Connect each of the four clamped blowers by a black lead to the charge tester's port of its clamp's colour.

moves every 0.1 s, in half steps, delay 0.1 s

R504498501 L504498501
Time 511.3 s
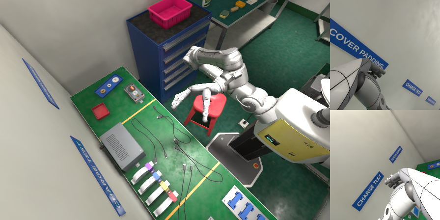C562 R520626315459526412410505543104t509490633i525612635m507613635r489613631e539657416 L559653202428514568569522569104t509510633i525388635m507387635r489387631e662726200

L507498504
L514498509
L520498514
L522498515
L516498511
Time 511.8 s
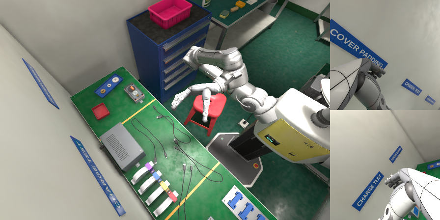C562 R520626316459526412410505543104t509490633i525612635m507613635r489613631e539657416 L562653204428514568569522569104t509510633i525388635m507387635r489387631e663727201

L509498506
hold
hold
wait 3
L506496499
hold
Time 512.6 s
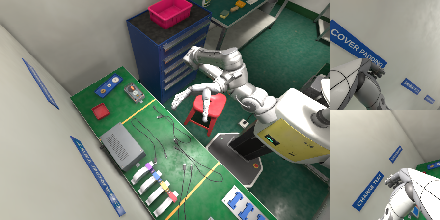C562 R520626316459526412410505543104t509490633i525612635m507613635r489613631e539657416 L563653205428514568569522569104t509510633i525388635m507387635r489387631e664727201

hold
L504498501
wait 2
R504490499e500490500 L504492501e500494502
R504478499e500478500 L504478501e500480502
R504464501e500466500 L504464501e500466500
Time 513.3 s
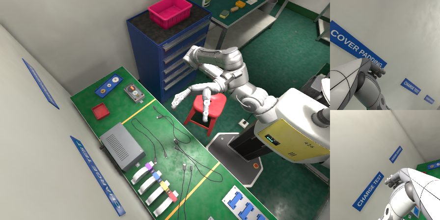C562 R520625315459526412410505543104t509490633i525612635m507613635r489613631e539656416 L563651205428514568569522569104t509510633i525388635m507387635r489387631e664727201

R504454501e500456500 L504454501e498456498
R504444501e502448500 L504444501e495450495
R504450501e502452500 L504450499e496454497
R504454501e500456500 L504456499e498458500
R504458501e500458500 L502458500e498460502
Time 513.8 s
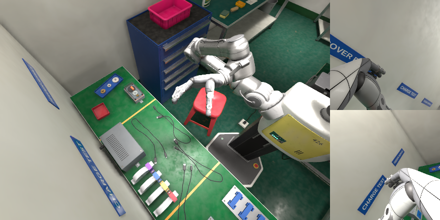C562 R520612315459526412410505543104t509490633i525612635m507613635r489613631e539644416 L563638205428514568569522569104t509510633i525388635m507387635r489387631e663715200

R504458501e500460500 L502458500e500460502
R504458501e500460500 L504460501e500460500
R504460499e500460500 L504460499e500462500
R504462499e500462500 L504462499e500462502
R504458501e500458500 L504458501e500460502
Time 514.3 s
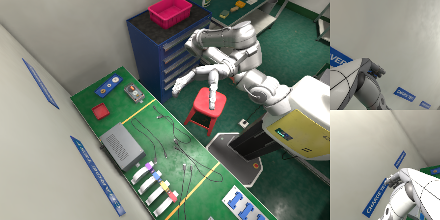C562 R520601315459526412410505543104t509490633i525612635m507613635r489613631e539633416 L563627205428514568569522569104t509510633i525388635m507387635r489387631e663704200

R504460501e500460500 L504460501e502460502
R504470501e498468500 L504470501e505468505
R504484501 L504486501
hold
hold
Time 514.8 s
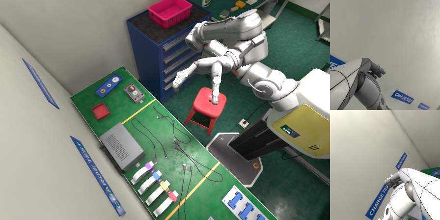C562 R520594316459526412410505543104t509490633i525612635m507613635r489613631e539625416 L563620205428514568569522569104t509510633i525388635m507387635r489387631e664695201

hold
hold
hold
B505498500
B516495501
B529491502
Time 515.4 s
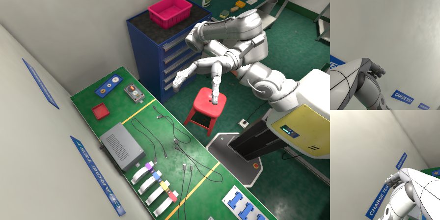C562 R520594316459526412410505543104t509490633i525612635m507613635r489613631e538625416 L563620205428514568569522569104t509510633i525388635m507387635r489387631e663695201

B538488503
B541487503
R498500498 B538488503
B530490502
B518494501
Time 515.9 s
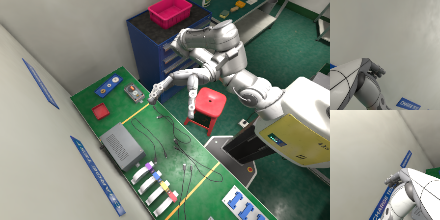C562 R500595303460526412410505542104t509490633i525612635m507613635r489613631e519625405 L544621193427514567568522570104t509510633i525388635m507387635r489387631e647695191

L517490508
hold
hold
hold
hold
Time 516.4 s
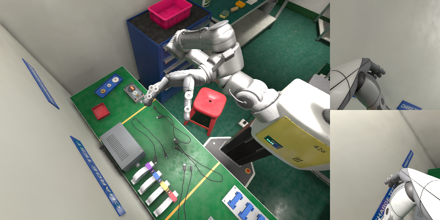C562 R499593302460525412409504542104t509490633i525612635m507613635r489613631e515624403 L544620193427514567568523570104t509510633i525388635m507387635r489387631e643695189

hold
hold
hold
hold
hold
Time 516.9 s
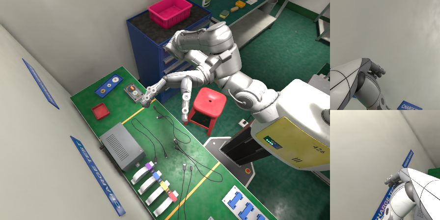C562 R497594302460526412409505542104t509490633i525612635m507613635r489613631e515625403 L542620192427514567568522570104t509510633i525388635m507387635r489387631e643695189

E495504
E481514
E468523
E468523
hold
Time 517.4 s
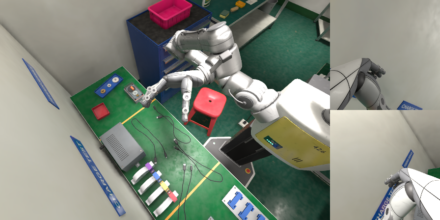C562 R497594302460526412409505542104t509490633i525612635m507613635r489613631e515625403 L542620192427514567568522570104t509510633i525388635m507387635r489387631e643695189

hold
hold
hold
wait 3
Rm500499500
Ri497500500m499484499r500491501
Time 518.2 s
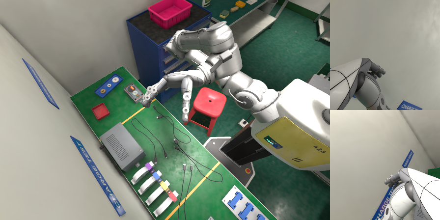C562 R498594302460526412409505542104t509490633i525612635m507613635r489613631e515625403 L542620192427514567568522570104t509510633i525388635m507387635r489387631e643695189

Ri494500500m498457486r499460495
Ri493500499m500442461r500434467
Ri495500499m501456450r500446446
Rm502480463r502475452
Rr501497474
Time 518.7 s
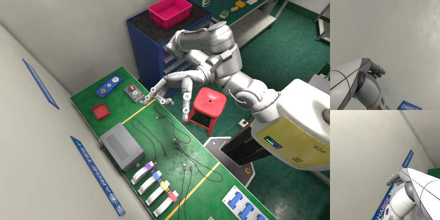C562 R498594302460526412409505542076t509490633i518612634m506552598r488547599e515625403 L542620192427514567568522570104t509510633i525388635m507387635r489387631e643695189

Rm500499495r501500491
Rm500500498r500500496
Rt500504501i499493502
R504500500t501507501i499489502
R504502500t502510500i500487501
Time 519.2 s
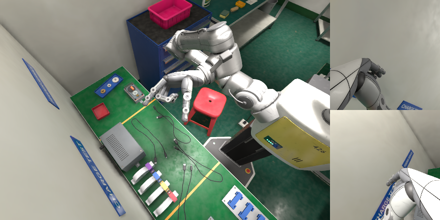C562 R498594302460526412409505542069t509492634i516608635m506547581r489543572e515625403 L542620192427514567568522570104t509510633i525388635m507387635r489387631e643695189

Rt501510500i500489500
Rt501510500i500490500
Rt502510500i500490500
Rt502510500i500490500
Rt502510500i500490500
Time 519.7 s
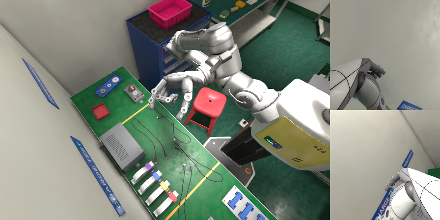C562 R498595302460526412409505542043t512509634i516589636m506547580r489543572e515625403 L542620192427514567568522570104t509510633i525388635m507387635r489387631e643695189

Rt502510500i500490500
R506496500t502510500i500489500
R508496501t501508500i500494500
Rt501507500i500494500
Ri500498499
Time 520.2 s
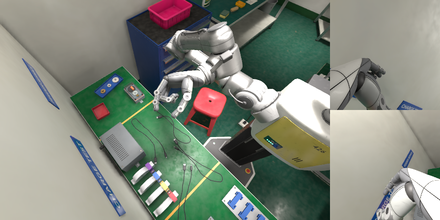C562 R498594302460526412409505542022t514523634i516576636m507547580r489543572e515625403 L542620192427514567568522570104t509510633i525388635m507387635r489387631e643695189

Rt500505499i501489498m500500499r500500499
Rt500499500i500499500m500501500
Rt500501500i499500500m500500501
R506500498498498498500t500503500i500498500m500500501
R509512491497496492500t501515497i502485496m500500497r500500498
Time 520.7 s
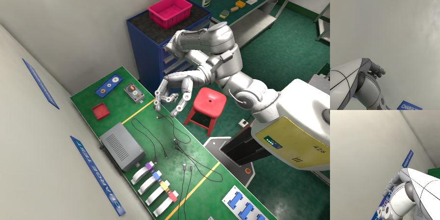C562 R498594302460526412409505542017t515526634i517571635m507547580r489543571e515625403 L542620192427514567568522570104t509510633i525388635m507387635r489387631e643695189

R511528481493492481500t500501500i500501500m500500499r500500501e506496502
R516544471488490469500t500498501r500500501e507496509
R525558464485488455500m500500502e505498510
R533572460480486440500e510498507
R541582459476490426500e511500513
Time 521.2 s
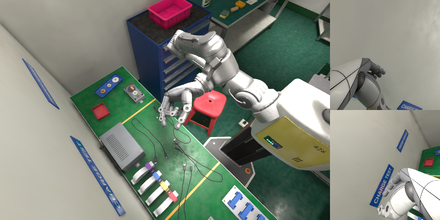C562 R503606294476525406412535532013t515530634i517571635m507547580r489543571e516624404 L542620192427514567568522570104t509510633i525388635m507387635r489387631e643695189

R549586462473496410500e511500513
R555586466472506394500e509500513
R556584472471518379500e513498513
R554578478474532368500e515494513
R546568481477546356500e515494515
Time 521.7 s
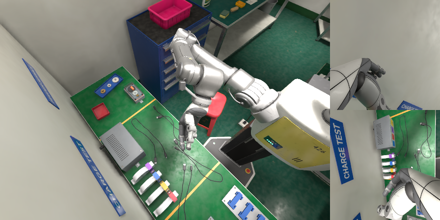C562 R516630284487513402485598515014t515529634i517571635m507547581r489543571e519624407 L542620192427514567568522570104t509510633i525388635m507387635r489387631e643695189

R531560484482560348500e515494513
R513556489490572343500e515492513
R492556493496582341500e515492513
R470562498502592342500e513490509
R453570506508598346500e513490511
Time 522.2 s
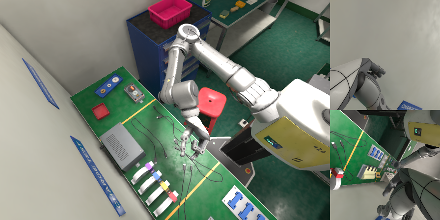C562 R518648281460546420591525469014t515530634i517571635m507547581r489543571e523622411 L542620192427514567568522570104t509510633i525388635m507387635r489387631e643695189

R438582517511602354500e513490511
R430594529512606365500e512490507
R427604543514606375500e510490505
R429610557515602389500
R437610569515596405500
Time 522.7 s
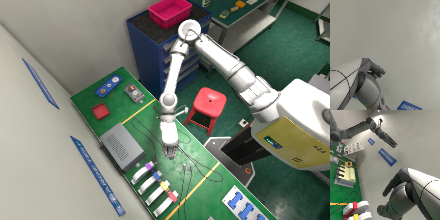C562 R501675290497590456498456410014t515530634i517571635m507547581r489543571e527619414 L542620192427514567568522570104t509510633i525388635m507387635r489387631e643695189

R448604574516590421500
R462596575515580435500
R473580570514566451500
R481564561513552465500
R491542543510536477500
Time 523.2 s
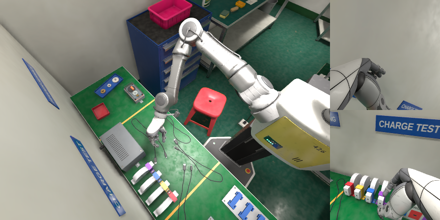C562 R490701309526587459421495439014t515530634i517571635m507547581r489543571e529617415 L542620192427514567568522570104t509510633i525388635m507387635r489387631e643695189

R498520522505518488500
R501506508
hold
hold
R498516498500506500500
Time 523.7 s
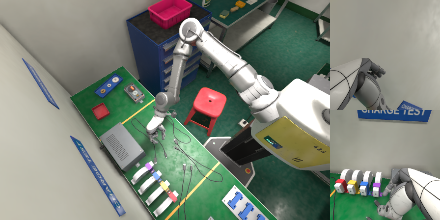C562 R489706314528586458414504449014t515530634i517571635m507547581r489543571e530617416 L542620192427514567568522570104t509510633i525388635m507387635r489387631e643695189

R494538496496512498500e488550501
R488550493492520497500
R485566491488532497500
R487576487486540495500
R489578485484544497500
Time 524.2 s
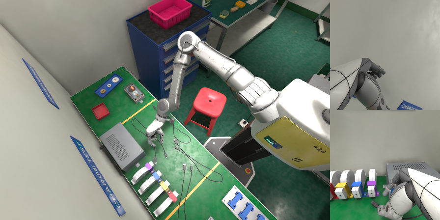C562 R485720311521582447405503467014t515530634i517571635m507547581r489543571e530635418 L542620192427514567568522570104t509510633i525388635m507387635r489387631e643695189

R489574485484542499500e550668498
R491570487486536499500
R493564491490528499500
R496550494496516500500
R500536498
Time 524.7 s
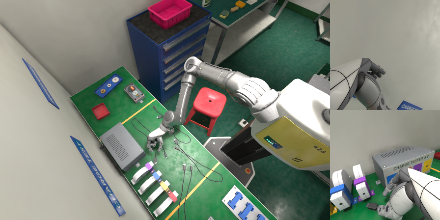C562 R482739307504575434400504498014t515530634i517571635m507547581r489543571e542676417 L542620192427514567568522570104t509510633i525388635m507387635r489387631e643695189

R502518500500502502500
hold
hold
hold
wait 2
R500496502
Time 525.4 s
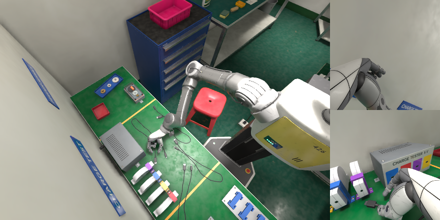C562 R481743307502575433400503500014t515530634i517571635m507547581r489543571e546682415 L542620192427514567568522570104t509510633i525388635m507387635r489387631e643695189

hold
hold
R503500482i499501500
R503504464500498500500
R503510458500496500500e472516470
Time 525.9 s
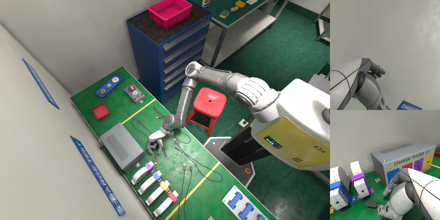C562 R481743304502574433400503500014t515529634i516571635m507547581r489543571e545683415 L542620192427514567568522570104t509510633i525388635m507387635r489387631e643695189

R503516460500494500500e476516472
R502520472
R503522484
R504518494
R504512498500498500500
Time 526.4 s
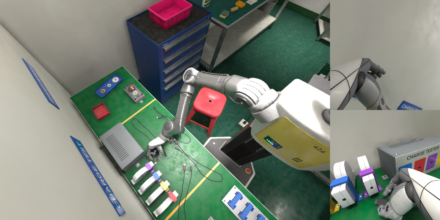C562 R481749296505574433400503497014t515529634i516572635m507547581r489543571e541689408 L542620192427514567568522570104t509510633i525388635m507387635r489387631e642695189

hold
R502500500
hold
Ri500501501
Rt500502500i500500501
Rt501505500i500497500
Ri500495500
Rt501504500i501494500
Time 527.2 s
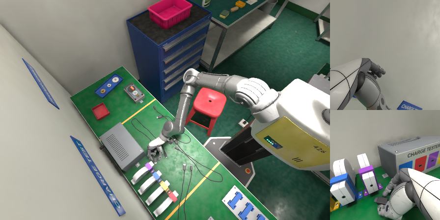C562 R481750296505574433400503496012t515532634i516571636m507547580r489543571e542690407 L542620192427514567568522570104t509510633i525388635m507387635r489387631e643695189

Rt501504500i501495500
Rt501504500i501494500
Rt500503499i500495499
Rt501510497i501488496m500500497r500500498
Rt501517494i502482493r500500497
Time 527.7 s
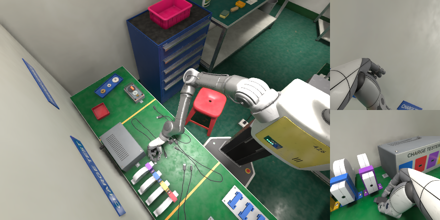C562 R481750296505574433400504496005t516535634i517565636m507547580r489543571e542690407 L542620192427514567568522570104t509510633i525388635m507387635r489387631e643695189

Rt501511496i502490496m500500496r500500497
R502496500t500509497i501493497m500500497r500500497
R502486500t500508498m500500497r500500497
R502474500t500508498m500500497r500500497
R502466500t500508498m500500497r500501497
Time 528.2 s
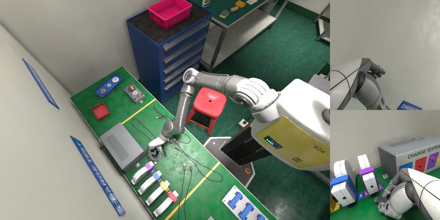C562 R481748296505574433400504496005t516535634i517565635m507548575r489543566e541689408 L542620192427514567568522570104t509510633i525388635m507387635r489387631e643695189

R502462500
R502474500t500509498i501492498m500500497r500501497
R502490500t500509498m500500497r500501497
Rt500508498m500500497
Rt500508498m500500497r500501498
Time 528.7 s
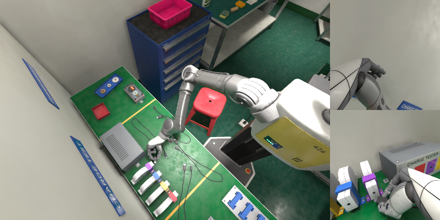C562 R481743296505574433400504496005t516536634i517565635m507548571r489545561e539685409 L542620192427514567568522570104t509510633i525388635m507387635r489387631e643695189

R504494502500502500500t500508497m500501498r500502499
R505474518500508500500t500508497m500501498
R503456536500516500500t500508498e510472527
R500456556502530500500t500509498i501491497e522480528
R495464570502544500500t500511497i502489496e536500525
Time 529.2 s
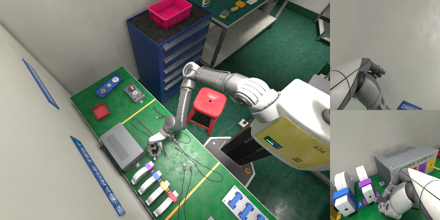C562 R481736302499575433400504505005t516535634i517565635m507549567r489547560e541681413 L542620192427514567568522570104t509510633i525388635m507387635r489387631e643695189

R489476571502552500500t500513496i502487496e539518513
R481486567504554500500t501515495i503485495
R473494562504552500500t501517494i503484494
R469502558504552498500t501519493i503481493e514542479
R466510550502550498500t501518494e500542470
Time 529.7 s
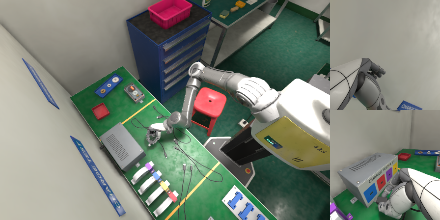C562 R474732321470576443414504550004t516536634i518564635m507549567r489547560e550685416 L542620192427514567568522570104t509510633i525388635m507387635r489387631e643695189

R463516541502544500500t501518494
R458522527504534500500t501518494
R457524513502522500500t501518494
R464518497502512500500t501518494
R475510488t501515495i503484494e476510474
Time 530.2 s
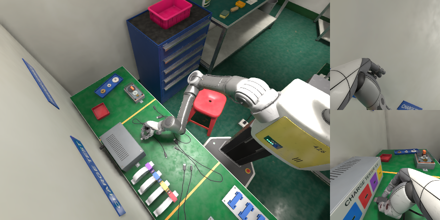C562 R462738329455577456434504575004t516536634i517564635m507549567r489547560e549695408 L542620192427514567568522570104t509510633i525388635m507387635r489387631e643695189

R489504491t500513496i502486495
R498500498500500500500t499507498i501492498
Rt500507498
Rt500508498
R500496498t500508498
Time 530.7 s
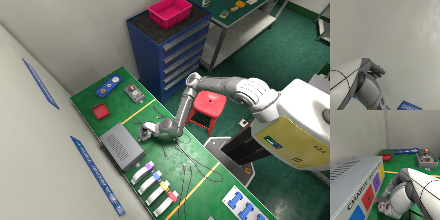C562 R460739328454578457434504575005t516536634i517565636m507549567r489547560e547697404 L542620192427514567568522570104t509510633i525388635m507387635r489387631e643695189

R494496494498500502500t500508498
R489494487496500506500t500508497
R489494487t500508497
R493496491t500508498
R496498496t499508498
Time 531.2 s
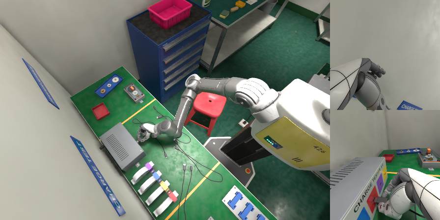C562 R457738325453576455434504575005t516536634i517565636m507549567r489547560e546698402 L542620192427514567568522570104t509510633i525388635m507387635r489387631e643695189

Rt499508498
R498502500t500509498i502491497
R496506500t499508498
R496502496t499508498i501492497
R497496492t500511497i501491497
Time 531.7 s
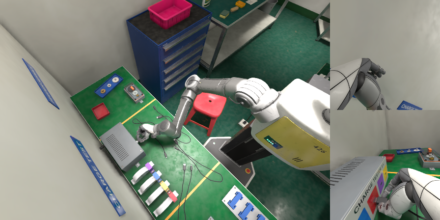C562 R456739325453576455434503575005t516535634i518564635m507549567r489547560e545699402 L542620192427514567568522570104t509510633i525388635m507387635r489387631e643695189

Rt500513496i501489496
Rt500515495i502487495
Rt501517495i503485495
Rt501518494i503483494
Rt501523491i504478491m500500501
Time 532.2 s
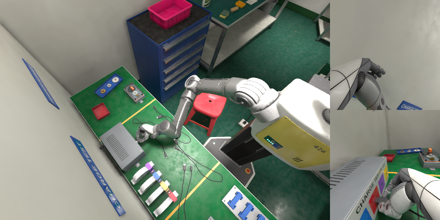C562 R456739325453576455434503575004t516536634i517564635m507549567r489547560e545699401 L542620192427514567568522570104t509510633i525388635m507387635r489387631e643695189

R496500494t503534484i506467483r500499500
R493502489t503535483i506465481
R491502487t503535483
R487504485t503535483i507464481
R485504483t503534483e483504483
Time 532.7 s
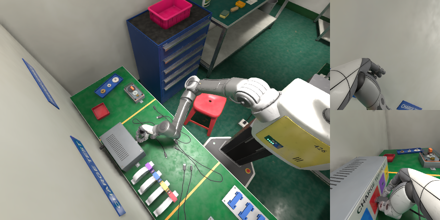C562 R455739324453576455434503575003t517538633i518564635m507549568r489546560e544699400 L543620192427514567568522570104t509510633i525388635m507387635r489387631e642695189

R483504481t504535483e483502485
Rt504535483
Rt504535483
Rt504535483
Rt504535483
Rt504535483
R495504492t504535483
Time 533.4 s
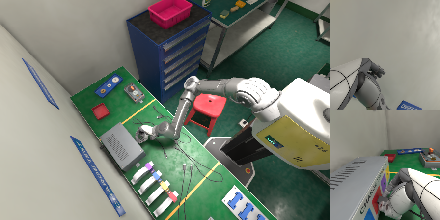C562 R454739323452576456435503576003t516537633i517564635m507549568r489546560e543699399 L543620192427514567568522570104t509510633i525388635m507387635r489387631e642695189

R500500498500500500500t504535483
R502500500t504535483
R504498500t504535483
R506498500t504535483
R504498500t504535483
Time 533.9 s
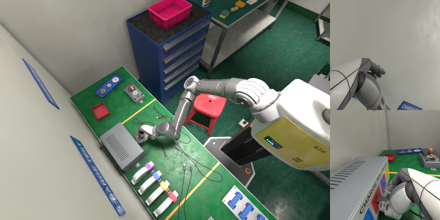C562 R455739323452576456435503576003t516537633i517564635m507549568r489546560e544699400 L542620192427514567568522570104t509510633i525388635m507387635r489387631e643695189

Rt504535483
Rt504533486i507468484m500500499r500501500
Rt503525490i505475489r500501499
Rt501518494i503482493m500500498
Rt501509497i502490497m500500499
Rt500501500i500499500m500500501r500499501
R504498500498500502500t500500499i500501500
hold
R504498502t500500499
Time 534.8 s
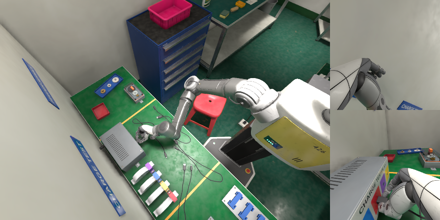C562 R455739323452575455435503576006t516535634i517566635m507549567r489546560e544699400 L542620192427514567568522570104t509510633i525388635m507387635r489387631e643695189

R504498502500500502500t500499500i500500499
R510484503t499496500i499504499m500500501
R524460504502498498500t499494501i499506500m500501504r500498505e495480518
R540450503502484498500t499496501i499506501m500499507r500497507e499462538
R554460498500464500500i500502501m500496506r500498507e515446561
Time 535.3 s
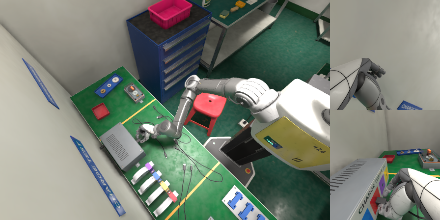C562 R457735324452575455434503575012t515531633i516570635m507549569r489545562e545698402 L542620192427514567568522570104t509510633i525388635m507387635r489387631e643695189

R561474495498452500500i500499500m499499506r500500506e523434570
R559486490498446500500m499500505r500500504e521430564
R553496486498444500500e516432553
R549502486498444500500e509434543
R547504486498442500500m500500502e501436534
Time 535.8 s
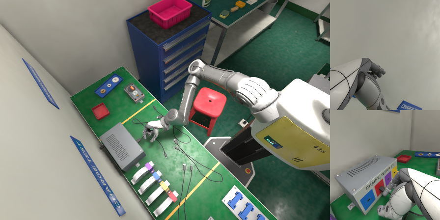C562 R473730322475576439409503541014t515529634i516572635m507547578r489543571e550681419 L542620192427514567568522570104t509510633i525388635m507387635r489387631e643695189

R547508484498442500500e494442524
R545512483498444500500e485448515
R543516485498446500500e477456506
R541520485498452500500e472466498
R539524485498458500500
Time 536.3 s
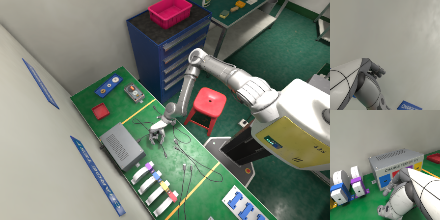C562 R486733317509575435401504490014t515529634i516572635m507546580r489543571e548666425 L542620192427514567568522570104t509510633i525388635m507387635r489387631e643695189

R533530488498470500500
R523536494498484500500
R514528495
R508512499
hold
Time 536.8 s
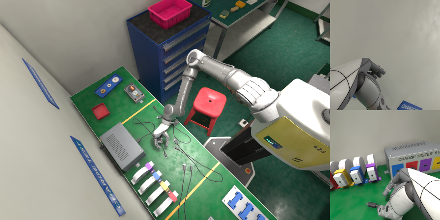C562 R494742314524574437405503468014t515529634i516572635m507546580r489543571e546668423 L542620192427514567568522570104t509510633i525388635m507387635r489387631e643695189

hold
R507502483t500502500i500499500
R511506467t500501500
R513512461502498500500t501508498i501492498m500501499r500500499
R513518463t500501500i500499500m500501500r500500501
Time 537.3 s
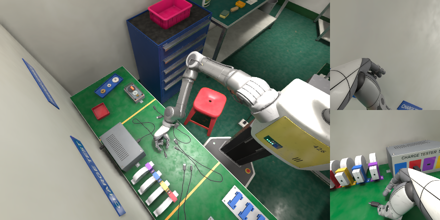C562 R495743311524574437405503468013t515530634i516572635m507546580r489543571e545670421 L542620192427514567568522570104t509510633i525388635m507387635r489387631e643695189

R510522473500498500500t500501500i500499500
R507522485t500509498i501492498m500500499r500500499
R504520494t500499500i500501500m500500501r501500500
R502512498t500502500i500499500m500500501r500500499
R504506500t499494502i499505502r500500501
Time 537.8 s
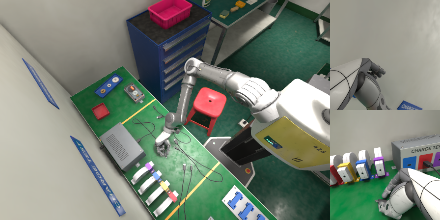C562 R497749304525574438406504466002t517538633i517565634m507547579r489543571e543677417 L542620192427514567568522570104t509510633i525388635m507387635r489387631e643695189

Ri499502501
hold
hold
Rt501502500i500499500
Rt501506500i500496500
hold
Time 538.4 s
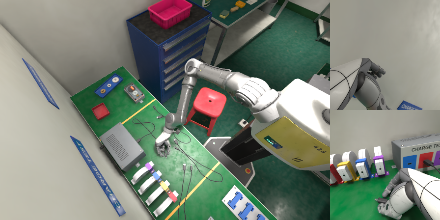C562 R497750304525574438406504466008t516533635i517568635m507547580r489543572e543678417 L542620192427514567568522570104t509510633i525388635m507387635r489387631e643695189

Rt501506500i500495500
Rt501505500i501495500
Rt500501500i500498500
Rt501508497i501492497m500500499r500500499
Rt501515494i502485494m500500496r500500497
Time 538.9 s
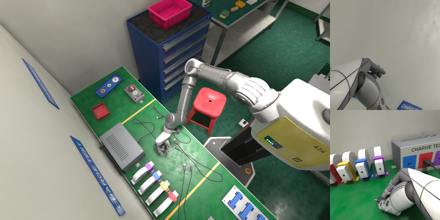C562 R497750304525574438406504466001t517539635i517565636m507547580r489543572e544678417 L542620192427514567568522570104t509510633i525388635m507387635r489387631e643695189

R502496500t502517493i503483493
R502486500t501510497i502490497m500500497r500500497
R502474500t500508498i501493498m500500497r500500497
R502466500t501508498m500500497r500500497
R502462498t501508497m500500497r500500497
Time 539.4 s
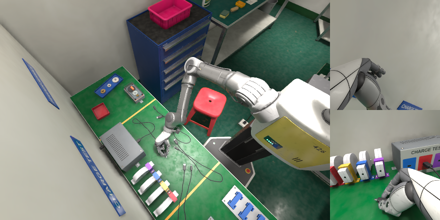C562 R497747304525574438406504466000t517540634i517564635m507548575r489543567e543676417 L542620192427514567568522570104t509510633i525388635m507387635r489387631e643695189

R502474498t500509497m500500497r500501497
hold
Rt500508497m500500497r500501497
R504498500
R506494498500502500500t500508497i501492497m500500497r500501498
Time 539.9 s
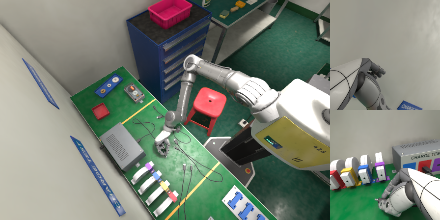C562 R497743304525574438406504466000t517540634i517564635m507548571r489545562e541672418 L542620192427514567568522570104t509510633i525388635m507387635r489387631e643695189

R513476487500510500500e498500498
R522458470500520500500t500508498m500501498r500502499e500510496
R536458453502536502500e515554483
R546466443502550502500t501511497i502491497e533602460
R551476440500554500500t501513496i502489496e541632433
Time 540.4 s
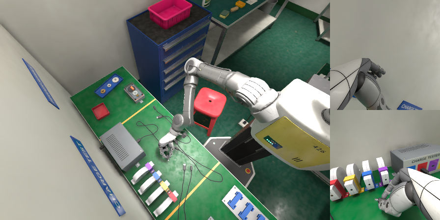C562 R502735296511575435401503487000t517540634i517563635m507549568r489547560e543677417 L542620192427514567568522570104t509510633i525388635m507387635r489387631e643695189

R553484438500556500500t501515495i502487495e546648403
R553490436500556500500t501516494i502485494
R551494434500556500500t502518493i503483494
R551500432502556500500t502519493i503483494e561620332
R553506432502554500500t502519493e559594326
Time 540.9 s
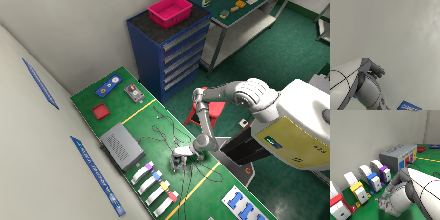C562 R513732280477575438408504539000t517541634i518562635m507549568r489547560e558715389 L542620192427514567568522570104t509510633i525388635m507387635r489387631e642695189

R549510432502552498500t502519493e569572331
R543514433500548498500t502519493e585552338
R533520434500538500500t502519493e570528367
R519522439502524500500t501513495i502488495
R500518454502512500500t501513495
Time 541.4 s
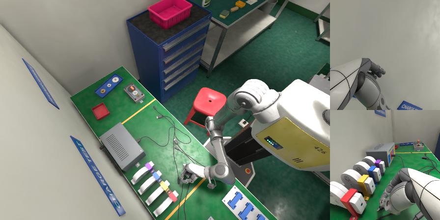C562 R523736263453575453432504574000t518547632i518557633m507549568r489547560e577732348 L543620191427514567568522570104t509510633i525388635m507387635r489387631e642695189

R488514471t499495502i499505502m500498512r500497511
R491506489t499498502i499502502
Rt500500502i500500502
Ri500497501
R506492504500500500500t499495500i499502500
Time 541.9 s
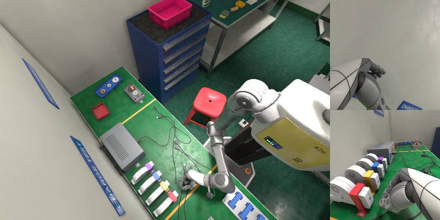C562 R521739257452576456435503576000t517544635i518559636m507547580r489544571e578732339 L542620192427514567568522570104t509510633i525388635m507387635r489387631e643695189

R517476515t499491499i499506499
R530462526t498489499i498513500
R539462537t498489500i499512499
R543470539t499493500e519502519
R536482531i500502499e519502517
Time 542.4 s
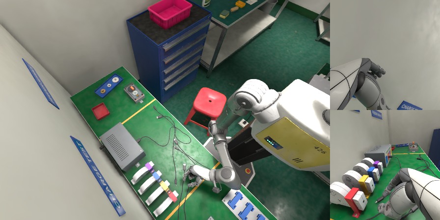C562 R529731263452576455435503576011t515532634i516570636m507547580r489544571e581732341 L543620192427514567568522570104t509510633i525388635m507387635r489387631e643695189

R522492522e527500510
R511498511
hold
hold
hold
hold
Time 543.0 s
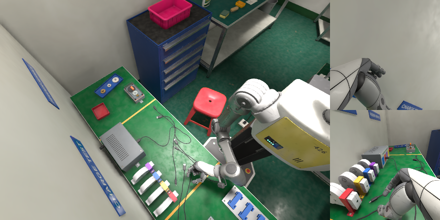C562 R533730267452576456435503576013t515530634i516571635m507547580r489544571e586733344 L542620192427514567568522570104t509510633i525388635m507387635r489387631e643695189

R502500502498500500500
R500500502
hold
hold
R493484510500494500500
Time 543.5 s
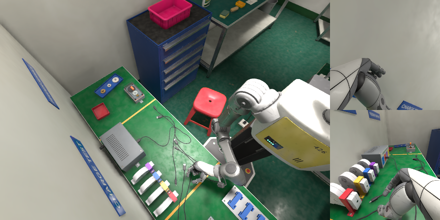C562 R533730267452575455435504576013t515530634i516571635m507547580r489544571e586733345 L542620192427514567568522570104t509510633i525388635m507387635r489387631e643695189

R483472519500484500500
R468484522500468500500
R458504521500452500500e461486595
R454514523498446502500e463478614
R456518523498446502500e449464622
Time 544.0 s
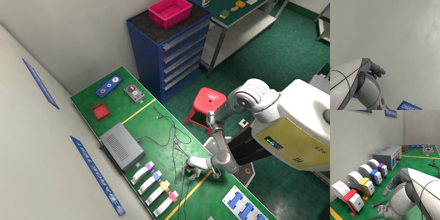C562 R525728271467576444416504554013t515530634i516571635m507547580r489544571e580731357 L542620192427514567568522570104t509510633i525388635m507387635r489387631e643695189

R458522521498446502500e432450623
R458526519498448500500e427438617
R463530517498456500500e435436595
R469534516498464500500e448442574
R479540512498478500500e475466544
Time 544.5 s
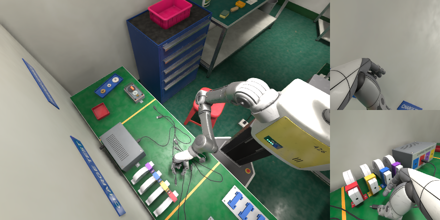C562 R515735275495575434401504511013t515530634i516571635m507547580r489544571e563717387 L542620192427514567568522570104t509510633i525388635m507387635r489387631e643695189

R491538507e497488518
R498522504500498502500e504498504
hold
R502500502500500500500
hold
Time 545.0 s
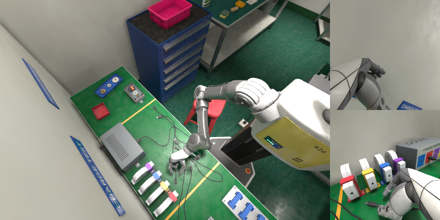C562 R513742276500574433400504504013t515530634i516571635m507547580r489544571e561713394 L542620192427514567568522570104t509510633i525388635m507387635r489387631e643695189

R500498498t500502500i500499500
R501502482t500503500i500498500
R501506466t501509498i501492498m500500498r500500498
R499512458t500501500i499500500m499500500r500499500
R501518460500498500500t500505499i500495499m499500500r500500499
R502522472t499496501i499503501m500500501r500500501
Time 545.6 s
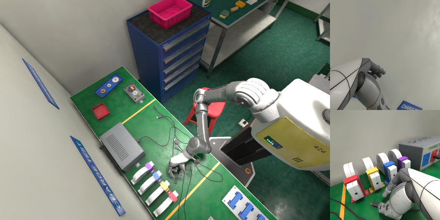C562 R513744270500574433400504504005t516536633i517566634m507547579r489544570e560716387 L542620192427514567568522570104t509510633i525388635m507387635r489387631e643695189

R501524486i500502501m500500501
R500520494e501506492
R502514498e498502496
R502506500
hold
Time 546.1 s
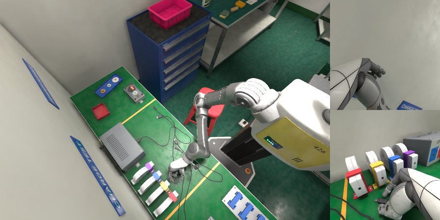C562 R513750265501574433400504503010t515532634i517569636m507547580r489544571e560719383 L542620192427514567568522570104t509510633i525388635m507387635r489387631e643695189

hold
Rt501504500i500496500
Rt501505500i500494500
Rt501505500i500494500
Rt500504500i500493499
Rt501504500i501493499
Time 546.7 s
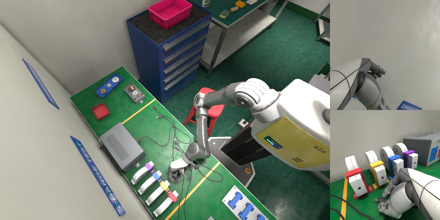C562 R513750265500574433400504503003t516536634i517565636m507547580r489544571e560719383 L542620192427514567568522570104t509510633i525388635m507387635r489387631e643695189

Rt500500499i500498500
Rt500507497i501492497m500500499r500500499
Rt501515495i502485494m500500496r500500497
Rt502517494i503483493
Rt501511497i502491497m500500497r500500497
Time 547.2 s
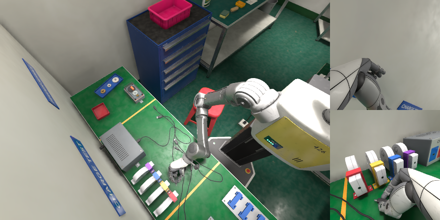C562 R513750265501574433400504503000t516537634i517561635m507547579r489544570e560719383 L542620192427514567568522570104t509510633i525388635m507387635r489387631e643695189

R502492500t500508498i501493498m500500497r500500497
R502480500t500508498m500500497r500500497
R502470500t501508498i501492497m500500497r500500497
R502462502t500508498m500500497r500501497
R502468502
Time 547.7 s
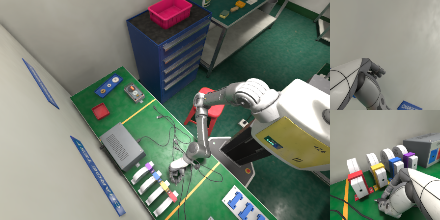C562 R513747265501574433400504503000t516538634i517562636m507547574r489544565e559718383 L542620192427514567568522570104t509510633i525388635m507387635r489387631e643695189

R500484500t500508497m500500497r500501497
hold
R502498500t501508498m500500497r500501498
hold
Rt501509498m500501498r500502499
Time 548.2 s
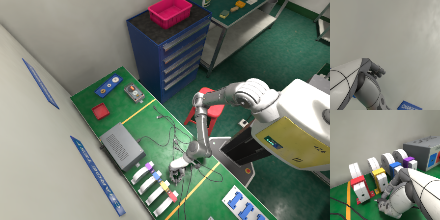C562 R513743265501574433400504503001t516537634i517561635m507548570r489545561e558718383 L542620192427514567568522570104t509510633i525388635m507387635r489387631e643695189

hold
hold
R502498500
Re492498499
hold
hold
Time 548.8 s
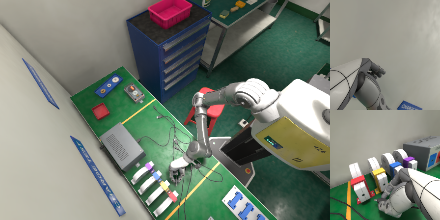C562 R513743265501574433400504503001t516538634i517562635m507549568r489547560e558718383 L542620192427514567568522570104t509510633i525388635m507387635r489387631e643695189

R516472505498510500500
R529450508498522500500
R540452505500538500500t501509497i502491497e557542440
R544466501502552500500t501511496i502489496e575554411
R542480495502558500500t501513496i502487496e582552394
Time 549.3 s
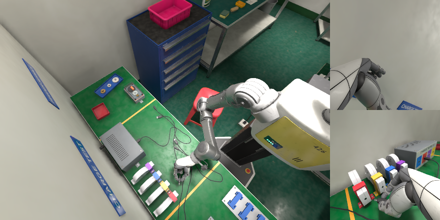C562 R518734267487574434403504524001t517538634i518562635m507549568r489547560e565723377 L542620192427514567568522570104t509510633i525388635m507387635r489387631e643695189

R537492489500558500500t501515495i502485494e579540388
R529502484500556500500t501516494i502483493e567528391
R521512482500552500500t502518493i503481492
R510520475500542500500t502518493
R498528470500530500500t502518494
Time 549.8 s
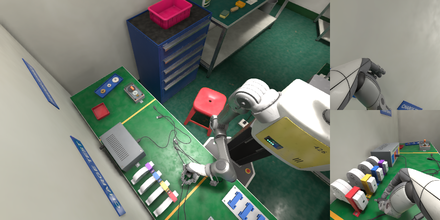C562 R525735263456574449427505568000t517539633i518561635m507548568r489547560e585732350 L542620192427514567568522570104t509510633i525388635m507387635r489387631e642695189

R486524471502516500500t501512496i501487495
R482514479t501507498i500492497
R487504489t501507498
R496500498
hold
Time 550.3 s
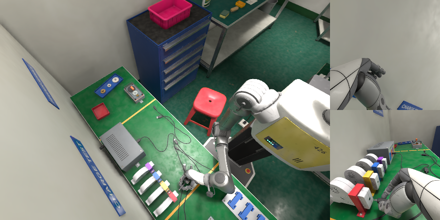C562 R521739257451574454435504576001t517538634i517562635m507548568r489547560e586732338 L542620192427514567568522570104t509510633i525388635m507387635r489387631e643695189

Rt501508498
R500498500
R494498496498502502500
R489496489496502504500e485500489
R489496489e483500489
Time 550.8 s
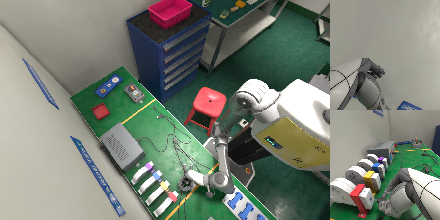C562 R521739257451574454435504576001t516538634i517562635m507548568r489547560e586732337 L543620192427514567568522570104t509510633i525388635m507387635r489387631e643695189

R492496493
R494498498500502500500
R496500500
R496504502
R496506504
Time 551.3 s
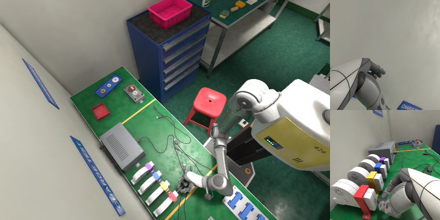C562 R518739255449573454436504577001t516538634i517562635m507548568r489547560e584732335 L543620192427514567568522570104t509510633i525388635m507387635r489387631e642695189

R494504500t501510497i501490497
R494498496t501513496i502488496
R496496496t501514495i502486495
Rt502516494i503484494
Rt502518494i503482493
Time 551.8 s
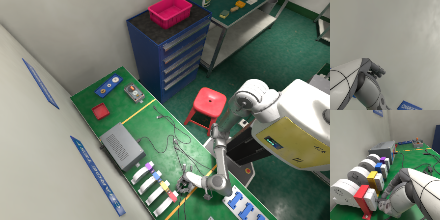C562 R517739254449573454436504577000t517539634i517562635m507548568r489547560e583732335 L543620192427514567568522570104t509510633i525388635m507387635r489387631e642695189

R498500498t502518494i503481493
Rt502522491i504477490r500499500
R494500496t504533484i507467482r500499501
R493502491t504535482i507465480
R491502487t504534483i505463479
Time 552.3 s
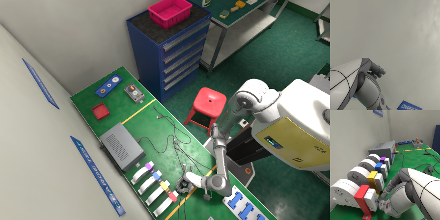C562 R517739254449573454436504577000t517540633i518561635m507548568r489546561e583732335 L543620192427514567568522570104t509510633i525388635m507387635r489387631e642695189

R489504485t504534483r500500499
R487504485t504534483
R487504487t504534483i507464480
Rt504534483i507463479
R489506489t504534483
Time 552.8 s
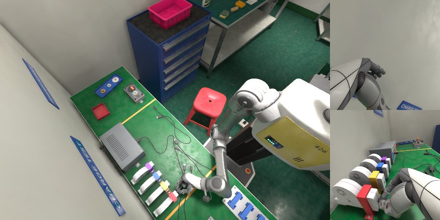C562 R516739253449573454436504577000t517540633i517561635m507548568r489546560e582732333 L543620192427514567568522570104t509510633i525388635m507387635r489387631e642695189

Rt504534483
Rt504534483
Rt504534483
R494504496t504534483
R498502500t504534483
R502500502t504534482
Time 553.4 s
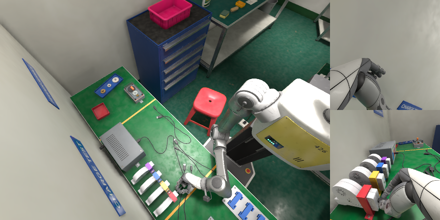C562 R516739253449573454436504577000t517540633i517561635m507548568r489546560e583732333 L543620192427514567568522570104t509510633i525388635m507387635r489387631e642695189

R506498504t504535482
Rt504535482
Rt504534483
Rt504535482
Rt504535482
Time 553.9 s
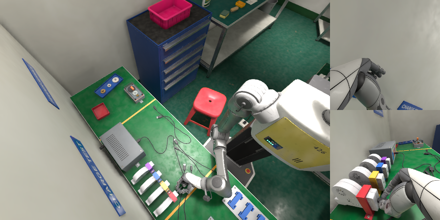C562 R517739253449573454436504577000t517540633i518561635m507548568r489546560e583732334 L542620191427514567568522570104t509510633i525388635m507387635r489387631e642695189

Rt503527488i505471486
R504500504500500502500t501509497i502490497
Rt500499500i500501500
R504500504498500502500
Re492498503
Rt500500499i500500499
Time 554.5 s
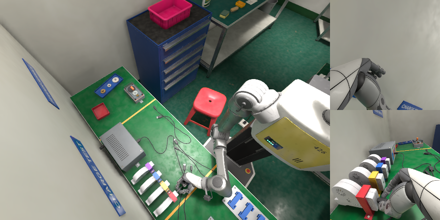C562 R517739253448572454436504577002t517538634i518564636m507548568r489546560e584732334 L543620192427514567568522570104t509510633i525388635m507387635r489387631e643695189

R502494506t499498499i499502499
R500476522t499493500i499506499m500499503r500499503
R497460542502502498500t498491501i498508500m500497505r500498506
R490460573502510498500i499506500m500499507r500497507
R483470597500520500500t500497501m500500504r500498507e503502538
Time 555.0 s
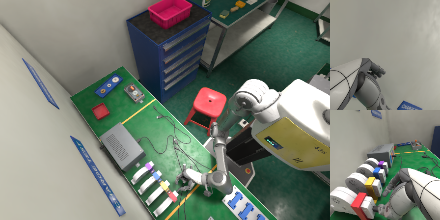C562 R516734260448573455437504578012t515530634i516571635m507546572r489544564e583732337 L543620192427514567568522570104t509510633i525388635m507387635r489387631e643695189

R478480611500530500500t500500501m500500503r500500505e505502538
R475488612500534500500t500501500i500499500m500500502e510500533
R473494612502538500500m500500502r500500502e512498527
R473496614502542500500m500500502r500500501e508498523
R473498614500542500500m500500502e506500521
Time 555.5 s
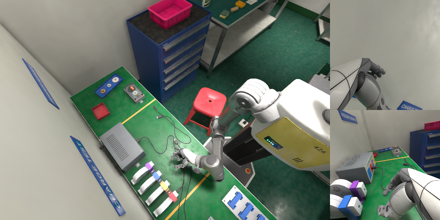C562 R509730291438573472463504593014t515529634i516572635m507546576r489543571e586732348 L542620192427514567568522570104t509510633i525388635m507387635r489387631e643695189

R473502612500542500500m500500502e503500518
R473504614502544500500m500500502
R473502614502544500500m500501502e517500493
R473504612502544498500e513500487
R473506612502544498500e499500490
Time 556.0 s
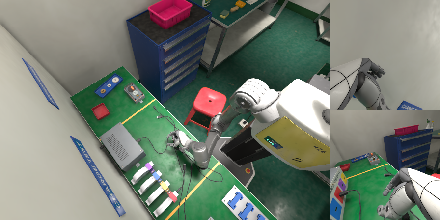C562 R502730323432574497501504600014t515529634i516572635m507546579r489543571e589732352 L542620192427514567568522570104t509510633i525388635m507387635r489387631e642695189

R471508612502542500500e498502480
R471510612500542500500e487504485
R473512612500544500500e475502488
R473512612502542500500e469500482
R474516608502538500500
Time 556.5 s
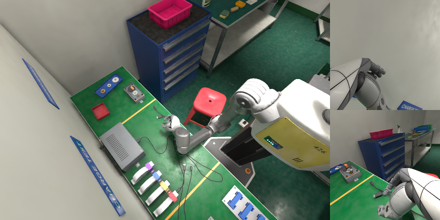C562 R494733354437574523539504592014t515529634i516572635m507547580r489543571e587732349 L542620192427514567568522570104t509510633i525388635m507387635r489387631e643695189

R474520602500536500500e463498491
R477522591500528500500e469498488
R482524573502518500500e478498498
R490526553502510500500
R495526534
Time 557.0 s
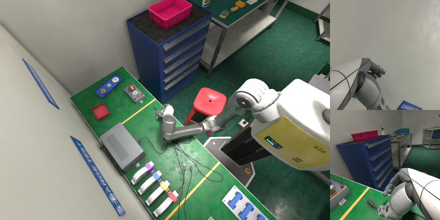C562 R488739379445574538561504579014t515529634i516572635m507547580r489543571e580732348 L542620192427514567568522570104t509510633i525388635m507387635r489387631e643695189

R499516518
hold
R502500500
hold
R500500502t500501500
R487502509t500502500i500499500
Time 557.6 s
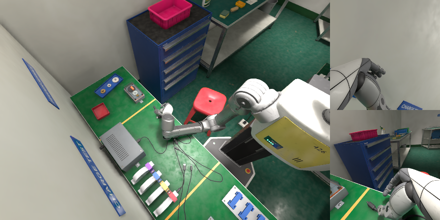C562 R487742382445574539561503579014t515529634i516572635m507547580r489543571e580732350 L542620192427514567568522570104t509510633i525388635m507387635r489387631e643695189

R473506516t501511498i502490498m500500499r500500498
R466514521500502500500t500501500i500498500m499500501r500500501
R468520520t500505499i500495499m499500500r500500499
R479522514t499496501i499504501m500500501r500500501
R489522509
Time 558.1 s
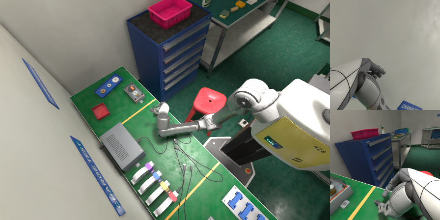C562 R480745387446574540562503578006t516535633i517567635m507547580r489543571e574731351 L542620192427514567568522570104t509510633i525388635m507387635r489387631e643695189

R498518504
R502512500
R502506500
Re498500506
hold
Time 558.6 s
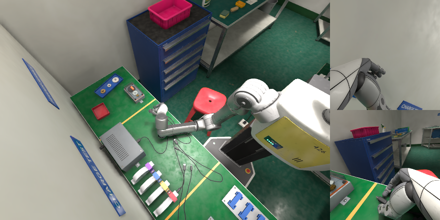C562 R478750388446574540562503578010t516532634i517570635m507547580r489543571e573731351 L542620192427514567568522570104t509510633i525388635m507387635r489387631e643695189

Rt500499500
Rt500501500i499500500
Rt501504500i500496500
hold
Rt501504500i500496500
Rt500504500i500495500
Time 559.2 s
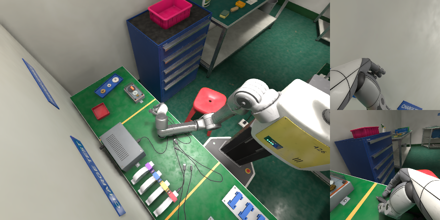C562 R478750388446574540562503578006t516535634i517568635m507547580r489543571e573731352 L542620192427514567568522570104t509510633i525388635m507387635r489387631e642695189

R500498500i500495500
Rt501504500i501494500
Rt500503499i501495499
R502500502t501511496i502489496m500500497r500500498
Rt502517494i503483493r500500497
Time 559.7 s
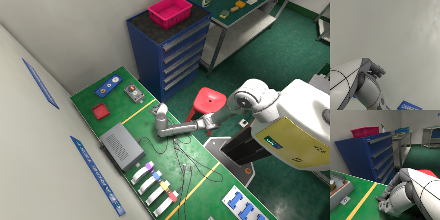C562 R478750388446574540562503578002t516538635i517564636m507547580r489543571e573731352 L542620192427514567568522570104t509510633i525388635m507387635r489387631e642695189

R502496500t501510496i501491496m500500496r500500497
R502486500t500507498i500493498m500500497r500500497
R502474500t500507498m500500497r500500497
R502466502t500507498m500500497r500500497
R502464502t500507498i501492497m500500497r500500497
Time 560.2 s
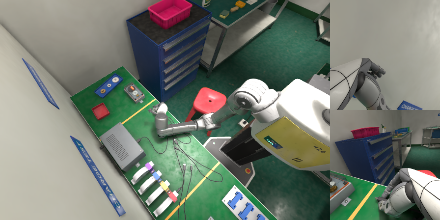C562 R478747388446574539562503579000t517539634i517564636m507547575r489544567e573731352 L542620192427514567568522570104t509510633i525388635m507387635r489387631e642695189

R502474500
Rt500507498m500500497r500501497
hold
Rt500507498m500500497r500501498
hold
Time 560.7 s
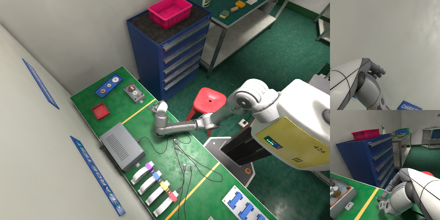C562 R478743388446574539562503578000t517539634i517563635m507547571r489544562e571731352 L542620192427514567568522570104t509510633i525388635m507387635r489387631e642695189

R502494494500498500500t500507498m500501498r500501499
R506476474500490500500
R510462451500480502500e516502499
R513464429500464502500t500507498r500501499
R517472415500450500500t501509497i502491497
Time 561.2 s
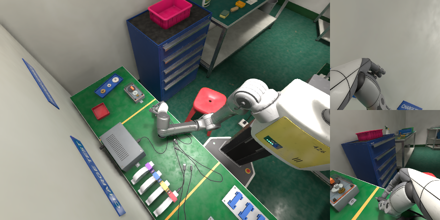C562 R479738382443574535555504583001t517539634i517563635m507548568r489546561e574731351 L542620192427514567568522570104t509510633i525388635m507387635r489387631e643695189

R519478407500444500500t501511496i502489496
R517484409500444502500t501513495i502487495e557502518
R515488409500444502500t501515495i502485494e548498534
R515492409500444502500t501516494i503483493e529490568
R515494411500442502500t501517494i503482493e506480601
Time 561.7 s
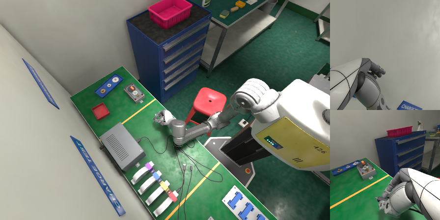C562 R482733356432574504509503600000t517540633i517563635m507548568r489546560e588732355 L542620192427514567568522570104t509510633i525388635m507387635r489387631e643695189

R515498411498442502500t501517494e497476596
R515502411498442502500t501517494e499480566
R515504409498442500500t501517494e500484548
R513506407498442500500t501517494e493486542
R513508407498442502500t501517494e485486539
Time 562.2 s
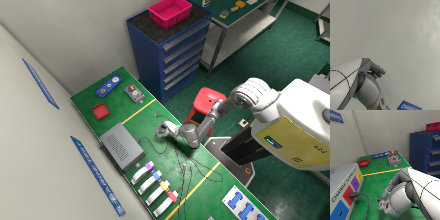C562 R486733329439573469457503590000t517540633i517563635m507548568r489546560e589727375 L542620192427514567568522570104t509510633i525388635m507387635r489387631e643695189

R511512409498446502500t501517494e475486532
R509516412498452500500t501517494e468490520
R506518422498466500500t501517494e470498500
R499518436498480500500t501517494e473506482
R492514453t501517494e476508476
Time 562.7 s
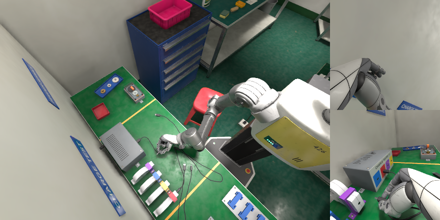C562 R490737303458572445422503563000t517540633i517563635m507548568r489546560e583725381 L542620192427514567568522570104t509510633i525388635m507387635r489387631e642695189

R488510469t501517494
R493504485t501514495i503485495
Rt500508497i501491497m500501499
Rt500506498i501493498
Rt500506499
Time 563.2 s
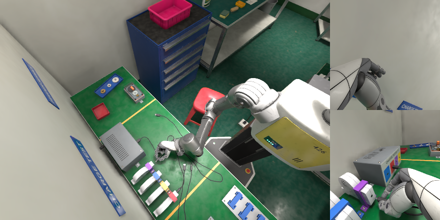C562 R487739295460572443420503560000t517540633i517563635m507549568r489546560e580726376 L542620192427514567568522570104t509510633i525388635m507387635r489387631e642695189

Rt500507498
R496498496500502500500t500507498
R491496489502506498500t500508498
R489496487
R489496489502502500500
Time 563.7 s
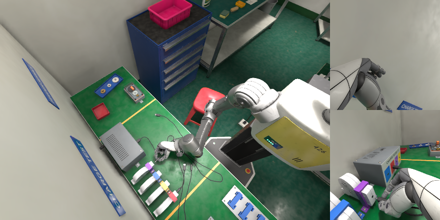C562 R486739295459573444421503562001t517539634i517563635m507549567r489546560e579727374 L542620192427514567568522570104t509510633i525388635m507387635r489387631e643695189

R494498496
R498498498
R498502500
R496506502t500508498
R496504500t500508498
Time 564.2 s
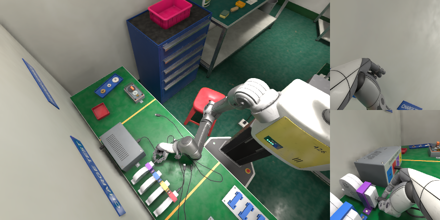C562 R484739293459573445422503562001t517539634i517564635m507549567r489546560e577728371 L542620192427514567568522570104t509510633i525388635m507387635r489387631e642695189

R496500496t500509497i501491497
R496496494t501511496i502489496
Rt501513496i502487496
Rt501515495i503486495
Rt501517494i503484494
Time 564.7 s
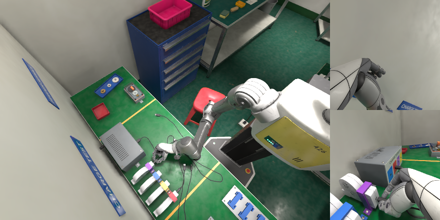C562 R484739293459573445422503562001t517539634i517563635m507549567r489546560e576728370 L542620192427514567568522570104t509510633i525388635m507387635r489387631e642695189

Rt501518493i503482493
R496500496t503529487i505472486m500499501r500500501
R495502492t504534483i507466482
R493502489t504535482i507466481e485500491
R489502487t504535482i507466481e483500489
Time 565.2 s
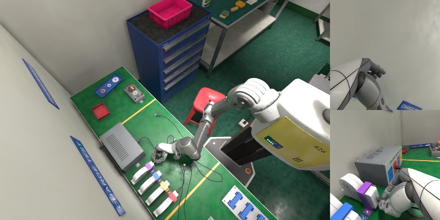C562 R483740292459573446422503563000t517540633i517562635m507548568r489546561e576728370 L542620192427514567568522570104t509510633i525388635m507387635r489387631e642695189

R487504485t504535482r500500499e485500485
R487504483t504535482i507466481e485502485
R485506483t504535482e487502485
Rt504535482e489502487
Rt504535482
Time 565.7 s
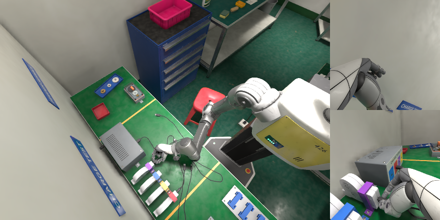C562 R482740291459573446422503563000t517540633i517562634m507548568r489546560e574728369 L543620192427514567568522570104t509510633i525388635m507387635r489387631e642695189

Rt504535482
Rt504535482
R487506485t504535482
R485506483t504535482
R485506481498500500500t504535483
Rt504535483
Rt504535483
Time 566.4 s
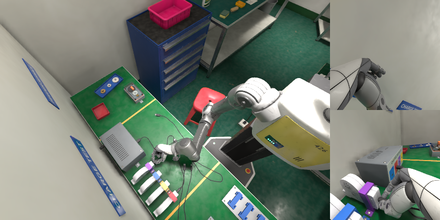C562 R482740291459573446423503563000t517540633i517561634m507548568r489546560e574728368 L543620192427514567568523570104t509510633i525388635m507387635r489387631e642695189

Rt504536483
Rt504536483
R491506487t504536483
R496504496t504536482
R500502500t504536482
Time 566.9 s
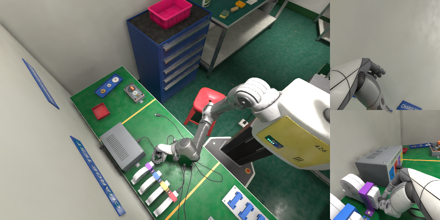C562 R482739291459573446423503563000t517540633i517561634m507548568r489546560e574728368 L543620192427514567568522570104t509510633i525388635m507387635r489387631e642695189

R504500504t504536482
R506500504t504536482
Rt504536482
Rt504536482
Rt504535482
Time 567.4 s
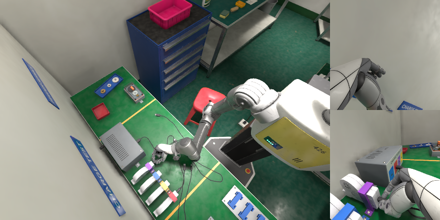C562 R483739292459573445422503563000t517540633i517562634m507548568r489546560e575728369 L542620191427514567568522570104t509510633i525388635m507387635r489387631e642695189

Rt504533484i507467482
Rt502517494i503483494
Rt500500499i501500500
R504500504500500502500t500499500i500501500
R502500504498500502500
Rt500499500i499500499
Ri500501500
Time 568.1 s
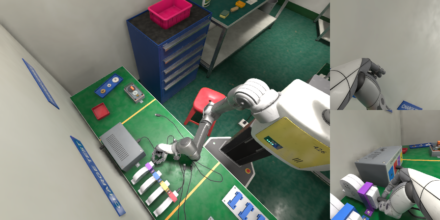C562 R483739292458572445422503563003t516537634i517564635m507548568r489546560e576728370 L542620192427514567568522570104t509510633i525388635m507387635r489387631e642695189

R507484513t499495500i499505500m500500501r500499501e495496510
R512460529502502500500t499492500i499507500m500500502r500498505e493492517
R518452558502512498500t499493500i499506500m499499507r500499507e506494521
R521460590502526498500t500497500m499499505r500500507e531498518
R524474608502540500500i500501501m500497505r500499506e547500512
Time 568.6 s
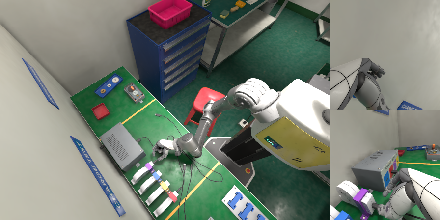C562 R485733299456573447425503566013t515530634i516570635m507548571r489545565e577727374 L542620192427514567568522570104t509510633i525388635m507387635r489387631e642695189

R523486616500548500500m500498504e552502502
R521498616500554500500e551506492
R521504616502556498500t500500501r500500501e545506485
R521506616502556498500m500501502r500500501e537504487
R523510618502556500500e518498505
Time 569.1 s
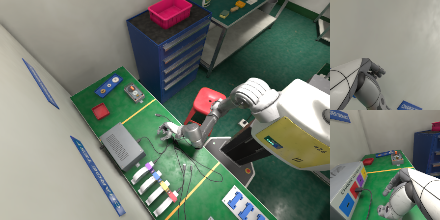C562 R490730331439573471460504592013t515529634i516572636m507545577r489544571e591727375 L542620192427514567568522570104t509510633i525388635m507387635r489387631e643695189

R521516616502556500500e507494517
R520520612500554498500m500501501e508498505
R516524600500544498500m500501501e514500495
R516528583502534500500m500501501e516500497
R511532561502524500500e516498501
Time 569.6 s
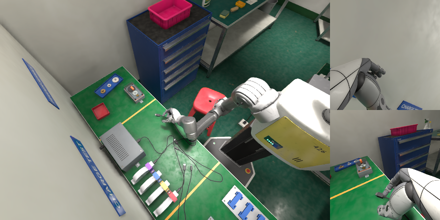C562 R495735362433574501507504600014t515529635i516572636m507546579r489544571e597726378 L542620192427514567568522570104t509510633i525388635m507387635r489387631e642695189

R509534541e516496505
R506526523e512496505
hold
hold
R498500500t500501500
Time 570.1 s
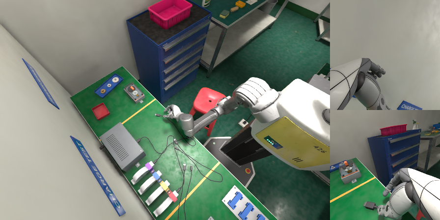C562 R496742372433574509517503598014t515529635i517572636m507547580r489544571e601725379 L542620192427514567568522570104t509510633i525388635m507387635r489387631e642695189

R484504501t500500499
R468508504500502500500
R460514505500504500500t500499500
R460518505500504500500
R472522502e470502496
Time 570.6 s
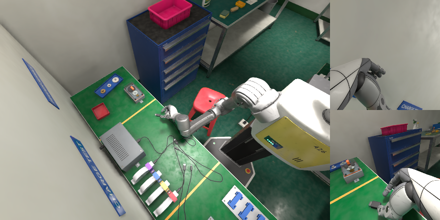C562 R490744373434574510519503598014t515529634i517572636m507547580r489544571e595726377 L542620192427514567568522570104t509510633i525388635m507387635r489387631e642695189

R484524501
R496520504500500500500
R500514502
R502506500
hold
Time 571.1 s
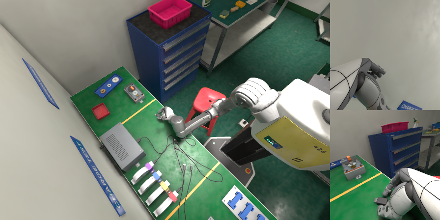C562 R485750373434574511520503598014t515529634i517572636m507547580r489544571e592727376 L542620192427514567568522570104t509510633i525388635m507387635r489387631e642695189

Ri499500500
hold
Rt500502500i499497500
Rt501505500i500494500
Ri501493500
Rt501505500i501492499
Rt501504500i501493499
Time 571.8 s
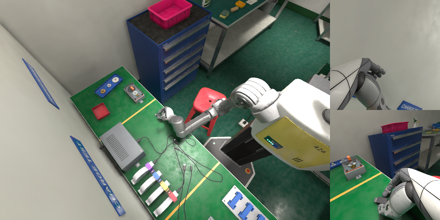C562 R485750373434574511520503598008t516533634i517568636m507547580r489544571e592727376 L542620192427514567568522570104t509510633i525388635m507387635r489387631e642695189

Rt500501500i500497499
Rt500507498i501491497m500500499r500500499
Rt501515495i502484494m500500497r500500497
R502498500t502520493i504480492m500500496
R502488502t502520493r500500497
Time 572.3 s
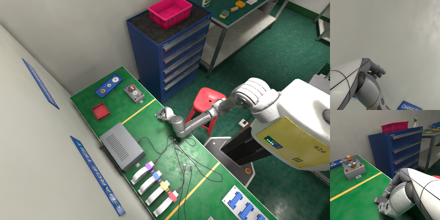C562 R485750373434574511519503598004t516535634i517564635m507547579r489544570e592727376 L542620192427514567568522570104t509510633i525388635m507387635r489387631e642695189

R502476502t501513496i502486496m500500497r500500497
R502464500t500508498i499491497m500500497r500500497
R502462500t500508498m500500497r500500497e486498505
R500474500t501508498m500500497r500501497
Rt501509497m500500497r500501497
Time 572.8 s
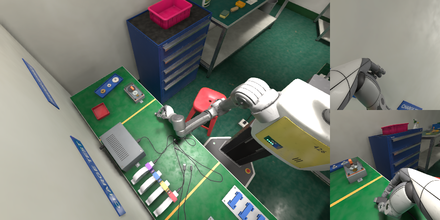C562 R485744373434574511519503598004t516535634i517564636m507547573r489544565e590727377 L542620192427514567568522570104t509510633i525388635m507387635r489387631e642695189

hold
Rt501509497m500500497r500501498
R500494498500498500500
R487478487500490500500
R472464474500480500500t501509498m500501499r499501499
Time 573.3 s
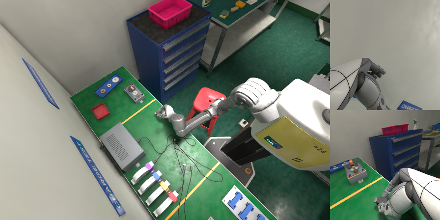C562 R485742373434574510519503598005t516535634i517564635m507547569r489545561e589726377 L542620192427514567568522570104t509510633i525388635m507387635r489387631e642695189

R459466463500464500500e470486528
R449472456500452502500e470478546
R446480452498446502500t501512497i502489497e472476550
R444486452498444502500t501514496i502487496e470472550
R444494452500444502500t501515495i502485495e468468552
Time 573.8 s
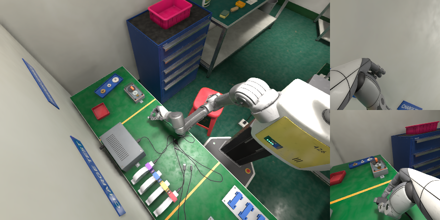C562 R473735361434574487484503599005t516535634i517564635m507548568r488546560e582722386 L542620192427514567568522570104t509510633i525388635m507387635r489387631e642695189

R446498452500446502500t502517495i503483494e462464551
R447504454498448502500t501519494i503481493
R449508458498454500500t502519493i504480492
R455512460498464500500t501519493
R459516461498476502500t501519493e458488501
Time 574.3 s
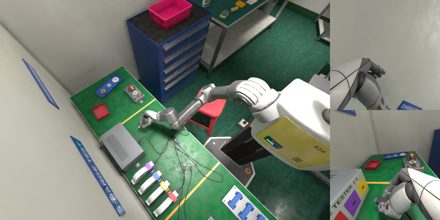C562 R457736347448574458440503580004t516536634i517564636m507548568r488546560e571714397 L542620192427514567568522570104t509510633i525388635m507387635r489387631e643695189

R466514467498488502500t502519493
R478508478t502519493
R489502489t501516495i500483494
Rt501510497i499489496m500501499
Rt501508498i500491497
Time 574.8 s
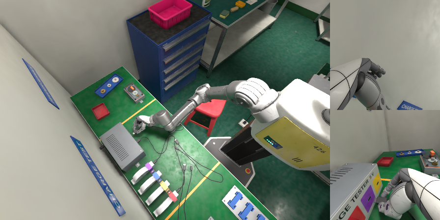C562 R449739339452573451431504573004t516536634i519564636m507548568r488546560e563713395 L542620192427514567568522570104t509510633i525388635m507387635r489387631e643695189

Rt501508498
Rt501509498
R498496494502502500500
R493494485502508500500
R491494483502508498500
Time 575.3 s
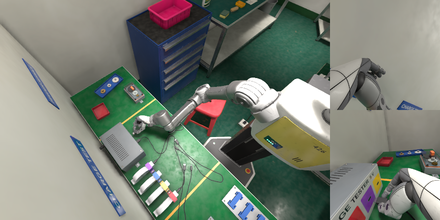C562 R449739339452573452432503573006t516535634i517564636m507549567r488546560e563713394 L542620192427514567568522570104t509510633i525388635m507387635r489387631e643695189

R493496487502504498500
R494498494
R498498498
R500500500
R498504500
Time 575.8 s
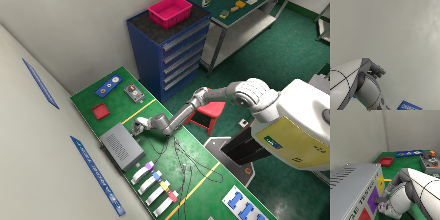C562 R446739336451574455435503576006t516535634i517564636m507549567r488546560e560715390 L542620192427514567568522570104t509510633i525388635m507387635r489387631e642695189

R496504498
R496498494t501511497i501490497
R496494494t502513496i502488496
Rt501515495i502487495
R498498496t502516495i503484495
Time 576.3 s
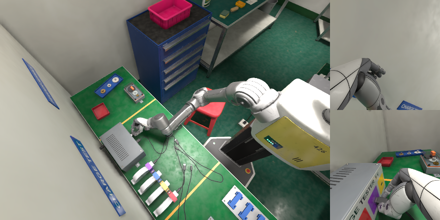C562 R446739336451574455435503576005t516535634i517564636m507549567r488546560e559715389 L542620192427514567568522570104t509510633i525388635m507387635r489387631e642695189

Rt502518494i503483494
Rt502520493i503481492
R498498496t503525491i504476490m500499501
R496498494t504536483i507466482
R493500489t504537482i507465481e488500493
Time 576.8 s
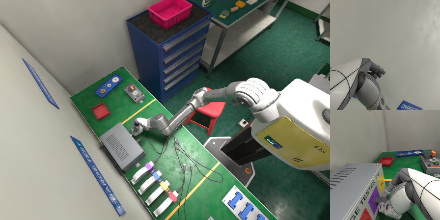C562 R445739336451575455435503576004t516535634i517563635m507549567r488546560e559715389 L542620192427514567568522570104t509510633i525388635m507387635r489387631e642695189

R489500487t505537482i508464481e485500489
R487500485t504537482e485502487
R485502483t504536483e485502485
R485504483t505536483i508463480e487502485
Rt505536483e489502487
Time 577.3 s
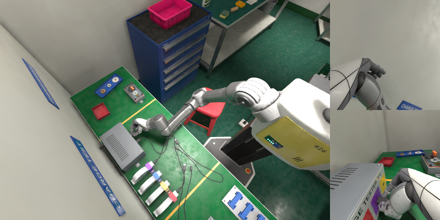C562 R444739335451575455435503576003t516536634i517563635m507548568r488546560e557715388 L543620192427514567568522570104t509510633i525388635m507387635r489387631e642695189

R489504487498500502500t505536483
Rt505536483
Rt505536483
R491504489t505536483
R494502494500500500500t505536483
R500500498t505536483
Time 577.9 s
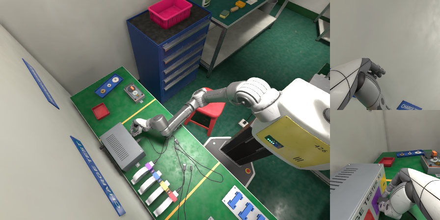C562 R444739335450574455435502576003t516536634i517563635m507548568r488546560e557715388 L543620192427514567568522570104t509510633i525388635m507387635r489387631e642695189

R504500500t505536483
R506498502t505536483
Rt505536483
Rt505536483
Rt505536483
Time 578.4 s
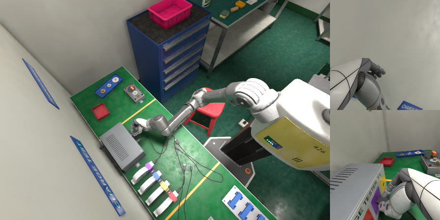C562 R445739335450574455435502576003t516536634i517563635m507548568r488546560e558715388 L542620192427514567568522570104t509510633i525388635m507387635r489387631e643695189

Rt505536483
Rt503526490i505473488
Rt501508498i502492498
Rt500499500i500501500
R504498502498500502500
R504500502i499500499
Rt500500499i500500499
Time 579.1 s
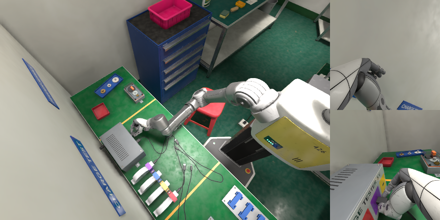C562 R445739335450574455435503576007t516534634i517566636m507548568r488546560e559715388 L542620192427514567568522570104t509510633i525388635m507387635r489387631e643695189

R508492501500500502500t499497500i499503500
R523470494500500500500t499494500i499507500m500499503r500499503e497496508
R540448481502498498500t499495501i499507500m500500505r501497507e495492512
R559436462502488498500t500498500m500497506r501497507e501492514
R572434445500480500500i500501500m499500507r500499506e509492517
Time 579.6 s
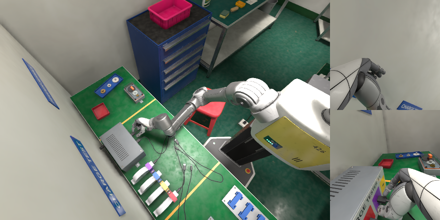C562 R451732332451574455434502575015t515529634i516573635m507547572r489544565e559715390 L542620192427514567568522570104t509510633i525388635m507387635r489387631e642695189

R581438438498472502500t500501500i500498500m499500505r500500504e510488523
R585444436498464502500m499501504r500500503e510484531
R589450437498456500500e507478537
R591454437498452500500m500500502e505472540
R593458435498448500500e498462546
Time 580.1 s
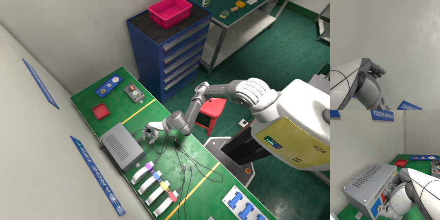C562 R474717315467573441414502551014t515530634i516572636m506546579r489543571e563711397 L542620192427514567568522570104t509510633i525388635m507387635r489387631e642695189

R589464441498446500500e493458546
R572476455498456500500m500501501e491462539
R553482468498466500500e488468529
R544484473498470500500e480460531
R542484473498470500500e435398559
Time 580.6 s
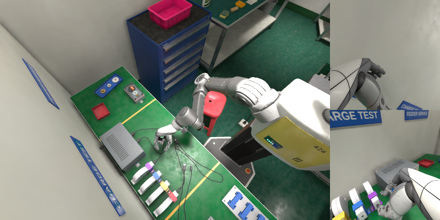C562 R494710302491573432401502515014t515530634i516572635m507547580r489543571e561702408 L542620192427514567568522570104t509510633i525388635m507387635r489387631e643695189

R551486468498462500500e392326572
R563488463500452498500e386312549
R571490461500448498500e409350515
R573490459500444498500e424380496
R571490461502440498500e431402479
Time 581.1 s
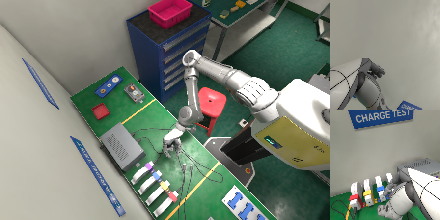C562 R510707292519573434403502475014t515530634i516572635m507547580r489543571e539666420 L542620192427514567568522570104t509510633i525388635m507387635r489387631e643695189

R567492463502440500500e434418469
R563496465502440500500e431428455
R559500466502440500500e428428444
R552500472502446502500e433436437
R544500477502452502500
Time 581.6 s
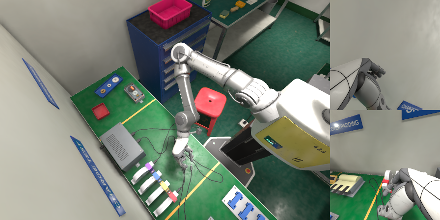C562 R529707283550574455431503428014t515530634i516572635m507547580r489543571e521645410 L542620192427514567568522570104t509510633i525388635m507387635r489387631e643695189

R538502481502456502500
R533502482502458504500
R531504484502460504500
R529504484502462504500
R529506484502460504500e457464429
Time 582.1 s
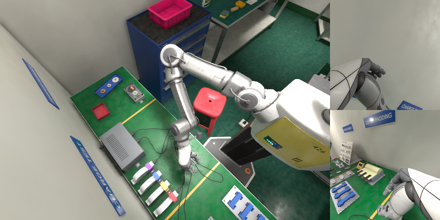C562 R538709279561576479464503407014t515530634i516572635m507547580r489543571e508633394 L542620192427514567568522570104t509510633i525388635m507387635r489387631e642695189

R531508482502456506500e458474419
R533510482504452506500e458482415
R533514484503446508500
R533514484501442508500
R529514484499442508500
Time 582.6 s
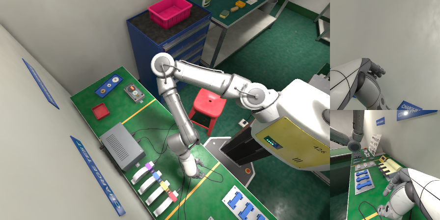C562 R546713276560580507508503400014t515530634i516572635m507547580r489543571e497627373 L542620192427514567568522570104t509510633i525388635m507387635r489387631e643695189

R523516486497442508500
R517520487497442510500
R513522489495444510500
R507524490495444510500e490534423
R500526494493444510500e494530425
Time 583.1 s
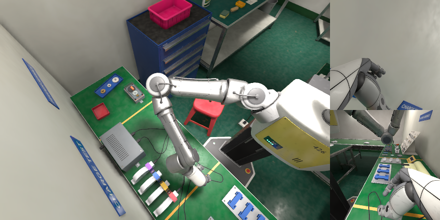C562 R550719274542585533558503419014t515530634i516572635m507547580r489543571e492638354 L542620192427514567568522570104t509510633i525388635m507387635r489387631e643695189

R492528495493444508500e497530430
R486528497491446507500e501528434
R476530498489446507500e503524440
R466534499489446507500
R454538498490446505500
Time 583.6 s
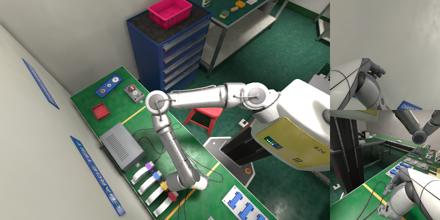C562 R544727273516590541591503459014t515530634i516572635m507547580r489543571e491645337 L542620192427514567568522570104t509510633i525388635m507387635r489387631e643695189

R446540500490452505500
R442540500492462503500
R448540500494474504500
R462538501
R478528500498496502500
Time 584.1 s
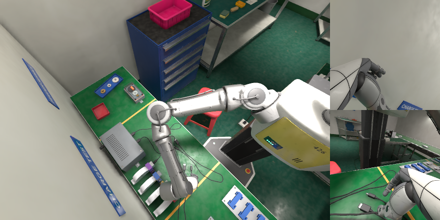C562 R529739272500593536600503494014t515530634i516572635m507547580r489543571e492652328 L542620192427514567568522570104t509510633i525388635m507387635r489387631e643695189

R492512499
hold
hold
R501502518510502501500
R499508534518504499500
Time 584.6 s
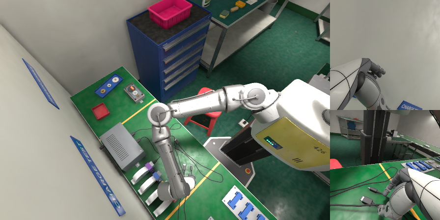C562 R527742273499593537600503494014t515530634i516572635m507547580r489543571e493654328 L542620192427514567568522570104t509510633i525388635m507387635r489387631e643695189

R502512532524506500500e504506480
R502514524528508500500
R500520520524506500500
R501526518516502499500
R503524512
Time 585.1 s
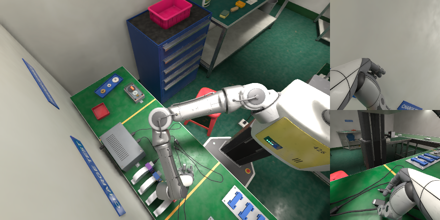C562 R527746281502583556599504490014t515530634i516572635m507547580r489543571e494656324 L542620192427514567568522570104t509510633i525388635m507387635r489387631e642695189

R502518506502500500500
R502510502
hold
Rt500499500
hold
Rt500501500i500498500
Rt501505500i500495500
hold
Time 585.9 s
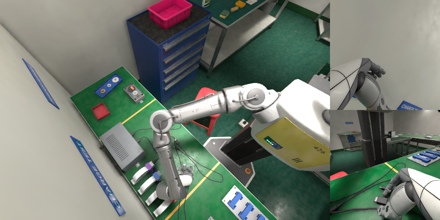C562 R527750282502582558599504490014t515529634i516571635m507547580r489543571e495660323 L542620192427514567568522570104t509510633i525388635m507387635r489387631e643695189

Rt501504500i501495500
Rt501504500i501495500
Rt501504500i501494500
Rt501505500i499500500
Rt500502499i500496499
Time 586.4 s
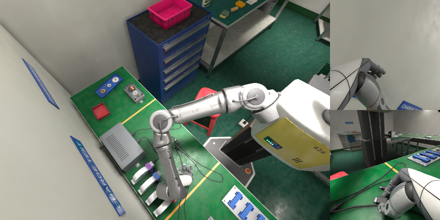C562 R527750282502582558599504490006t516534635i517566636m507547580r489543571e495660323 L542620192427514567568522570104t509510633i525388635m507387635r489387631e643695189

Rt501510497i501488496m500500499r500500499
Rt502517494i503480493m500500496r500500497
R502498502t502522493i504478492
R502486502t502516496i503484495m500500497r500500497
R502474502t501510498i502490497m500500497r500500497
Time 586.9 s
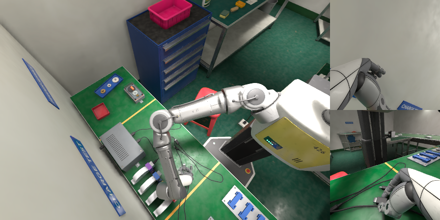C562 R527750282502582558599504490004t516535634i517563636m507548577r489543569e495660323 L542620192427514567568522570104t509510633i525388635m507387635r489387631e643695189

R502466500t501510497m500500497r500500497
R502464500t501511497i501488496m500500497r500501497
R502476500t501511497m500500497r500501497
R502490500
Rt501511497m500500497r500501497
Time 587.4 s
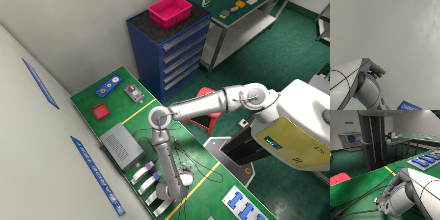C562 R526742282502582558599504490005t516535635i517564636m507548573r489544564e494655325 L542620192427514567568522570104t509510633i525388635m507387635r489387631e643695189

hold
R502496504500498500500t501511497m500500497r500501498
R491480509500488500500
R479464518500476500500e497476492
R472464524500462500500e497474486
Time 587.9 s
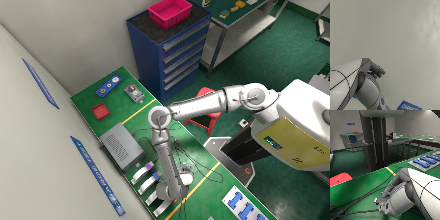C562 R525741283500582558600504494005t516535635i517564636m507548569r489546561e493654325 L542620192427514567568522570104t509510633i525388635m507387635r489387631e643695189

R468474528502450500500t501512496m500501499r500501500e500480480
R468482530502442500500t501515496i502486495e502488478
R467484532502440502500t502516495i503484494e501490484
R469486532502442502500t502518494i503482493e498488494
R469488534502442502500t502520493i503480492e498490498
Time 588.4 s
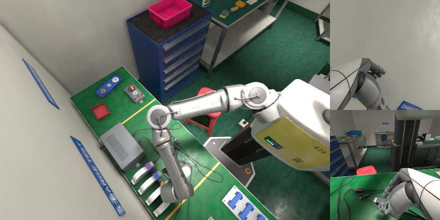C562 R515734290474582552592504539005t516535635i517563636m507549568r489546560e493648323 L542620192427514567568522570104t509510633i525388635m507387635r489387631e643695189

R467492534502440502500t503522493i504478492e498486502
R467494534502442502500t502522493e496468498
R467494536502442502500t502522493e496468502
R467494536502442500500t502522493i502478491e495474516
R465496535500442500500t502522493e497470512
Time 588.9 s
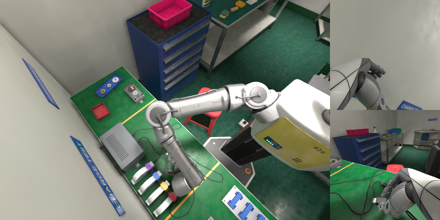C562 R505732298450581531558505582004t516535635i520563636m507549568r489547560e492642324 L542620192427514567568522570104t509510633i525388635m507387635r489387631e642695189

R465498537500442502500t503522493e497470518
R465500539500442502500t503522492
R463500539500442502500t503522492
R461502539500442502500e499498570 Le500500500
R461504537500442502500e500500578
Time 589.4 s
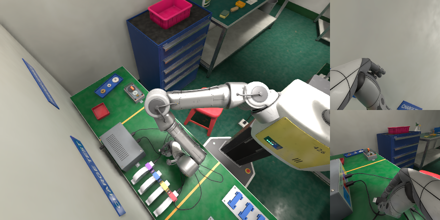C562 R494732307441581500506505600004t516535635i518563636m507549568r489547560e490635334 L542620192427514567568522570104t509510633i525388635m507387635r489387631e643695189

R459506537498442502500e504494585
R459506537498442502500e512498605
R457508537498444502500e519500616
R455512535498448502500e526498612
R452514528500456502500e524490584
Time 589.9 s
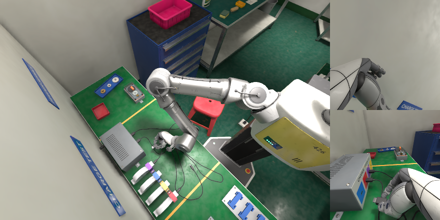C562 R482734315449580469454505589004t516535635i518563636m507549568r489547560e493634360 L542620192427514567568522570104t509510633i525388635m507387635r489387631e643695189

R452516520500468502500
R458514505498484502500
R468510494
R485504493
Rt503519494i502481493
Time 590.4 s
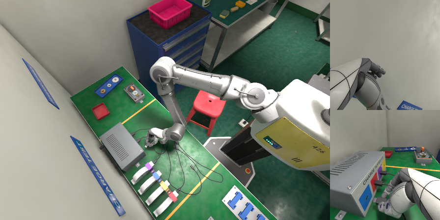C562 R470739318457580457434505575004t516535635i518563636m507549568r489547560e496633372 L542620192427514567568522570104t509510633i525388635m507387635r489387631e642695188

Rt503513496i501487495r500500499
Rt503511497i502489496
R500498500t503511497i502489496
R493496491502502498500t503511497
R487494485504506498500t503511497
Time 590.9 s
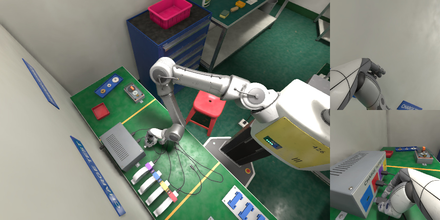C562 R469739317457579457434505575005t516535635i517564636m507549568r489547560e496633372 L542620192427514567568522570104t509510633i525388635m507387635r489387631e642695188

R489494483
R493494489
R496496496
R498500498
R498504500
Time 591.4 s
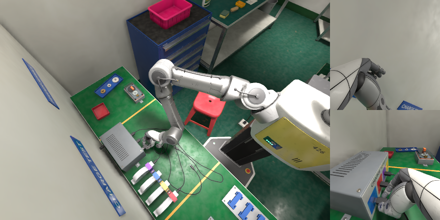C562 R466738314457581460436504577005t516535635i517564636m507549568r489547560e495632369 L542620192427514567568522570104t509510633i525388635m507387635r489387631e642695188

R498506500
R496502496t503513497i502486496r500500501
R496496494t503515496i502485495
R496494494t504518495i503483494
Rt504520494i503481493
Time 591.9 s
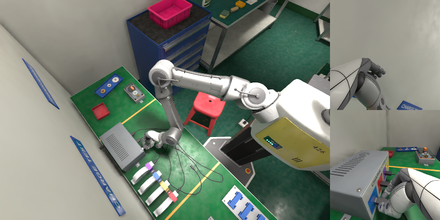C562 R466739314457581460436504577005t516535635i517563636m507549568r489547560e495633368 L542620192427514567568522570104t509510633i525388635m507387635r489387631e642695188

Rt504522493i504480492
Rt504522492i504479491
Rt505526490i505475489
R495500492t506537483i506464481m500500501
R493500487t507540481i508463480
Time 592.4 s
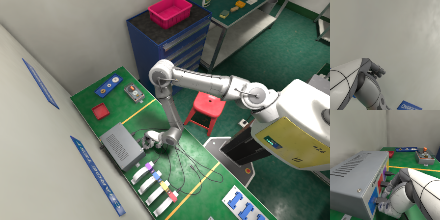C562 R466739314457581460436504577005t516535635i517563636m507549568r489547560e495633368 L542620192427514567568522570104t509510633i525388635m507387635r489387631e642695188

R491498485t507540481i508463479
R487500483t506539481i508462479
R483502481t506539481m500500499
R484500479t505539481
R483500481t505539481
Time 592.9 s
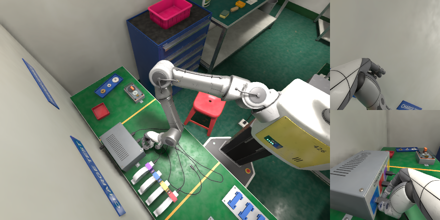C562 R465739313457581460437504577004t516536634i517563636m507549568r489547560e495633367 L543620192427514567568522570104t509510633i525388635m507387635r489387631e642695188

R487504487500500500500t505539481
Rt505539481
Rt505539481
R489502487t505539481
R493502491t505539481
R498500498500498500500t505539481
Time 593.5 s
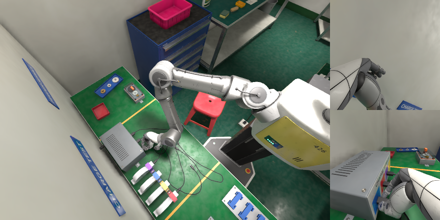C562 R464739312457581461437504577003t516536634i517563636m507549567r489547560e494633366 L543620192427514567568522570104t509510633i525388635m507387635r489387631e642695188

R502500500t505539481
R504498502t505539481
R506498502t505539481
Rt505539481
Rt505539481
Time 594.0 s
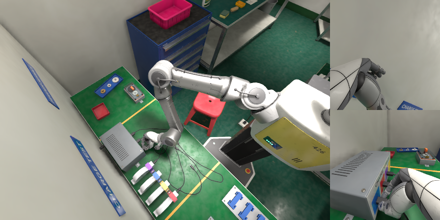C562 R465739313457581460436504577004t516536634i517563636m507549567r489547560e495632367 L542620192427514567568522570104t509510633i525388635m507387635r489387631e642695188

Rt505539481
Rt504530488i506470486
R504498502500500502500t501511497i502489497
Rt500499500i500501500
hold
R504500502498500502500
Rt500500499i500500499
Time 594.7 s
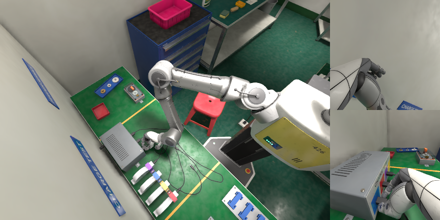C562 R465739313457581460436504577007t516534635i517565636m507549567r489547560e495633367 L542620192427514567568522570104t509510633i525388635m507387635r489387631e642695188

R506494502t500498499i500503499
R512472507502500498500t499495499i499507499m500499503r500499503
R517448513t499495500i499508500m500499505r500499506
R530426524t499497500i499504500m500499508r500499506
R542416533t500500501m500499507r500499506
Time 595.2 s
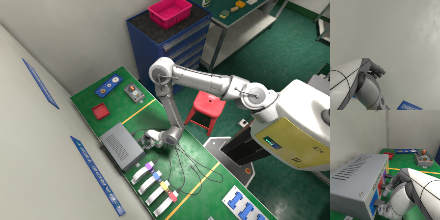C562 R467733315457581460437504577014t515529634i516571635m507548570r489546564e496629371 L542620192427514567568522570104t509510633i525388635m507387635r489387631e642695188

R541412535502500500500t500501500i500499500m500501504r500498505
R538418533m500500502
R528442522m499500502
R517464511m499500502r500500501
R512474507m500500502e509484511
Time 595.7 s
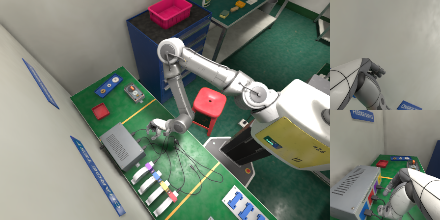C562 R476713323457582461437503577014t515529634i516572635m507547577r489543571e506617388 L542620192427514567568522570104t509510633i525388635m507387635r489387631e642695188

R510480507m500500502e502474496
R510484507m500500502e497466482
R508488505e497476484
hold
R502498500
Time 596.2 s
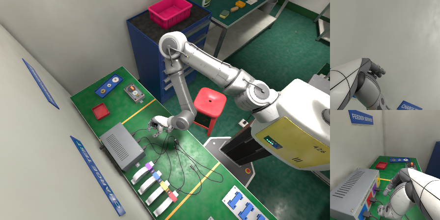C562 R478708325457581461436503577014t515529634i516572635m507547580r489543571e507611388 L542620192427514567568522570104t509510633i525388635m507387635r489387631e643695189

hold
hold
R502498496498500502500
R501498484490500501500
R500498468482498499500
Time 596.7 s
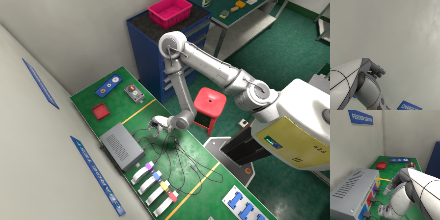C562 R478708324457581461436504577014t515529634i516572635m507547580r489543571e507611387 L542620192427514567568522570104t509510633i525388635m507387635r489387631e643695189

R502498452474498496500
R501496438466498495500
R504494422460496493500e486500475
R511492409453496488500e484498469
R518490397447496482500e484504469
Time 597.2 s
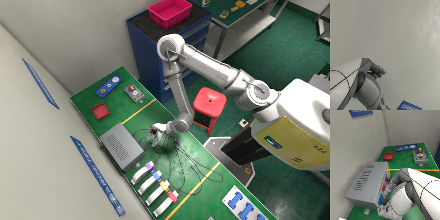C562 R478707309461569439436526572014t515529634i516572635m507547580r489543571e504611383 L542620192427514567568522570104t509510633i525388635m507387635r489387631e643695189

R527488388444494476500e482504467
R537486382442492470500e481506464
R551484380445490460500e481506460
R565484381450488450500e479502456
R579482386454484442500e481506454
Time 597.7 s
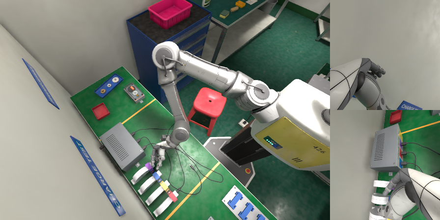C562 R486703276478537410447573543014t515529634i516572635m507547580r489543571e499612373 L542620192427514567568522570104t509510633i525388635m507387635r489387631e643695189

R594486397463482437500e482510452
R605490412475482432500e482510452
R612494426490480427500e484512447
R617502445506478426500e484512445
R617508465519478429500e486516443
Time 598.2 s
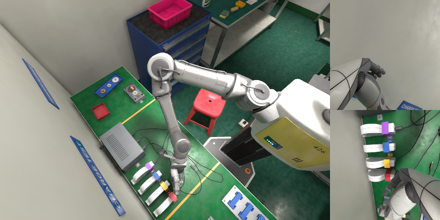C562 R513700249506514401498599514014t515529634i516572635m507547580r489543571e495615360 L542620192427514567568522570104t509510633i525388635m507387635r489387631e643695189

R613514487533478436500e486516443
R602522508548480446500e489520439
R586528525559484456500e491522437
R567530539569488469500e493522437
R546530550574490482500e495522437
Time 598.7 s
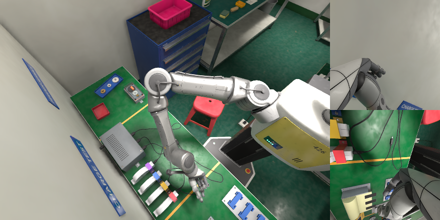C562 R542706247533536413545575549014t515529634i516572635m507547580r489543571e491619345 L542620192427514567568522570104t509510633i525388635m507387635r489387631e643695189

R524530558577494496500e497522440
R506524559578500508500e499520440
R488516557575504520500e503522438
R472508552570508529500e505520440
R460500547565510539500e504522446
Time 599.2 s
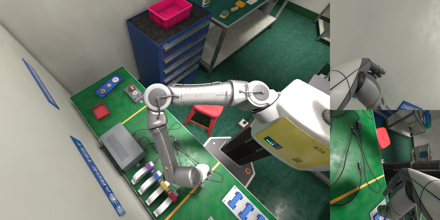C562 R547715264534583456546526585014t515529634i516572635m507547580r489543571e491624330 L542620192427514567568522570104t509510633i525388635m507387635r489387631e643695189

R455492541559512543500e506520448
R453486533551514546500e508518450
R454480525545514548500e507516454
R456474519539514547500e507518460
R461472513531512544500e507516466
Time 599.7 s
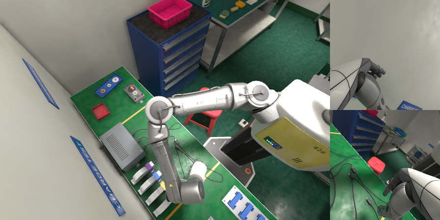C562 R532713276495600503553500585014t515529634i516572635m507547580r489543571e492628319 L542620192427514567568522570104t509510633i525388635m507387635r489387631e643695189

R467472510525510540500e506514470
R473474506519510536500e506506472
R480480504514508529500e506508478
R488484503510506521500e503508484
R494490502507502513500e501506490
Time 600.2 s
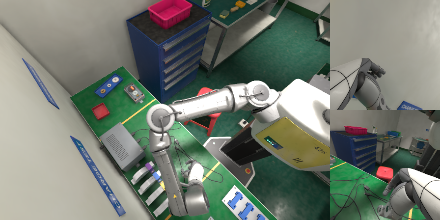C562 R522706279463590525561502579014t515529634i516572635m507547580r489543571e494630312 L542620192427514567568522570104t509510633i525388635m507387635r489387631e643695189

hold
R502498502
hold
hold
R520524498502504502500e508500473
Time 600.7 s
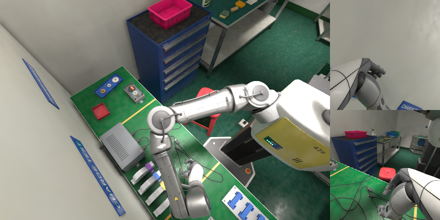C562 R521705279459587529562503579014t515529634i516572635m507547580r489543571e494631311 L542620192427514567568522570104t509510633i525388635m507387635r489387631e643695189

R538550495504508504500e514516451
R555570488507514509500
R567582487509518513500
R573586488511520513500
R571584487511522513500
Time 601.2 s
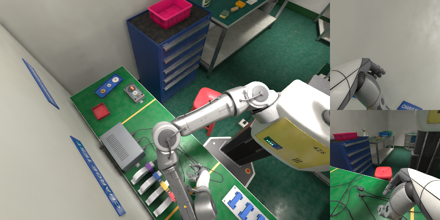C562 R533722277456581540570503571014t515529634i516572635m507547580r489543571e499640299 L542620192427514567568522570104t509510633i525388635m507387635r489387631e642695189

R559574490509518511500
R545564493506512506500
R528554496502506502500
R516542499500502500500
R506522500
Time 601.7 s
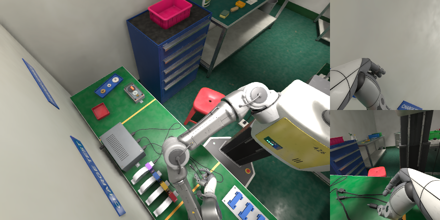C562 R546740275456574551578503562014t515529634i516572635m507547580r489543571e508658288 L542620192427514567568522570104t509510633i525388635m507387635r489387631e642695189

R502506502
hold
hold
R491500515t500501500i500499500
R480506529
R473512536t500508498i501492498m500500499r500500499
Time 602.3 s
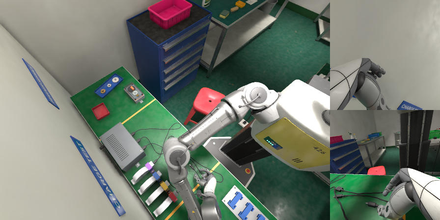C562 R545742276456574551578504562014t515530634i516572635m507547580r489543571e509660288 L543620192427514567568522570104t509510633i525388635m507387635r489387631e642695189

R475518534500502500500t500500501i500499500m500501500r500499500
R482522525t500502500i500498500m500501500r500499500
R491524515t500511497i501490497m500500498r500501498
R495520508t500501500i500501500m500500501r500501500
R500514502t500506499i500495499m500499499r500501499
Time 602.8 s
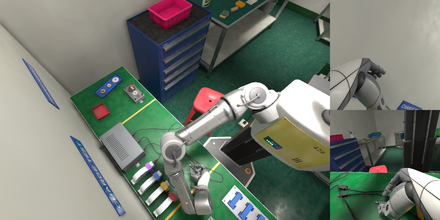C562 R540748283457574551579503562005t516535633i517566634m507548579r489543571e506662294 L542620192427514567568522570104t509510633i525388635m507387635r489387631e642695189

R502508502t499493502i499506502m500500501r500500501
R502502502t499493501m500500501
Rt498492501
Rt500497501
Rt500501500
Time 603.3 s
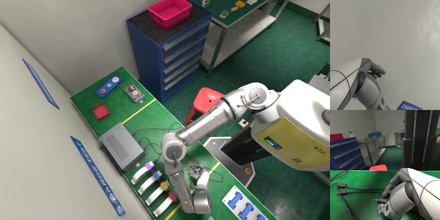C562 R540750283457574551579504562010t515531634i517568635m507547580r489544571e506663294 L542620192427514567568522570104t509510633i525388635m507387635r489387631e642695189

hold
R502502502
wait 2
R500500502t501504500i500498500
R500498502t501505500i500496500
Rt501505500
Rt501504500i500496500
Rt501504500i501496500
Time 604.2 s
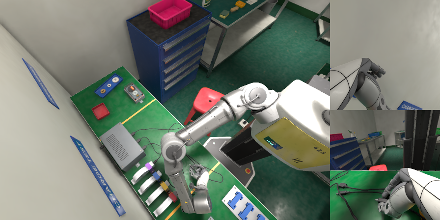C562 R539750283457574551579504562004t516536634i517565635m507547581r489544571e506663294 L542620192427514567568522570104t509510633i525388635m507387635r489387631e642695189

Rt501504500i501496500
Rt500504499i500497499m500500499
Rt501511496i501489496m500500497r500500498
Rt502518493i503483493m500500496r500500497
R502496502t502519493i504482493r500500497
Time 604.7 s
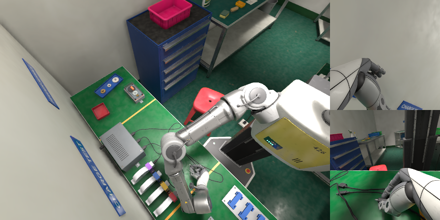C562 R539750283457574551579504562000t517539634i517563635m507547579r489544570e506663294 L542620192427514567568522570104t509510633i525388635m507387635r489387631e642695189

R502488502t502519493i504481492m500500497r500500497
R502476500t501518493i502481492m500500497r500500497
R502466500t502518493m500500497r500500497
R500462502t502518493m500500497r500501497
R500474502t502518493m500500497r500501497
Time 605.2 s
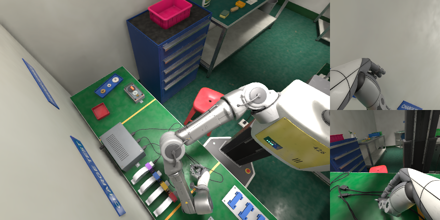C562 R540745283457574551579504562000t517540634i517562635m507547574r489544565e505661295 L542620192427514567568522570104t509510633i525388635m507387635r489387631e642695189

Rt502519493i503482493m500500497r500501497
R502498502t502519493m500500497
Rt502519493m500500497r500501498
Rt502518494m500501497
Rt502518494r500501499
R509486509t502518493
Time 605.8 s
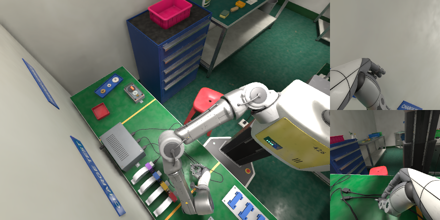C562 R540742283457574551579504562000t517540634i517562635m507548568r489546561e504659295 L542620192427514567568522570104t509510633i525388635m507387635r489387631e642695189

R522462522t502518493
R539446541500492500500t502518493
R561446563500482500500t502518493
R572454576502468502500t502518493
R570462580504456502500t502518493
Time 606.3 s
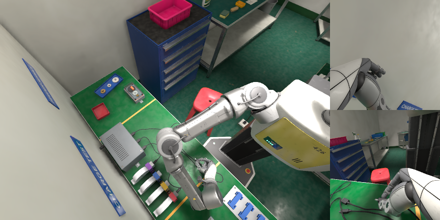C562 R548733292453575547574504567000t517540634i517562635m507549568r489546560e502654297 L542620192427514567568522570104t509510633i525388635m507387635r489387631e642695189

R558472575504448502500t502518493
R543480563502446500500t502518493
R526486552502446500500t502518493
R509492543502446500500t502518493
R495496534502444500500t502518493e555498434
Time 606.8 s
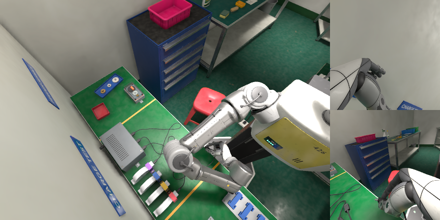C562 R560726309435573520534504594000t517540634i517562635m507549568r489546560e512658282 L543620192427514567568522570104t509510633i525388635m507387635r489387631e642695189

R482500523500444500500t502518493e560480428
R467502512500444500500t502518493e546484449
R452506502502444500500t502518493e528488470
R434510493502446500500t502518493
R415516480502446498500t502518493i504481492
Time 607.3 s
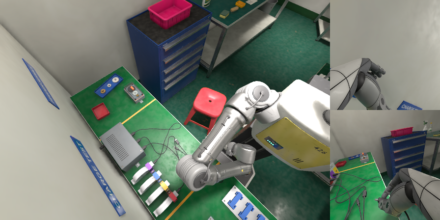C562 R553726312434573484481504598000t517540634i517562635m507549568r489546560e525656268 L543620191427514567568522570104t509510633i525388635m507387635r489387631e643695189

R402518466502450498500t502518493
R397520458500456498500t502518493e465430517
R395522452500464498500t502518493i501481492e462426525
R396522446502474500500t502518493e444430550
R402522444500484500500t502518493e423446584
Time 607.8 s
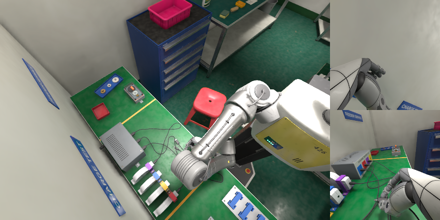C562 R527732301448575459442504581000t517540634i520562635m507549567r489546560e519641270 L542620192427514567568522570104t509510633i525388635m507387635r489387631e643695189

R408522447500492500500t502518494e422462598
R418520450t502518494e437478591
R431516457t502518494e456488571
R449512464t502519493i503482493e472496550
R464510471e479504541
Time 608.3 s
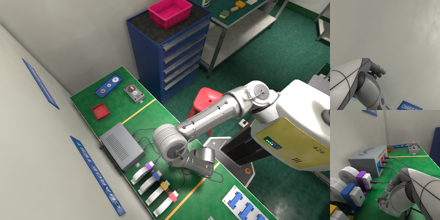C562 R504738287451575456436504577000t517539634i517562635m507549567r489546560e502632292 L542620192427514567568522570104t509510633i525388635m507387635r489387631e642695189

R477506482e486506529
R490502493
hold
hold
hold
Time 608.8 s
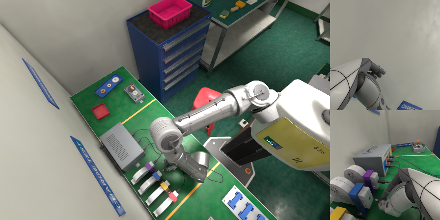C562 R499740283451575455436504577000t517540634i517562635m507549567r489546560e499633298 L542620192427514567568522570104t509510633i525388635m507387635r489387631e643695189

R494494494
R487492487500502500500
R487492487500504500500
R493496491
R496498496
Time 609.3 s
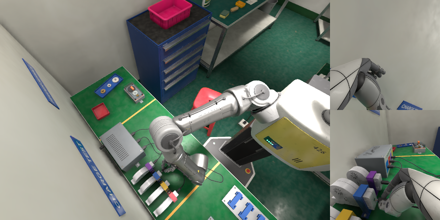C562 R496738280450575456437504578000t517540634i517562635m507549567r489546560e499631298 L542620192427514567568522570104t509510633i525388635m507387635r489387631e643695189

R496500500
R496504502
R496506502
R496502498
R496498496
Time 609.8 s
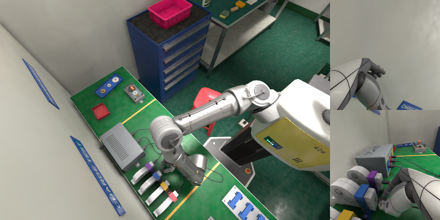C562 R495739280450575456437504578000t517540634i517562635m507549567r489546560e499632298 L542620192427514567568522570104t509510633i525388635m507387635r489387631e643695189

R496498496
hold
hold
R494500494t503522491i504477490m500500501
R491502489t505533483i507467482
R489502487t505535482i507465480
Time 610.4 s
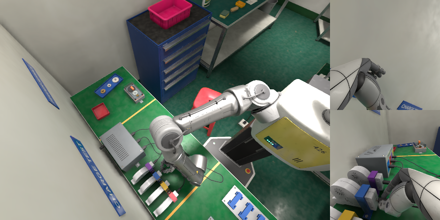C562 R495739279450575456437504578000t517540634i518562635m507549568r489546560e499631298 L542620192427514567568522570104t509510633i525388635m507387635r489387631e643695189

R485502485t505535482i507464480
R485504485t505534483
R485504485t504535482
Rt504535482m500500499
R485506487t504535482
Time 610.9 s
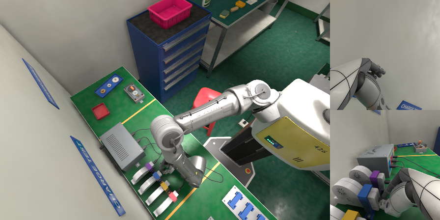C562 R494739278450575457437503578000t517541633i517562635m507549568r489546560e499631298 L543620192427514567568522570104t509510633i525388635m507387635r489387631e642695189

Rt504535482
Rt504535482
Rt504535482
R491504491t504535482
R498500498t504535482
R502500500t504535482
R504498502t504535482
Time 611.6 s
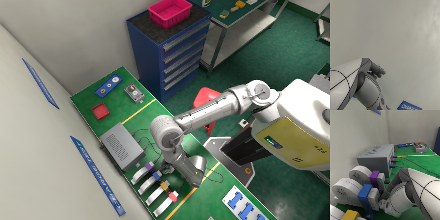C562 R494739278450575457437504578000t517541633i517562635m507549567r489546560e499631298 L542620192427514567568522570104t509510633i525388635m507387635r489387631e642695189

R506498502t504535482
Rt504535482i507464480
Rt504535482
Rt504535482
Rt503527488i505472487
Rt501510497i502490497
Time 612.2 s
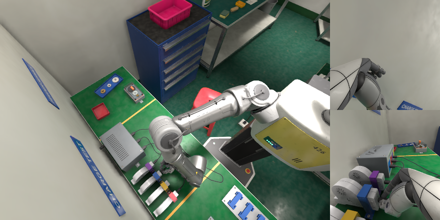C562 R494739278450575456437504578000t517541633i517563635m507549567r489546560e499631298 L542620192427514567568522570104t509510633i525388635m507387635r489387631e643695189

Rt500499500i500501500
hold
R504500502498498502500t500499500
Ri500500499
R504494504500500502500t500497499i500502499
R513472511502502500500t499492500i499506500m500499503r500499503
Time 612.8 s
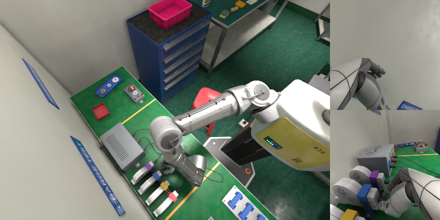C562 R494739278450574455437504577002t517539634i517565636m507549567r489546560e499632298 L542620192427514567568522570104t509510633i525388635m507387635r489387631e643695189

R524450522502508498500t499491500i499507500m500499504r500498506
R540452533500526498500t499494501i499504500m500499508r500497507
R549470540500546500500m500500505r500498507e502508494
R549486538500556500500
R548496534500558500500m499500502r500500503
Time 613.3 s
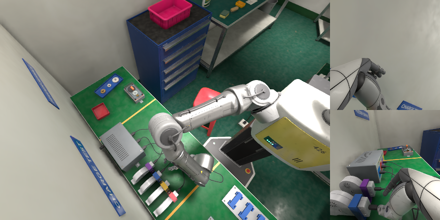C562 R502730286443575466452504588014t515530634i516572635m507547574r489543568e498628299 L543620192427514567568522570104t509510633i525388635m507387635r489387631e643695189

R546502534500558500500
R544506533500556502500m500500502
R544510533500556502500m500500502
R544512533502558500500m500500502
R542516533500556500500m500500502
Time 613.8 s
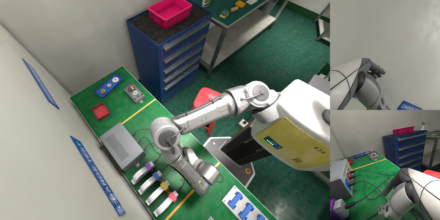C562 R514730296433574500504504600014t515530634i516572635m507547577r489543571e498638301 L542620192427514567568522570104t509510633i525388635m507387635r489387631e643695189

R540520533500554500500m500500502
R536526533500548500500m500500502
R532530529500538500500
R524536522500524500500e501530510
R517536515
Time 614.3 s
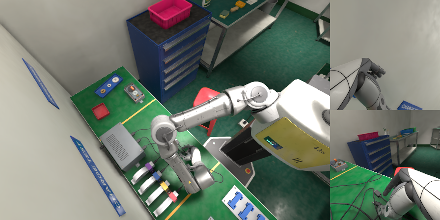C562 R524737306440574530548503588013t515530634i516572635m507546579r489543571e496648308 L542620192427514567568522570104t509510633i525388635m507387635r489387631e643695189

R510522507
hold
hold
hold
R485502511498502500500t500502500i500498500
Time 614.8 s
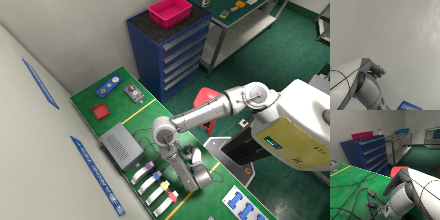C562 R526742308441574533552503586013t515530634i516572635m507546580r489543571e497652308 L542620192427514567568522570104t509510633i525388635m507387635r489387631e643695189

R471508518498504500500t500503500
R464514521498506500500t501513497i502488497m500501498r500501498
R466518521498508500500t500501500i500499500m500501501r500500501
R475522516500506500500t500503499i500498499m500500501r500500501
R485526509t500509498i501492498m500500498r500500498
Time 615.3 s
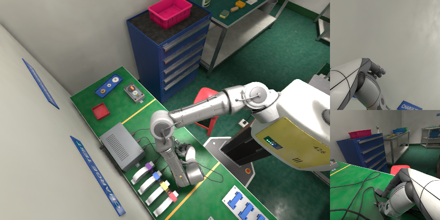C562 R518746312443575535556504583004t516536633i517567634m507547579r489543571e495651315 L542620192427514567568522570104t509510633i525388635m507387635r489387631e643695189

R496520504t499498501i499503501m500500501r500500501
R500514502t500503499i500498500m500500499r500500499
R502508502t498490502i498508503m500500502r500500502
Rt499491502
Rt498491502i499505501r500500501
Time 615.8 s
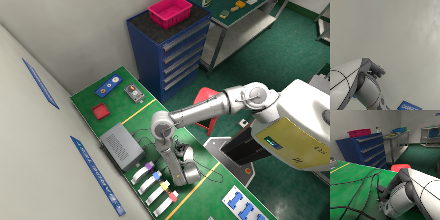C562 R516750313443574535556504582006t516536634i517568635m507547580r489543571e495654315 L542620192427514567568522570104t509510633i525388635m507387635r489387631e643695189

R502500500t499493501
Rt499493501
Rt499496501i500501500
Rt500503500i500496500
Rt500504500i500495500
Rt501504500i501495500
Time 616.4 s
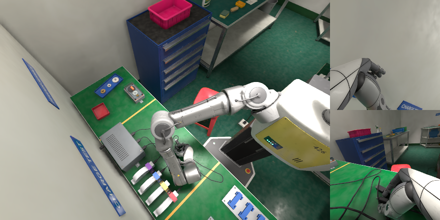C562 R517750313443574535556504582009t516533634i516569636m507547580r489543571e495654315 L542620192427514567568522570104t509510633i525388635m507387635r489387631e643695189

Rt501505500i500499500
Rt501505500
Rt500502499i500498499
Rt501507498i501491498m500500499r500500499
Rt501514495i502485495m500500496r500500497
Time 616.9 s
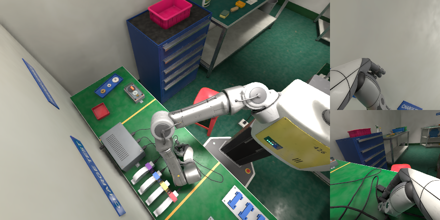C562 R516750313443574535556504583005t516535635i517566636m507547580r489543571e495654315 L542620192427514567568522570104t509510633i525388635m507387635r489387631e643695189

Rt502522493i503480493r500500497
Rt502522493i503482493m500500496r500500497
R502492502t502521493m500500497r500500497
R502480504t502521493m500500497r500500497
R502470502t502520493i503482493m500500497r500500497
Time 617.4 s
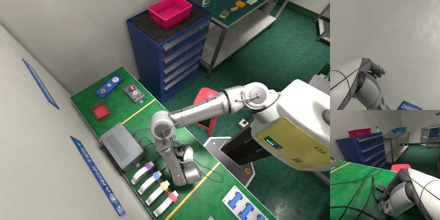C562 R516749313443575535556504583000t516538634i517561635m507547575r489544567e495654315 L542620192427514567568522570104t509510633i525388635m507387635r489387631e643695189

R502462500t502520493m500500497r500501497
R502468500t502520493m500500497r500501497
Rt502520493m500500497r500501497
Rt502520493m500500497
Rt502519493m500501497r500501498
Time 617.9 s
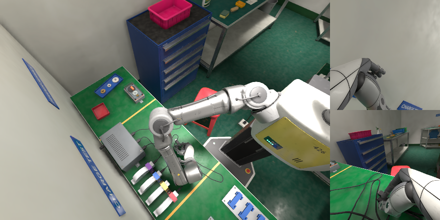C562 R517743313444575535556504583000t517538634i517562635m507548571r489545562e494649317 L542620192427514567568522570104t509510633i525388635m507387635r489387631e643695189

R502498500t502519493
R501484492500494500500t502519493r500502499
R500462478500482500500t502519493
R501456464500466500500t502519493
R502464454500452500500t502519493
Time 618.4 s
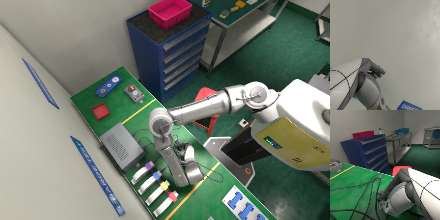C562 R516739311442575532551504586000t517539634i517562635m507549568r489547560e494646315 L542620192427514567568522570104t509510633i525388635m507387635r489387631e643695189

R502476450500444500500t502519493
R500484450500442500500t502519493
R498490452500442500500t502519493e521480441
R498492452500442500500t502519493e522482446
R498496454500442500500t502519493e522482452
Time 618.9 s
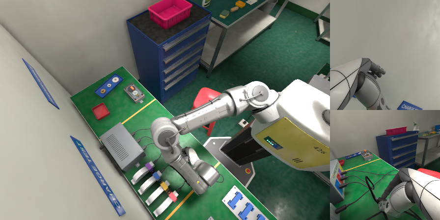C562 R515733296434575498502504600000t517539634i517562635m507549568r489547560e498640300 L542620192427514567568522570104t509510633i525388635m507387635r489387631e643695189

R498502452500442500500t502519493
R498508452500442500500t502519493
R496512454500446500500t502519493
R492516453500456500500t502519493
R488522453500466500500t502519493
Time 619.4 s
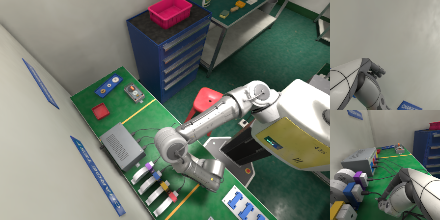C562 R514734280445576465450504586000t517539634i517562635m507549568r489547560e504636289 L542620192427514567568522570104t509510633i525388635m507387635r489387631e643695189

R483520459500478500500t502519493
R481514466t502519493
R485508481t502519493
Rt502519493i504480492
Rt502519493
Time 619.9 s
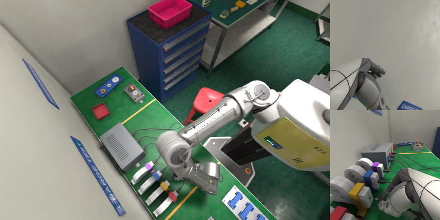C562 R510739270452576456435503576000t517539634i517562635m507549568r489547560e506636286 L542620192427514567568522570104t509510633i525388635m507387635r489387631e643695189

R502498502t501519493
Rt502518493
Rt502518493
Rt502518493
Rt502518493
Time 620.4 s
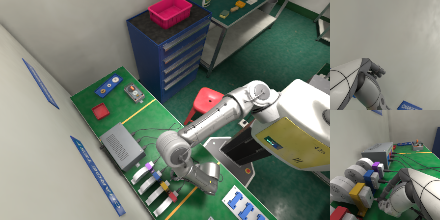C562 R510739270452576456435503576000t517539634i521562636m507549568r489547560e505636286 L542620192427514567568522570104t509510633i525388635m507387635r489387631e643695189

hold
hold
hold
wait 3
R496496496498502502500
R491494491496506504500
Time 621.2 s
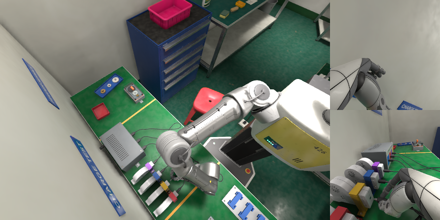C562 R510739269452576456436503576000t517539634i521562636m507549568r489547560e505636286 L542620192427514567568522570104t509510633i525388635m507387635r489387631e643695189

R491494491
R494498494
R496498496t505518494i500480491
R498500500t505518494
R496504502t505518494
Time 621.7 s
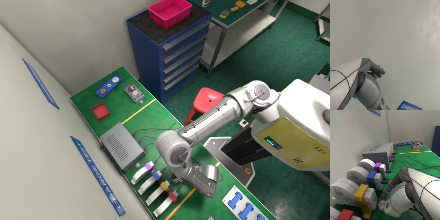C562 R507739267449574456437504578000t517539634i517562635m507549568r489547560e505636286 L542620192427514567568522570104t509510633i525388635m507387635r489387631e643695189

R496508504t505519493i503482492
R496502500t505519493
R494498494t505519493
R494496494t505519493i503482493
Rt505519493
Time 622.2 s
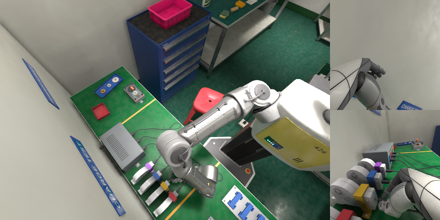C562 R507739267450574456437504578000t517538634i517561635m507549568r489547560e505636286 L543620192427514567568522570104t509510633i525388635m507387635r489387631e643695189

Rt505519493
Rt505519494
R494500498t506523491i504477490
R490500495t507534484i507467482m500500501
R486502493t507536482i507465480
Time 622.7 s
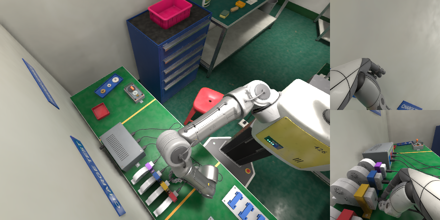C562 R507739267450574456438504578000t517539634i520561635m507549568r489547560e505636286 L543620192427514567568522570104t509510633i525388635m507387635r489387631e643695189

R485502491i505464479
R483502489i507465480m500500499
R479504486
R481506487t504536482
R483506489t504536482
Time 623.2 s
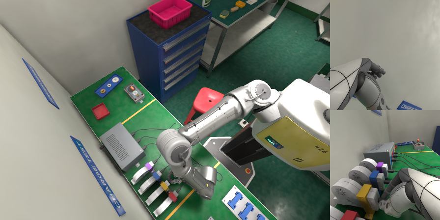C562 R505739266450574456437504578000t517540633i517561635m507549568r489547560e505635287 L543620192427514567568522570104t509510633i525388635m507387635r489387631e643695189

Rt504536482
Rt504536482
Rt504536482
R485506491t504536482
R490504495t504536482
R496502500500500500500t504536482e502496494
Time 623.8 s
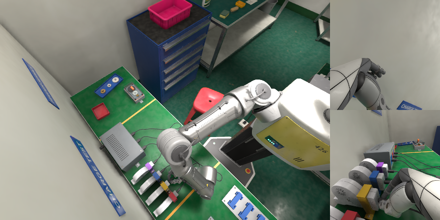C562 R505739266450574456437504578000t517540633i517561635m507549567r489547560e505635287 L543620192427514567568522570104t509510633i525388635m507387635r489387631e643695189

R502500502t504536482
R504498504t504536482
R504500504t504536482
Rt504536482
Rt504536482
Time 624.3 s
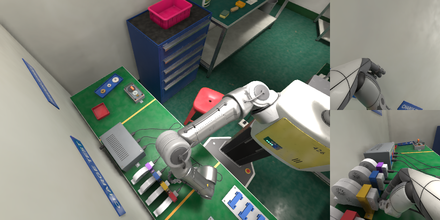C562 R505739266450574456437504578000t517540633i518561635m507549567r489547560e505635286 L542620191427514567568522570104t509510633i525388635m507387635r489387631e642695188

R504500502500500500500t504536482
Rt503528488i505473487
Rt501510497i502490497
Rt500499500i499500500
R504500504498500502500i499500500
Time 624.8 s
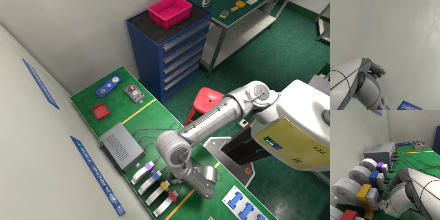C562 R506739266450574456437504578000t517539634i518562635m507549567r489547560e505635286 L542620192427514567568522570104t509510633i525388635m507387635r489387631e642695188

Rt500499500i500500499
Ri500500499
R504494504t500498499i500502499
R509472515500502500500t499493500i499507500m500499503r500499503
R516452529502508498500t499492500i499508500m500499505r500497506
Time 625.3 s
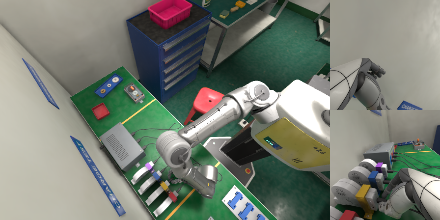C562 R506738267449574455437504578004t516536633i517565635m507549568r489547560e506635286 L542620192427514567568522570104t509510633i525388635m507387635r489387631e642695188

R523454544502526496500m499499509r500497507
R524470552502544496500t500498500i500502500r500498507
R522484550502554496500m500501504
R521494546502558496500m500500502r500500503
R521498544502558496500m500500502
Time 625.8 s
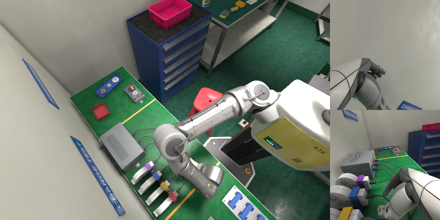C562 R512730280440576476467504594014t515530634i517572635m507547577r489543570e502632291 L542620192427514567568522570104t509510633i525388635m507387635r489387631e642695188

R521500546500558496500m500500502r500500501
R519502544500558496500m500500502
R517504543500558496500m500500502e483514539
R517506543500556496500
R517508543498556496500
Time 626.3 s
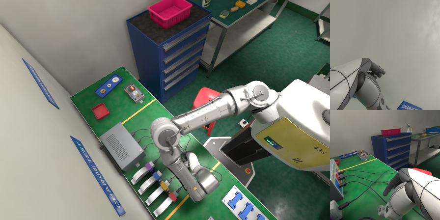C562 R516730293439579510521504598014t515530634i517572635m507547580r489543571e498637300 L542620192427514567568522570104t509510633i525388635m507387635r489387631e643695189

R515510545498558496500
R515512545498558496500
R515514545496554496500
R515516545496552498500
R513520543498546498500
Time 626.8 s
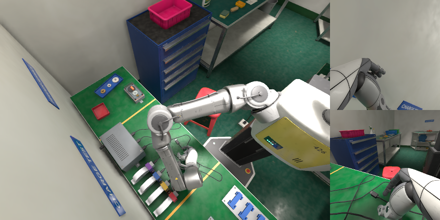C562 R521734306455581538568504573014t515530634i517572635m507547580r489543571e493641317 L542620192427514567568522570104t509510633i525388635m507387635r489387631e643695189

R513526541498536498500
R510532531498522498500
R508532521
R505520510500502500500
hold
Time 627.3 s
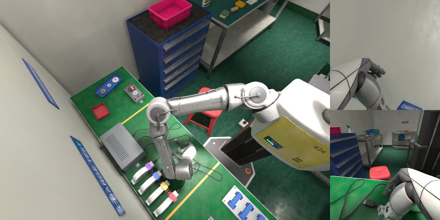C562 R524742315466582546583503556014t515530634i517572635m507547580r489543571e492646329 L542620192427514567568522570104t509510633i525388635m507387635r489387631e643695189

hold
hold
R493502515
R482506529t500504499i500495499m500500499r500500499
R477512532t500499500i499500500m499500500r500500501
R480518531t500504499i500496499m500500499r500500499
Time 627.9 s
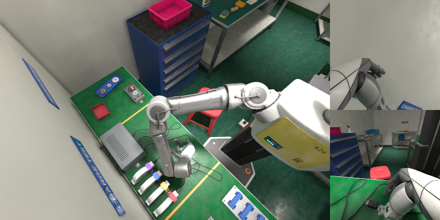C562 R522743318466582546583503555013t515530633i517571635m507547580r489543571e491647332 L542620192427514567568522570104t509510633i525388635m507387635r489387631e643695189

R486522523t500498501i500502501m500500501r500500501
R493524514
R498520506
R502512502
R504506500
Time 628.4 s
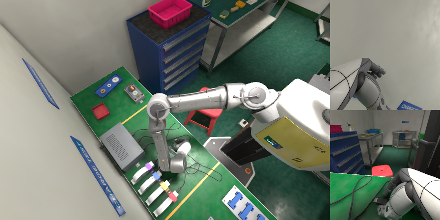C562 R518749323466582546583503555014t515530634i517572636m507547580r489543572e492649335 L542620192427514567568522570104t509510633i525388635m507387635r489387631e643695189

R502500500498500502500
hold
Ri499500500
R502500500t500502500i499498500
Rt501505500i500494500
hold
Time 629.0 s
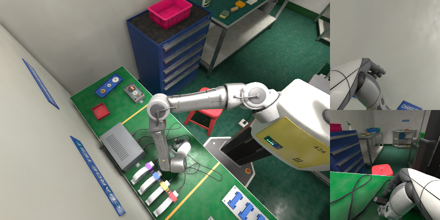C562 R518750323465582546583504555014t515530634i517572636m507547580r489543572e492649335 L542620192427514567568522570104t509510633i525388635m507387635r489387631e643695189

Rt500504500i500493499
Rt500504500i500493499
hold
Rt500504499i501495499r500500499
Rt501511496i502488496m500500497r500500497
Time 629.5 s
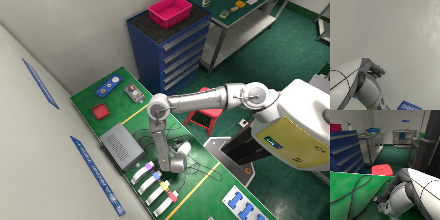C562 R518750323466582546583504555006t516535635i517565636m507547580r489543572e492649335 L542620192427514567568522570104t509510633i525388635m507387635r489387631e643695189

Rt501518494i503481493
Rt501516495i502484494m500500496r500500497
R502496500t501513496i502486495m500500497r500500497
R502488500t501515495i503485494m500500497r500500497
R502476500t501509497i502491497m500500497r500500497
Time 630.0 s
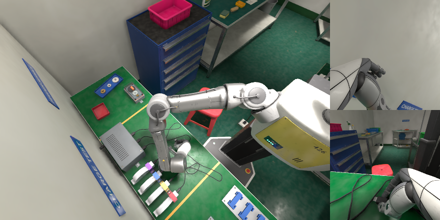C562 R518749323465582546583504556004t516535634i517564635m507547576r489543567e492649335 L542620192427514567568522570104t509510633i525388635m507387635r489387631e643695189

R502464502t500508498i501493498m500500497r500501497
R502462502t500507498m500500497r500501497e496472502
R504476500t500508498m500500497r500501497
R502490500t500508498m500500497
Rt500508498m500500497r500501498
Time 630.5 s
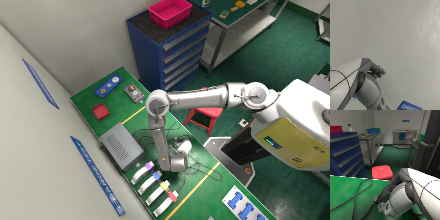C562 R518742323465582545583504556005t516535634i517565636m507547571r489545562e491644337 L542620192427514567568522570104t509510633i525388635m507387635r489387631e643695189

hold
R500496502500498500500t500508498m500501498r500502499
R481478509500488500500
R460462519500476500500
R442462528500462500500
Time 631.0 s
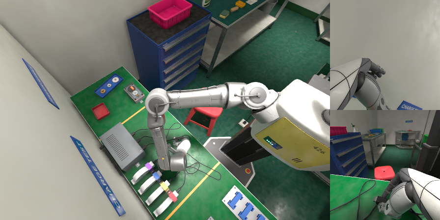C562 R514739324463582543579504561005t516535634i517565636m507548568r489547560e491642337 L542620192427514567568522570104t509510633i525388635m507387635r489387631e643695189

R431470533500450500500t501510497i502490497
R427476535500444500500t501512497i502488496
R425482536500440500500t501514496i502486495
R425488536500440500500t501515495i502484494
R425490536500440500500t501517494i503482493e505460535
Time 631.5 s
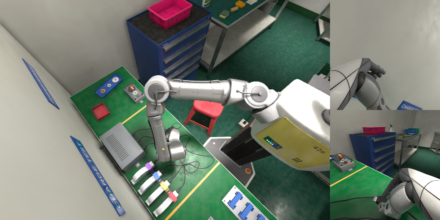C562 R494733332448583519541504591005t516536634i517564635m507548568r489547560e491630346 L542620192427514567568522570104t509510633i525388635m507387635r489387631e643695189

R425492538502442500500t501518494e509464545
R423494538500442500500t501518494e514470557
R423498538500440500500t501518494e520478580
R423500538500440500500t501518494
R421504542500440502500t501518494e530484585
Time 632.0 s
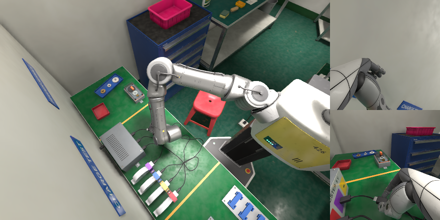C562 R472733341447584489486504599004t516536634i517564635m507548568r489547560e494621362 L542620192427514567568522570104t509510633i525388635m507387635r489387631e643695189

R419504540500442502500t501518494e534488583
R419508540500444500500t501518494e533490571
R421510534500448500500t501518494e528498556
R426514526500460500500t501518494
R432516519500472500500t501518494
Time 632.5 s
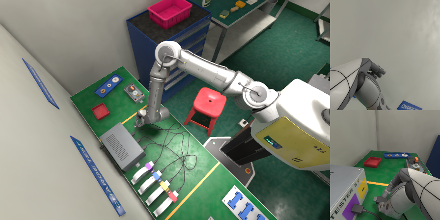C562 R450736350459584465440504580004t516536634i517564635m507548568r489547560e503618382 L542620192427514567568522570104t509510633i525388635m507387635r489387631e643695189

R448514502t501518494
R465510491500496502500t501518494
R485504493t501515495i503485494
R498498498t500509497i502491497
Rt500507498i501493498
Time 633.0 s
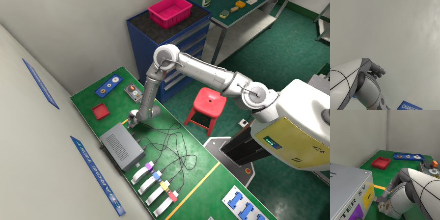C562 R439739350463584461433504574004t516536634i517564635m507548568r489547560e501620381 L542620192427514567568522570104t509510633i525388635m507387635r489387631e643695189

Rt500507498
Rt500508498
R494496494498502500500t500508498
R489494487498504500500t500508498
R489494487t500508498
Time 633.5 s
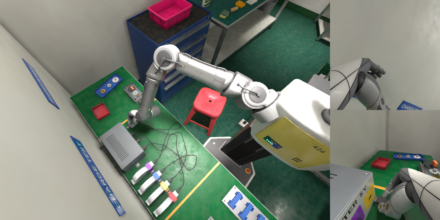C562 R438739349462584461434505575005t516535634i517565635m507548568r489547560e501621380 L542620192427514567568522570104t509510633i525388635m507387635r489387631e643695189

R495496492t500508498
R496496496t500508498
R498498498t500508498
R500502500t500508498
R498506502t500508498
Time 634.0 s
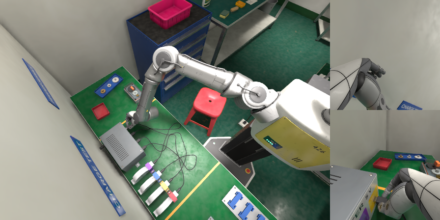C562 R436739348462584461434505575005t516535634i517565635m507548568r489547560e500621379 L542620192427514567568522570104t509510633i525388635m507387635r489387631e643695189

R496502498t500508498
R496496494t500509497i501492497
R496494494t501512497i502490497
Rt501514496i502488496
R498498496t501516495i502487495
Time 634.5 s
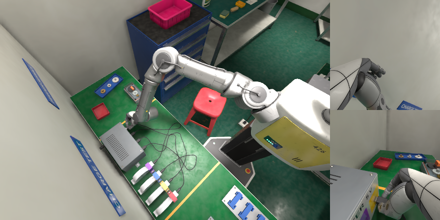C562 R436739347462584461434505575005t516535634i517564635m507548568r489547560e500622378 L542620192427514567568522570104t509510633i525388635m507387635r489387631e643695189

Rt501518494i502485494
Rt502523491i504479491
R496498494t504534484i506469484m500500501
R493496489t504536483i506467483
R491496485t504536483i506466482
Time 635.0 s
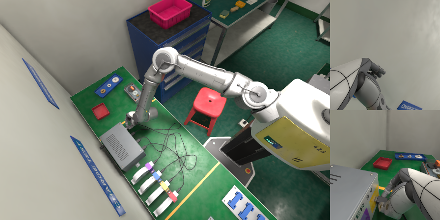C562 R435739347462584461434505575003t516536633i518563635m507548568r489547560e500622378 L542620192427514567568522570104t509510633i525388635m507387635r489387631e643695189

R487498483t504536483m500500499
R485500483t504536483
R487502483t504536482
R489502485t504536483i507466482
Rt504536483
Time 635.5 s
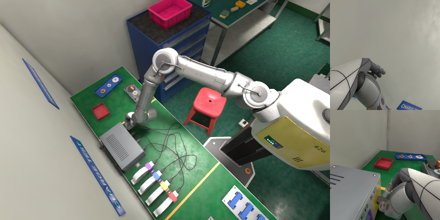C562 R434739346462584462434505575003t516536633i517563635m507548567r489547560e499622376 L543620192427514567568522570104t509510633i525388635m507387635r489387631e642695189

Rt504536483
Rt504536483
Rt504536483
R495500492t504536483
R500498498t504536483
R502498500t504536483
R506498502t504536483
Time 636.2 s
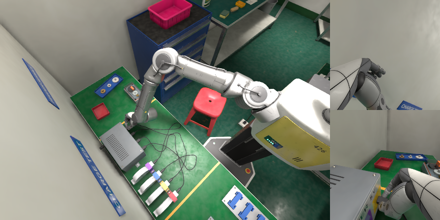C562 R434739346462584462434505575003t516536633i517563635m507548567r489547560e499622377 L542620192427514567568522570104t509510633i525388635m507387635r489387631e642695189

Rt504536483
Rt504535483
R504498500500500500500t504535483
Rt504533485i507468484
Rt502522492i504478491
Rt500508498i501492498
Rt500499500i500500499
R504498502498500502500i499500500
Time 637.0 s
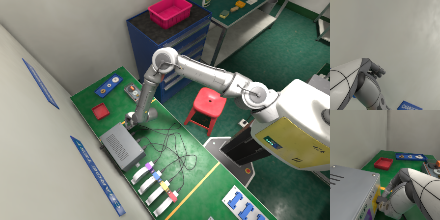C562 R435739346462584461434505575004t516536634i518564635m507548567r489547560e499622378 L542620192427514567568522570104t509510633i525388635m507387635r489387631e643695189

Ri500500499
R504498502t500500499i500501500
R506494502t500498500i500502500
R516474505t499493500i499507500m500499503r500499503
R530452506502500498500t498490500i499511500m500499504r500497506e518466525
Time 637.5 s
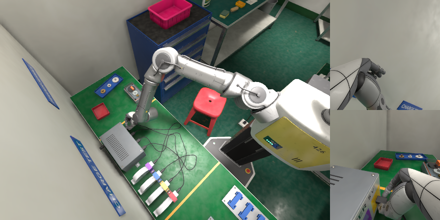C562 R435739347461583461434505575008t516533633i517567635m507548567r489547560e500622378 L542620192427514567568522570104t509510633i525388635m507387635r489387631e643695189

R558444504t498491500i499510500m500499508r500497507e527462538
R584446500r500498507e535466547
R598454499m499500507
R604458500m499500505r500500503
R606458500500500500500m500500502
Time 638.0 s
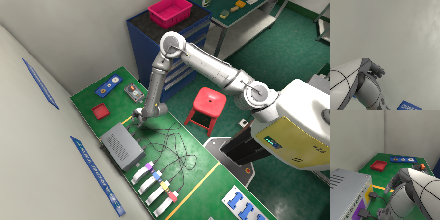C562 R452726348462584462434504575024t514523634i516578635m507547577r489543570e509612391 L542620192427514567568522570104t509510633i525388635m507387635r489387631e643695189

R604458500m500500502
R600458500
R592458499500500502500
R580462500
R566472501
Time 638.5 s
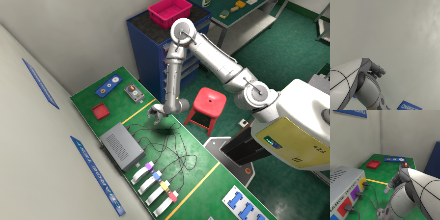C562 R479715348461584462435504576024t514522634i516579635m507546580r489543571e520608402 L542620192427514567568522570104t509510633i525388635m507387635r489387631e643695189

R550490500
R534504499
R518506499
hold
hold
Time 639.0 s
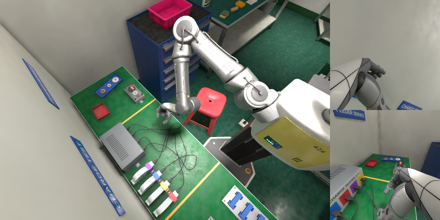C562 R490712348461584462435504576024t514522634i516579635m507546580r489543571e521608404 L542620192427514567568522570104t509510633i525388635m507387635r489387631e642695189

hold
hold
hold
hold
hold
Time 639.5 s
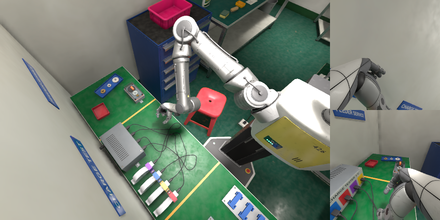C562 R491712348461584462435504576024t514522634i516579635m507546580r489543571e521608404 L542620192427514567568522570104t509510633i525388635m507387635r489387631e643695189

hold
hold
hold
hold
hold
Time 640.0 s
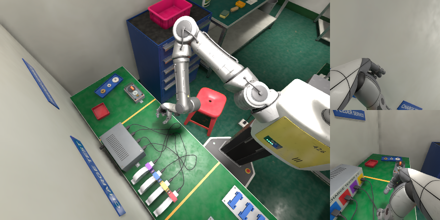C562 R491712348461584462435504576024t514522634i516579635m507546580r489543571e521608404 L542620192427514567568522570104t509510633i525388635m507387635r489387631e643695189

done
